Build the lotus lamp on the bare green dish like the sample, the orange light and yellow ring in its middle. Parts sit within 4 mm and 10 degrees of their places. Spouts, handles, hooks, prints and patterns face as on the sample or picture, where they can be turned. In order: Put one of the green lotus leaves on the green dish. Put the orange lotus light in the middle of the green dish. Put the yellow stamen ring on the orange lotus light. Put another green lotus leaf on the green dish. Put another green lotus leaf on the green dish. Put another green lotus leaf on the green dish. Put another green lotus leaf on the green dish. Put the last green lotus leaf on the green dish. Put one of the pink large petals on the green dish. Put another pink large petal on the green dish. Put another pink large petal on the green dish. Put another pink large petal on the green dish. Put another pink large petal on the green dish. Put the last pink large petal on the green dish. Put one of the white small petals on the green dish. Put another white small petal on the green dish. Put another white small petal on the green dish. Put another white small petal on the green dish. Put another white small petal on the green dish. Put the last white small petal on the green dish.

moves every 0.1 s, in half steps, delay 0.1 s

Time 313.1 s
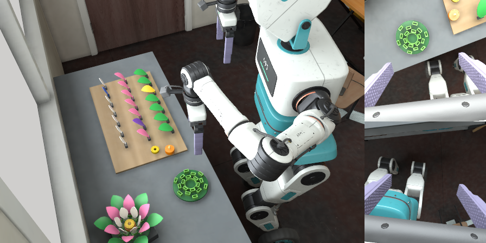C550 R533724521500600500488500599128e539670595 L505740434500600500488500599128e547684372

hold
B500500494
B500500481
L499500502 B500500463
B500500448
R501500503 B500500440
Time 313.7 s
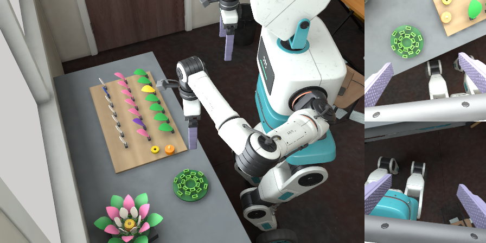C550 R536724526500600500496500600128e545670598 L501740441500600500495500600128e541684376

L499500502 B500500439
B500500444
B500500456
L501500498 B500500473
B500500490
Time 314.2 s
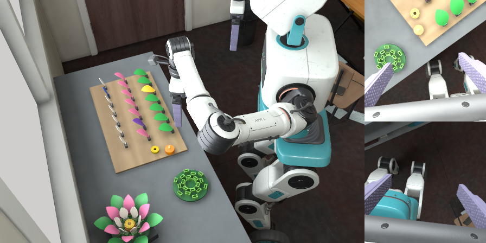C550 R546724539500600500516500599128e570670608 L494740463500600500516500599128e518683391

R499500497 L501500496
B502500502
B503500501
B504500500
B505500499
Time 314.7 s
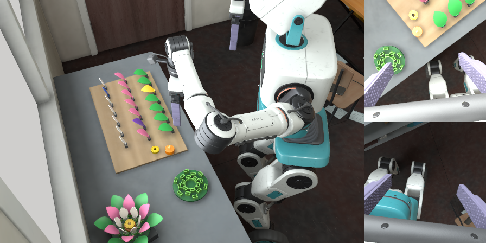C550 R545724539500600500516500599128e572670608 L493740463500600500516500599128e517684392

B506500499
B506500500
B507500500
L500500500 B508500500
B509500500
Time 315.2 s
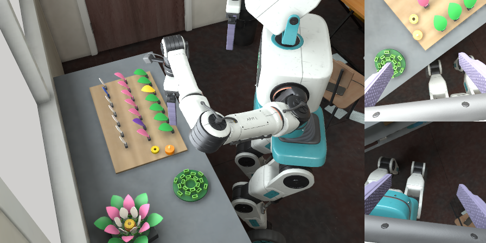C550 R542724540500600500516500599128e569670609 L490740464500600500516500599128e513684393

B509500500
B510500500
B510500500
B510500500
B510500500
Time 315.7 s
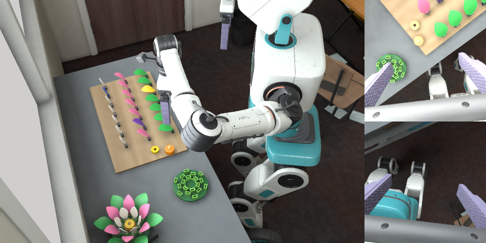C550 R536724541500600500516500599128e563670610 L484740465500600500516500599128e508684394

B511500500
B511500500
B510500500
B510500500
B510500500
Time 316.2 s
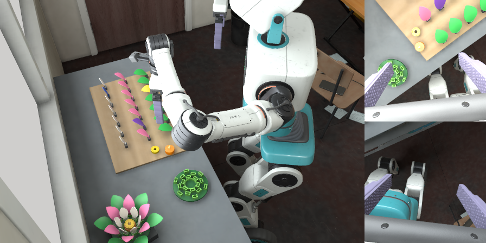C550 R531724542500600500516500599128e558670611 L479740466500600500516500599128e502684395

B509500500
B508500500
B508500500
B508500500
B507500500
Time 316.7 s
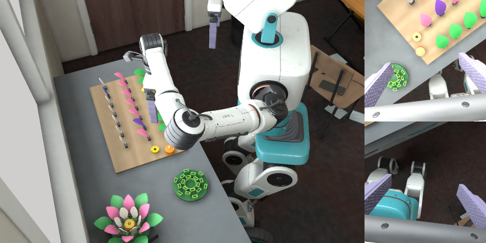C550 R526724542500600500516500599128e553670612 L474740466500600500516500599128e497684396

B506500500
B505500500
B504500500
hold
B501500500
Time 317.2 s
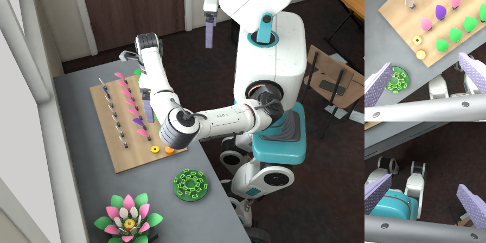C550 R523724543500600500516500599128e550670612 L471740467500600500516500599128e494684396

hold
hold
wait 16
B500500504
B500500512
B500500523
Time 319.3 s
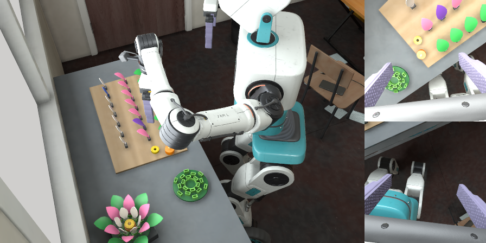C550 R522724543500600500515500599128e549670612 L471740466500600500515500599128e494684396

L501500498 B500500533
B500500543
L501500498 B500500551
R499500497 B500500559
B500500565
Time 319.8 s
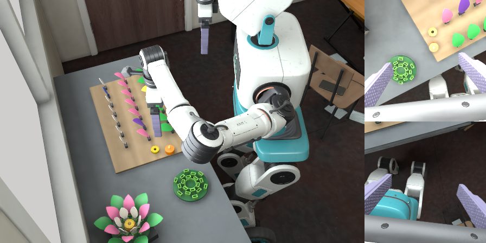C550 R515724533500600500500500600128e533670607 L476740449500600500500500600128e508684385

B500500570
B500500574
L501500498 B500500577
B500500579
B500500579
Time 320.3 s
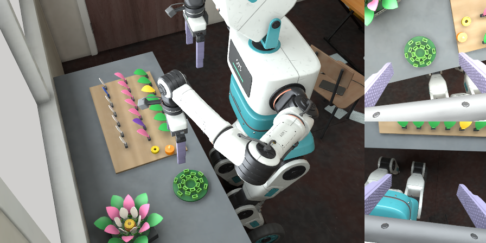C550 R506724514500600500472500596128e503670590 L492740422500600500472500596128e540684370

B500500577
B500500574
B500500570
B500500565
L499500502 B500500558
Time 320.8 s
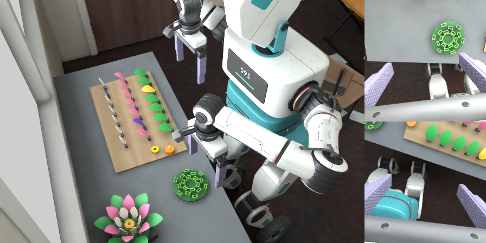C550 R502724492500600500446500584128e478670564 L515740401500600500446500584128e576684364

B500500551
B500500542
R499500502 B500500532
B500500522
L497500501 B500500513
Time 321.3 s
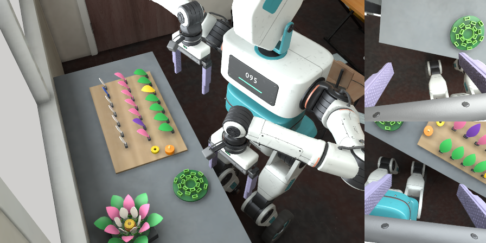C550 R503724480500600500433500574128e466670544 L530740392500600500433500574128e599684366

hold
hold
hold
hold
hold
R495498496500502500460 L505500497
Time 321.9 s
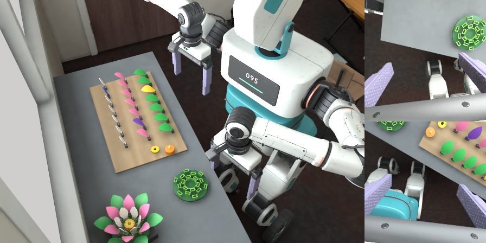C550 R503724479500600500432500573128e465670542 L531740391500600500432500573128e602684366

R488494490500506500460 L514500496
R472490475500514500460 L535500488
R454488458500522500500 L557500480
R438492445500530500460e498496472 L575500474
R431496438499534502460e500494468 L589500471
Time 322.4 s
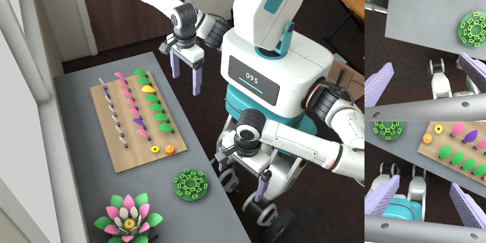C550 R497722473501600500440500580088e464670539 L539740389500600500432500573128e609686365

R436498444499532502476e498496468 L596500469
R446502453499526502500e497498470 L596500467
R466508468499518502500 L594500467
R484518484499510502500 L592500468
R494538494 L582500473
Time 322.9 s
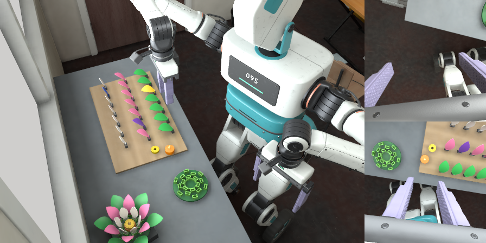C550 R482723460500600501463499593045e463669531 L567741379499600500432499573128e641697368

R498562499 L567500479
R498578499e486526506 L542500486
R500586500e486526504 L519500491
R500588500e483530501 L508498496
R500588500e482532496
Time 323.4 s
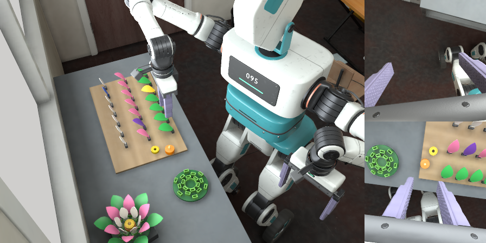C550 R481740459500600501464499593045e460675531 L579741375499600500432500573128e649702372

R500588500e485530495
R500588500e485532493
R500588500e487532489
R500586500e487532488
R500584500e488532486
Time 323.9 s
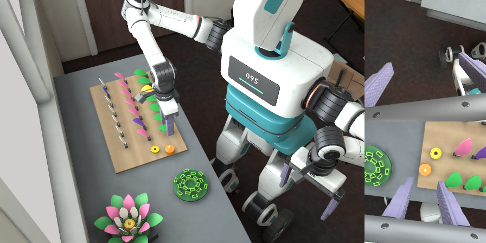C550 R481765459500600501464499593045e456684528 L580740375500600500432500573128e649702372

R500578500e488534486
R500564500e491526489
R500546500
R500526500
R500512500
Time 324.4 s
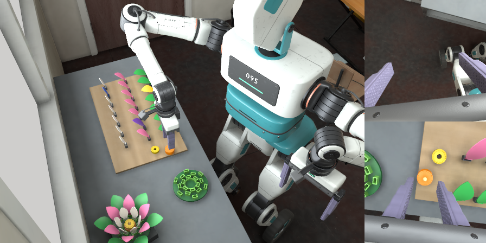C550 R481784459500600501464499593045e453692524 L580740375500600500432500573128e649702372

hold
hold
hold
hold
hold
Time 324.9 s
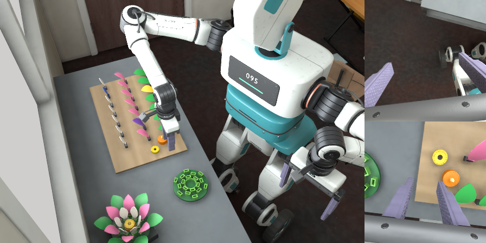C550 R481785459500600500464500593045e453692524 L580740375500600500432500573128e649702372

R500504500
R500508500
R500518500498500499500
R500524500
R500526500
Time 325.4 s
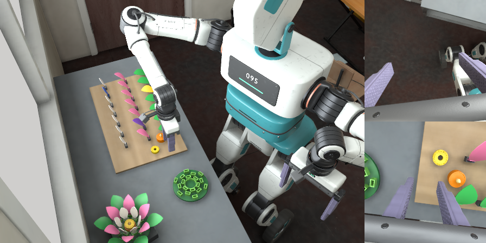C550 R481787459500600500464500593045e453693524 L580740375500600500432500573128e649702372

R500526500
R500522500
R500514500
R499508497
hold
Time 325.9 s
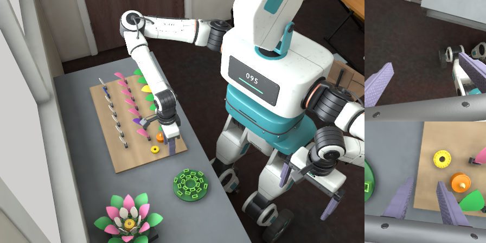C550 R481793459500600500464500593045e452696523 L580740375500600500432500573128e649702372

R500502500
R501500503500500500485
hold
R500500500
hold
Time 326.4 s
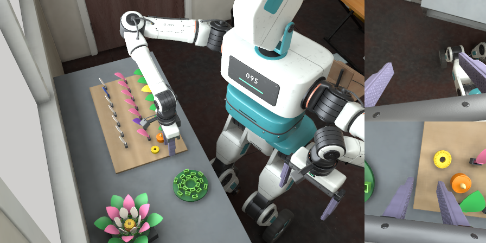C550 R481794459500600499464500593045e452697523 L580740375500600500432500573128e649702372

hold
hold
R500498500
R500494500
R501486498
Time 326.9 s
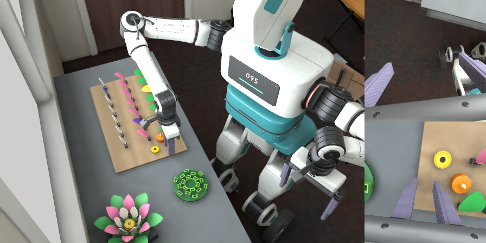C550 R481794459500600500464500593030e452697522 L580740375500600500432500573128e649702372

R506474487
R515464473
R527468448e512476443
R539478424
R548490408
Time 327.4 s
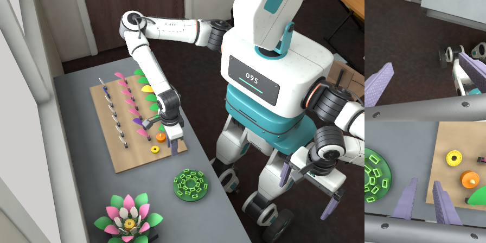C550 R485786451500600500464500593030e454693517 L580740375500600500432500573128e649701372

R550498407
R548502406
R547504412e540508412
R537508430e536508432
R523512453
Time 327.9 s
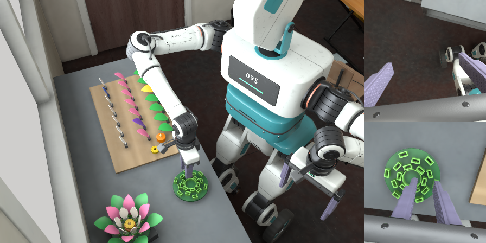C550 R499786426500600500464500593030e462694490 L580740375500600500432500573128e649701372

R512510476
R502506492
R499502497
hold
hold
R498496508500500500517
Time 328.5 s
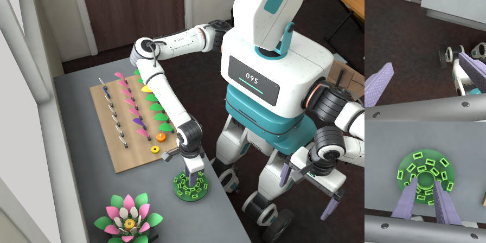C550 R501788421500600500464500593030e466696483 L580740375500600500432500573128e649702372

R494488519
R485476541
R474470567
R468478588
R464488600
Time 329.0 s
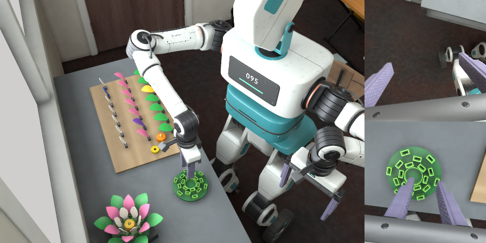C550 R498784430500600499464501593048e461692492 L580740375500600500432500573128e649702372

R463496604e470488602
R462500606e476494608
R462500606e483502612
R462500606e492508617
R464502602e501514618
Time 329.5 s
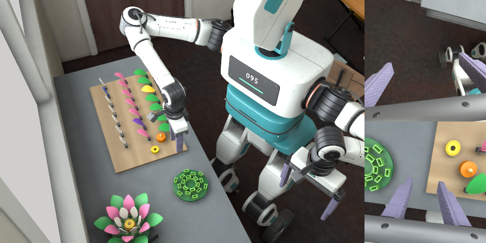C550 R487782461500600499464501593047e453691529 L580740375500600500432500573128e649702372

R465502596 L500500500
R474500576
R483500553
R489500528
hold
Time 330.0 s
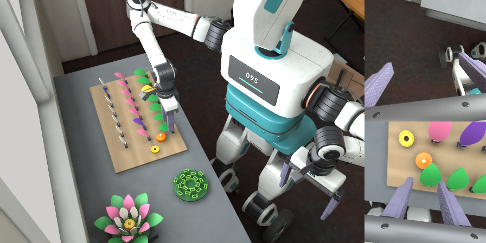C550 R480782481500600499464501593047e456696551 L580740375500600500432500573128e649702372

R497500501
hold
hold
R500504500
R500508500
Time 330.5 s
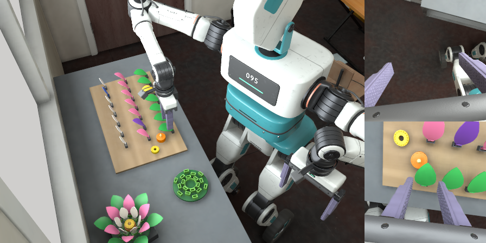C550 R479782482500600500464500593047e456696552 L580740375500600500432500573128e649701372

R500516500502500501500
R499522497
R495524496
R492524498
R490520497
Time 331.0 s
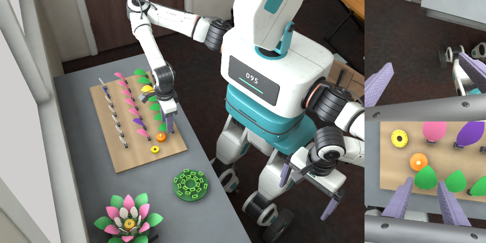C550 R479787482500600501464499593047e455697550 L580740375500600500432500573128e649701372

R490514497
R493508496e498512499
R495502496e499514504
R498500499
hold
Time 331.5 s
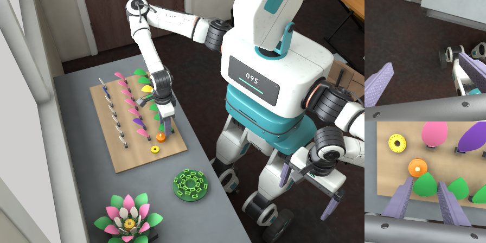C550 R477790481500600500464500593047e455700549 L580740375500600500432500573128e649702372

hold
R500500500500500500497
hold
hold
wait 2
R500500500500500500497
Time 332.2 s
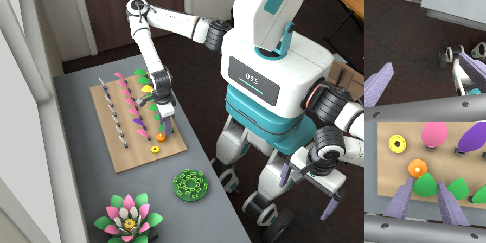C550 R477790481500600500464500593044e455701549 L580740375500600500432500573128e649702372

hold
R500500500500500500497
R500500500500500500497
R500500500500500500497
R500500500500500500497
R500500500500500500497
R500500500500500500497
R500494500500500500497
R500486500500500500497
R502474494500500500497
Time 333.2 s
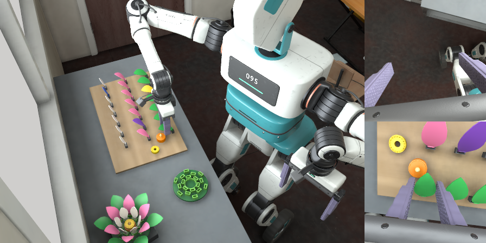C550 R477790481500600500464500593040e455700549 L580740375500600500432500573128e649702372

R503464484500498500497
R504468459500492500497
R508478433500488500497
R511490411500486500497
R514496397497484501497e493482389
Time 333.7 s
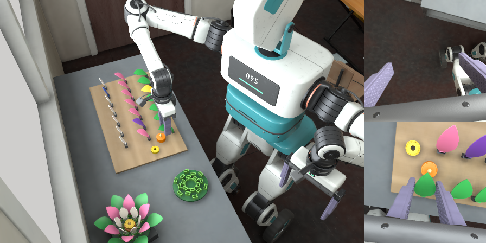C550 R478782472500600500459499591038e454696541 L580740375500600500432500573128e649702372

R515500392497482501497e502482387
R516500390497482501497
R513500391497482501497
R513500391497482501497
R515500392497482501497
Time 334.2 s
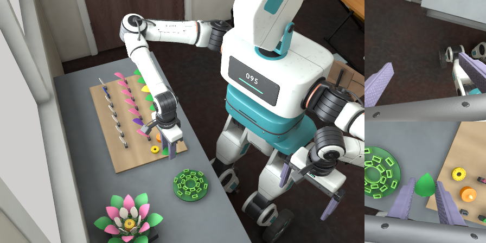C550 R482782443499600500445499583038e455693510 L580740375500600500432500573128e649702372

R513500391497482503497
R512502395497482503500
R512504401497482501497
R508508423497486501500
R504512447497492501497
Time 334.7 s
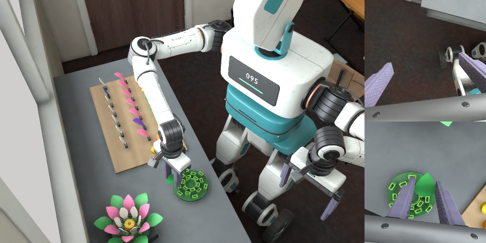C550 R486782414498600499431499573037e464698485 L580740375500600500432500573128e649702372

R500510473497496501500
R497506491
R496502499497500501497
hold
R500500500
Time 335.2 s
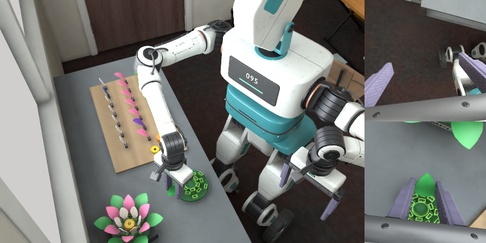C550 R487784407497600498428500570037e468700479 L580740375500600500432500573128e649702372

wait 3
R498502499
R498506499
R498510499499500502500
R500512500
R500514500e500502500
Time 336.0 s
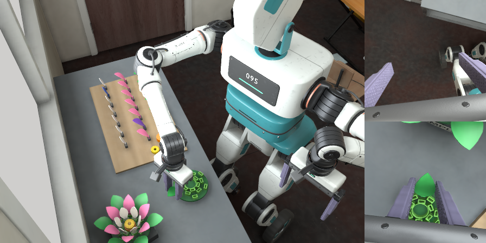C550 R486785407496600497428499570037e468701479 L580740375500600500432500573128e649702372

R500516500e500502500
R502516501e501506498
R503516503e500506500
R505516506e500504500
R505512506
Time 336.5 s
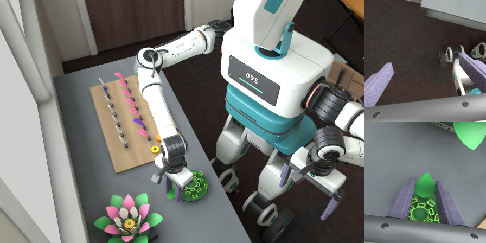C550 R486789406496600496428499570037e468702478 L580740375500600500432500573128e649702372

R505508506
hold
hold
R503504503501500498504
R502502501501500498515
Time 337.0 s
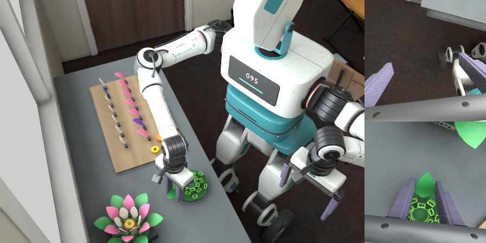C550 R486790407496600496428500570037e468702479 L580740375500600500432500573128e649702372

hold
hold
hold
R500498500
R500494500
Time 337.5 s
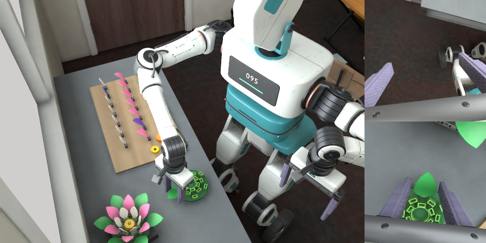C550 R487790407496600497428500570052e468702479 L580740375500600500432500573128e649702372

R500486500
R499472504
R496462511500502500500
R492464533503506499500
R488472557503510499500
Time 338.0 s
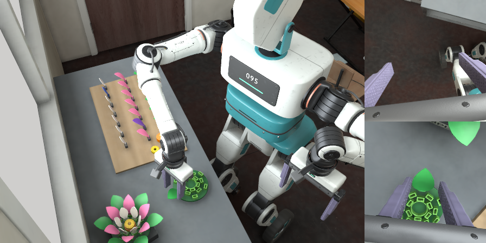C550 R486783409496600497429500571052e467699480 L580740375500600500432500573128e649702372

R483484581501514498500
R479494594501518498493
R479500600501518496500
R478502602503518497500e469486591
R478502602503520499500
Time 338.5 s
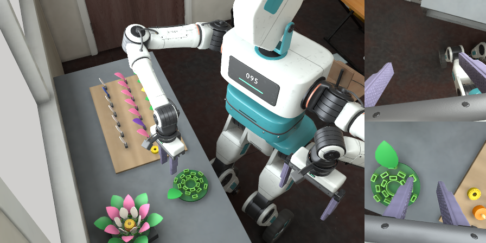C550 R481780433498600497440501580045e457694500 L580740375500600500432500573128e649702372

R478500602503520499500
R478500604503518497500
R476502602503518497500
R478508598503518499500
R480514590504516499500e505512590
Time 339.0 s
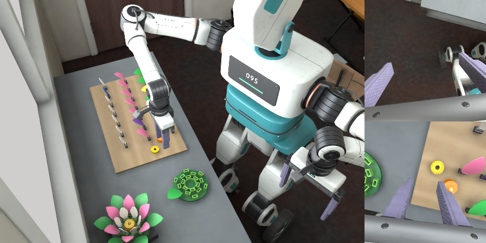C550 R475781461499600498456501590045e453694528 L580740375500600500432500573128e649702372

R487520569504512499500e507512565
R490520545503508499500e506512542
R495516522
R498510508502502501500
hold
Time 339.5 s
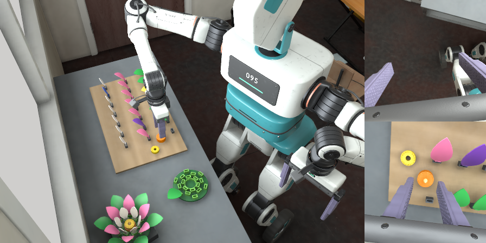C550 R472785474500600500464500593045e454698545 L580740375500600500432500573128e649701372

hold
hold
R501502498
R501508498
R500518500
R500524500
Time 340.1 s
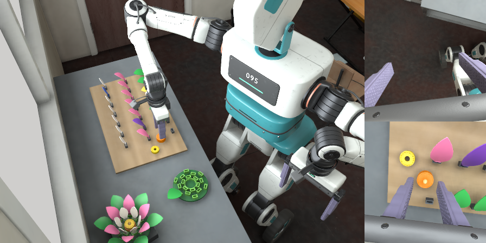C550 R472787474500600500464500593045e454698544 L580740375500600500432500573128e649701372

R500526500
R501524498
R500520500
R500516500
R500508500498500499500
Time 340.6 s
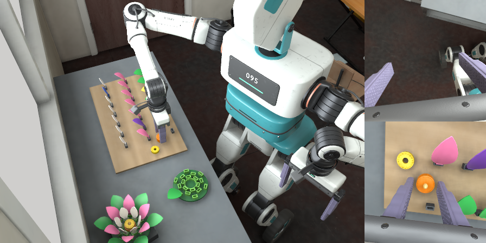C550 R472793474500600500464500593045e453701542 L580740375500600500432500573128e649701372

R500504500
hold
hold
R500500500500500500485
hold
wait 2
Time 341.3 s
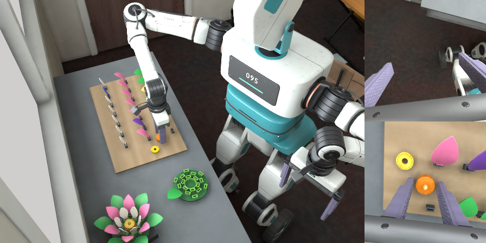C550 R472794474500600500464500593045e453701543 L580740375500600500432500573128e649701372

hold
hold
R500498500
R500494500500500500493
R501488498500500500504
R505476491
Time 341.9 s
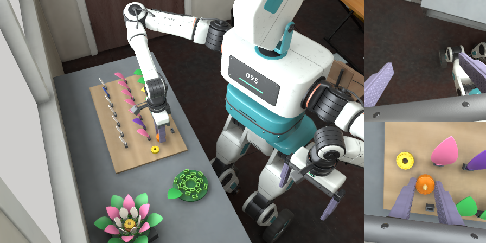C550 R472793474500600500464500593035e453701543 L580740375500600500432500573128e649701372

R513468479
R524468457
R535476436e496474421
R542488419
R547496412
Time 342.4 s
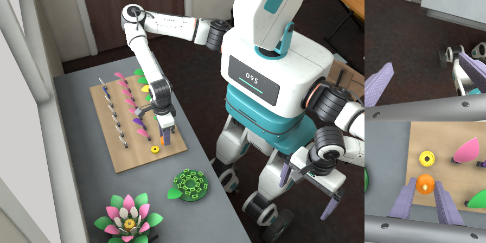C550 R478786463500600500464500593035e452697533 L580740375500600500432500573128e649702372

R549500411
R549502411
R550500409e526498399
R549500411e533498403
R545502416
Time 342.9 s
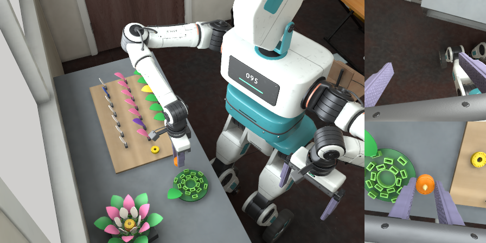C550 R492786438500600500464500593035e456695503 L580740375500600500432500573128e649701372

R542506421
R531508441
R520512462
R510508480
R504504493
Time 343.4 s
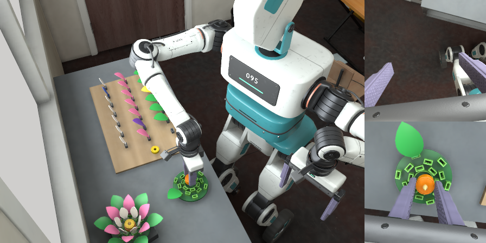C550 R501788422500600500464500593035e465698484 L580740375500600500432500573128e649701372

hold
hold
R497502501
hold
R497504501
R499508502
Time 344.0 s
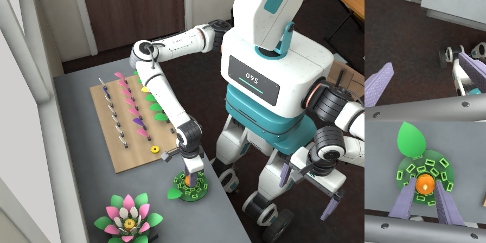C550 R501789421500600500464500593035e465699484 L580740375500600500432500573128e649701372

R500510500
R500512500
R500514500
R500514500
R498512499
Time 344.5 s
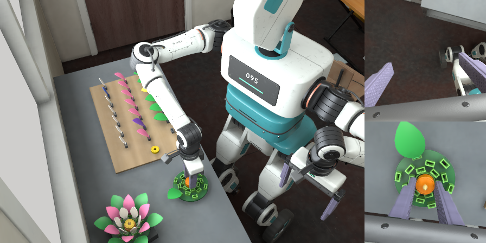C550 R501792422500600500464500593035e465700484 L580740375500600500432500573128e649701372

R500510500
R500506500
R500504500
hold
hold
R500502500500500500510
R500502500500500500508
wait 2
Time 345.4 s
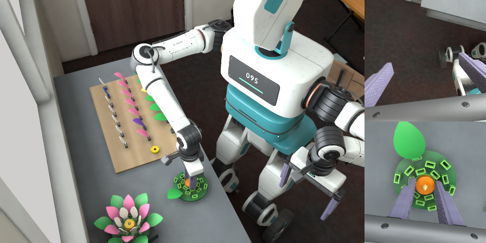C550 R501793422500600500464500593035e465701483 L580740375500600500432500573128e649701372

hold
hold
R501498498
R500492500
R496478505
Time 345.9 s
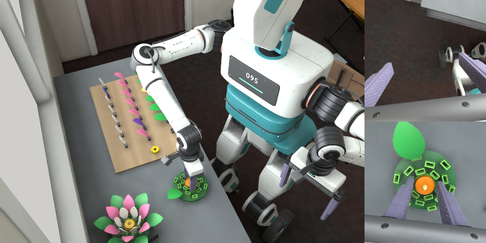C550 R501794422500600500464500593043e465701483 L580740375500600500432500573128e649701372

R488458513
R474446530
R457446551
R441458567502500501497e468468582
R434476578
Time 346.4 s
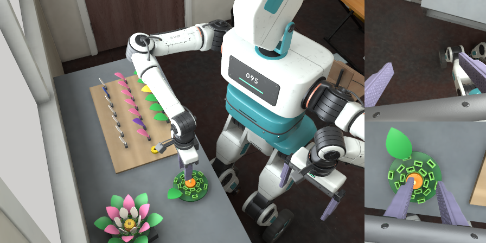C550 R495783428500600499464501593043e460695493 L580740375500600500432500573128e649701372

R431492579
R431502579
R431512579
R434528576e487516588
R444538564e493518569
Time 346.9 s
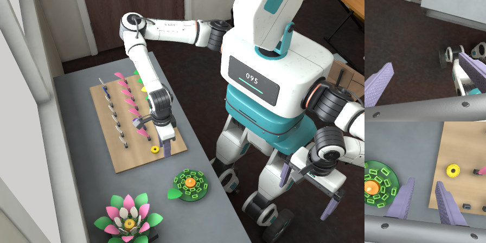C550 R476780449500600500464500593040e453695519 L580740375500600500432500573128e649702372

R460538546e496520545
R477532526e498512527
R490520512e499506510
hold
R500502500
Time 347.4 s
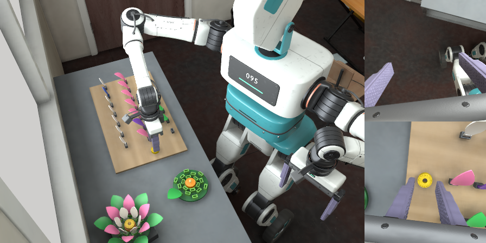C550 R467789461500600500464500593040e452699531 L580740375500600500432500573128e649702372

hold
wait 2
R501502498
R501506498
R500514500
R500522500
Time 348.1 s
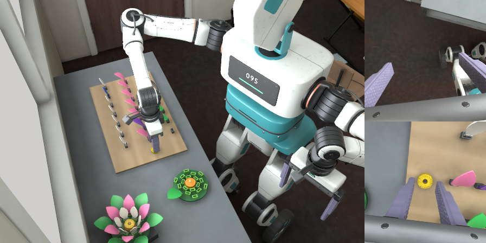C550 R467790460500600500464500593040e452699530 L580740375500600500432500573128e649702372

R500524500
R500522500
R500518500498500499500
R500512500
R500506500
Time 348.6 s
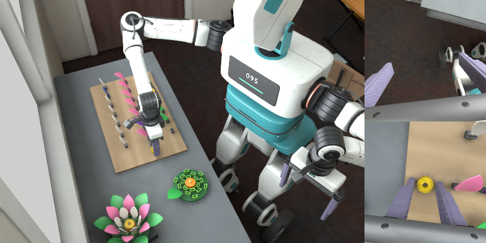C550 R467796460500600500464500593040e451702529 L580740375500600500432500573128e649702372

hold
R500502500
R500502500500500500488
hold
hold
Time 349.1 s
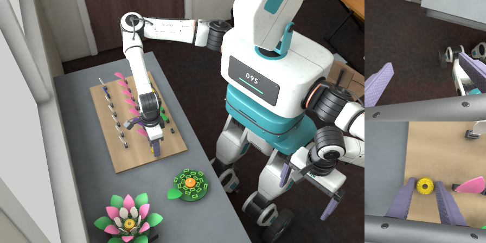C550 R467797460500600500464500593040e451702529 L580740375500600500432500573128e649702372

hold
R500498500
R500494500
R503486499500500500495
R509468490
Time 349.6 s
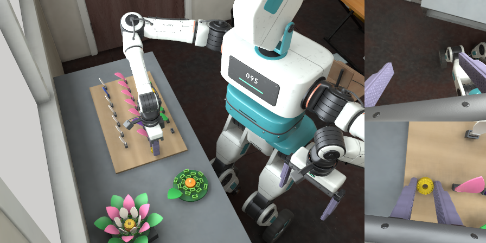C550 R467796460500600500464500593032e451702529 L580740375500600500432500573128e649702372

R519452479
R536446459
R550452440e508468433
R562470429
R568486423
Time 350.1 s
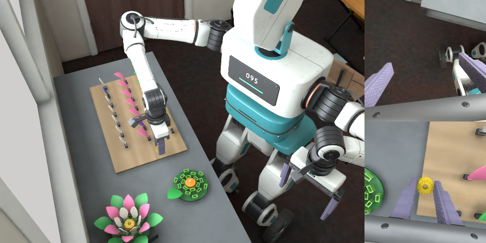C550 R474785452500600500464500593032e452696521 L580740375500600500432500573128e649702372

R571496420
R570500419
R566502422e534500412
R562506429e539502418
R548508446
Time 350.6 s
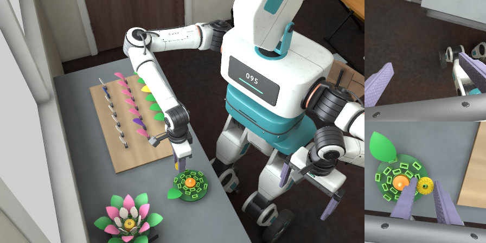C550 R493783430500600501464499593032e460695494 L580740375500600500432500573128e649702372

R532512464
R514510481
R504506495
hold
hold
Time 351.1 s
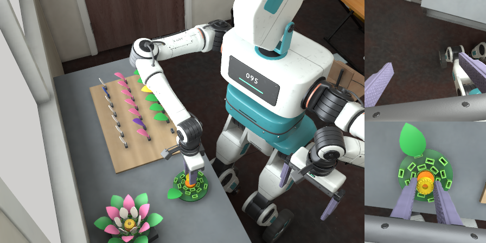C550 R501785421500600500464500593032e465697484 L580740375500600500432500573128e649702372

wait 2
R498502499
R499506497
R500510500
R500512500
R500514500
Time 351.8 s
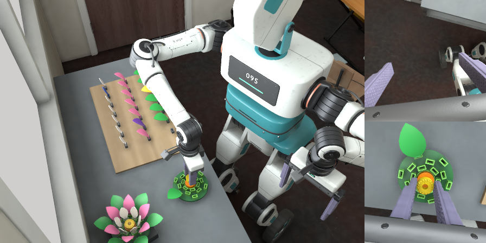C550 R501786421500600500464500593032e465698484 L580740375500600500432500573128e649702372

R500516500
R500516500
R500514500
R500512500
R500508500
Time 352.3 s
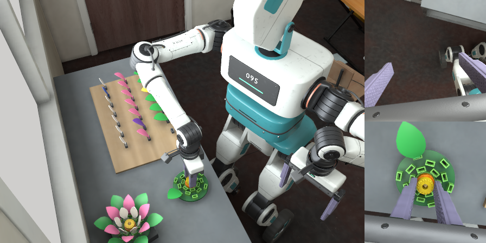C550 R501790421500600500464500593032e465700484 L580740375500600500432500573128e649702372

R500506500
hold
hold
R500500500500500500510
R500500500500500500507
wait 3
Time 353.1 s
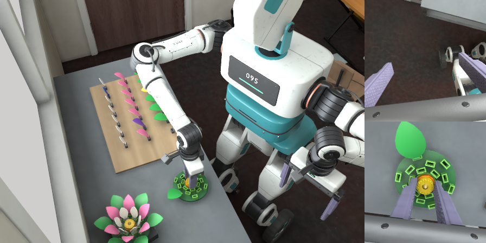C550 R501792421500600500464500593032e465701483 L580740375500600500432500573128e649702372

hold
hold
R500494500
R499486502
R496470513
R489458528
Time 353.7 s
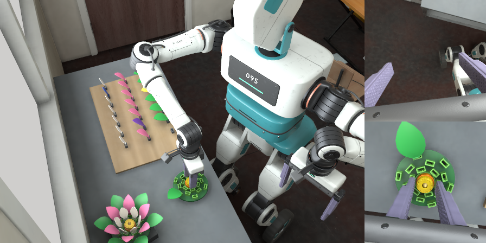C550 R501790422500600500464500593039e465700484 L580740375500600500432500573128e649702372

R481462555
R473472579
R465486596e465480590
R462496601503500499508e469486597
R463500604
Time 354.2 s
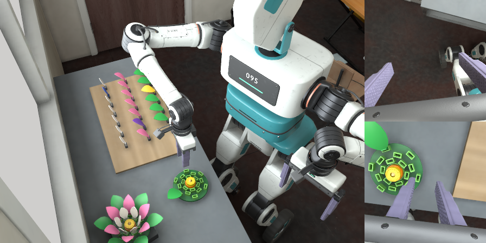C550 R494782441500600499464501593039e457694501 L580740375500600500432500573128e649702372

R463502604
R463502604
R463502604
R461500603e508514620
R461500603e520516628
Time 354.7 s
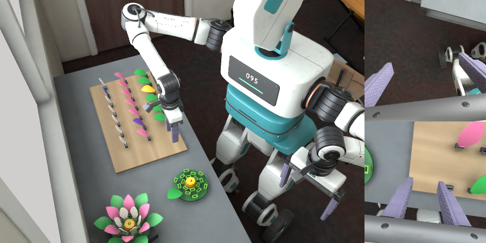C550 R482782472501600499464501593047e453696540 L580740375500600500432500573128e649701372

R464500602
R466500594
R475500574
R482500551
R488500525
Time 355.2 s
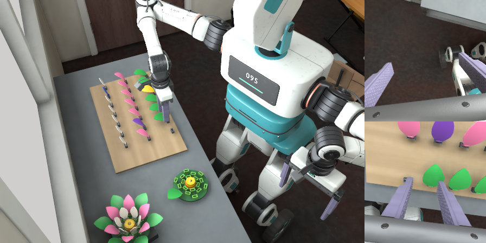C550 R475782493501600499464501593047e462704566 L580740375500600500432500573128e649702372

R495500509
R497500501
hold
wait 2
R500504500
R500508500
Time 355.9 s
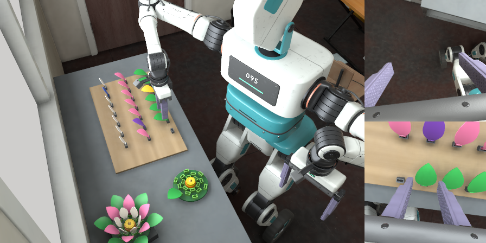C550 R474782496500600500464500593047e464706569 L580740375500600500432500573128e649702372

R500516500499502502500
R498522499
R496524499500502500500
R492524498
R490520497
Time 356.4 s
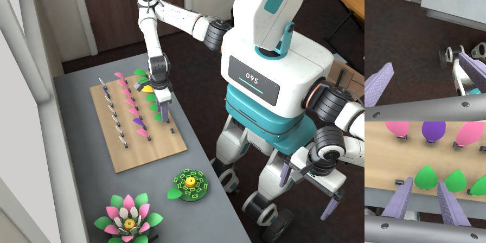C550 R474787495500600500465500594047e463706569 L580740375500600500432500573128e649702372

R489514496
R492508498
R496504499
hold
hold
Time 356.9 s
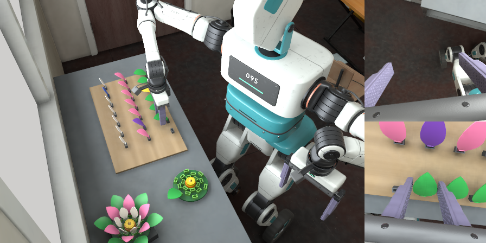C550 R472790495500600500465500594047e463707568 L580740375500600500432500573128e649702372

R500498500500500500497
hold
hold
hold
R500500500500500500497
R500500500500500500497
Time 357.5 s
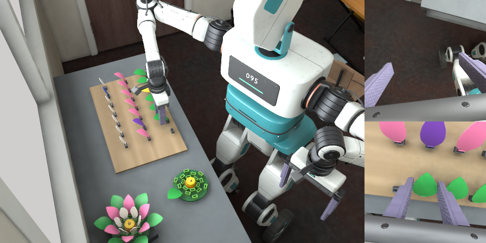C550 R472790495500600500465500594045e463707568 L580740375500600500432500573128e649702372

hold
R500500500500500500497
R500500500500500500497
R500500500500500500497
R500500500500500500497
R500500500500500500497
R500500500500500500497
R500496500500500500497
R500488500500500500497
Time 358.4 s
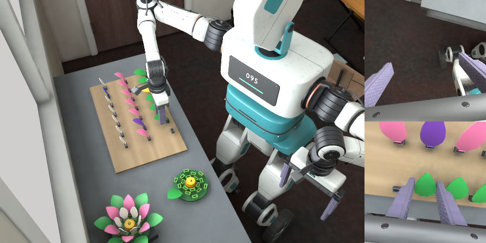C550 R472790495500600500465500594040e463707568 L580740375500600500432500573128e649702372

R499474496500502500497
R502466488500504500497
R506468466500508500497e482470459
R508476442501514503497
R508488421501520503497
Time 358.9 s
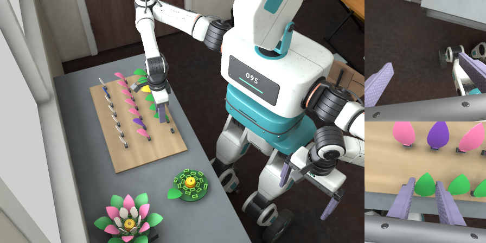C550 R472783489499600500470500595038e461703564 L580740375500600500432500573128e649702372

R513498406500524500497
R515500398499526502497
R516500396499526502497
R515500398497526501497e496480387
R514500397497526501497
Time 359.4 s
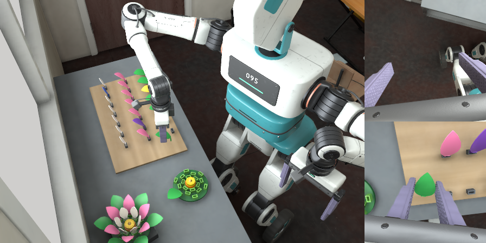C550 R476782463498600502493498600038e453695533 L580740375500600500432500573128e649701372

R514500397497524501497
R514500397497524501497
R512502401497524503500
R512504409497524503497
R509508432497518501500
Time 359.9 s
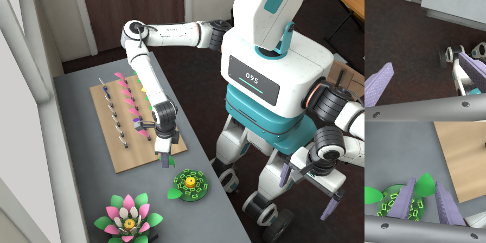C550 R480782435496600502517499599037e456694504 L580740375500600500432500573128e649701372

R504510455497510501500
R501510477497506501497
hold
R498502499
hold
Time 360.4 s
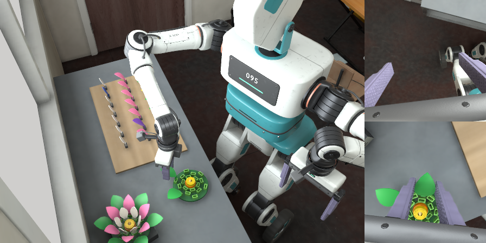C550 R481784427496600501525500597037e460696494 L580740375500600500432500573128e649701372

R500500500500500500497
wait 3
R500502500
R499506502
R499510502
R500512500502500501500
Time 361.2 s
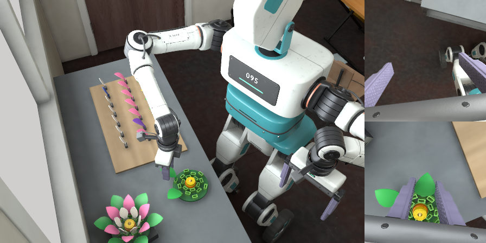C550 R481785427496600501525500597037e460696494 L580740375500600500432500573128e649701372

R500514500
R500514500e504498495
R502514501e501502498
R504514499e501504496
R507516498
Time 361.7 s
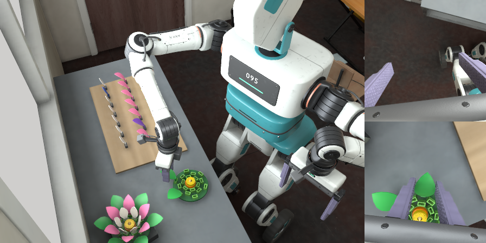C550 R481788427495600502525499597037e460697493 L580740375500600500432500573128e649702372

R507512498
R506508500
hold
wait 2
R502504501
R502502501501498498515
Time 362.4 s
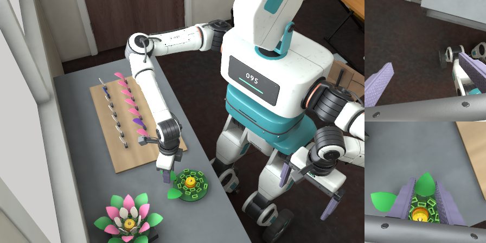C550 R481789426495600502525499597037e460697492 L580740375500600500432500573128e649702372

hold
hold
hold
hold
hold
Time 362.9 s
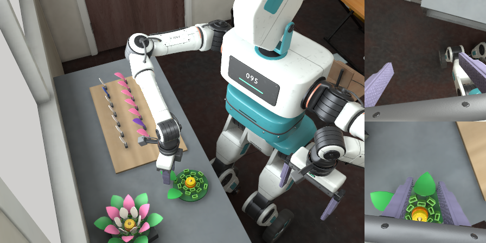C550 R482790426495600502524499597052e460698492 L580740375500600500432500573128e649702372

R498498499
R498492499
R500486500
R501472504
R498458514500498500500
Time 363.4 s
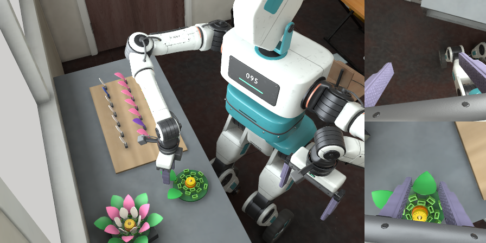C550 R482788427496600502524499597052e460697492 L580740375500600500432500573128e649702372

R493458536500492500500
R491470562501486498500
R488484584501482498500
R485494600501480498497
R483500606501478498500
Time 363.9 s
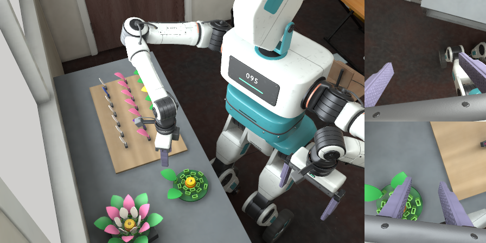C550 R479779442496600501513500599052e456692506 L580740375500600500432500573128e649702372

R483502606503478497500e487502607
R483500606503478499500e497504608
R483500606503478499500e504514614
R483500606503476499500e513522619
R483502606503476499500e523530619
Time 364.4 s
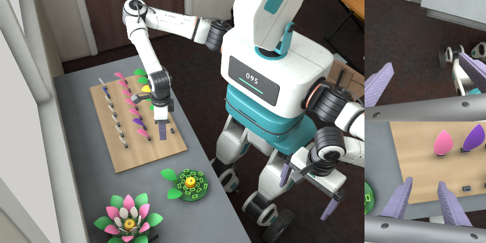C550 R475779471498600500491500600049e453694538 L580740375500600500432500573128e649702372

R483502608503478499500e537538623
R483500608503478499497
R484502604503478499500
R484506596503480499500
R487510574503486499500
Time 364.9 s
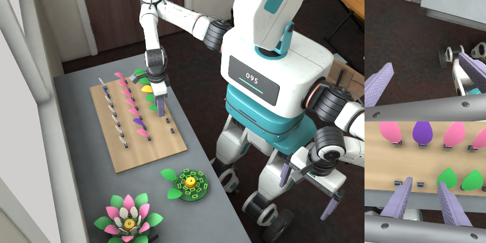C550 R471780500499600499470500595049e466706572 L580740375500600500432500573128e649702372

R491512549503490499500
R493510527502494501500
R496506511
hold
hold
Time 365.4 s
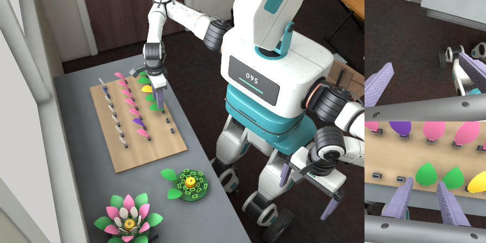C550 R469782509500600500464500593046e476715584 L580740375500600500432500573128e649702372

hold
R500504500
R500508500
R500516500501502498500
R498522499501504498500
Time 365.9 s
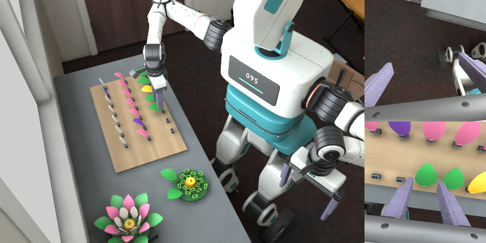C550 R469783509500600500464500593046e476715584 L580740375500600500432500573128e649702372

R494524498
R490524497
R490520497
R489514496
R493508496
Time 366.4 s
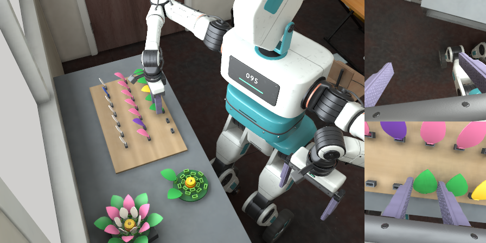C550 R467789509500600501465500594046e475714583 L580740375500600500432500573128e649702372

R497504497500500500497
R498500499
hold
hold
hold
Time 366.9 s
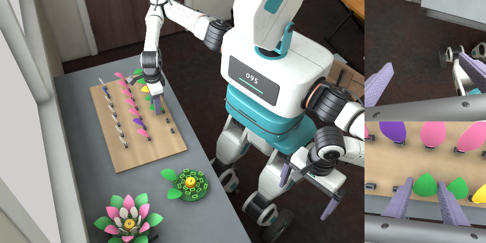C550 R466790508501600500465500594045e474714582 L580740375500600500432500573128e649702372

R500500500500500500497
hold
R500500500500500500497
R500500500500500500497
R500500500500500500497
R500500500500500500497
R500500500500500500497
R500500500500500500497
R500494500500500500497
R500486500500500500497
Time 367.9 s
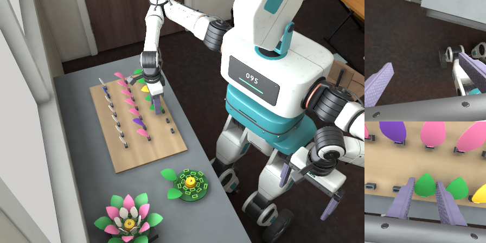C550 R466790508501600500465500594040e474714582 L580740375500600500432500573128e649702372

R502474494500504500497
R507464485500510500497
R515468465502524501497
R525480441502540501497
R534490420502556501497
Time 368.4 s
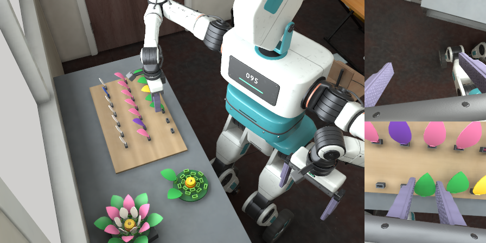C550 R469782503500600501478499598038e467709575 L580740375500600500432500573128e649702372

R540496408500566500497
R544500401499570502497
R545500399499572502497e456456369
R544500401500572500497
R542500400499572502497
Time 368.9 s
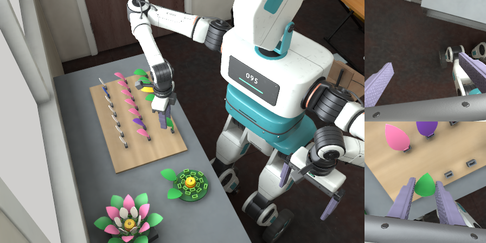C550 R479782480499600503534498594038e454698547 L580740375500600500432500573128e649702372

R542500400499572502497
R542500400499570502497
R541502402497568501500e517488388
R539504410497564503497
R529508429499550504500
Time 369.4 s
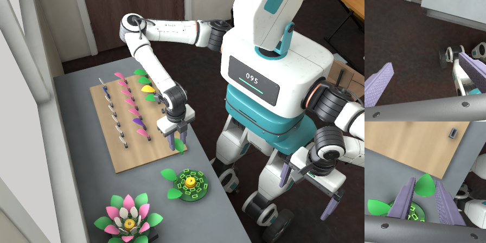C550 R491782453500600504585498553037e454694512 L580740375500600500432500573128e649702372

R519512454499534502500
R508510475498520499497
R501506492
hold
hold
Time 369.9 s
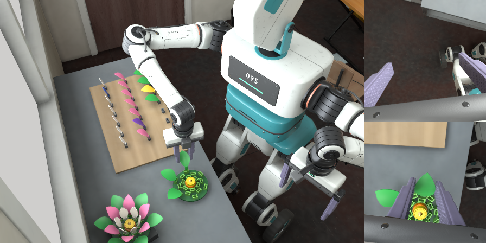C550 R495784441499600505596499527037e458694499 L580740375500600500432500573128e649702372

R500500500500500500497
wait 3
R500502500
R500504500
R500508500
R500512500
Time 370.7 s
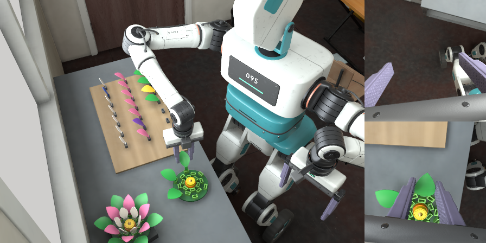C550 R495785441499600504596499527037e458694499 L580740375500600500432500573128e649702372

R500514500
R500514500
R500514500
R501516496
R502516494
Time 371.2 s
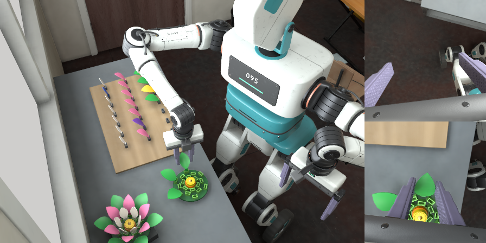C550 R495788441499600504596499527037e458696498 L580740375500600500432500573128e649702372

R502512494
hold
hold
hold
R501504498
R501500498498500499515
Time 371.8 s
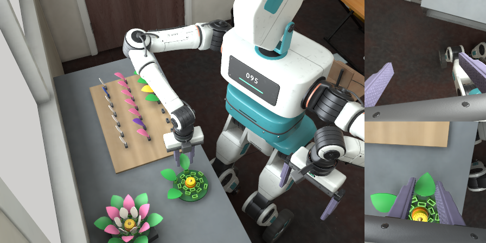C550 R495790441499600505596500527037e458697497 L580740375500600500432500573128e649702372

hold
hold
hold
hold
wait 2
R499494502
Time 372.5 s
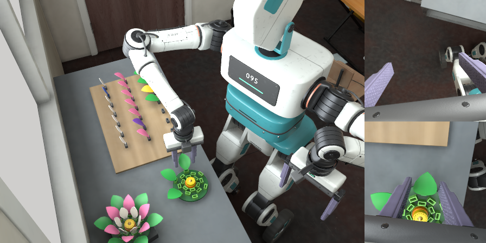C550 R495790441499600504596500527052e458697498 L580740375500600500432500573128e649702372

R499486502
R496468505500496500500
R491456514500490500500
R477460535500476500500
R464472560501462498500
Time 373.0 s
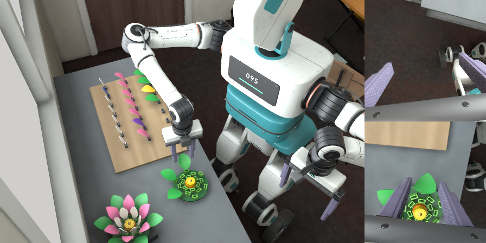C550 R494782443499600503595500533052e457694501 L580740375500600500432500573128e649702372

R454484580501452498500e479492598
R448494593499444497497
R448500599501440498500
R450502599501440498500
R454502601501440498500
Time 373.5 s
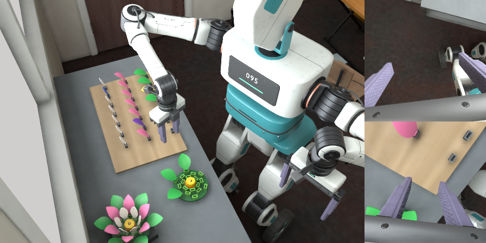C550 R481779467500600502567499574052e453695530 L580740375500600500432500573128e649702372

R457500602500440500497
R461500605502440501500
R462500606502438501500
R466500607500438500500
R470502608500440500500
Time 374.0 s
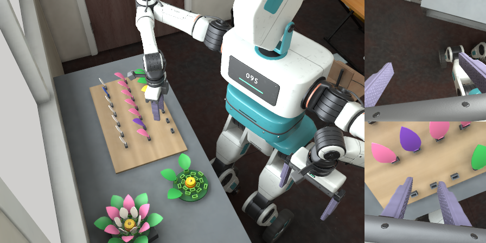C550 R470779495500600500516500599048e462705566 L580740375500600500432500573128e649702372

R474502607502442501500
R479504600502444501500e591560577
R483508581502456501500e575550553
R488512557502470501500
R492512531504484501500
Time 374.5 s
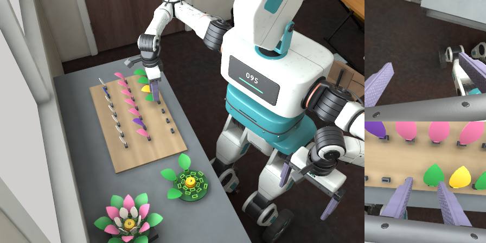C550 R465781520500600499468501595048e486720591 L580740375500600500432500573128e649701372

R497506510502494501500
hold
hold
R499504502
R499508502
R500516500500502500500
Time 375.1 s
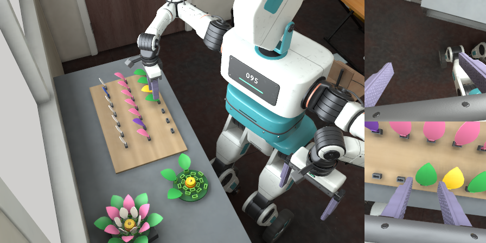C550 R464782523500600500464500593048e490722593 L580740375500600500432500573128e649701372

R498522499502504501500
R494526500
R490524497
R489520496
R489518496
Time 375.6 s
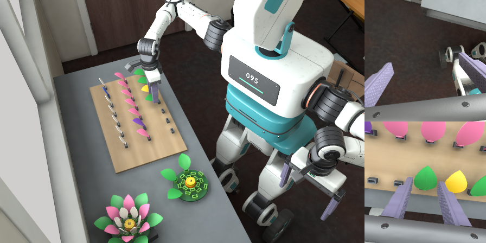C550 R463788522500600501465499594048e488720592 L580740375500600500432500573128e649701372

R493508496
R496502499500500500497
hold
hold
R500500500499500502497
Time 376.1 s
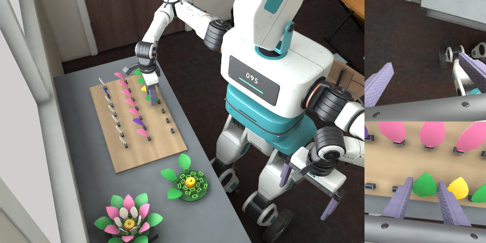C550 R461790522500600501465499594045e487720592 L580740375500600500432500573128e649701372

hold
R500500500500500500497
hold
R500500500500500500497
R500500500500500500497
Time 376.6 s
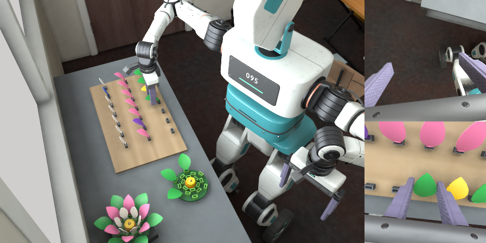C550 R461790522500600501465499594042e487720592 L580740375500600500432500573128e649701372

R500500500500500500497
R500500500500500500497
R500500500500500500497
R500500500500500500497
R500494500500500500497
R501486498500502500497
R502468494500504500497
R504448489500508500497
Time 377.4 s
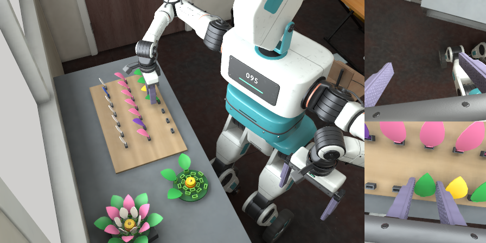C550 R461788522499600501466499594039e487720592 L580740375500600500432500573128e649701372

R508436469500522500497
R512436447501538498497
R517452428501554498497
R523470415501566498497
R528486410501570498497
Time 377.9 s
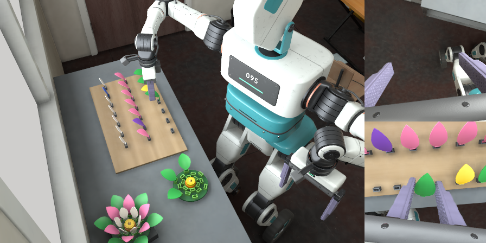C550 R464773511500600501493499600038e476714584 L580740375500600500432500573128e649701372

R532496413500570500497e439446416
R533502414500572500497
R537500415500572500497
R541502416498570499497
R542500419498572499500e474462404
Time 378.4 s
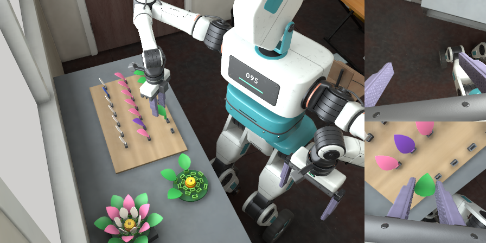C550 R474772485501600503562497579038e457697554 L580740375500600500432500573128e649701372

R546500420500572500497e479464401
R550500421500572500500e488466400
R553502425500570500497e495470402
R555500427500570500500e504474403
R558500428500572500500e511476405
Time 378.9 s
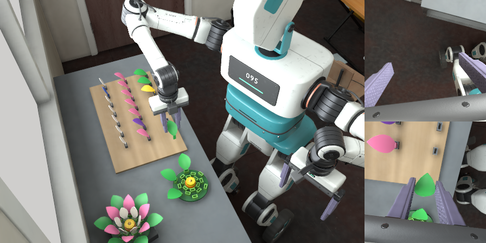C550 R486772465502600503595497530037e454689530 L580740375500600500432500573128e649701372

R562500429500572500497e517480405
R565504433500570500500e525480407
R567512435502570501500
R567530439502568501500
R566544445500564500500
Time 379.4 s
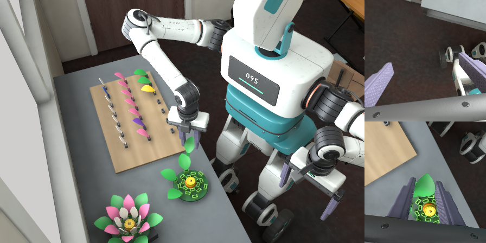C550 R503773446503600504593499464037e460684503 L580740375500600500432500573128e649702372

R551548459499550502500
R534540473500532500500
R517526486498516499500
R506514495498506499500
hold
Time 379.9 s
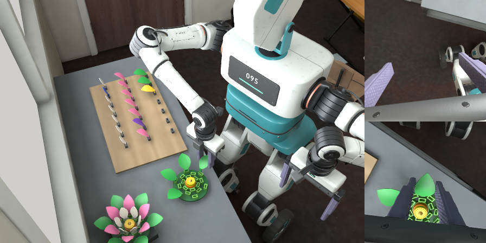C550 R515784436503600503572500430037e467687486 L580740375500600500432500573128e649702372

hold
hold
R501500498
R501502498498500499500
R501504498
R498508499498500499500
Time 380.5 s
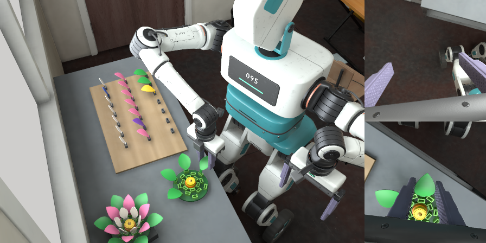C550 R515784436504600502572499430037e467687486 L580740375500600500432500573128e649702372

R500512500
R500514500
R500514500
R499514497
R497514497
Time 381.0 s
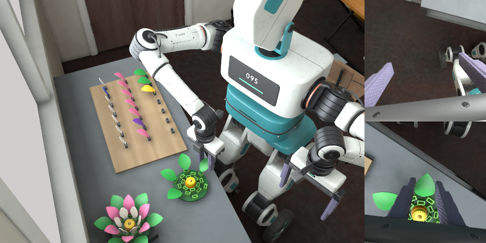C550 R515787436504600502572498430037e467689485 L580740375500600500432500573128e649702372

R495514494
R495510496
R495508496
hold
hold
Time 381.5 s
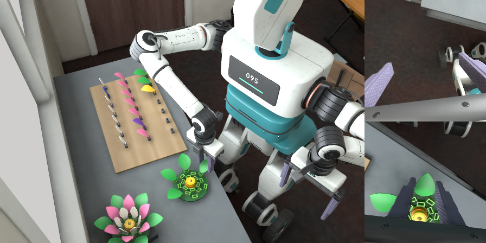C550 R515789436504600502572498430038e466690485 L580740375500600500432500573128e649702372

hold
R498502499500500500497
R498500499500500500515
hold
hold
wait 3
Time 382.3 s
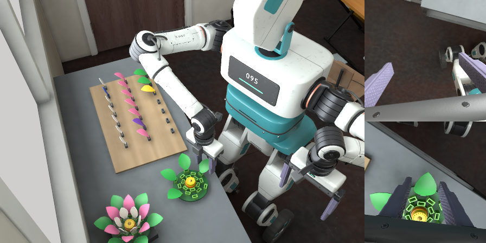C550 R515790436504600502572498430052e466690485 L580740375500600500432500573128e649702372

hold
R500494500
R500486500
R497472503500498500500
R491460510500492500500
R471458524499478502500
R449468543498464499500
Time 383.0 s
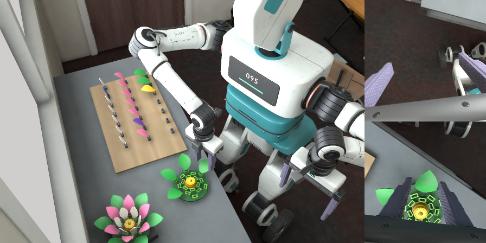C550 R514784436504600502574498432052e466687488 L580740375500600500432500573128e649702372

R431482560498450499500e459496590
R423494572498440499497e462504601
R423500578497436501500e465514611
R424502581499436502500e473518613
R428500582499436502500e485516613
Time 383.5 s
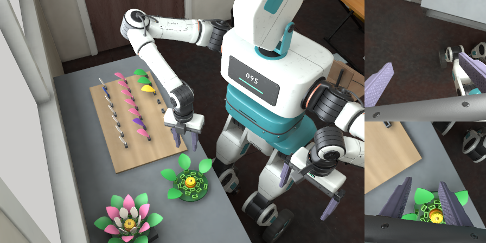C550 R496779453503600500597497474052e456687513 L580740375500600500432500573128e649702372

R433500586500436500500
R437500587500436500500
R439500588499434502500
R442500591499434502500
R446500592499436502497
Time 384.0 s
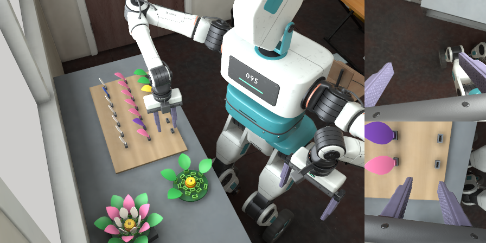C550 R476779479503600500592498540049e457698554 L580740375500600500432500573128e649702372

R450500593499436502500
R453500596501436503500
R456500599501434503500
R460500601501434503500
R464500602501436503500e580568571
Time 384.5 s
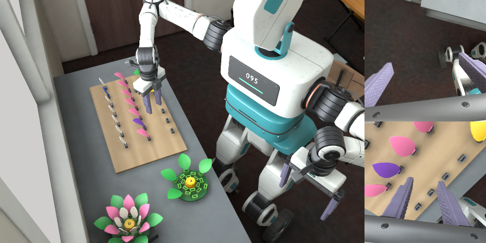C550 R464779503502600499557499582046e470710578 L580740375500600500432500573128e649702372

R465500604501436503500e584568560
R471500606502434501500e584552552
R476502610502436501500e586530546
R479502607501438503500e582508539
R483504601503442503500e575488534
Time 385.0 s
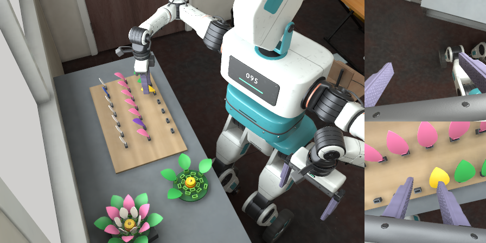C550 R456780531501600499499501600046e494726595 L580740375500600500432500573128e649702372

R485506579503456503500e555484524
R489510553502470501500e536496513
R495508528502484501500
R497506510
hold
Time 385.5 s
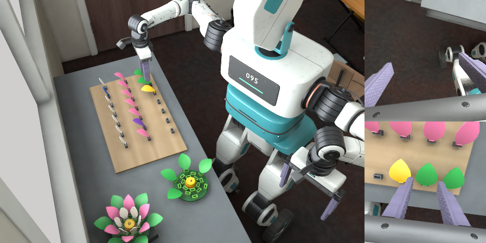C550 R453782550500600499464501593046e508725600 L580740375500600500432500573128e649701372

hold
hold
R500502500
R500506500
R500516500
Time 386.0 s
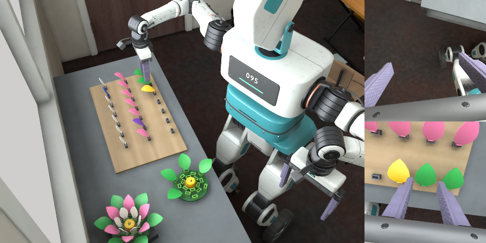C550 R453782550500600500464500593046e508724600 L580740375500600500432500573128e649702372

R500524500
R496526499
R493524496
R489518494
R489516496
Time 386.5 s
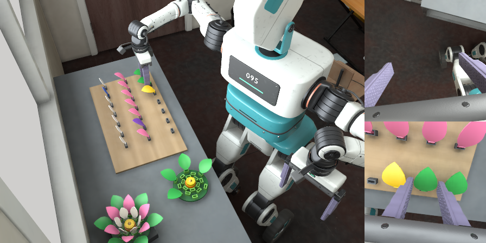C550 R452788549500600500464500593046e508724600 L580740375500600500432500573128e649701372

R492508498
L500500500
hold
R500500500500500500497
hold
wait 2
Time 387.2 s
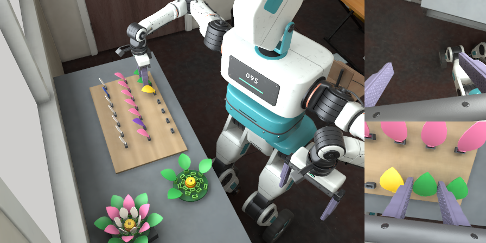C550 R451790549500600500464500593044e506723600 L580740375500600500432500573128e649701372

R500500500500500500497
hold
R500498500500500500497
R500494500500500500497
R501486498500498500497e500504500
R502466494500498500497e493506496
R502446486500496500497e487502496
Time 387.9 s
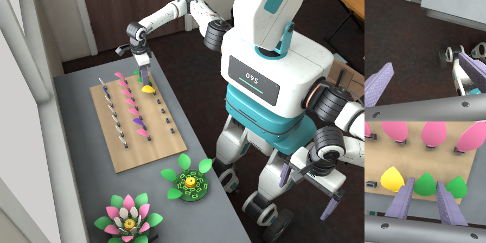C550 R451788549500600500463500593041e506724600 L580740375500600500432500573128e649702372

R508436463500490500497e469482492
R516436436500482500497e452468487
R523452415500476500497e436472476
R527474402498474499497e425476464
R529490396499472497497e418476455
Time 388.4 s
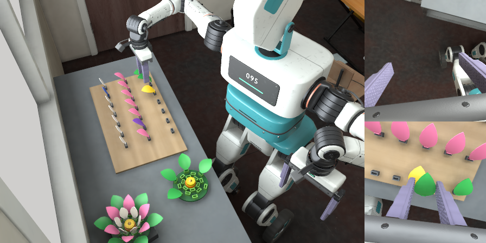C550 R454773535499600500452500588039e496719597 L580740375500600500432500573128e649701372

R529498394499470497497
R531498395498470499497
R533500397498470499497
R533500397497472501497
R533500395496472499497
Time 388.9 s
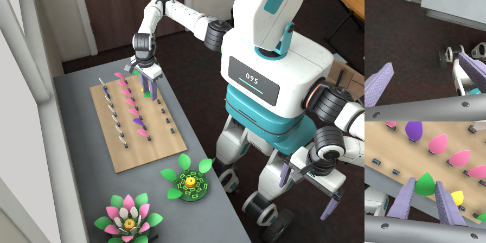C550 R462772507500600500429500571038e473711581 L580740375500600500432500573128e649702372

R535500396496470499497e437466407
R534500398498470499497
R536500398497472501497
R538500399496470501497
R538498399496470501497
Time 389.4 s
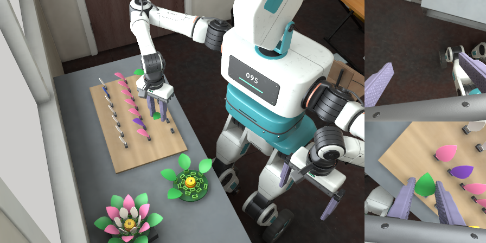C550 R473772476500600499411501546038e454703546 L580740375500600500432500573128e649701372

R538500399498472499500e484482386
R541500398498472499497e494480385
R540498399497470501500
R542500400497470501500
R544500401496470499497
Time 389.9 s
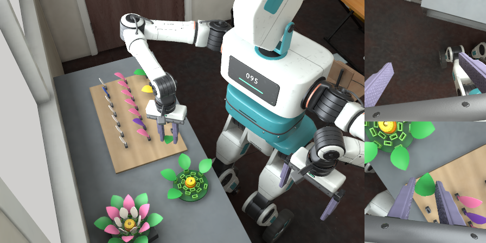C550 R483772450500600498403501523037e452699520 L580740375500600500432500573128e649702372

R544500401496470499500
R543500403497472501500
R545504403497472501500
R545510403496470501500
R544526407496472501497e550516415
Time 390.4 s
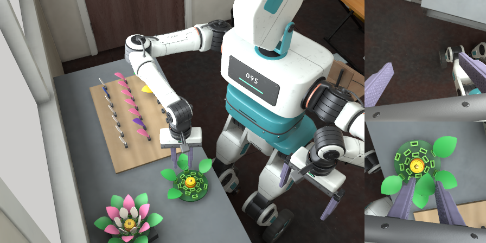C550 R497772421501600498400501492037e463701486 L580740375500600500432500573128e649702372

R542542415497474501500e554520421
R534548433497480501500
R521544452497486501500
R508530473497492501500
R503516490
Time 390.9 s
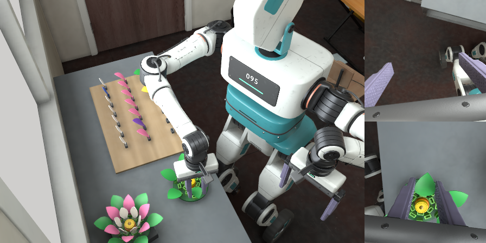C550 R506782403501600497404500473037e473707472 L580740375500600500432500573128e649702372

hold
R497502501
hold
hold
hold
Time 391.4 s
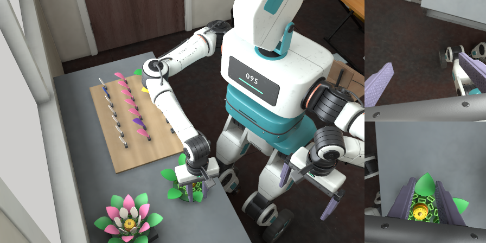C550 R507784402501600496404500472037e474708472 L580740375500600500432500573128e649702372

R500502500
R500506500
R500508500
R500510500
R500514500
R499516502
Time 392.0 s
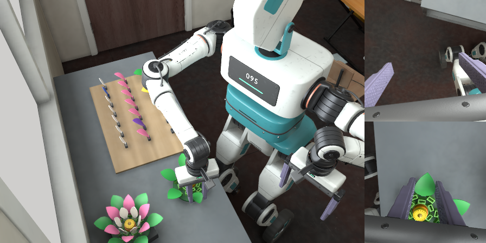C550 R506786402501600496404500472037e474709472 L580740375500600500432500573128e649702372

R499514502
R499516504
R498518508
hold
R498510508
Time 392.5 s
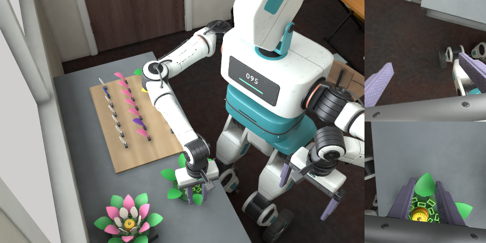C550 R506789402501600495404500472038e473710472 L580740375500600500432500573128e649702372

hold
hold
R499506504
R499502502502500501515
hold
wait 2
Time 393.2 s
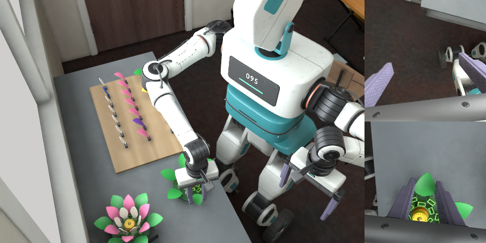C550 R506789402501600496404500472037e473710472 L580740375500600500432500573128e649702372

R500498500
R500492500
R500484500
R498470506500502500500
R493458515500504500500
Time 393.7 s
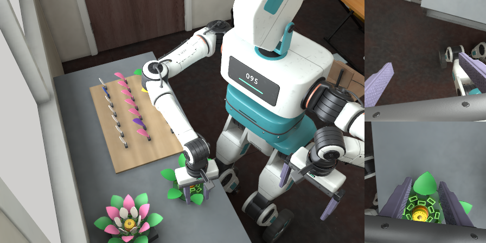C550 R506788402501600496404500472052e473710472 L580740375500600500432500573128e649702372

R480460536500510500500
R467472559503516499500
R456486578503522499500
R452496592501526498497
R450500598501526498500
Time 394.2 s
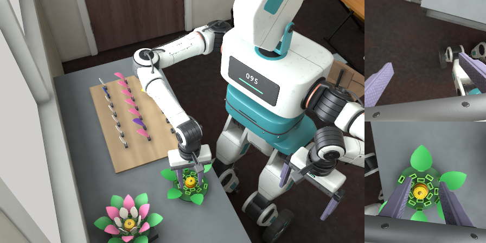C550 R500779415501600496401500484052e464704483 L580740375500600500432500573128e649702372

R452500600503526499500
R452502600504528499500e465490596
R454502601504528499500
R455500601503528499500
R455500601502526501500
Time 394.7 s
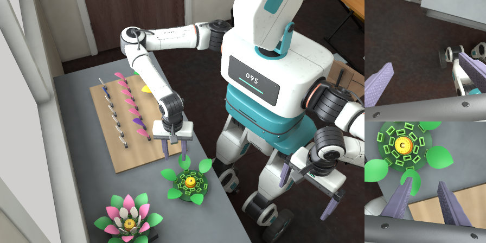C550 R486779442501600496401501510049e453703511 L580740375500600500432500573128e649701372

R455500601502526501500
R458500600503528499497
R460502601503528499500
R461502603504526499500
R463500604504526499500
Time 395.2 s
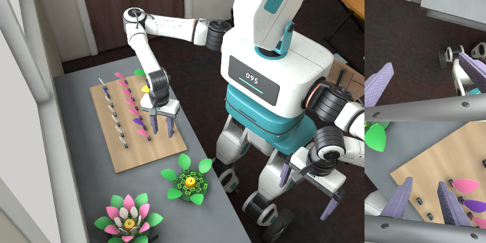C550 R475779470500600496407502536048e453705544 L580740375500600500432500573128e649702372

R464500602502528501500
R463500604502528501500
R465500604502526501500
R467500605503526499500
R467500605503528499500
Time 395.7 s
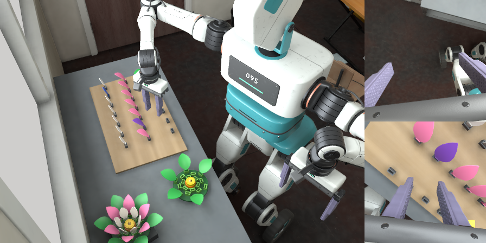C550 R465779498500600497419502558046e468710575 L580740375500600500432500573128e649702372

R469500605502528501500e587526571
R471502606504528501500e586530565
R471502604502526501500e584526552
R471500606502526501500e581518542
R474500607503528499500e574520532
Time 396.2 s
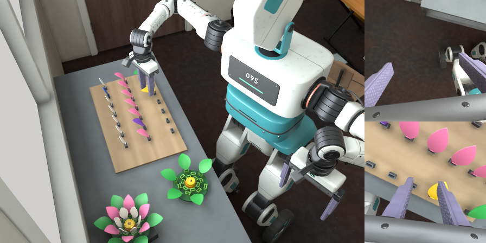C550 R456780527500600498437502577046e492717595 L580740375500600500432500573128e649702372

R474500607504528499500
R476502603504526501500
R479504598502524501500
R484508577502520501500e537508510
R490512551502514501500e523508505
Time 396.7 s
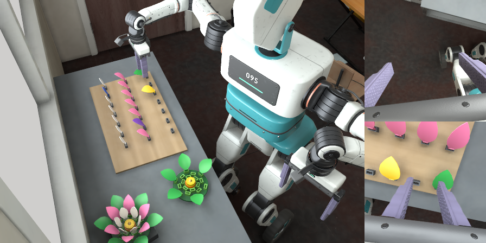C550 R450780556500600499458501591046e510720601 L580740375500600500432500573128e649701372

R494510525e508506501
R497506510e502500501
hold
hold
hold
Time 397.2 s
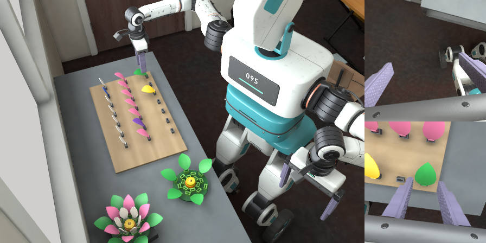C550 R448782563500600500464500593046e513722602 L580740375500600500432500573128e649702372

hold
R500504500
R500508500
R500516500
R500522500500502500500
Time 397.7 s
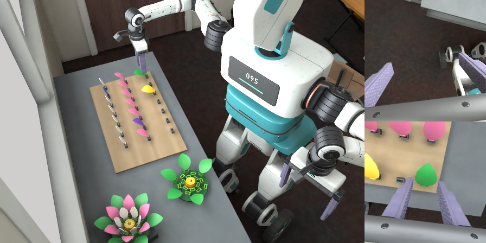C550 R448783563500600500464500593046e513722602 L580740375500600500432500573128e649702372

R496524499
R492524498
R489520496
R489514496
R491508495
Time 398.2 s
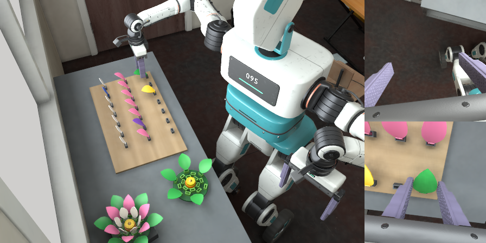C550 R447789563500600500464500593046e511721602 L580740375500600500432500573128e649702372

R497502497500500500497
R498500499
hold
hold
R500500500500500500497
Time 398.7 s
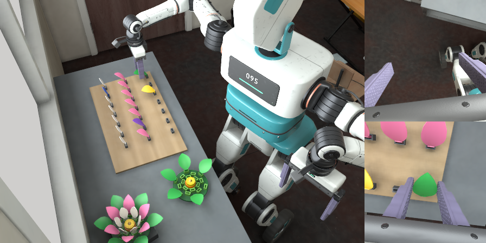C550 R446790562500600500464500593045e510721601 L580740375500600500432500573128e649702372

hold
R500500500500500500497
R500494500500500500497e501510498
R500484500500500500497e499508497
R502462494500504500497
R505442483500510500497
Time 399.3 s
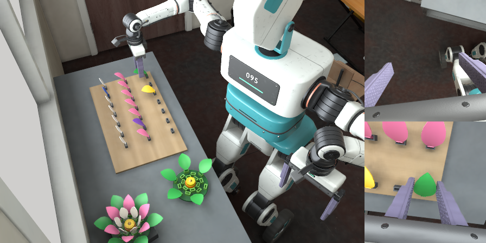C550 R446786562500600500466500594041e510722601 L580740375500600500432500573128e649701372

R510434455500528500497
R516436430501548498497e461478492
R523456407501560498497
R529478394501570498497
R532492391501574498497
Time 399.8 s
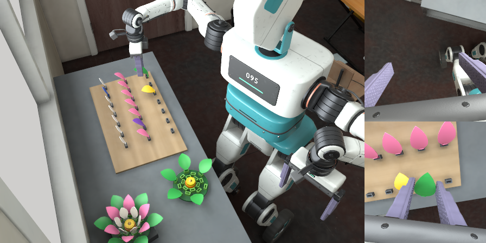C550 R451772541500600501511499599039e498717598 L580740375500600500432500573128e649701372

R534498391499576497497
R536500392498576499497
R538500393498576499497
R540500393499576497497
R541500396499574497497
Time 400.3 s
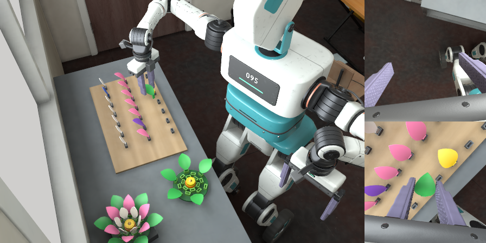C550 R460772515501600501568499573038e481712588 L580740375500600500432500573128e649701372

R543500396498574499497
R545500397498576499497
R547500397499576497497e436480398
R549500398499576497497e445476390
R550500401501576498497e454476387
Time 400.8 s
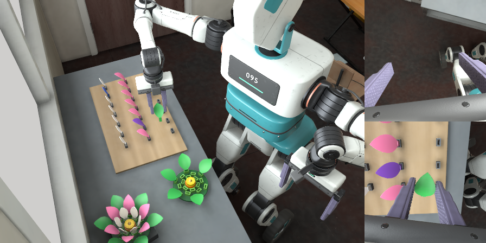C550 R472772487502600500599498512038e460708564 L580740375500600500432500573128e649701372

R554500402501576498500
R556500402500576500497
R558500403500576500500
R560500404499574497497
R563500407499574497500
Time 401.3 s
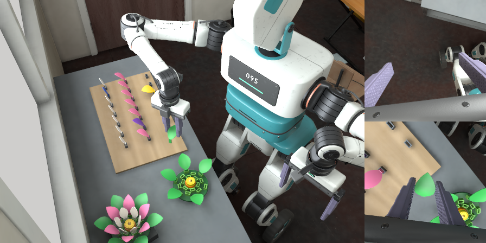C550 R488772460503600500583498444037e451703529 L580740375500600500432500573128e649702372

R565500407501576498500e520482383
R565500407501576498497
R567502408501574498500
R570508411501574498500
R571526413501574498500
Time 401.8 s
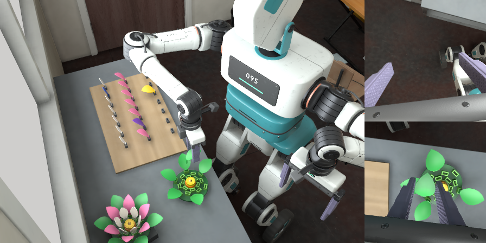C550 R506772434504600500527499404037e457700498 L580740375500600500432500573128e649702372

R568542419501568498500e556506409
R553548437500554500500e549506430
R537544455500538500500e536512453
R518530476498520499500
R505516491498508499500
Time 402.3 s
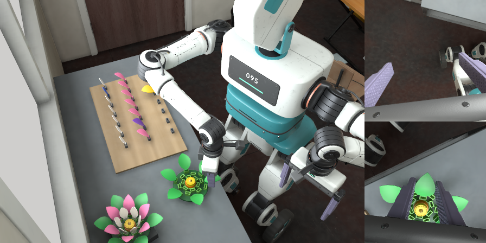C550 R521783416504600499476500403037e471702474 L580740375500600500432500573128e649701372

hold
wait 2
R500500500
R500502500
R500506500501500498500
R500510500
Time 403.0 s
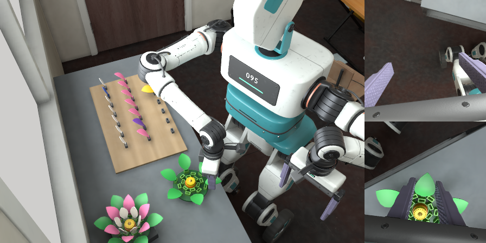C550 R521784416504600499475500403037e471703474 L580740375500600500432500573128e649701372

R500512500
R500512500
R499514502
R497516501
R496516501
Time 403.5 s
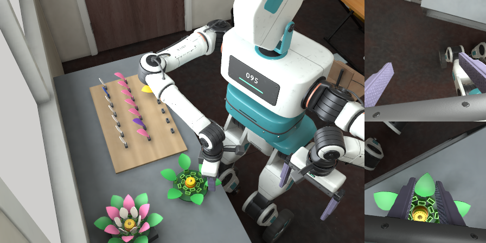C550 R521787416505600499475500403037e471705474 L580740375500600500432500573128e649701372

R493516502
R491512501
R493508502
R493508502
hold
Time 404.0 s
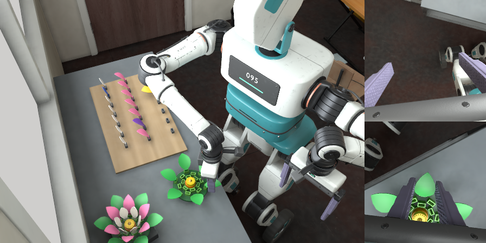C550 R521789416506600499475500403037e471706475 L580740375500600500432500573128e649701372

hold
R496504501
R497502501499500502515
hold
R497500501500500500500
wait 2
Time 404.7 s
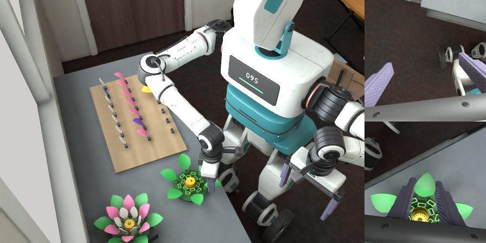C550 R521790416505600498475499403037e471706475 L580740375500600500432500573128e649701372

hold
hold
R501494498
R500484500
R497468501500496500500
R494454506500488500500
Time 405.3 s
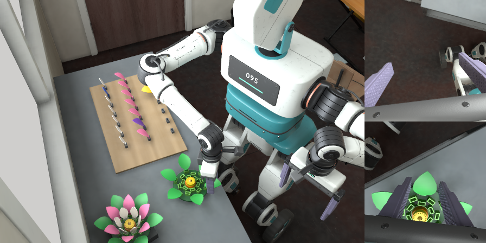C550 R520788417505600498475500403052e471705475 L580740375500600500432500573128e649701372

R484456516499472502500
R473468525497454501500
R463482532497438501500
R457494537497430501497
R456500539497426501500
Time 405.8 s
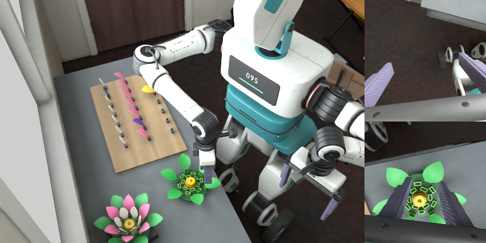C550 R515779422505600498509498400052e466701482 L580740375500600500432500573128e649701372

R456502539499426502500
R456500539499426504500
R458500539497426501497
R456500539497426501500
R456502539499426502500
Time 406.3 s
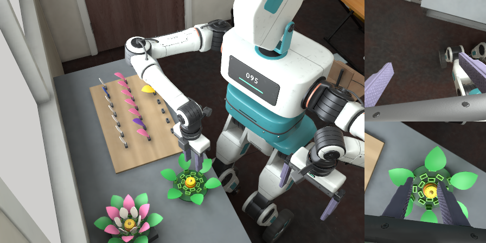C550 R503778432504600499571496430046e458702495 L580740375500600500432500573128e649701372

R456502539499424502500
R456500539499424502500
R456500539497426501500e485500554
R458500539497426501500e489496553
R456500539499426502500 Le500502500
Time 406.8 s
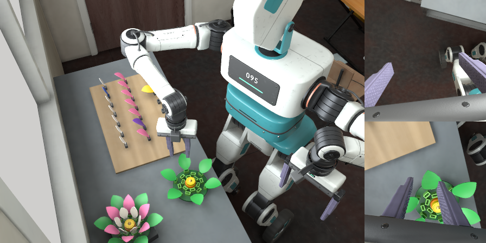C550 R491779443503600499600497493046e453704509 L580740375500600500432500573128e649701372

R456500539499426502500
R456498539499426502500
R456500539499424502500
R457500537499424502500
R456502539499426502500
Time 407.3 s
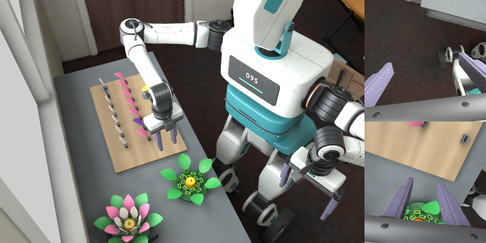C550 R479778454502600500580499560046e451705524 L580740375500600500432500573128e649701372

R456500539499426502500
R456500539499424502500
R456500539501424503500
R456500539501426503500
R459500537501428503500e508498542
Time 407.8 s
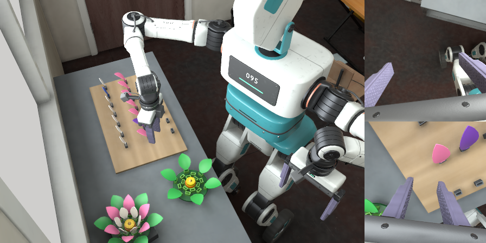C550 R467779464501600500521500598046e452707538 L580740375500600500432500573128e649701372

R461500536499432502500e510496543
R468500528500444500500
R477500520502462501500
R489500509502480501500
R495500503
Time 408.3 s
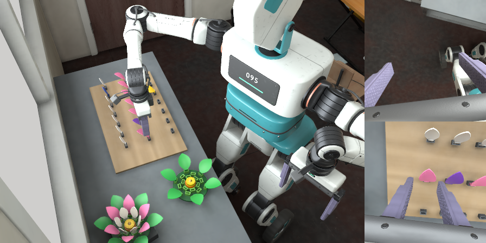C550 R457779473500600500467500594046e454707548 L580740375500600500432500573128e649701372

R500500500500498500500
R500500500
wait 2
R500504500
R500508500
R500516500
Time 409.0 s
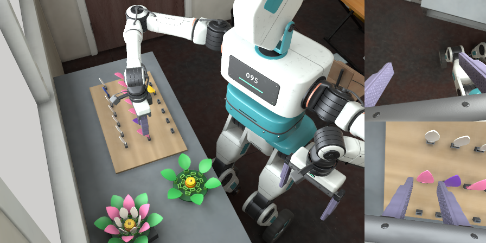C550 R457779473500600500463500593046e454707548 L580740375500600500432500573128e649701372

R500522500500502500500
R498526499
R496526499
R496520499
R496514499
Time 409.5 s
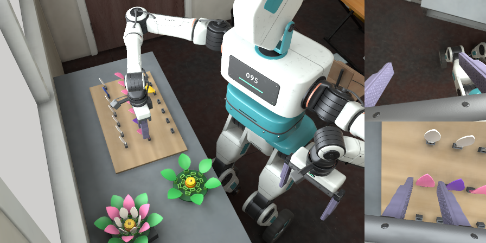C550 R456785473500600500464500593046e454709548 L580740375500600500432500573128e649701372

R496508499
hold
hold
R500500500500500500497
hold
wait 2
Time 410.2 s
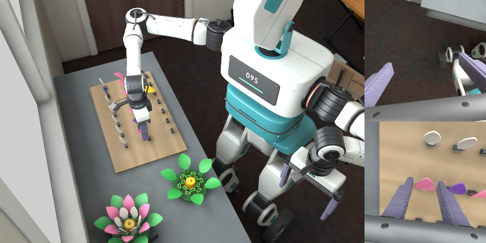C550 R456787473500600500464500593046e453710547 L580740375500600500432500573128e649701372

hold
R500500500500500500497
hold
R500500500500500500497
hold
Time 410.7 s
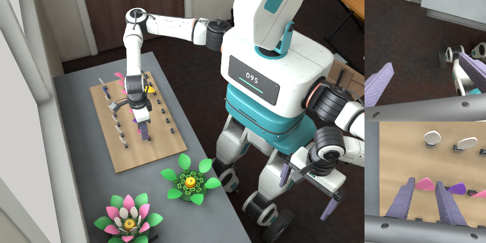C550 R456787473500600500464500593037e453710547 L580740375500600500432500573128e649701372

R500500500500500500497
hold
R500500500500500500497
R500500500500500500497
R500500500500500500497
R500500500500500500497
R500500500500500500497
R500500500500500500497
R500496500500500500497
R501486498500500500497
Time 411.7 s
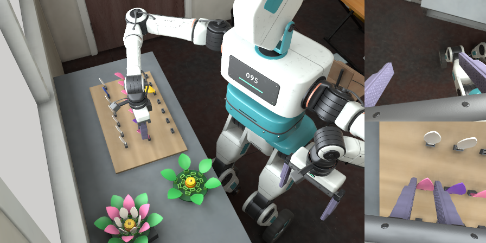C550 R456787473500600500464500593033e453710547 L580740375500600500432500573128e649701372

R501468496500500500497
R506450489499500502497
R517438472499502502497
R528436452500502500497
R539448430500502500497e490468426
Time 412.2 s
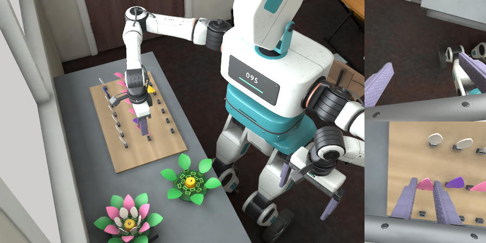C550 R457776470499600500465500594031e453707545 L580740375500600500432500573128e649701372

R547468418499504502497
R551484411499504502497
R552496409499504502497
R551500411499504502497
R551502411497504501497
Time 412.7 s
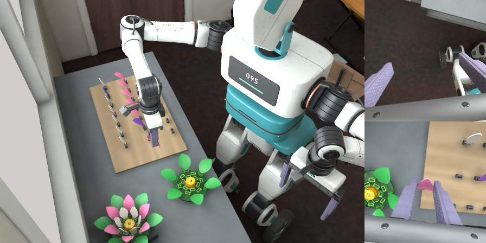C550 R470768448498600500468499595031e452701520 L580740375500600500432500573128e649701372

R552506409497504501500e524494405
R549514411497504501497e529498408
R544530420497504501500e530512419
R538546434497504501500e527522433
R524548457497502501497e521520454
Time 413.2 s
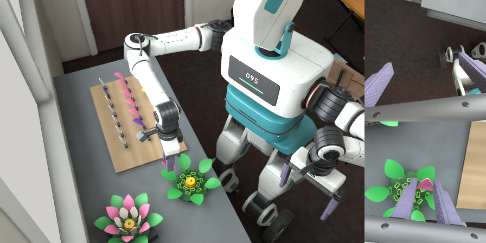C550 R483772424496600500472499596031e459701494 L580740375500600500432500573128e649701372

R514540477e512516476
R505526491e502514494
R501512498
hold
hold
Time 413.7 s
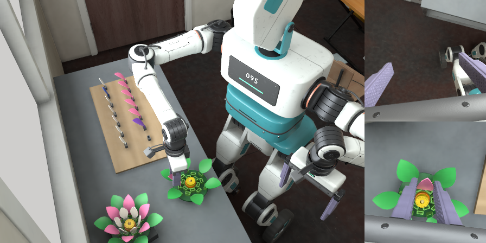C550 R487781417496600499473500596031e462705487 L580740375500600500432500573128e649701372

hold
R498502499500500500497
hold
R499506502
R499508502
R499512502
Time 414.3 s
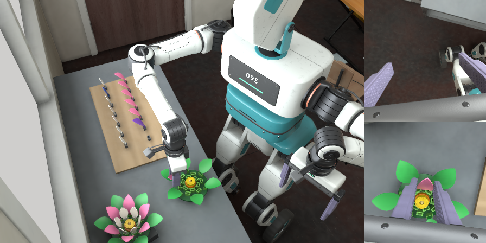C550 R487782418496600499473500596031e461706488 L580740375500600500432500573128e649701372

R500514500
R500514500
R500514500
R502516501
R502516501
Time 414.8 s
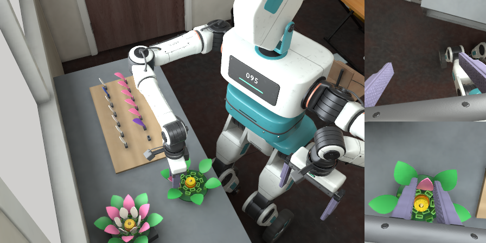C550 R487785418496600498473500596031e461707488 L580740375500600500432500573128e649701372

R502512501
R504508501
R504508501
hold
hold
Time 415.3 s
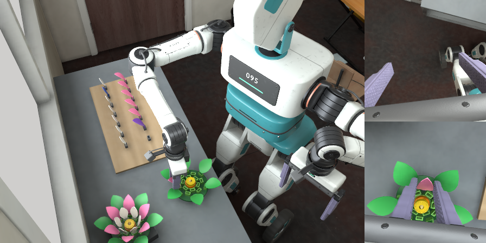C550 R487786417495600498473500596031e461708487 L580740375500600500432500573128e649701372

R502504501
R500502500502500501514
hold
hold
hold
hold
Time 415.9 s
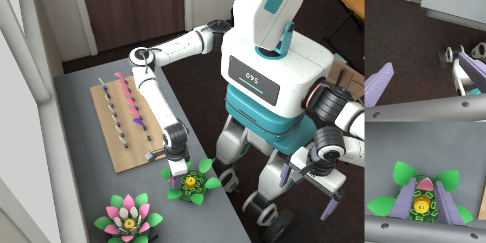C550 R487786417495600499473499596045e462708487 L580740375500600500432500573128e649701372

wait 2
R500494500
R499486502
R498468506
R494450511
R485444529
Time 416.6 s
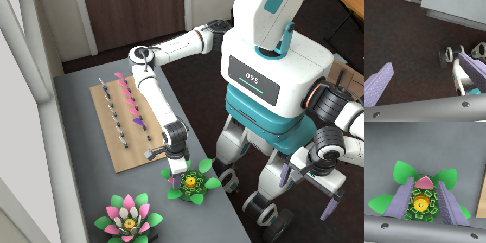C550 R487783418495600499473499596045e461706488 L580740375500600500432500573128e649701372

R473448552501498498500
R464464573
R458482585501498498500
R454494592501496498500
R453498594503496499500
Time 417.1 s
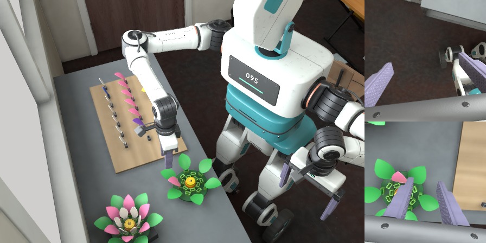C550 R479772433496600498471500596045e455701505 L580740375500600500432500573128e649701372

R453500594503496499500
R453500594e495500603
R453500594503498499500
R454500592503498497500
R454500592503496497500
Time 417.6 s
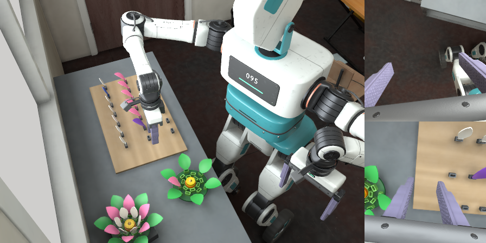C550 R466771459497600499468500595045e452702534 L580740375500600500432500573128e649702372

R454502592
R453502594502498501500
R453504594503498499500
R455512589503496499500
R460522582
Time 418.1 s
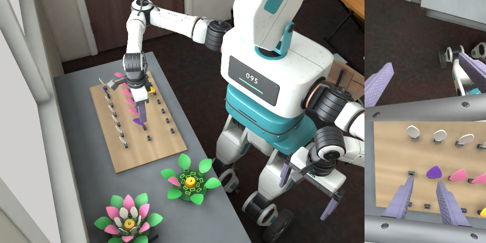C550 R453772485499600499466500594045e459707561 L580740375500600500432500573128e649702372

R469530564
R478530543
R490520520500498500500
R496510505
hold
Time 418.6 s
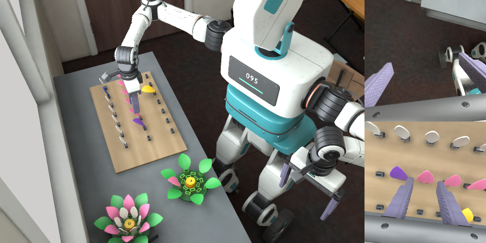C550 R446778500500600500464500593045e466711573 L580740375500600500432500573128e649702372

R500502500
hold
R500500500
hold
R500502500
R500506500
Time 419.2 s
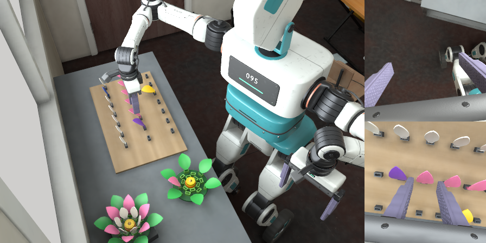C550 R446779500500600500464500593045e466711573 L580740375500600500432500573128e649701372

R500516500
R500524500501502498500
R498526499
R498524499
R497518497
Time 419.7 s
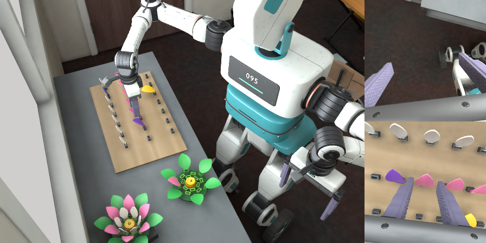C550 R446784500501600500464500593045e466711573 L580740375500600500432500573128e649701372

R496512499
R498508499
hold
hold
R500500500500500500497
hold
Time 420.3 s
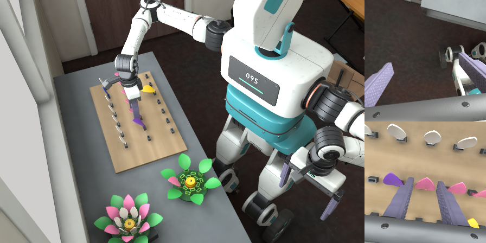C550 R445787500500600500464500593045e465712572 L580740375500600500432500573128e649701372

hold
hold
R500500500500500500497
hold
R500500500500500500497
hold
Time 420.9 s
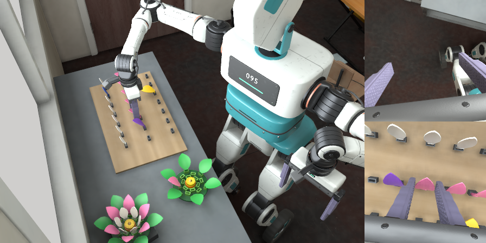C550 R445787500500600500464500593039e465712572 L580740375500600500432500573128e649701372

R500500500500500500497
hold
R500498500500500500497
R500494500500500500497
R501484498500500500497
R502464494500498500497
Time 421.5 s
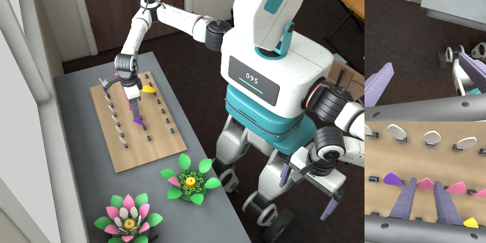C550 R445786500500600500464500593034e465712572 L580740375500600500432500573128e649701372

R507446485500496500497
R519436466500490500497e485480474
R533436443500482500497e473474458
R543452423500476500497e464472434
R551474411500474500497
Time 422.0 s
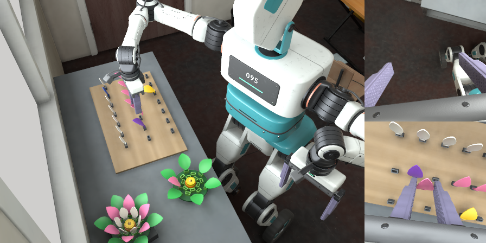C550 R451771490500600500455500589032e462708567 L580740375500600500432500573128e649701372

R555488406498472499497
R555498404497472501497
R554500404497472501497
R554500404498472499497
R554500404498472499497
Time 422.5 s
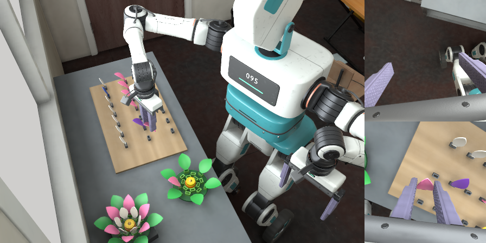C550 R465768464499600499433500574031e453703542 L580740375500600500432500573128e649701372

R553500406498472499497e496490398
R553500406497472501497e505490399
R553500406497472501497e514492397
R553500406497472501500e521494402
R553500406496472501497e529494402
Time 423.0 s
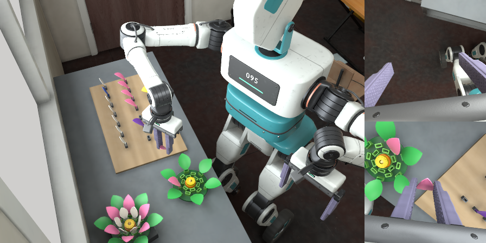C550 R480768438499600499416500554031e453700512 L580741375500600500432500573128e649701372

R553504406496472501500
R552512407497472501500
R549528413497474501497
R543544423497478501500
R527548448497486501500
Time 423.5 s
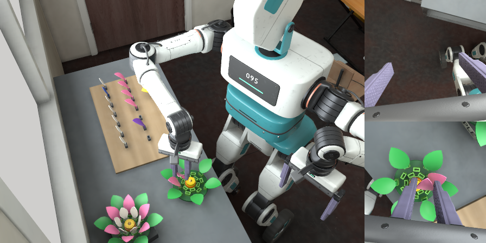C550 R494773413499600497405500530031e463702486 L580740375500600500432500573128e649701372

R513542473498492499500
R504528489
R501516498
hold
hold
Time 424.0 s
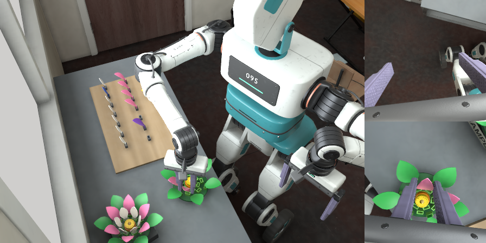C550 R497781408499600496403500525031e468707478 L580740375500600500432500573128e649701372

R498500499
hold
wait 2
R498502499
R498506499
R498510499
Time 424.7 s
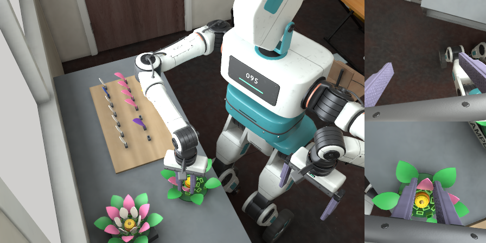C550 R497781407499600496403500525031e467707479 L580740375500600500432500573128e649701372

R500512500
R500512500
R500514500
R500514500
R499514502
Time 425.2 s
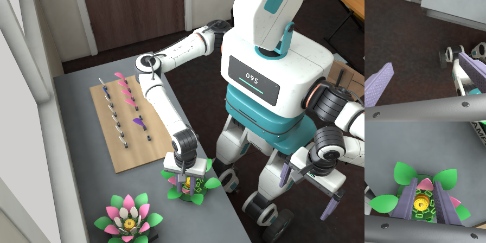C550 R497784407499600496403500525031e467709478 L580740375500600500432500573128e649701372

R499516502
R501514504500500500497
R501510504
hold
R499506502502500501500
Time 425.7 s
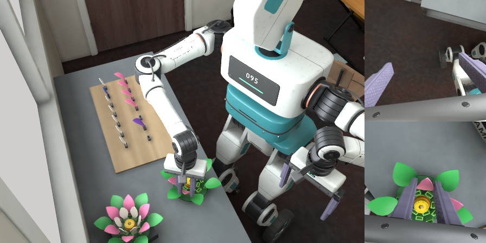C550 R497786407499600495403500525031e467710479 L580740375500600500432500573128e649701372

hold
hold
hold
R499506504500500500497
hold
hold
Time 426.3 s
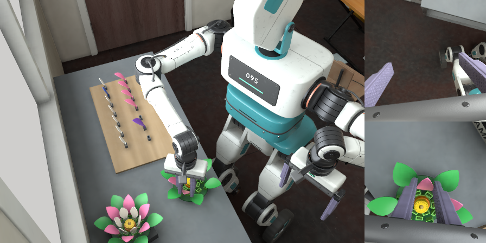C550 R497786407499600495403500525031e467710479 L580740375500600500432500573128e649701372

R499504502502500501500
R499502502502500501514
hold
hold
hold
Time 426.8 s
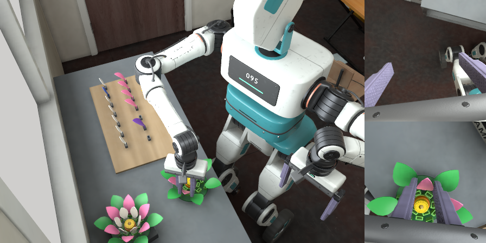C550 R497786407499600496403500525031e467710479 L580740375500600500432500573128e649701372

hold
hold
hold
hold
R501498498
R501494498
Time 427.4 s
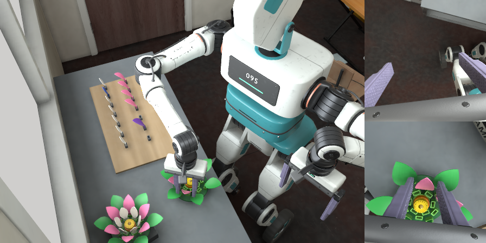C550 R497786408499600496403500525045e467710479 L580740375500600500432500573128e649701372

R500484500
R496466505
R492450512500504500500
R483442533500510500500
R472448556501514498500
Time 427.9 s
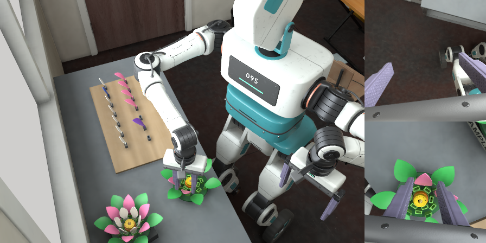C550 R496779409499600496404500526045e466706480 L580740375500600500432500573128e649701372

R459466577501518498500
R453484590503522499500
R451494596503524499500
R449500595503524499500e467494597
R449502595503524499500e475494599
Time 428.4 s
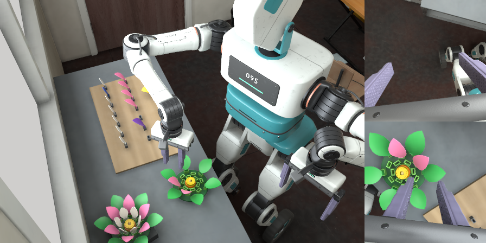C550 R485771430499600496410501543045e456702501 L580740375500600500432500573128e649701372

R451500596503526499500
R451500596503526499500
R449500595504524499500
R449502595504524499500
R449502595503524499500
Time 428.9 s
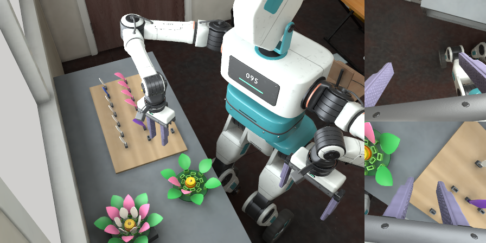C550 R471771456499600497423501563045e451703530 L580740375500600500432500573128e649701372

R449500595503524499500
R449500595502524501500
R449500595502524501500
R451500596503524499500
R449500595503524499500
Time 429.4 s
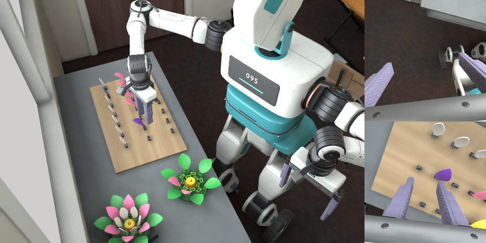C550 R456771485500600498441501581045e460708564 L580740375500600500432500573128e649701372

R449502595502524501500
R452512592502524501500
R456522585504522501500
R464530566504516501500
R475532545502510501500
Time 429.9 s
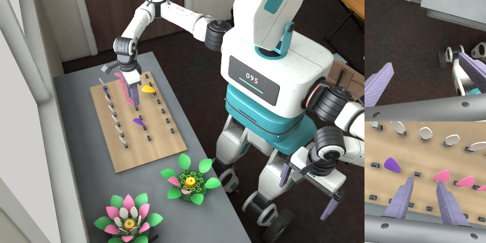C550 R443775510500600500460500592045e472711580 L580740375500600500432500573128e649701372

R486522523500506500500
R496510507
R500504500
hold
hold
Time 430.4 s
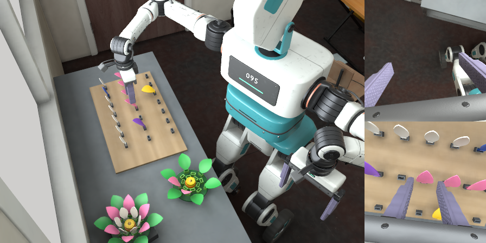C550 R441779514500600500464500593045e474712582 L580740375500600500432500573128e649701372

R501502498
R501508498
R501516498
R500522500
R498524499
R496524499
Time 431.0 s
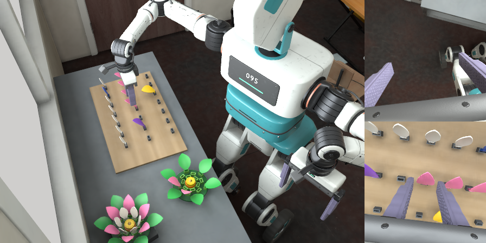C550 R441782514500600500463500593045e473712582 L580740375500600500432500573128e649701372

R496520499
R496514499
R498508499500502500500
hold
hold
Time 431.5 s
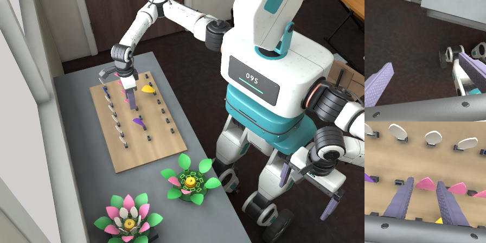C550 R440787513500600500464500593045e473712581 L580740375500600500432500573128e649701372

R498500499500500500497
hold
R500500500
hold
R500500500500500500497
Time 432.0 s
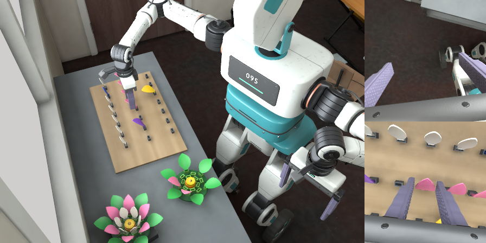C550 R440787513500600500464500593042e473712581 L580740375500600500432500573128e649701372

R500500500
R500500500500500500497
hold
R500500500500500500497
hold
R500498500500500500497
R500494500500500500497
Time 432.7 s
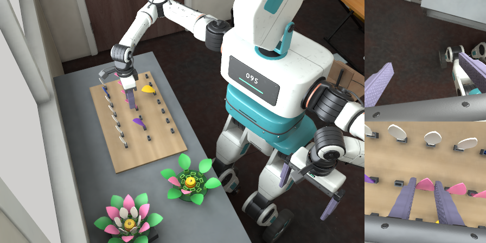C550 R440787513500600500464500593035e473712581 L580740375500600500432500573128e649701372

R500484500500500500497
R504462495500502500497
R509442486500506500497
R522430463502514501497
R538428441502522501497
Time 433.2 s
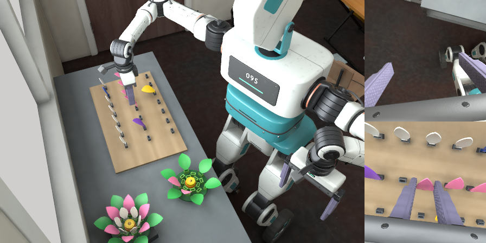C550 R441779512500600500466500594033e472712580 L580740375500600500432500573128e649701372

R547444423502530501497e458476447 Le500502500
R552464416500534500497
R556482411500536500497
R559498407501538498497
R557500405500538500497
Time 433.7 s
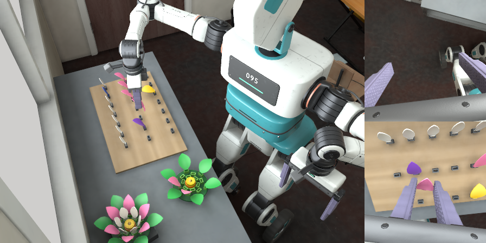C550 R454766491499600501493498600031e461706565 L580740375500600500432500573128e649702372

R560500404499538502497e466474403
R559500405499538502497
R557500405497540501497
R559500405498540499497
R559502407498538499497
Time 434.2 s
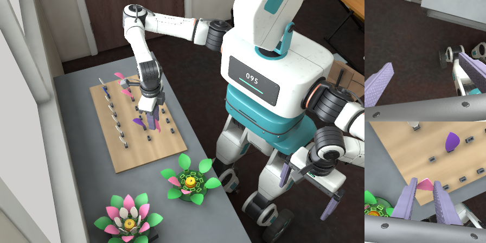C550 R470766465498600503529498596031e452700536 L580740375500600500432500573128e649702372

R557506405497538501500e508486389
R557514407499538502497e515490392
R553534412499534502500e522502398
R547554423497530501500
R533556443497522501497
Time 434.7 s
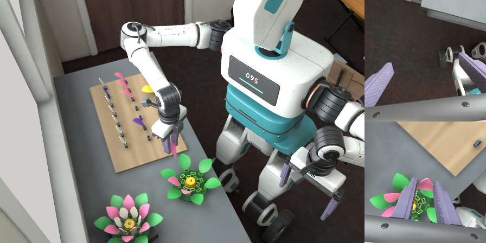C550 R485770440498600504561498579031e455698505 L580741375500600500432500573128e649702372

R518550468497514501500
R506534487
R501518496
hold
hold
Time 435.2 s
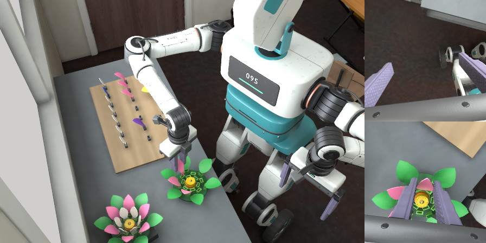C550 R491781431497600503570500572031e458703495 L580740375500600500432500573128e649702372

hold
R497500501
R497502501500500500497
R499506502
R499510502
R499512502
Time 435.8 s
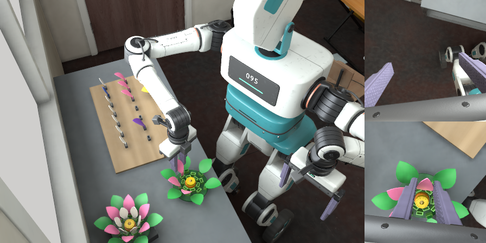C550 R490781432497600503570500572031e458703495 L580740375500600500432500573128e649702372

R500512500
R500514500
R500514500
R500514500502500501500
R501516498
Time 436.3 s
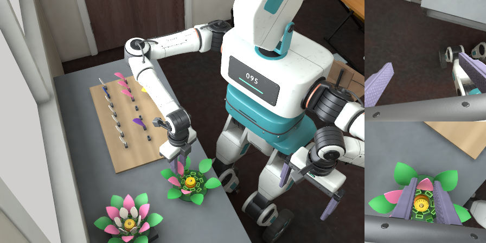C550 R490785432497600503570500572031e458705495 L580740375500600500432500573128e649702372

hold
R502508501
hold
R502506501500500500497
hold
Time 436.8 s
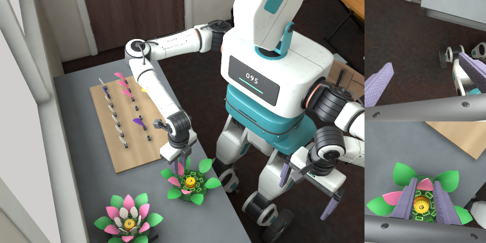C550 R490786432497600504570500572031e458706494 L580740375500600500432500573128e649702372

hold
hold
R501506498
hold
hold
R500504500
R500502500500500500514
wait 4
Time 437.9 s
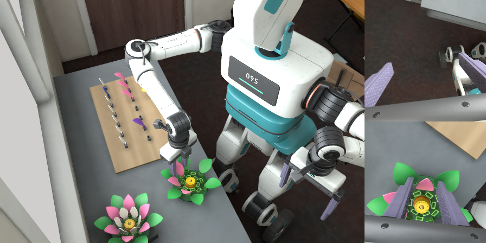C550 R490786431497600504570500572045e458706494 L580740375500600500432500573128e649702372

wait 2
R500494500
R499484502
R496464505500498500500
R491448514500496500500
R480442536500488500500
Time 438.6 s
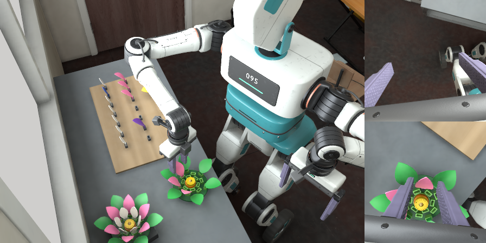C550 R489779433496600504569500573045e457702497 L580740375500600500432500573128e649702372

R469448559501480498500
R455466576501474498500
R449484589501470498500e477498606
R447496594501468498500e485500615
R446500596501468498500
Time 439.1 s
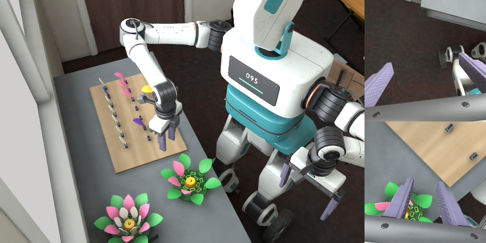C550 R479771451497600502551500586045e452699516 L580740375500600500432500573128e649702372

R446502596503468497500
R445500594503468499500
R445500594501468498500
R445500594501468498500
R445502594503468499500
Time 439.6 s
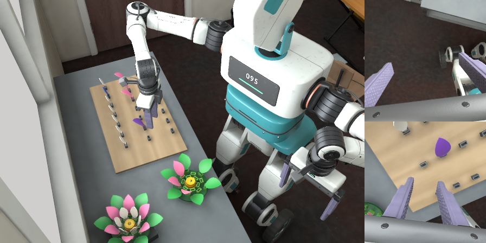C550 R464771478499600501523499597045e454704548 L580740375500600500432500573128e649702372

R445502594502468501500
R447500594500468500500
R446500596500466500500
R445500596502466501500
R445502594503468499500
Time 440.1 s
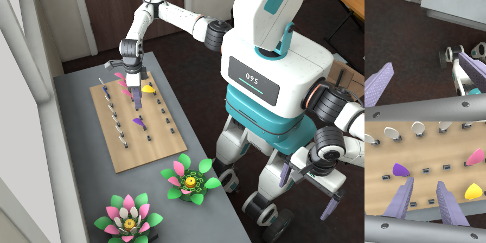C550 R449771504499600500492500600045e467710574 L580740375500600500432500573128e649702372

R448510591501468498500
R450522585500470500500
R460530567499476502500
R473530546502484501500
R486522523502492501500
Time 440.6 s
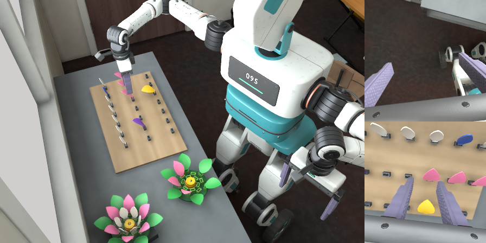C550 R437776526501600499467501594045e479713587 L580740375500600500432500573128e649702372

R496512507
R499506502
R500502500
hold
hold
R501502498500498500500
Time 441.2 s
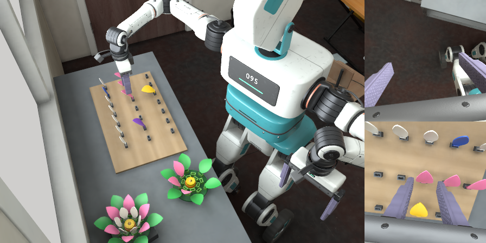C550 R436779528500600500465500594045e480713588 L580740375500600500432500573128e649702372

R501508498
R501516498
R501522498
R499524497499500502500
R498524499
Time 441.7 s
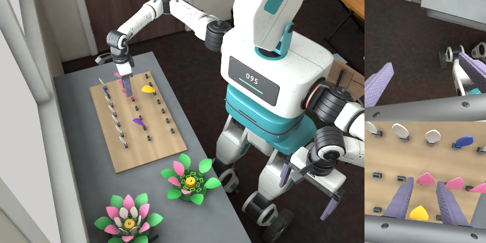C550 R436783527500600500464500593045e480713588 L580740375500600500432500573128e649702372

R498520499
R496514499
R496506499
R498502499500500500497
hold
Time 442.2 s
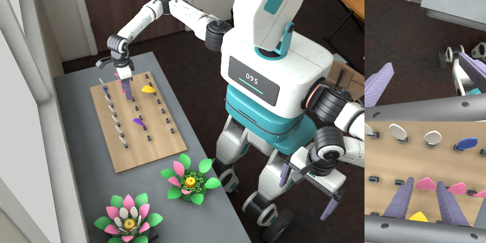C550 R435787527500600500464500593045e480713587 L580740375500600500432500573128e649702372

hold
hold
R500500500500500500497
hold
R500500500500500500497
hold
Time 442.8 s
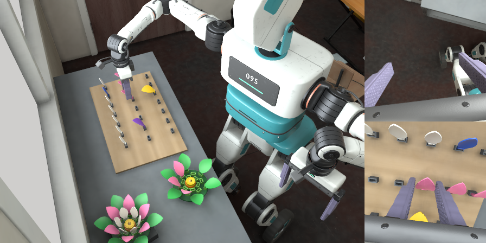C550 R435787527500600500464500593039e480713587 L580740375500600500432500573128e649702372

R500500500500500500497
hold
R500500500500500500497
R500494500500500500497
R501486498500500500497
R504466495500502500497
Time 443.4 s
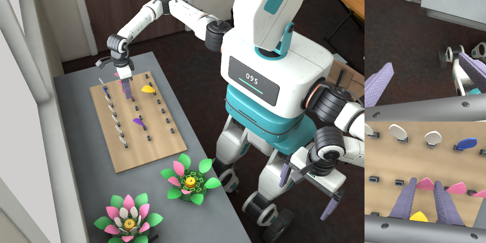C550 R435786527500600500464500593034e480713587 L580740375500600500432500573128e649702372

R509446490500508500497
R522436471500520500497
R537436451503534499497
R551452430503546499497
R561472419501554498497
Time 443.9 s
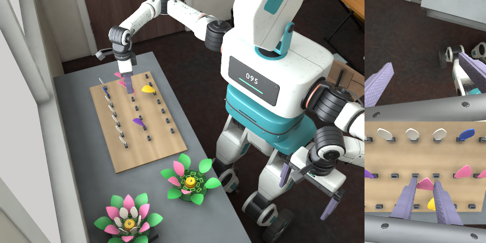C550 R443770516500600501487499599032e475712583 L580740375500600500432500573128e649702372

R564488415500558500497
R566496416500560500497e452478445 Le499500502
R564500415501560498497e453470437
R564500415501560498497e452470426
R565502414500560500497e453476416
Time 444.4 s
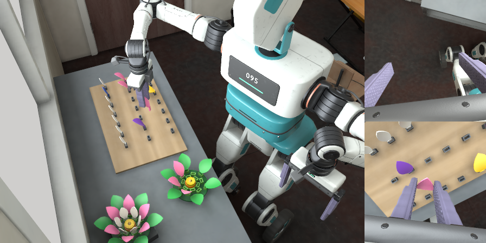C550 R459768495500600502536498593031e465707571 L580740375500600500432500573128e649702371

R565500414500560500497
R565500414500560500497
R565500414500560500497
R565500414498560499500
R564500415500560500497e488478391
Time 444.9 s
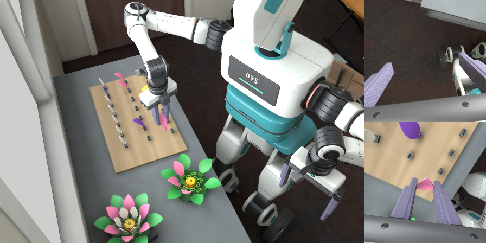C550 R479768469501600504584498555031e452700538 L580740375500600500432500573128e649702371

R564500415499560502500e500472389
R565500414499558502500 Le503494503
R565504414499558502497
R564510417500558500500
R558530424500554500500
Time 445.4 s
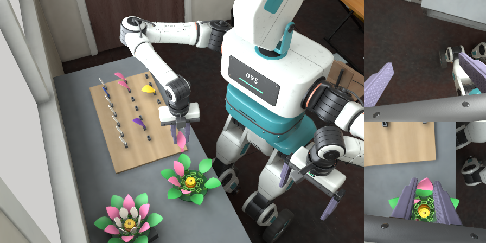C550 R495769448501600505600499508031e454695512 L580740375500600500432500573128e649701372

R549544432499546502500
R533548454499532502500
R518542476498518499500
R505528491498508499500
R501514498
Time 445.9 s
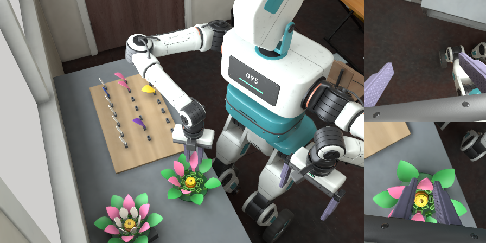C550 R505780435502600505597500476031e460698492 L580740375500600500432500573128e649701372

R500504500
hold
hold
R497502501
hold
R497504501
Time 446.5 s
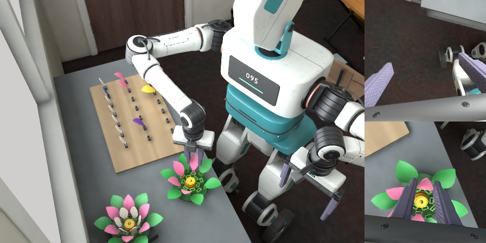C550 R505781435501600505597500476031e460699492 L580740375500600500432500573128e649701372

R497508501
R500512500
R500514500
R500516500
R500516500
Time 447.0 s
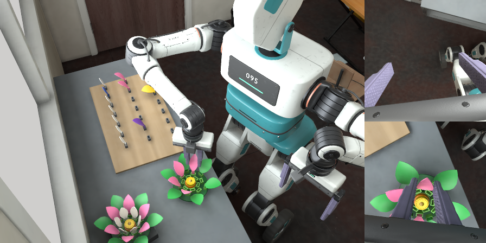C550 R504783435501600505597500476031e460701492 L580740375500600500432500573128e649701372

R499514497
R499514497
R499512497
hold
hold
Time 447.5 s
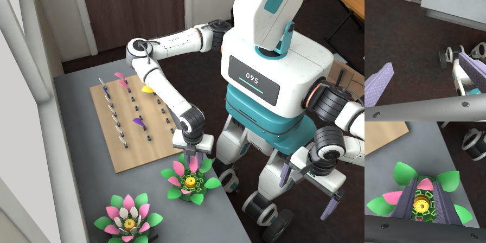C550 R504786435501600505597500476031e460702491 L580740375500600500432500573128e649701372

R498504499
R498502499500500500514
hold
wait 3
R500500500
R500498500
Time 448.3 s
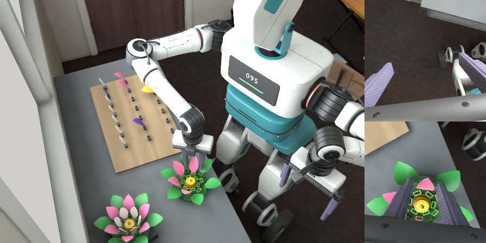C550 R504786435502600505597500476045e460703491 L580740375500600500432500573128e649701372

R500494500
R500486500
R497468503500498500500
R492450512500494500500
R480444529498482499500
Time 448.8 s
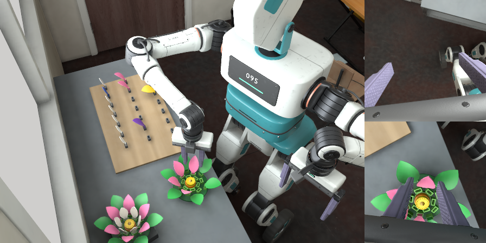C550 R504781436501600504597500477045e459701492 L580740375500600500432500573128e649701372

R465448550498470499500
R453464569501460498500
R445482581501454498500e475494599
R439494586499450497500
R439498586499448497500
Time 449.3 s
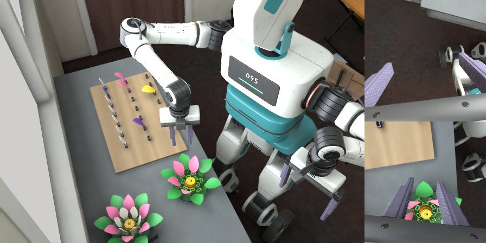C550 R492771453501600503599498512045e454696512 L580741375500600500432500573128e649701372

R441502588500448500500
R441502588500448500500
R439500586500448500500
R439500586500448500500
R439500586500448500500e534516605
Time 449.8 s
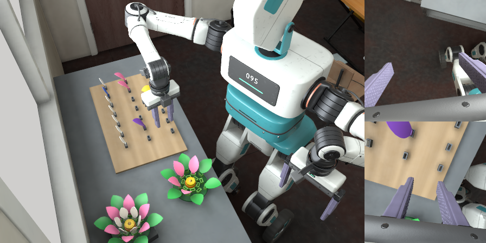C550 R474771479501600501579498561045e455703551 L580740375500600500432500573128e649701372

R439500588502448501500
R439500586502448501500
R439500586500448500500
R439500586500448500500
R439502588500448500500
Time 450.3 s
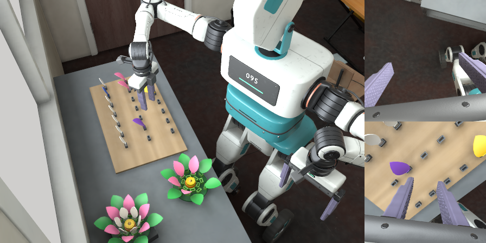C550 R459771500501600501545499589045e465708572 L580740375500600500432500573128e649701372

R439500586500448500500
R439500586500446500500
R439500586499446502500
R439502586501448503500e539518529
R440512584501450503500
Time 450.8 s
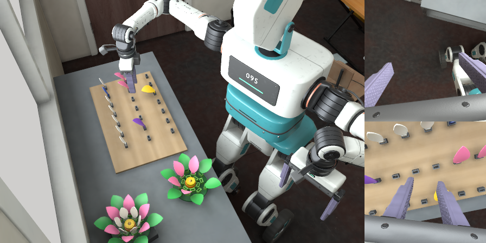C550 R442771524501600500498500600045e480713587 L580740375500600500432500573128e649701372

R445524575500452500500
R458530560502464501500
R473530540501476503500
R486522519501486503500
R494512506
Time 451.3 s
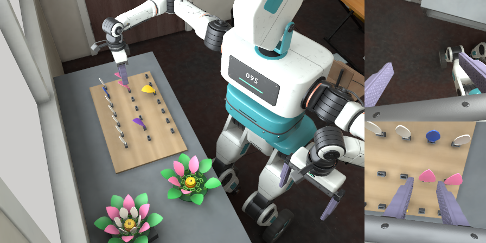C550 R431778541501600500465500594045e485716591 L580740375500600500432500573128e649701372

hold
hold
hold
R501502498
R501508498
R501516498
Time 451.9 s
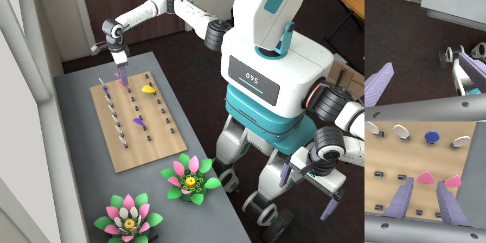C550 R430779541500600501464500593045e486716591 L580740375500600500432500573128e649701372

R500522500497500501500
R498524499
R498524499
R496520499
R496514499
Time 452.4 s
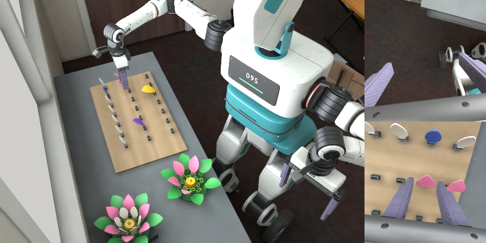C550 R430785541500600500464500593045e486715592 L580740375500600500432500573128e649701372

R498508499
R498502499500500500497
R500500500
hold
R500500500500500500497
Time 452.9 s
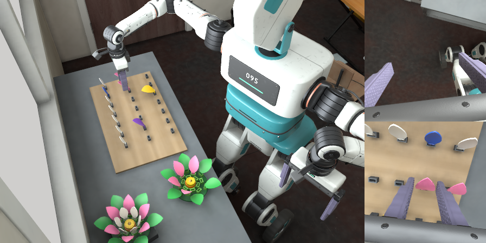C550 R430787540500600500464500593042e485715591 L580740375500600500432500573128e649701372

R500500500500500500497
R500500500500500500497
R500500500500500500497
R500500500500500500497
hold
R500500500500500500497
R500500500500500500497
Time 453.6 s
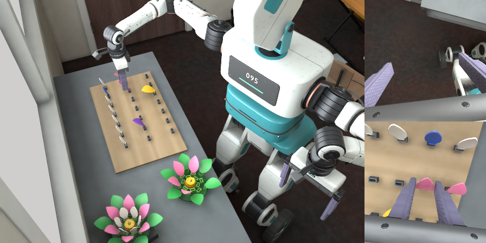C550 R430787540500600500464500593035e485715591 L580740375500600500432500573128e649701372

R500500500500500500497
R500500500500500500497
R500500500500500500497
R500500500500500500497
R500494500500500500497
R501484498500502500497
R504462495500504500497e502508501
R511442487500510500497
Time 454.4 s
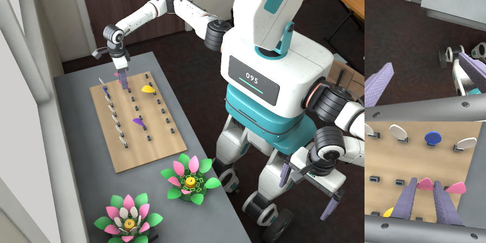C550 R430785540500600499464500593032e485715591 L580740375500600500432500573128e649701372

R526426464500528500497
R543420442501546498497
R555432425501560498497
R563454415501570498497
R566476410501574498497
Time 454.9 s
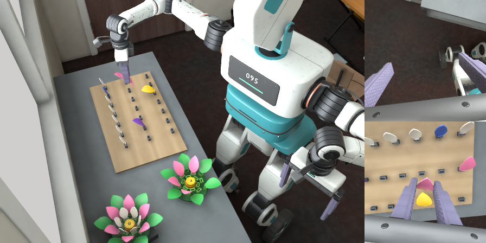C550 R438766529499600500496500600031e482714589 L580740375500600500432500573128e649701372

R569492408501574496497
R569500408499574496497
R569502408499574497500
R567502408501572498497e448472433
R567502408501574498500e447466422
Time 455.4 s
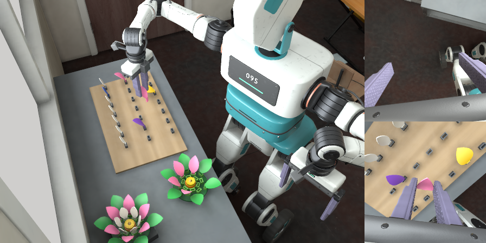C550 R459763501500600501567499575031e465707572 L580740375500600500432500573128e649701372

R567500406499574497500
R569500407499574497497
R567500408501574498500
R567502408501574498500e470466388
R567502406500574500500e480464385
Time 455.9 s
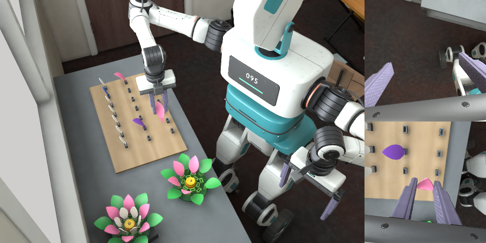C550 R475763479502600502598498522031e455700551 L580740375500600500432500573128e649701372

R569500408500574500500e491468384
R569500408501574498500e501472385
R567500408501574498497e511474386
R567500408500574500500e521474387
R567502408500574500500e530478392
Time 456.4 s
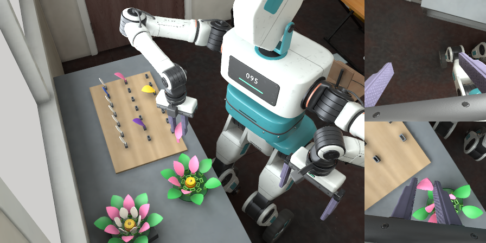C550 R494763454503600503589498454031e454691517 L580740375500600500432500573128e649701372

R567512408500574500500e538486394
R564526411501572498500e541496402
R556548423501562498500
R543564438500550500500
R525564462500532500500
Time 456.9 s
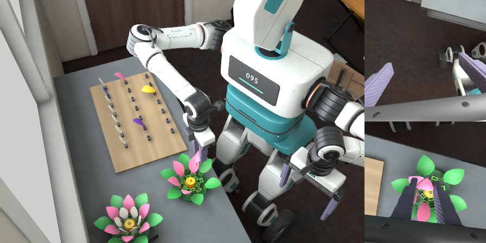C550 R511769431504600502542500409031e464689489 L580740375500600500432500573128e649701372

R510552482498514499500
R502532494
R498516499
R500506500
hold
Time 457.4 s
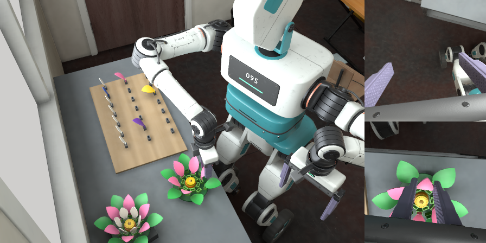C550 R515781425505600502528500404031e467694482 L580740375500600500432500573128e649701372

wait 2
R497502501
R497506501
R499508502
R500510500
R500514500
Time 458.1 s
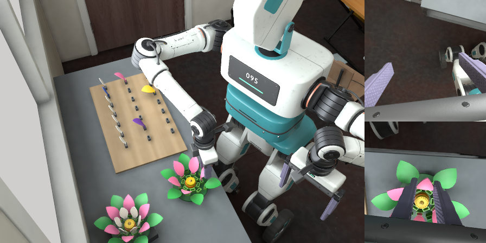C550 R515782426505600501528500404031e467695482 L580740375500600500432500573128e649701372

R500516500
R500514500
R498514499
R496516499
R496512499
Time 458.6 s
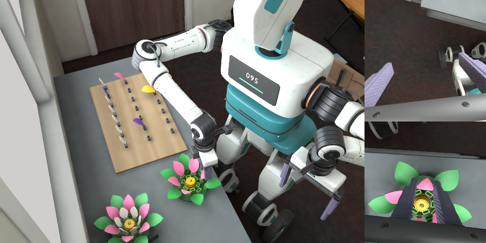C550 R515785426505600501528500404031e467697481 L580740375500600500432500573128e649701372

R496508499
hold
hold
R497504501
R498502499499502502514
hold
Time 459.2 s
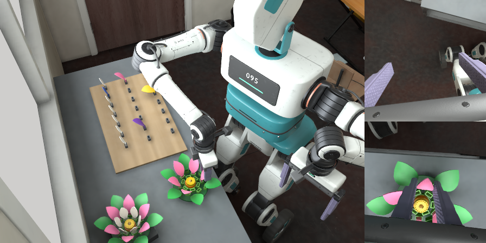C550 R515786425505600501528500404031e467697481 L580740375500600500432500573128e649701372

hold
R500500500
hold
R500492500
R500484500
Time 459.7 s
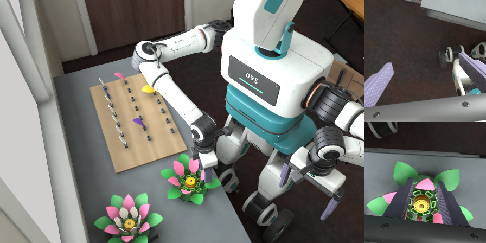C550 R514786425504600501527500404045e467697481 L580740375500600500432500573128e649701372

R499466502500498500500
R496452507500496500500
R485452520500486500500
R473460540500472500500
R457476562498456499500
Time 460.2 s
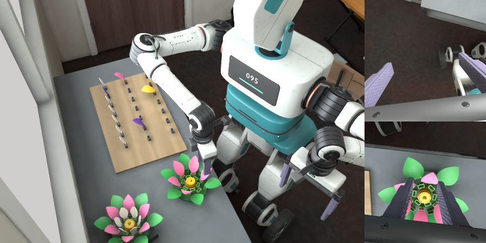C550 R511775430504600501538500408045e464692488 L580740375500600500432500573128e649701372

R446492579498442499500
R438500590498436499500
R436502591498434499500
R438500591499434502500e473510611
R438500591499434502500e483512614
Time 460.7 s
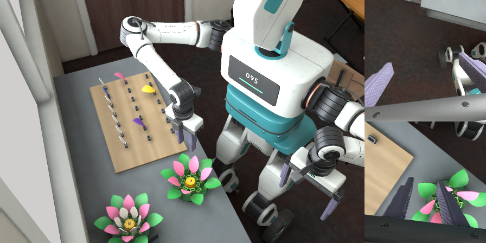C550 R497774451504600500580497439045e454694510 L580740375500600500432500573128e649701372

R438500590500434500500e492516619
R438502591500434500500e502522620
R436500591499434502500e513522624
R438500591497434501500
R438500590499434502500
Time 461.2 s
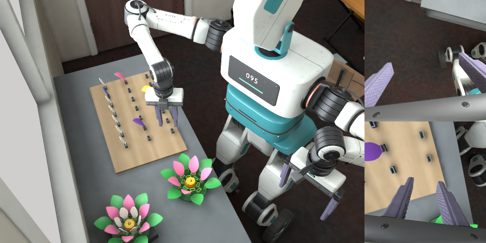C550 R479774476503600500600497498045e454699544 L580741375500600500432500573128e649701372

R436500591499434502500
R436500591499434502500
R438500591500434500500
R436500591501434503500
R436500591501434503500
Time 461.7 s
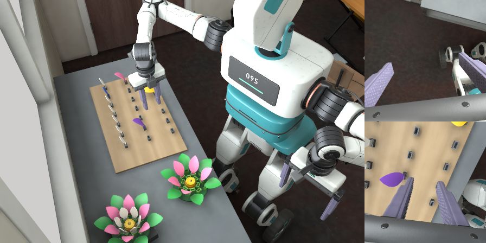C550 R462774501503600499583498556045e467709574 L580740375500600500432500573128e649701372

R436500591499434502500
R436500591499434502500
R436500591501432503500
R434500590501432503500e536524524
R434500590501434503500
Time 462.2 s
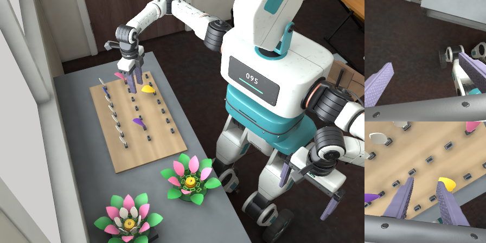C550 R445774526502600500533500594045e482715589 L580740375500600500432500573128e649701372

R434500590501434503500
R436504589501436503500
R441510582501440503500
R452518565501452503500
R465522545501466503500
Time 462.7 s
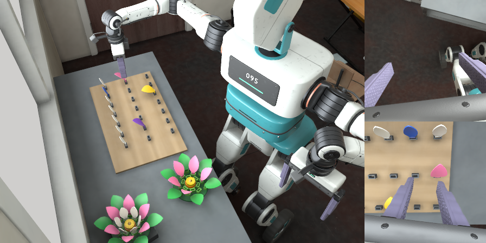C550 R429775550501600500476501597045e489718593 L580740375500600500432500573128e649701372

R480518523501482503500e502504501
R492510506e502506501
R498502499501498503500e502504501
hold
R500500500500500500500
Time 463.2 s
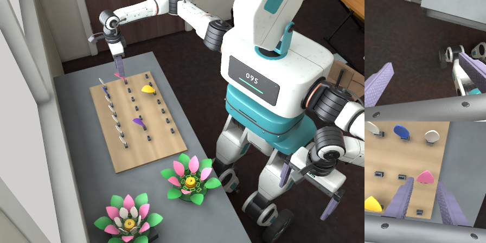C550 R425779554500600500464500593045e489719593 L580740375500600500432500573128e649701372

hold
hold
R498502499
R500508500
R500516500
R500524500
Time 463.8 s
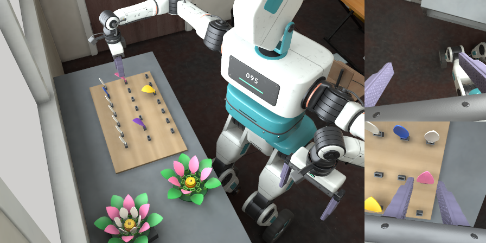C550 R425779554500600500464500593045e489719593 L580740375500600500432500573128e649701372

R498526499
R496524499
R496518499
R496514499
hold
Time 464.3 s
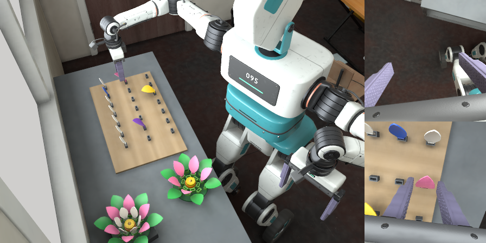C550 R425786554500600500464500593045e489718593 L580740375500600500432500573128e649701372

R498504499500500500497
hold
hold
hold
R500500500500498500497
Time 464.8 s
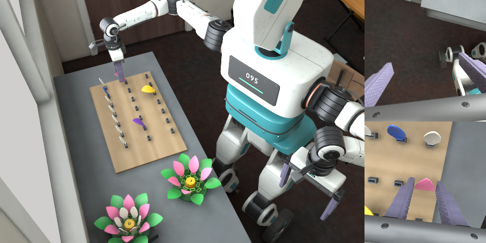C550 R424787554500600500464500593042e488718593 L580740375500600500432500573128e649701372

hold
R500500500500500500497
hold
R500498500500500500497
hold
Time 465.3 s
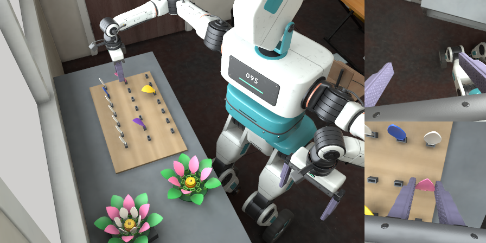C550 R424787554500600500464500593037e488718593 L580740375500600500432500573128e649701372

R500500500500500500497
R500496500500500500497
R501486498500502500497
R504462495500504500497
R508440488500510500497
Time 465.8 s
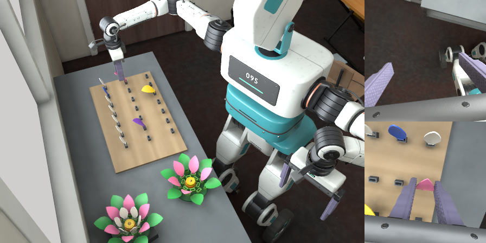C550 R424785554500600500464500593034e488718593 L580740375500600500432500573128e649701372

R520426469500528500497e495506496
R531422447498546499497
R541432429498560499497
R549452419501568498497
R552476416501572496497
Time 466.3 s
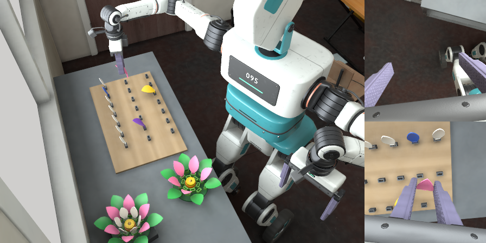C550 R431767543500600499496501600032e486718591 L580740375500600500432500573128e649701372

R552492414499574497497
R552500414499576497497
R552500414499576497497
R552500414497574497497
R552502414496574499497
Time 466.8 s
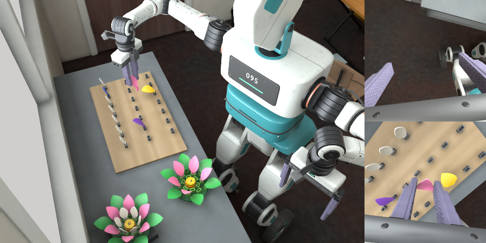C550 R445763520500600500561500579031e477713585 L580740375500600500432500573128e649701372

R552502416499574497497
R552500414499576497497
R551500413499576497500e455468437
R552500414499574497497
R550500415499574497500
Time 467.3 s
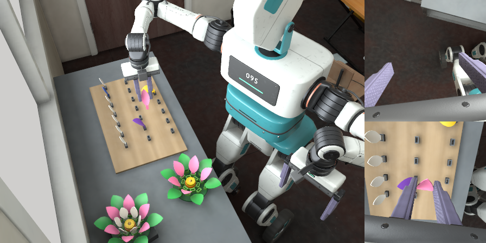C550 R460764496501600499598499521031e465706571 L580740375500600500432500573128e649701372

R552500416499576497500
R550500415499576497497
R552500414499574497500e474466404
R552500414499574497500e481466400
R550500415499574497500e489470402
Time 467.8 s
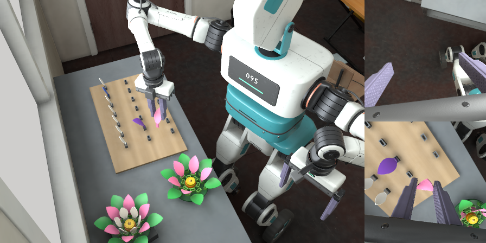C550 R475763470502600499585498447031e454695541 L580740375500600500432500573128e649701372

R549500417501576498500e496474400
R552498416501576498500e505472399
R552498414499574497500e512474401
R552500416499574497500e519476405
R552500416499574497500
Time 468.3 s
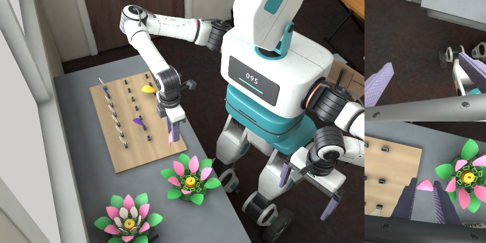C550 R490763447502600499530498405031e456688513 L580740375500600500432500573128e649701372

R550502415501574498500
R552514416501574498500
R552528416501574498500
R549548417499572497500
R546562422499568497500
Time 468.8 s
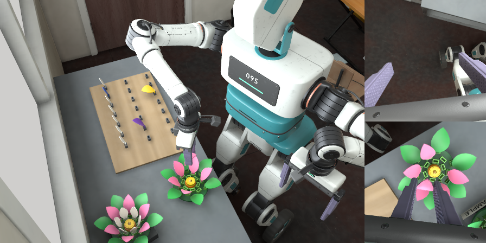C550 R502766426502600499467499405031e464686491 L580740375500600500432500573128e649701372

R536562440499554497500
R523550459499536497500
R511532478498520499500
R504516493
hold
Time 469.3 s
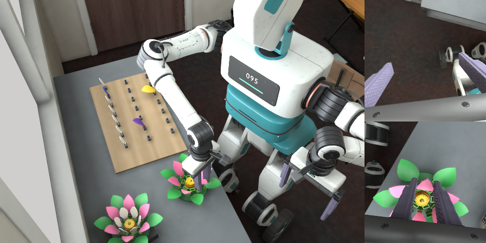C550 R511780412503600498431501428031e473692476 L580740375500600500432500573128e649701372

hold
hold
hold
R498500499
R499502497
R499506497
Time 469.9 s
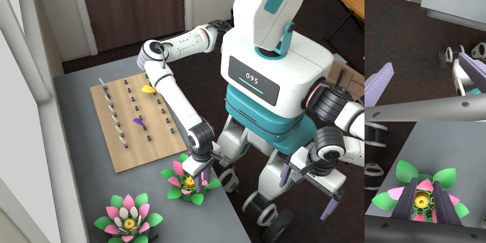C550 R511781411503600497430500428031e473692476 L580740375500600500432500573128e649701372

R500508500
R500510500
R500514500
R500514500
R500514500
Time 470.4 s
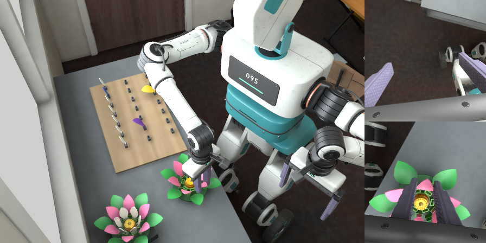C550 R511784411503600497430500428031e473694475 L580740375500600500432500573128e649701372

R499514502
R497514501
R496512501500500500497
hold
R496506501
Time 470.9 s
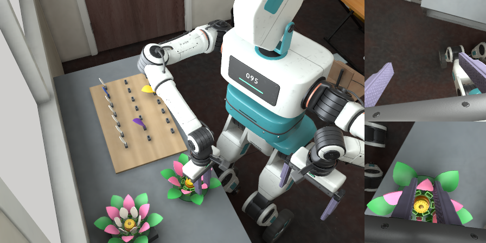C550 R511786411503600497430500428031e473695475 L580740375500600500432500573128e649701372

hold
hold
hold
R497506501502500501497
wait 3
R497504501
R498502499500500500514
hold
hold
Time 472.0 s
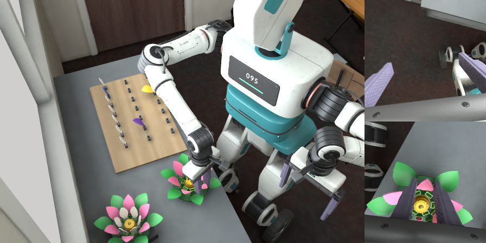C550 R511786411504600497430501428031e473695475 L580740375500600500432500573128e649701372

hold
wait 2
R500498500
R500492500
R499484502
R495468503
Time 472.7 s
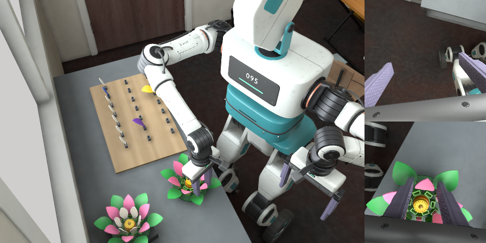C550 R511786411503600497430501428045e473695475 L580740375500600500432500573128e649701372

R489454507500502500500
R471452520501506498500
R449458534504508495500
R431474547506510494500
R420490554504512493497
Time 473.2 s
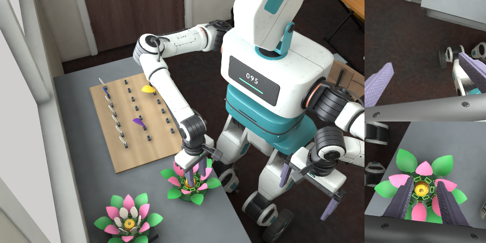C550 R504775416505600498428502431045e468690482 L580740375500600500432500573128e649701372

R414498561506514494500
R414500561506514494500
R414502559506514494497
R412500560506514494497
R412500560506514494497
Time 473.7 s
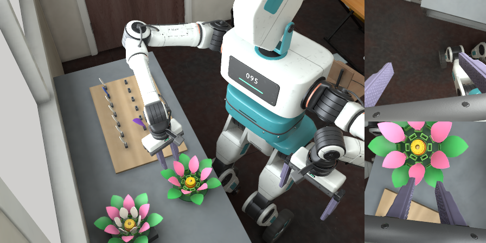C550 R481774431512599502420510441040e457692502 L580740375500600500432500573128e649701372

R412500558508512494497e486508552
R412500558508512494497e490504545
R414498559508514494497
R414500561508514496497
R414502559508514496497
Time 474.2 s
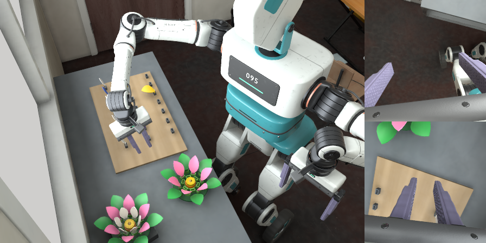C550 R457773448519598506414519452033e453694518 L580740375500600500432500573128e649701372

R415502555508512494497
R422504553506510495497
R441510542505508497497
R459512529504506499497
R479510512502504501497
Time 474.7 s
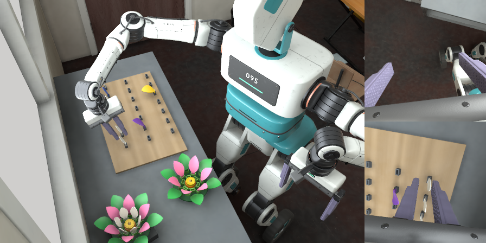C550 R436774463525596509411526463025e452698524 L580740375500600500432500573128e649701372

R493506502502502501497
R498502499502500501497
R501500498500500500497
R500500500500500500497
hold
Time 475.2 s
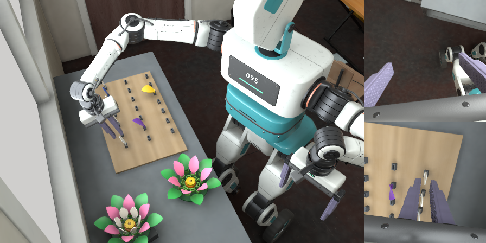C550 R433776464525596510410527465018e452699523 L580740375500600500432500573128e649701372

hold
R500502500
R502506501499500502500
R504514501
R504520501
R504524501
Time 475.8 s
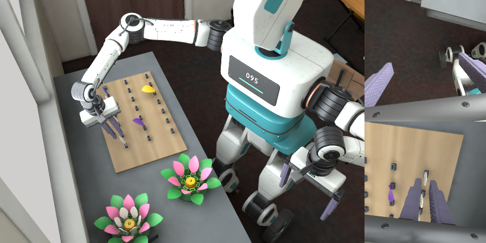C550 R434777464524596510410526465016e452700524 L580740375500600500432500573128e649701372

R506522502
R506518502
R504512501
R501506503
R499504502
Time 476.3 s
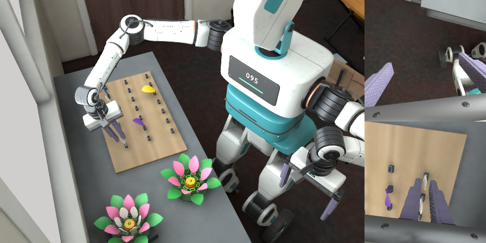C550 R435783465525596510410526465016e451702524 L580740375500600500432500573128e649701372

hold
hold
R500500500500500500497
hold
hold
hold
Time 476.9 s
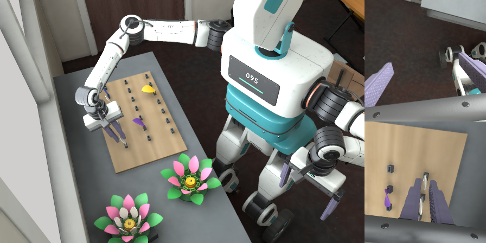C550 R435783465525596510410526465012e451702524 L580740375500600500432500573128e649701372

R500500500500500500497
hold
R500500500500500500497
hold
R500498500500500500497
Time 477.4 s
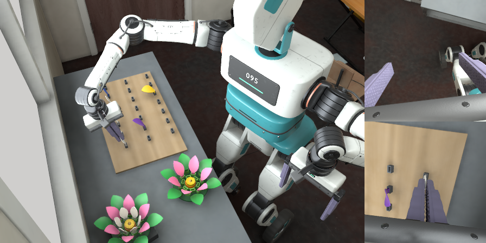C550 R435783465525596510410526465003e451702524 L580740375500600500432500573128e649701372

R500494500
R501484498
R506464495500498500506
R512442489
R531428474499494502500
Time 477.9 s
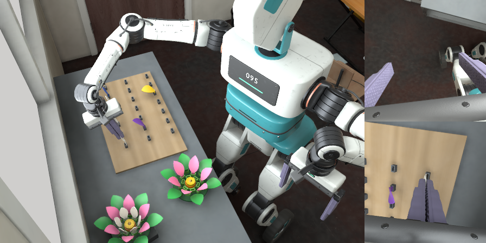C550 R436777464524597510410526465002e451700525 L580740375500600500432500573128e649701372

R551426457499488502500e510458476
R566444443499486502500
R575464436499484502500
R580484433498484499500
R583494430498484499500
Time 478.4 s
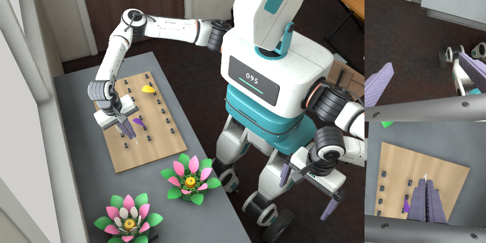C550 R454762449521597512415524453002e455691514 L580740375500600500432500573128e649701372

R583500430497482501500
R583502430497482501500
R583502430497484501500
R581500429497484501500
R581506429497482501500
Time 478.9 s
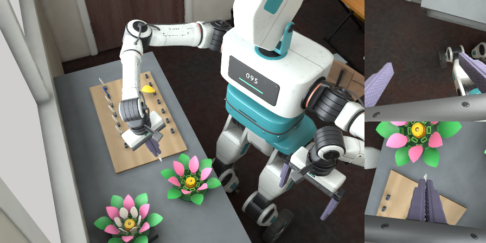C550 R475762431517598514423522440002e459690499 L580740375500600500432500573128e649701372

R581516431497482501500
R569536442499486502500
R554554454499490502500
R532556470498494499500
R514548488498496499500
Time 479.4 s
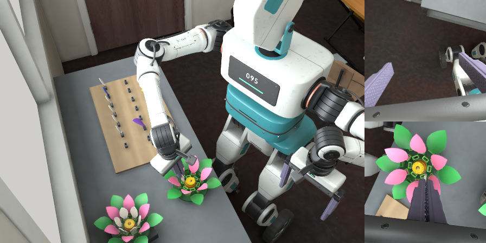C550 R493771416514598516431521430002e470693479 L580740375500600500432500573128e649701372

R503532497
R500516500
R500504500
R500502500
hold
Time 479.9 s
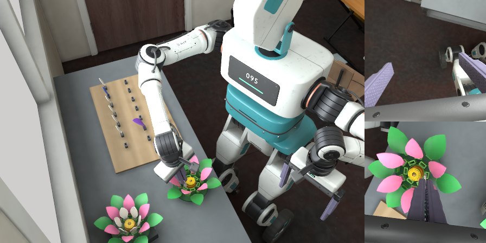C550 R494777415514598515432520429002e470697477 L580740375500600500432500573128e649701372

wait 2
R500500500
R500504500
R500508500
R500512500
R500514500
R499516502
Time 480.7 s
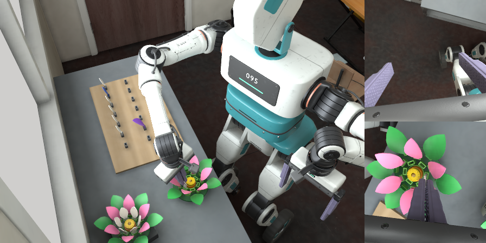C550 R494779415514598515432521430002e470698477 L580740375500600500432500573128e649701372

R499516502
R500514500
R500514500
R502512501
R501508503
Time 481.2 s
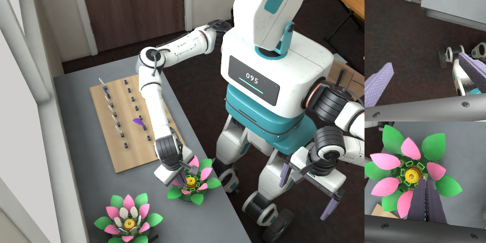C550 R494783415514598515432520430002e470700476 L580740375500600500432500573128e649701372

R501506503
hold
hold
R502502501
R502500501500500500510
R502500501500500500507
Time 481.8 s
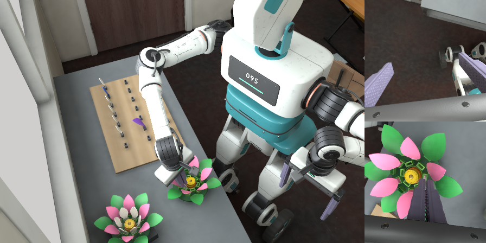C550 R494783415514598515432520430002e470700476 L580740375500600500432500573128e649701372

R500500500
hold
hold
hold
hold
R500494500
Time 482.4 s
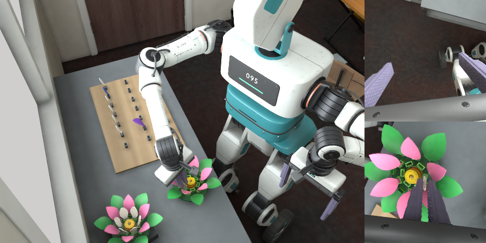C550 R494783415514598515432520429009e470700477 L580740375500600500432500573128e649701372

R498486499
R492470498
R485456502500502500500
R469454518501506498500
R453460536501508498500e474472542
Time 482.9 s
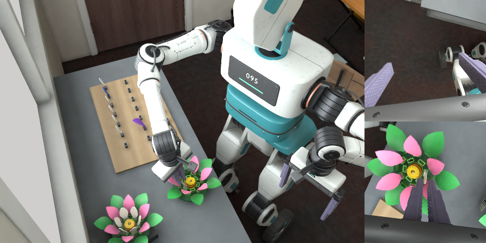C550 R492776415514598515431520430009e470697478 L580740375500600500432500573128e649701372

R439474552501510498500
R431490566501512498506
R427500573503514499500
R427500573503514499500
R427500573501514498500
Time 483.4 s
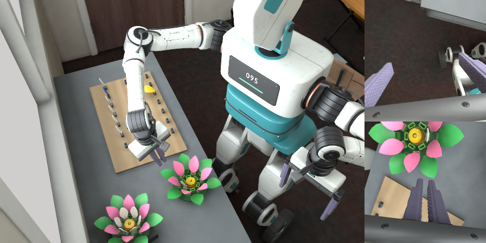C550 R474771432517598513424522439014e460693495 L580740375500600500432500573128e649701372

R427500573501514498500
R427500573503514499500
R427500571503514499500
R427500571503514499500
R427500573503514499500
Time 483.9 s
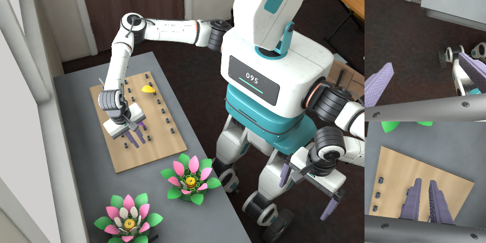C550 R454771452521597511417524450015e453694516 L580740375500600500432500573128e649701372

R427500573503514499500
R428500574503514499500
R430506570503514499500e500504540
R436512564503512499500
R451518548503508499500
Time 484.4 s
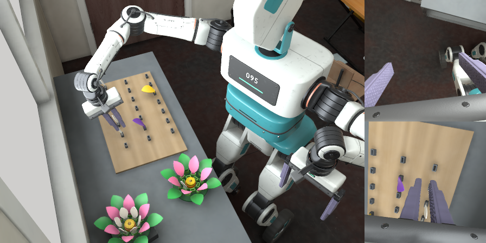C550 R434772472524597510411526462015e452696530 L580740375500600500432500573128e649701372

R466524533502506501500
R482518517
R494508505
hold
hold
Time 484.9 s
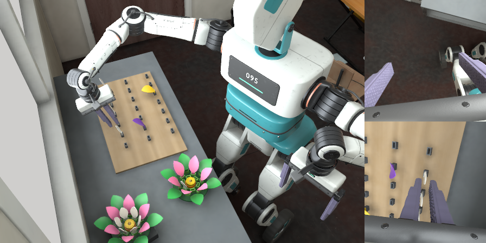C550 R428776478525596509410527465015e452699533 L580740375500600500432500573128e649701372

R500504500
R502508501
R504516501
R506520502
R506522502
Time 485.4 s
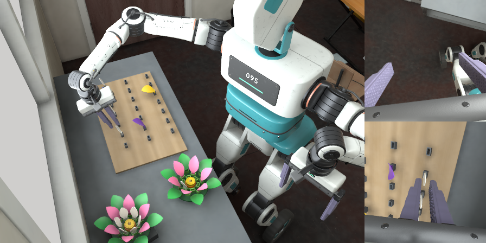C550 R428778478525596510410526465015e452699534 L580740375500600500432500573128e649701372

R506522502
R506520502
R504514501
R502506501
R500502500500500500497
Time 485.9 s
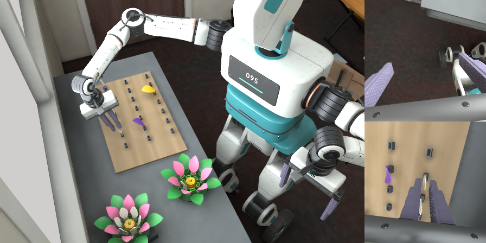C550 R430783478525596510410526465015e452701534 L580740375500600500432500573128e649701372

hold
R500500500
R500500500500500500497
hold
R500500500500500500497
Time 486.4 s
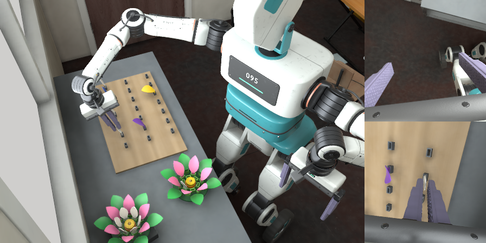C550 R430783478525596510410526465009e452702534 L580740375500600500432500573128e649701372

hold
R500500500500500500497
hold
hold
R500500500500500500506
R500494500
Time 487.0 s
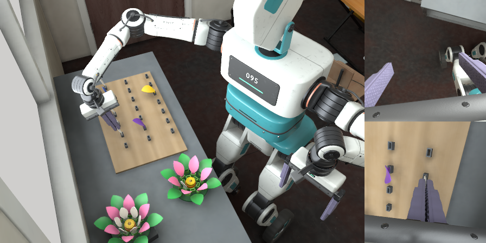C550 R430783478525596510410527465002e452702534 L580740375500600500432500573128e649701372

R502486501
R505464497500498500500
R511444491498494499500
R529426474497484501500
R547420456497472503500
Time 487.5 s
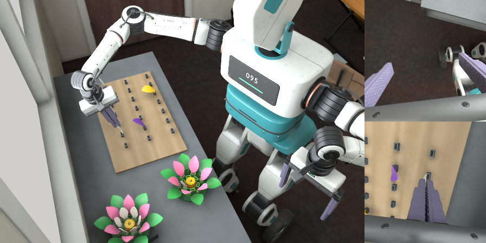C550 R431776477524597509411526463002e452699535 L580740375500600500432500573128e649701372

R564434443497462503500e507460471
R575452434495458503500
R579474430495456503500
R579490429495456503500
R579500429495454503500
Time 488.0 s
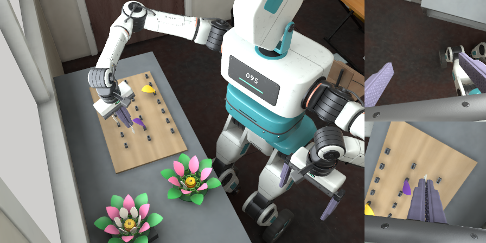C550 R448760462517598513428521434002e454690526 L580740375500600500432500573128e649701372

R579500429496454501500
R579500429497454501500
R579500429497456501500
R579502429499456502500
R577500428499454502500e538490413
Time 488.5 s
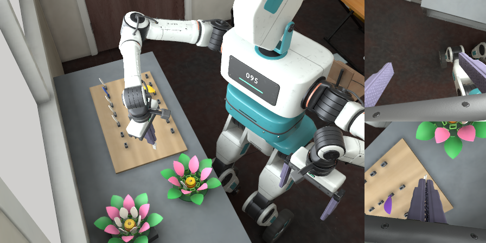C550 R470760442508598516463518409002e457688506 L580740375500600500432500573128e649701372

R577500428499454502500
R579502430500456500500
R579514430502456501500
R574530431502456501500
R565550441502462501500
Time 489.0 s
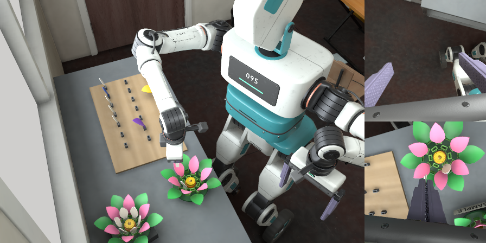C550 R492761423499598519505519402002e470688481 L580740375500600500432500573128e649701372

R550562455502472501500
R527560475500484500500
R512548489498494499500
R503530497498498499500
R500516500
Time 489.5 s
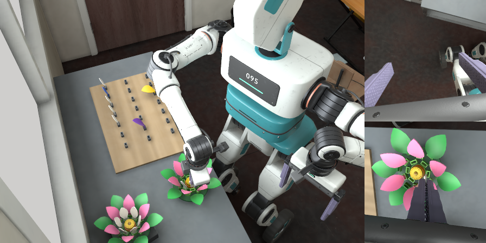C550 R503776412494598520527521406002e480696467 L580740375500600500432500573128e649701372

hold
hold
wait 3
R500502500
R500504500
R500508500
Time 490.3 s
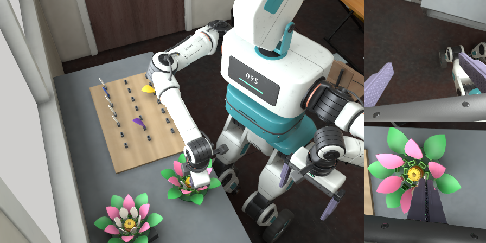C550 R503778412494598520527521406002e480698467 L580740375500600500432500573128e649701372

R500512500
R500514500
R500514500
R500514500
R499514502
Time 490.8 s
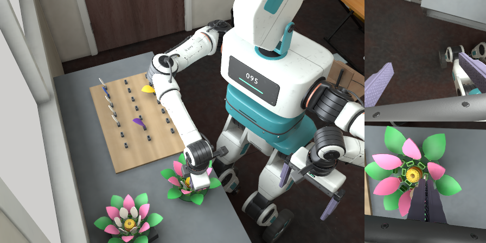C550 R503781412494598520527521406002e480699467 L580740375500600500432500573128e649701372

R499514502
R499512502
hold
R499504502500500500506
R499504502
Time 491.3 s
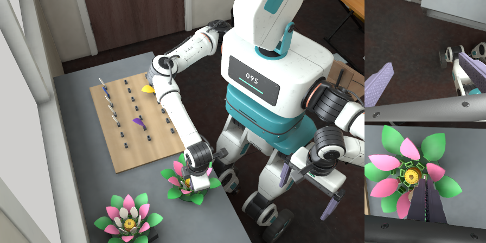C550 R504783412494598520527521406003e480700467 L580740375500600500432500573128e649701372

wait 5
R499502502
R499502502500500500510
R499500502500500500507
hold
hold
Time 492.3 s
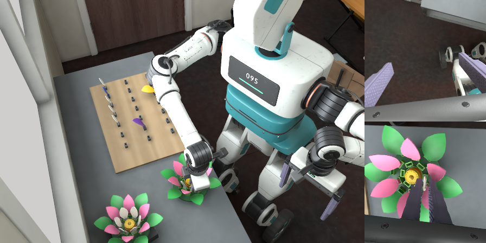C550 R503783413494598520527521406012e480700467 L580740375500600500432500573128e649701372

hold
R501496498
R499486497
R499466497500498500500
R494446498501494498500
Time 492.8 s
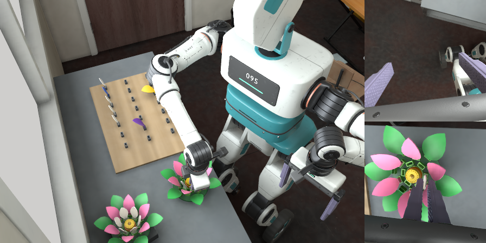C550 R503781412494598520527521406009e480699467 L580740375500600500432500573128e649701372

R480430510500486494500
R462420526499476489500
R446418544500468487500
R434424555500462485506
R430444564498460485500
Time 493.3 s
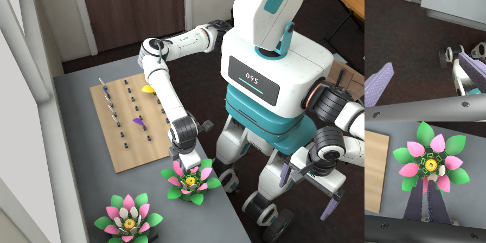C550 R494760419498598518548517414009e473691476 L580740375500600500432500573128e649701372

R430464568498460485500
R429482572498458485500
R427494573497458484500
R426500575496460486500
R428500576496460486500e469516585
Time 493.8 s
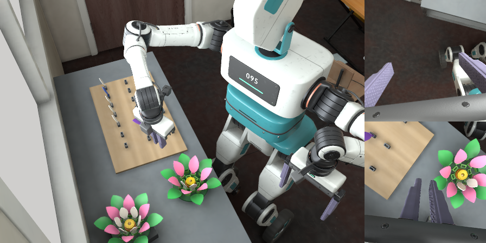C550 R474753438506599515579505438015e459690500 L580740375500600500432500573128e649701372

R428500576496458486500e477514581
R426502575496458486500e483516581
R427502573493458487500
R428500574493458487500
R428500576492458487500
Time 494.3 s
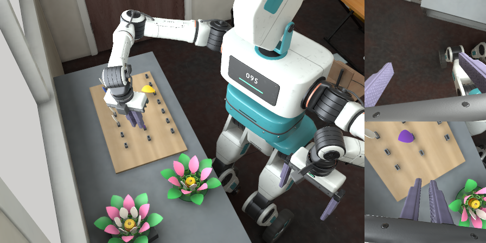C550 R454753459513598513596491474015e452695523 L580740375500600500432500573128e649701372

R426500575492458487500
R427500573492460487500
R427500573491460489500
R428500574488460490500
R434500569488460490500
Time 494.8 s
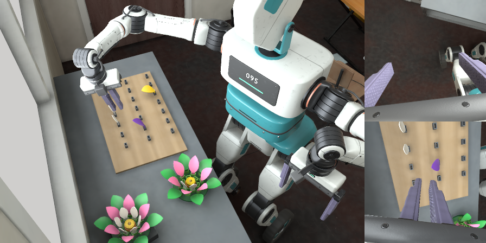C550 R434753480521597510597478512015e452700538 L580740375500600500432500573128e649701372

R445504556492468491500
R461512538495478494500
R479534521498488499500e500506506
R491556508500494500500e500512506
R497568501500498500500
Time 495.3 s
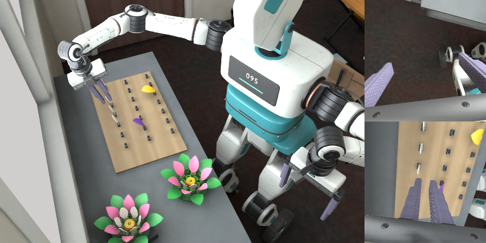C550 R423759491525596510590473534015e453703543 L580740375500600500432500573128e649701372

R500574500
R503564499
R501546498
R498526499
R500514500
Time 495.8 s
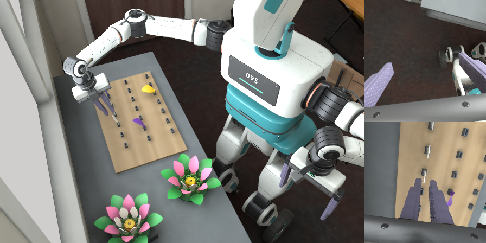C550 R423775491525596510590473535015e453708543 L580740375500600500432500573128e649701372

hold
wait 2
R500502500
R502506501
R503514503
R505520504
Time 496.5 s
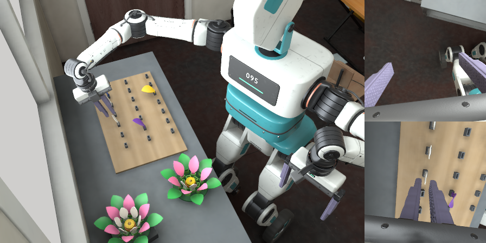C550 R423776491525596510590474535015e453709544 L580740375500600500432500573128e649701372

R507522504
R506522502
R504518501
R504512501
R502506501
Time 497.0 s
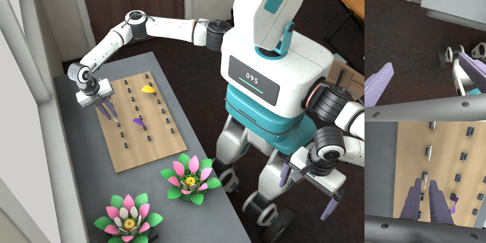C550 R424782492525596510590473535015e453711545 L580740375500600500432500573128e649701372

hold
R500502500
R500500500500498500497
R500500500
hold
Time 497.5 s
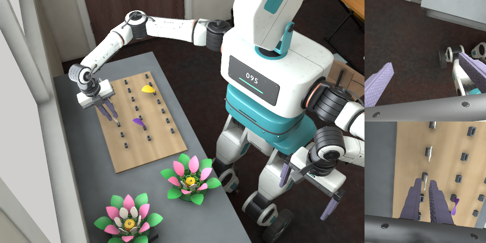C550 R425783492525596510590473535015e453711545 L580740375500600500432500573128e649701372

R500500500499500502497
hold
R500500500500502500497
hold
R500500500500500500497
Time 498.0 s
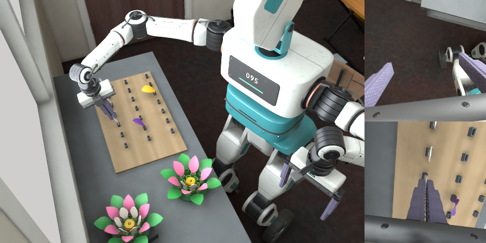C550 R425783492524597510590474535003e453711546 L580740375500600500432500573128e649701372

hold
hold
R500496500500500500506
R500492500
R503476497
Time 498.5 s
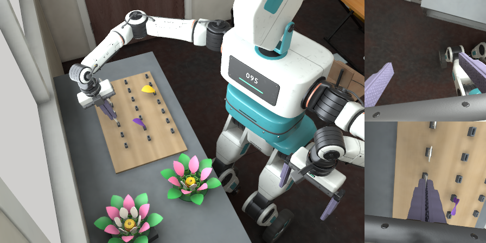C550 R425783492524597510590474535002e453711546 L580740375500600500432500573128e649701372

R506456494
R518436483500504500500
R534422465500510500500
R550422447500514500500e498470485
R562432438501516503500e497468476
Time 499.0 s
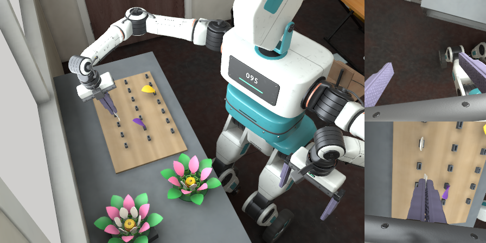C550 R430767486524597508592475530002e453705544 L580740375500600500432500573128e649701372

R570450432501518503500
R573472427500520500500
R575488423498520499500
R575496421497520501500
R577500422499520502500
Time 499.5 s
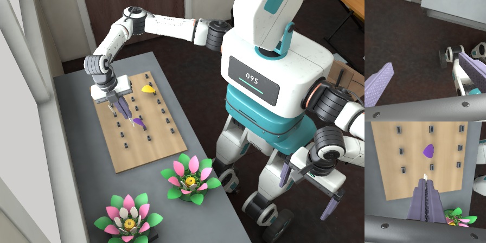C550 R449757467523597504596477514002e452701535 L580740375500600500432500573128e649701372

R577500424499520502500e499486445
R575500423497520501500e501484444
R575500423497522501500
R575502423498522499500
R575502423498520499500
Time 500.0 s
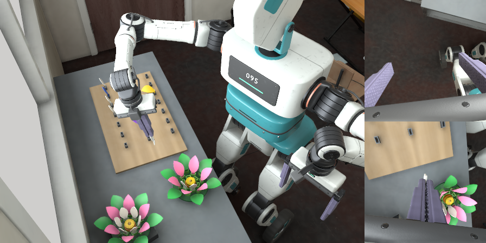C550 R468757447521598500598479497002e452699522 L580740375500600500432500573128e649701372

R574512425498520499500
R572528426497520501500
R560548437499516502500
R544566455500512500500e512516456
R525568472498508499500e506522475
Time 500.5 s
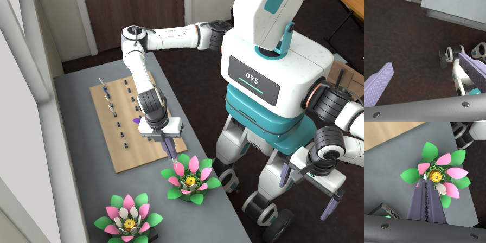C550 R489765426520598497596480478002e456700500 L580740375500600500432500573128e649701372

R510558488
R503540499
R500522500
R500510500
R498504499
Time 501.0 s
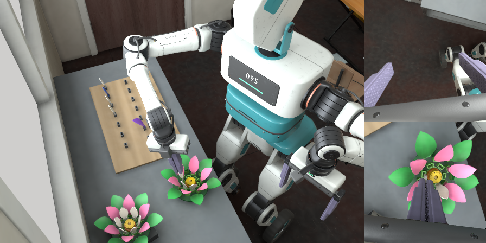C550 R492777424520598495595479476002e456704499 L580740375500600500432500573128e649701372

hold
hold
hold
R502500501
R502502501
R502506501
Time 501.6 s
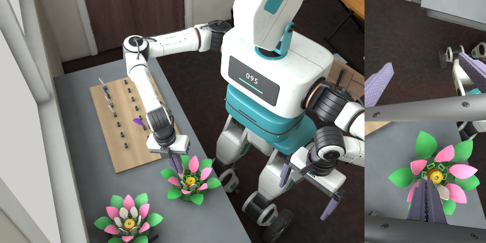C550 R492777424520598495595480476002e456705499 L580740375500600500432500573128e649701372

R502510501
R502512501
R500512500
R500514500
R500514500
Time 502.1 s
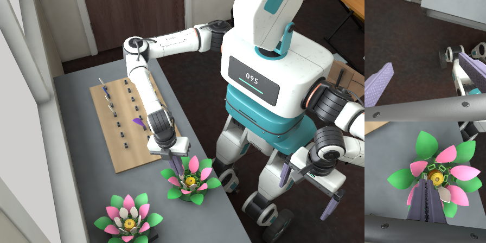C550 R492780424520598495595480476002e456706499 L580740375500600500432500573128e649701372

R502516501
R502516501
R502512501
R502508501
R502508501
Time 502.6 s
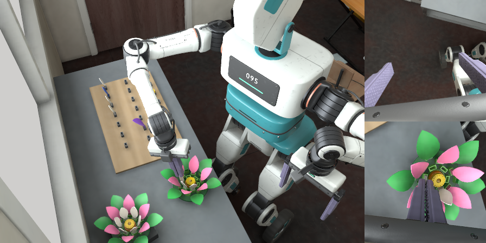C550 R492783424520598495595480476003e456707498 L580740375500600500432500573128e649701372

hold
R502506501500500500506
hold
hold
R500504500
hold
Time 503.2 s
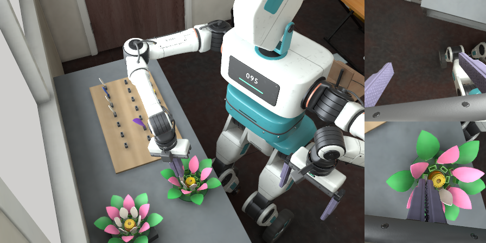C550 R492783424520598495595480476002e456707498 L580740375500600500432500573128e649701372

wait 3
R502502501500500500510
R502502501500500500507
hold
R500502500
hold
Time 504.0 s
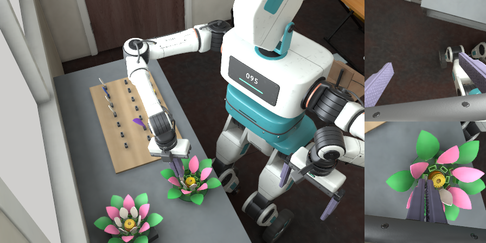C550 R492783424520598495595480476012e456707498 L580740375500600500432500573128e649701372

hold
hold
R499494502
R497486501
R490472505
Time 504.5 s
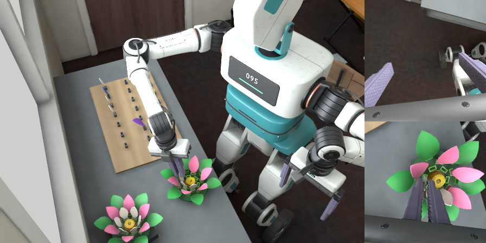C550 R492782424520598495595480476009e456707499 L580740375500600500432500573128e649701372

R482460511500498500500
R466460529501494498500
R451472549501490498500
R440484565500486500500
R432494575502482501506
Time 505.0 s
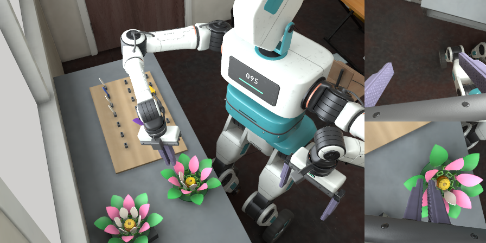C550 R481773434520598496596479483009e453704511 L580740375500600500432500573128e649701372

R429500580503482499500
R429502580503482499500e492502577
R429502580501482498500e497502570
R429500580501482498500e500502565
R429500580503482499500
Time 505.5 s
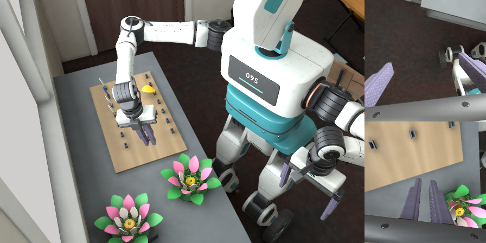C550 R463774454522597500597478498015e451705527 L580740375500600500432500573128e649701372

R427500580503482499500
R427500580501482498500
R429500580501482498500
R429500580502482501500
R429500580502482501500
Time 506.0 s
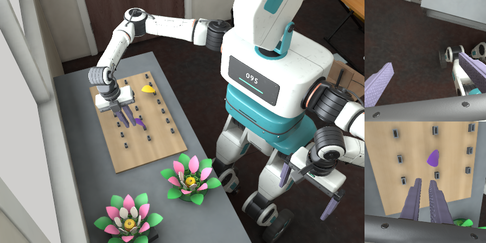C550 R443773476524597504596476515015e453707543 L580740375500600500432500573128e649701372

R429500580501482498500
R429500578501482498500e506498521
R430502576501484498500e503496511
R435504572501484498500e502496507
R450510558503486499500e501502503
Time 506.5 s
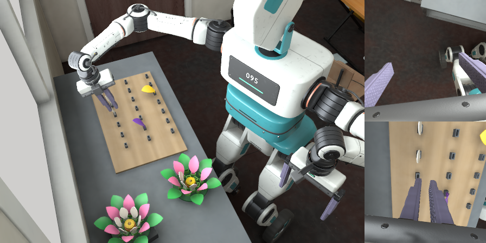C550 R424774498525596508592474529015e455707551 L580740375500600500432500573128e649701372

R466512535502490501500
R482510517
R494506506
hold
hold
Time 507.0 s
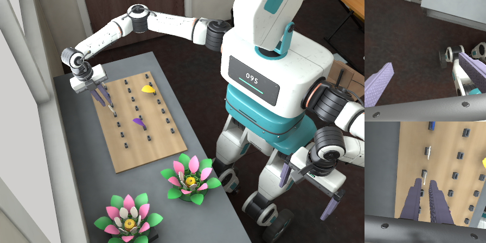C550 R418776505525596510590473535015e455708551 L580740375500600500432500573128e649701372

hold
R501502498
R503506499
R504516499
R504522501498500499500
R506524502
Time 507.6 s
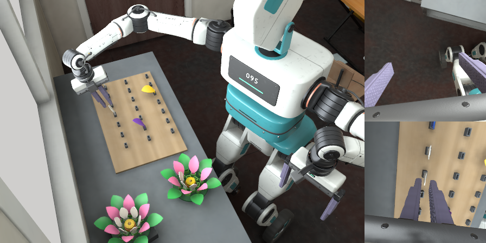C550 R418778505525596510590473535015e455709551 L580740375500600500432500573128e649701372

R506522502
R504516501
R504512501
R502508501
R499504502499500502497
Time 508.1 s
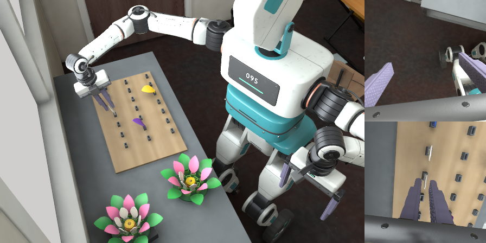C550 R420783505525596509590473535015e455710552 L580740375500600500432500573128e649701372

hold
R500498500500500500500
R501498498500500500497
R501500498500500500497
R500500500500500500497
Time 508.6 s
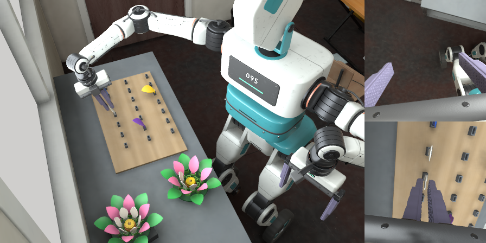C550 R419783505524597509590474535009e455710553 L580740375500600500432500573128e649701372

hold
R500500500500500500497
hold
hold
hold
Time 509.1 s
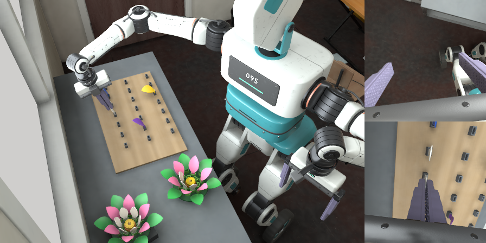C550 R419783505524597509590474535002e455710553 L580740375500600500432500573128e649701372

R500496500
R502486501500500500506
R505464497500502500500
R511444491502506501500
R527426473501516503500
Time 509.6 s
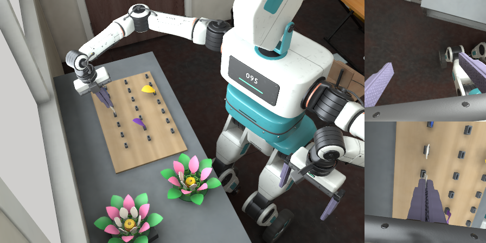C550 R420778505524597509590474534002e455709553 L580740375500600500432500573128e649701372

R546418454503528505500
R565426441503538505500
R574440431503544505500e501476496
R578462426500548506500
R581482423500548506500
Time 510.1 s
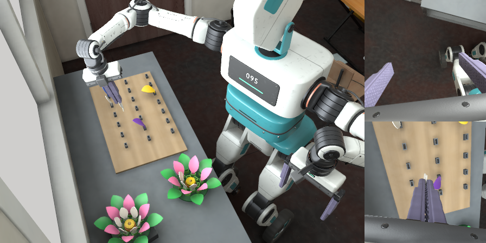C550 R438758488519598503598481498002e456703554 L580740375500600500432500573128e649701372

R580494425499548504500
R579500424499550502500
R579502424497550501500
R579500424497548501500e491484462
R579500424497550501500e492478453
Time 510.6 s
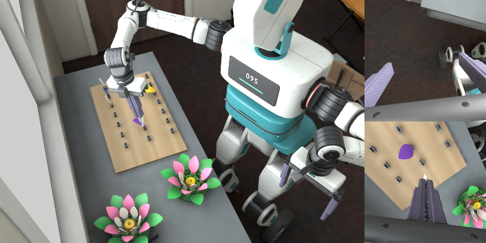C550 R460757467515599495588484455002e454700545 L580740375500600500432500573128e649701372

R579500424497550501500
R579500424497548501500
R579500424496548499500
R580502425494550498500
R578506426494550498500e507474425
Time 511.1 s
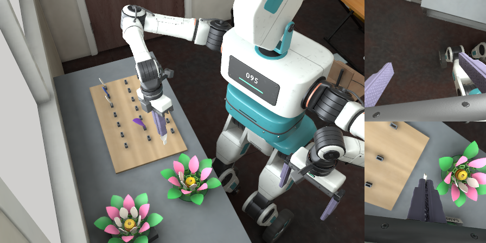C550 R479758449510599488563484424002e452696531 L580740375500600500432500573128e649701372

R575522429494548498500
R569542434495544496500
R554560450495532496500
R533568468497522497500
R516562484
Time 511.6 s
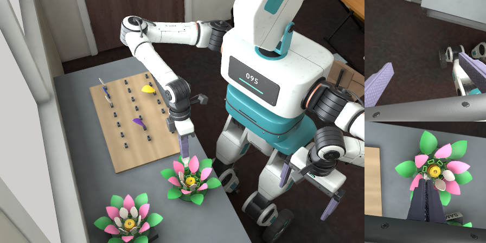C550 R498770431506598481528480406002e455695508 L580740375500600500432500573128e649701372

R504548495498504499500
R500530500
R499514502
hold
R498502499
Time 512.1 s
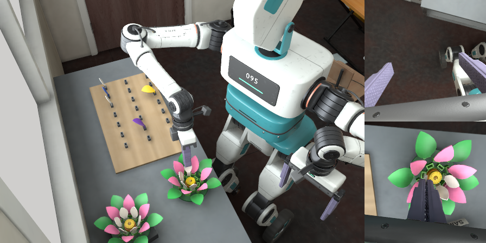C550 R498777431506598480527479406002e454698506 L580740375500600500432500573128e649701372

hold
R500500500
hold
R499500502
R497502501
R497506501
R498508499
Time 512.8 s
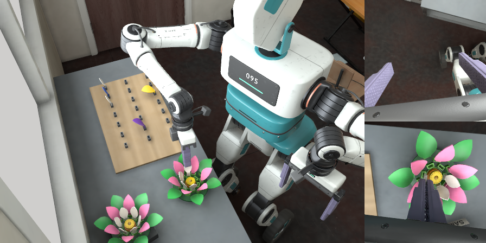C550 R498778431506598480527479406002e454699507 L580740375500600500432500573128e649701372

R500510500
R500514500
R500514500
R500514500
R500514500
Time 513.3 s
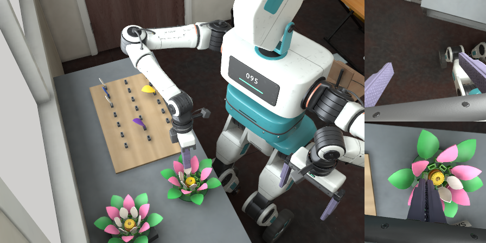C550 R498781431506598480527479406002e454700506 L580740375500600500432500573128e649701372

R501514498
R501512498
hold
R500506500500500500506
hold
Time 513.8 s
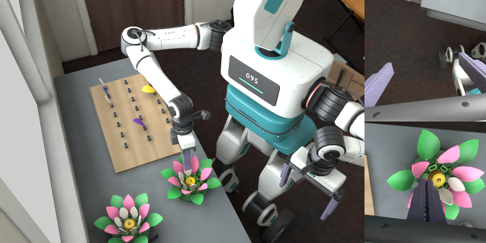C550 R498783430505598479527479406002e454701506 L580740375500600500432500573128e649701372

hold
R500506500502500501500
hold
hold
hold
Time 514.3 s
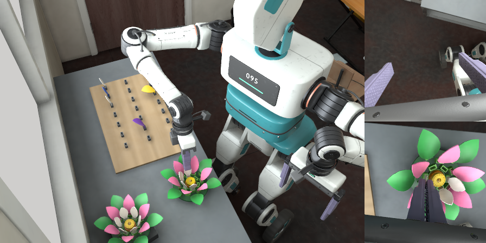C550 R498783430505598480527479406002e454701506 L580740375500600500432500573128e649701372

R500504500
R500502500500500500510
R500500500500500500507
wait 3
R500496500
R499488504
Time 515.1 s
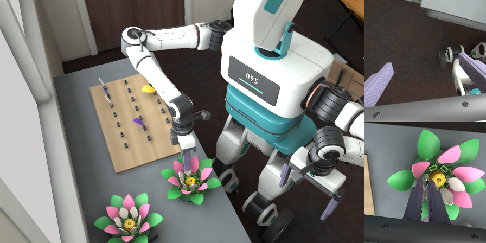C550 R498783431505598480527479406009e454701506 L580740375500600500432500573128e649701372

R495472509501502498500
R488460517501504498500e498474525
R473462531503512497500
R458472547506520494500
R443486560507526490500
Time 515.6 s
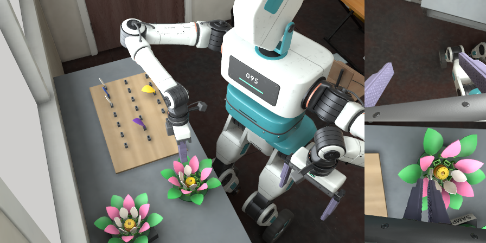C550 R494775436506598481520480404009e453697512 L580740375500600500432500573128e649701372

R435496567509530490506
R432500569511532491500
R432500571511534491500
R432502571511534491500
R430502570513534492500e509504564
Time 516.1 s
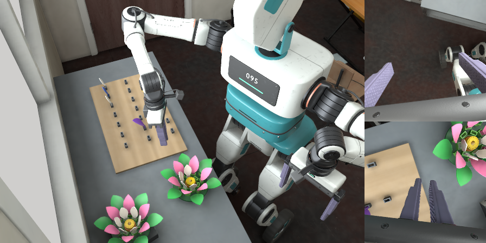C550 R476773455511599487489488401015e452700534 L580740375500600500432500573128e649701372

R430500570513532492500
R430500570513532493500
R432500571513534493500
R432500569513534493500
R430500568514534494500
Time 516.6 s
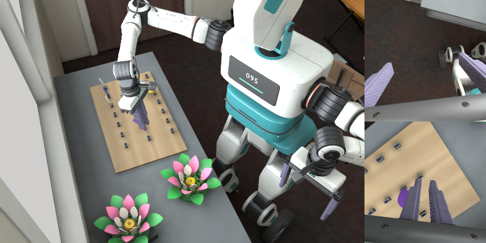C550 R457773474516599494458501409015e455702551 L580740375500600500432500573128e649701372

R430502570514532494500
R430502570514532496500
R432500571516534497500e509500519
R432500571516534497500e505496510
R430500570515532498500e503498505
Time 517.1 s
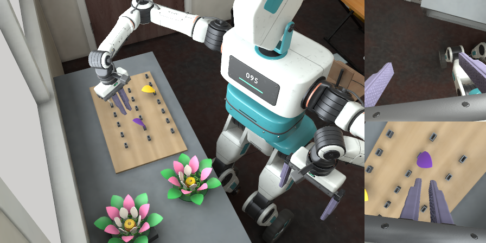C550 R437773493520598501432515428015e458704559 L580740375500600500432500573128e649701372

R430500570515532498500
R430500570515532498500
R433502567515532498500
R438504562515528498500
R451508548513522500500
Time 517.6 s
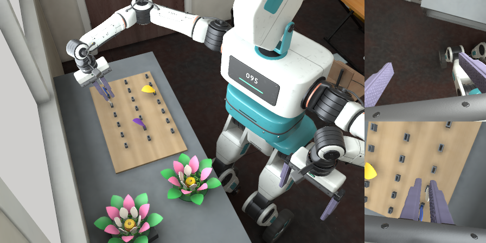C550 R419774512524597507414525455015e458704559 L580740375500600500432500573128e649701372

R467512532508514501500
R483510515504506501500
R494506505501502503500
hold
hold
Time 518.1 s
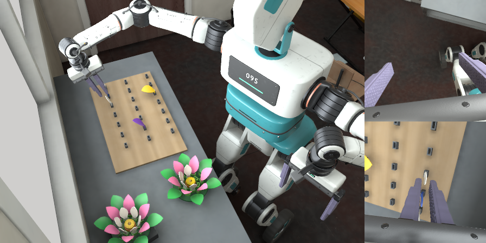C550 R413776519525596510410527465015e457705556 L580740375500600500432500573128e649701372

hold
R500504500
R500508500
R502514501
R504520501500502500500
R506524502
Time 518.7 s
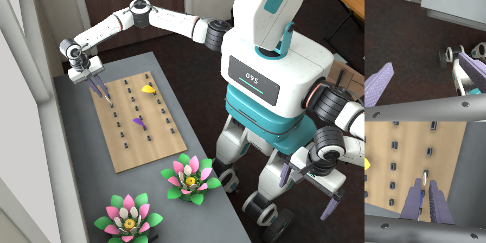C550 R413777518525596510410527465015e457706556 L580740375500600500432500573128e649701372

R506524502
R506518502
R504512501
hold
R500504500500500500497
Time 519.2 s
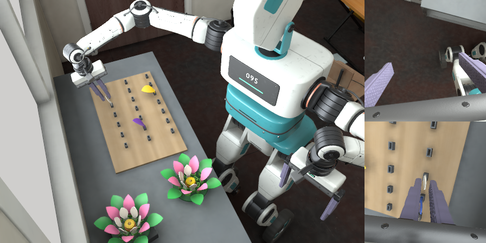C550 R414783519525596509410527466015e457707557 L580740375500600500432500573128e649701372

hold
hold
hold
hold
R500500500500500500497
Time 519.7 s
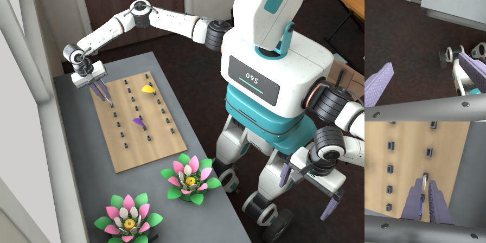C550 R414783519525596509410527466012e457707557 L580740375500600500432500573128e649701372

hold
R500500500500500500497
hold
R500500500500500500497
hold
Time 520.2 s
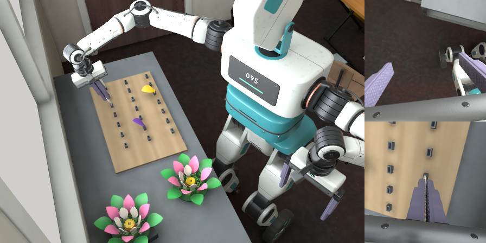C550 R414783519525596509410527466003e457707557 L580740375500600500432500573128e649701372

hold
R500498500500500500506
R500494500
R500486500
R503464497499496502500
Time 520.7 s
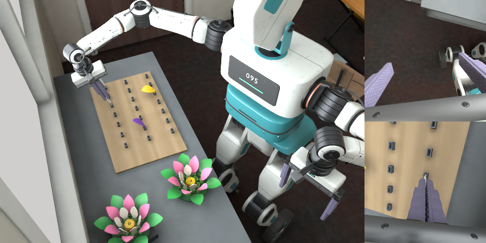C550 R414782519525596510410527466002e457707557 L580740375500600500432500573128e649701372

R512440489497492501500e507478511
R531422470496480501500
R549416451493466502500
R562420438491454503500
R568432429489448503500
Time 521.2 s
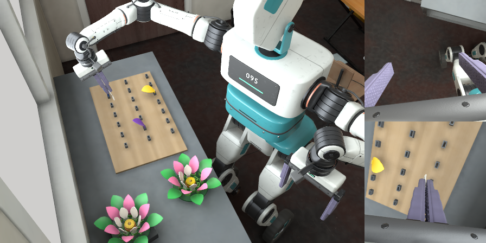C550 R422764511520598510418522447002e459702560 L580740375500600500432500573128e649701372

R572454424489446503500
R575476421491444503500
R578490420491444503500e492480472
R577498422491444503500
R575500421492444504500
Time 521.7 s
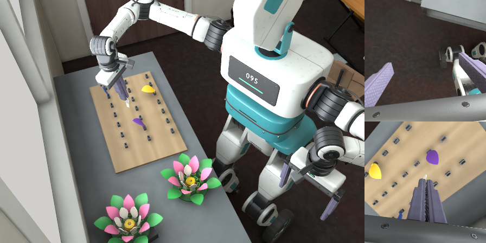C550 R442755490510599509456513411002e458698556 L580740375500600500432500573128e649701372

R575502421493442502500
R575502421495442503500
R575502421494444505500
R575500421496444505500e494474420
R575500421498444506500e499472411
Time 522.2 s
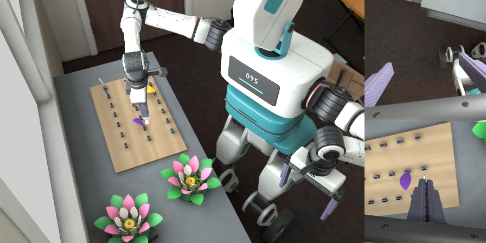C550 R463755468501600508508508401002e454693540 L580740375500600500432500573128e649701372

R575500421498444506500e503478404
R575500421501442504500e508484402
R575500421501442504500e518484397
R575500421501444504500e526486397
R575502421503444505500e535488396
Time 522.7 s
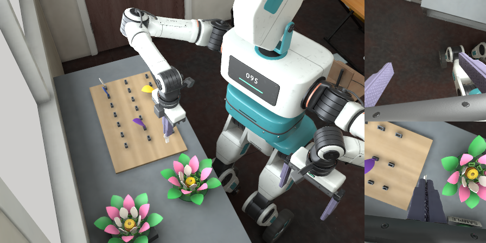C550 R484755446491599507559511420002e456687512 L580740375500600500432500573128e649701372

R575508423505444506500
R575528423505444506500
R572548424505446506500
R563568434505452506500
R551576445505462506500
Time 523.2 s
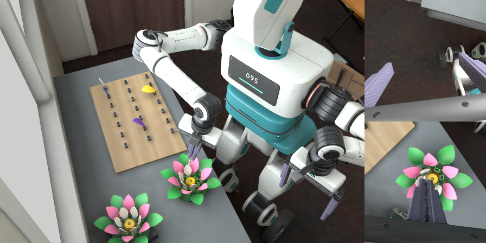C550 R504763425483598506590518461002e469687483 L580740375500600500432500573128e649701372

R530568465503476503500
R513554485500488500500
R501534496
R500516500
hold
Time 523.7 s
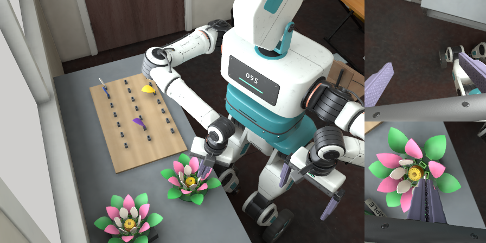C550 R510777419480598505595521477002e476696472 L580740375500600500432500573128e649701372

hold
R498500499
hold
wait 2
R499502502
R499506502
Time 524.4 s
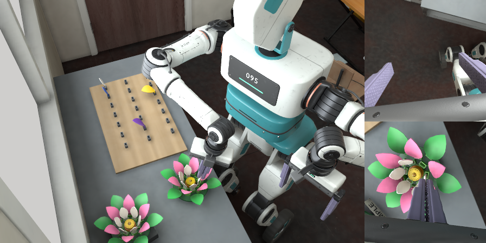C550 R510778419480598505595521476002e476696472 L580740375500600500432500573128e649701372

R500508500
R500512500
R500514500
R500514500
R500514500
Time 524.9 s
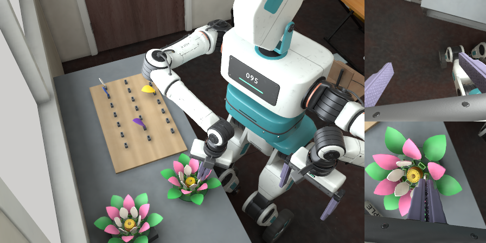C550 R510780419480598505595521476002e475698471 L580740375500600500432500573128e649701372

R498516499
R498514499
R498512499
hold
R497506501500500500506
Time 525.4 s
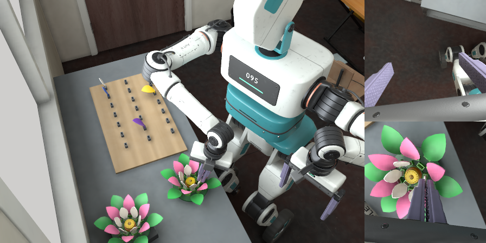C550 R510783419480598505595521476003e476699471 L580740375500600500432500573128e649701372

R497504501
hold
hold
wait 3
R497504501499500502510
R497504501500500500507
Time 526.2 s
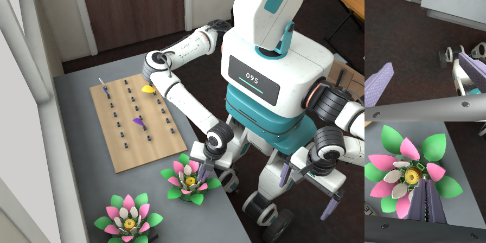C550 R510783419480598505595521476002e475699471 L580740375500600500432500573128e649701372

R500500500500500500500
hold
R503496499
R503492499
R502476501500502500500
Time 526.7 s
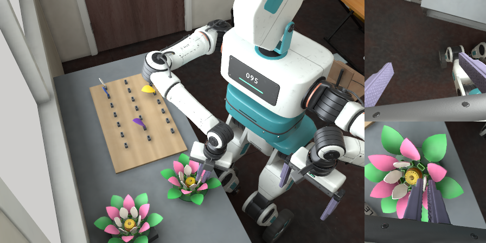C550 R510783419480598505595521476009e475699471 L580740375500600500432500573128e649701372

R503452505500504500500
R496432518499512497500
R480420536497522497500
R464416554495532496500
R454416567495540494500
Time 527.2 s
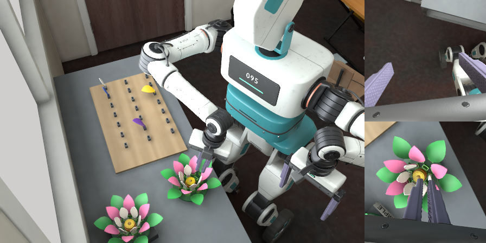C550 R508769423481598505592519467009e472692476 L580740375500600500432500573128e649701372

R447420574495544494506
R444426577495544494500e460464601
R439442579497546495500e465474604
R433464579498546493500
R429484580500546494500
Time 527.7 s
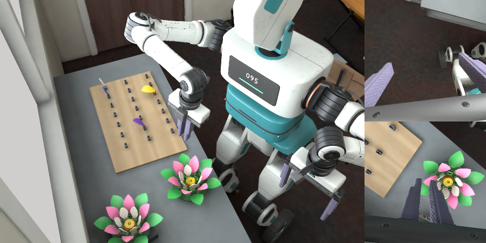C550 R494748443488599505573512432015e461682502 L580740375500600500432500573128e649701372

R428496582499546496500
R428500582499546496500
R426500581502546494500
R427500580502546494500
R427500580501546496500e508520593
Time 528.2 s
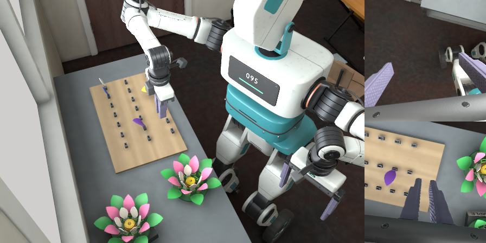C550 R474746465497600507537507407015e455688532 L580740375500600500432500573128e649701372

R426500581503546497500
R429500580503546497500
R427500580503546497500
R426500581506546495500
R426500581506546495500
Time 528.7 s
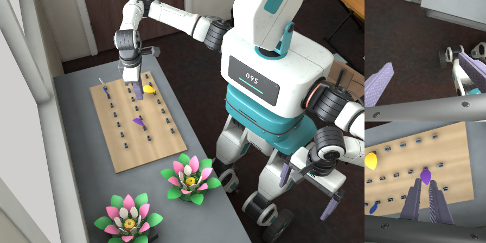C550 R454746487505600507494507400015e458695556 L580740375500600500432500573128e649701372

R427500580505544497500
R427500580507544498500
R427500580508546496500
R427500580509546497500e507504513
R425500579509544499500e505490506
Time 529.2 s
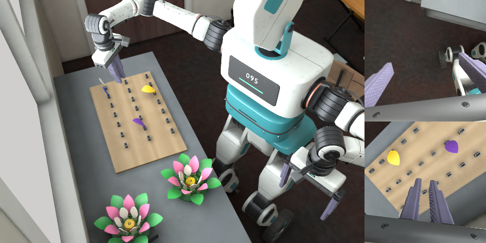C550 R434746510514599508453514413015e462701566 L580740375500600500432500573128e649701372

R425498579509544499500e503480499
R425498579511544497500e496480486
R425498577511544497500e491478476
R425500577513544500500e487478467
R432498569513538500500
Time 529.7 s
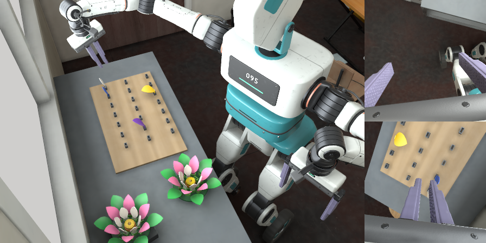C550 R412746534523597508419524446015e461696563 L580740375500600500432500573128e649701372

R445498556511530499500
R461510536508520501500
R480526517506510502500
R491548503
R496570499
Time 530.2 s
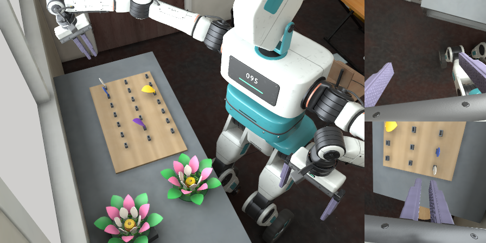C550 R402749545526596509410528466015e457695554 L580740375500600500432500573128e649701372

R498584499
R498586499
R498574499
R498558499
R501540498
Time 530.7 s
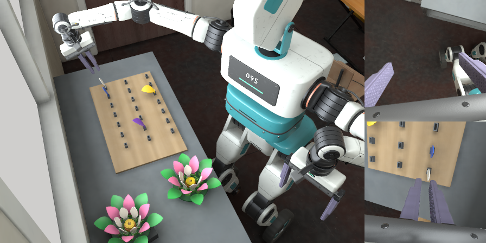C550 R402770546526596510410528466015e457703557 L580740375500600500432500573128e649701372

R500522500
R498510499
hold
hold
hold
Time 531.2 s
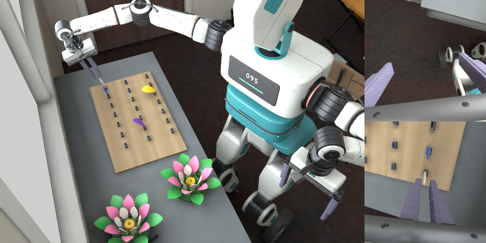C550 R402776545525596510410527465015e457705557 L580740375500600500432500573128e649701372

R502502501
R504506501499500502500
R506512502
R508518502
R506522502498500499500
R505522504
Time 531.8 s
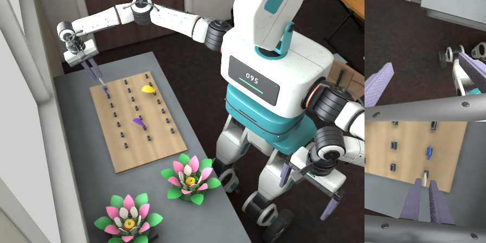C550 R403779546524596510410526465015e458706560 L580740375500600500432500573128e649701372

R503518503
R504512501
R503506499
R500502500500500500497
hold
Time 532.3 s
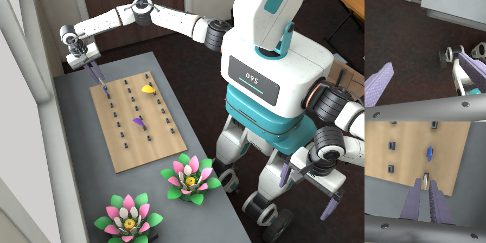C550 R404783546525596509410526465015e459707561 L580740375500600500432500573128e649701372

R500500500
hold
R500500500499500502497
hold
R500500500500500500497
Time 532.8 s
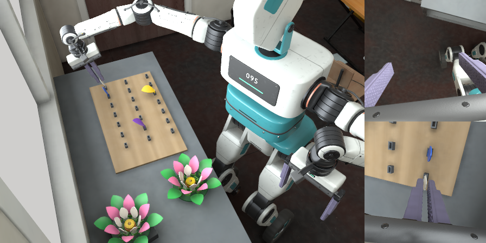C550 R404783546524597509410526465009e459707561 L580740375500600500432500573128e649701372

hold
R500500500500500500497
R500494500
R500484500
R504464495500496500506
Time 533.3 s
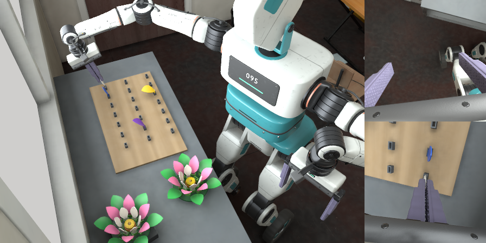C550 R404782546524597509410526465002e459707562 L580740375500600500432500573128e649701372

R512442487498490499500
R529426469492474499500
R547420450485456500500e521482534
R562434431483442501500
R571454422481434500500
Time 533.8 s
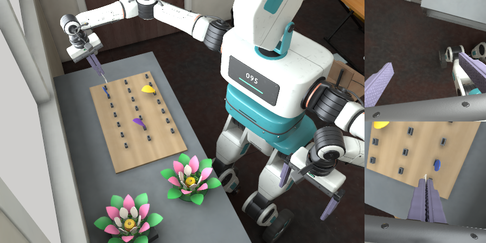C550 R410766539522597508418522447002e463704567 L580740375500600500432500573128e649701372

R575476417481430500500
R575492415480428502500
R575500415482428503500
R575502417482428503500
R575502415484428503500
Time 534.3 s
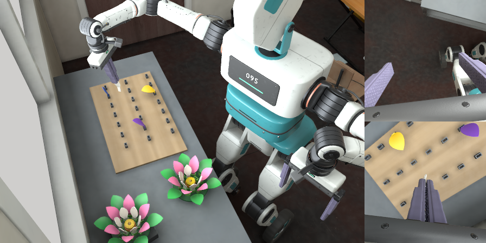C550 R429760517514599504469508405002e466705573 L580740375500600500432500573128e649701372

R575502415486428504500
R575502415486428504500e486480477
R575502415486426506500e484474470
R575502415489426507500
R575502415489428507500
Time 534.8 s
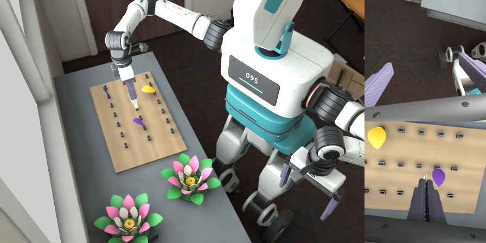C550 R449760494507600499536496407002e463701568 L580740375500600500432500573128e649701372

R576502413491428508500
R575502415491428510500
R575502415493426510500e479464420
R575502415494426511500e483460409
R575500415496428511500e488464400
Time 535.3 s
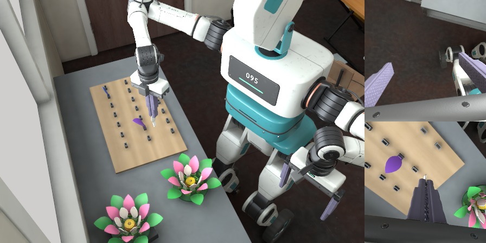C550 R470760472499600494588498452002e456693549 L580740375500600500432500573128e649701372

R575500415496428511500e494470393
R573500416498428512500e501476389
R573500414498428512500e511480384
R575502415500428515500e522480383
R572502418500430515500
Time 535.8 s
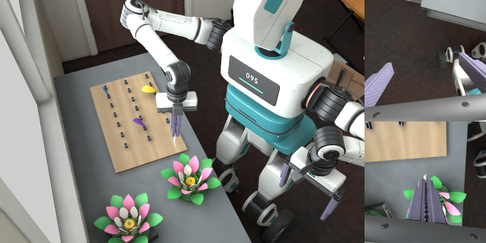C550 R490760448492599490598510519002e456684519 L580740375500600500432500573128e649701372

R568512425502436515500
R558526435502444513500
R540546454501460509500
R520562475501478504500
R507562490
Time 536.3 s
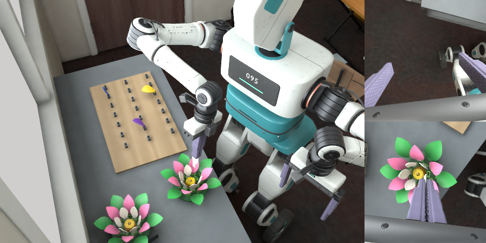C550 R507766430486598487571519568002e465684491 L580740375500600500432500573128e649701372

R501550496
R500532500498500499500
R499516502e500500500
hold
hold
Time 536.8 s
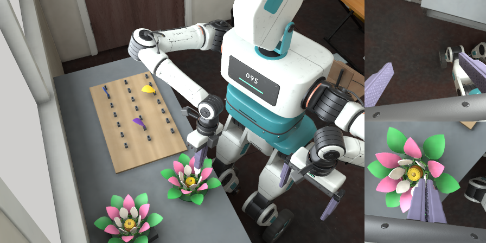C550 R508777429486598485568520570002e465689488 L580740375500600500432500573128e649701372

hold
R498502499
R498506499
R498508499
R500512500
R500514500
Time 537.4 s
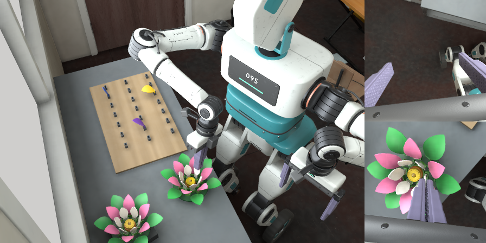C550 R507778428486598485568520570002e465690487 L580740375500600500432500573128e649701372

R500514500
R500514500
R498514499
R498514499
R498512499
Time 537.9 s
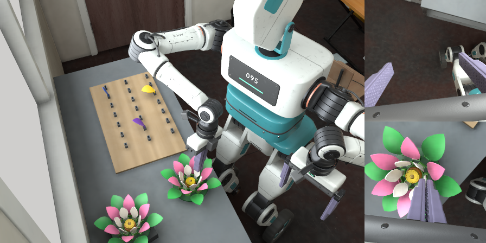C550 R507782428486598485568521570002e465692487 L580740375500600500432500573128e649701372

hold
R498506499500500500506
hold
hold
hold
hold
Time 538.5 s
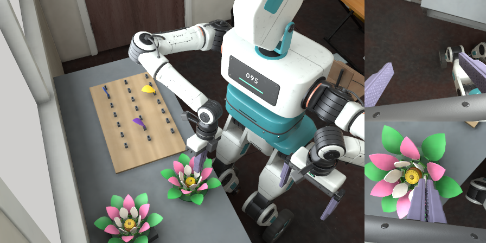C550 R507783428486598485568521570002e465692486 L580740375500600500432500573128e649701372

hold
hold
R499502502502500501510
R499502502502500501507
R500498500500500500500
R500494500
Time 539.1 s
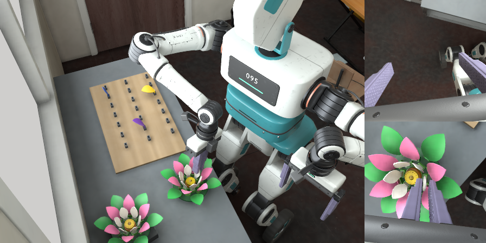C550 R507783428485598486568520570012e465692486 L580740375500600500432500573128e649701372

R502488501
R503476503
R506460506
R508448509
R508442513500500500540
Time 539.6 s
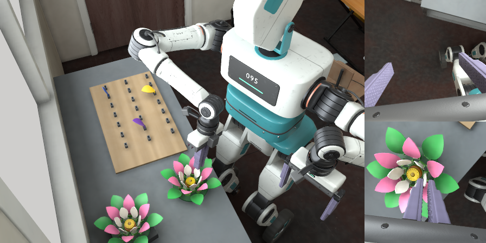C550 R508776429486598486568520570009e465689488 L580740375500600500432500573128e649701372

R509440518500500500540
R507440523500500500540
R506440529500500500540
R507442532500500500540
R507448530502500501540e504466527
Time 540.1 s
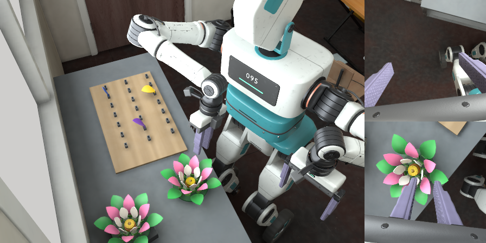C550 R510759435486598485568521570043e465681494 L580740375500600500432500573128e649701372

R505456525502500501527
R503470516
R501486509
hold
hold
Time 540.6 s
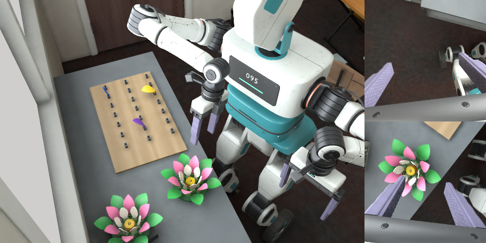C550 R511751440485598485568521570076e465675499 L580740375500600500432500573128e649701372

R500500500
hold
hold
hold
hold
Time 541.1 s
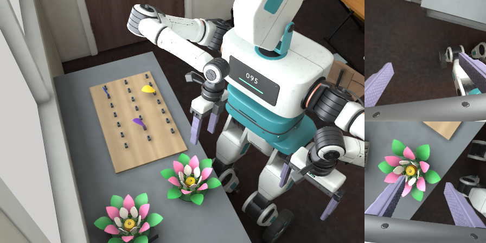C550 R511751440485598485568521570076e465675500 L580740375500600500432500573128e649701372

hold
hold
hold
hold
hold
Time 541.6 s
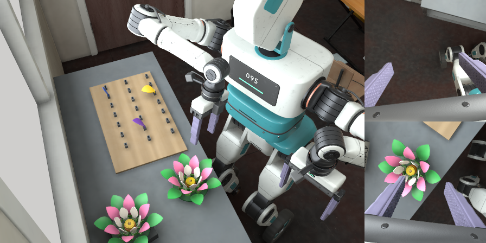C550 R511751440485598485568521570076e465675499 L580740375500600500432500573128e649701372

done
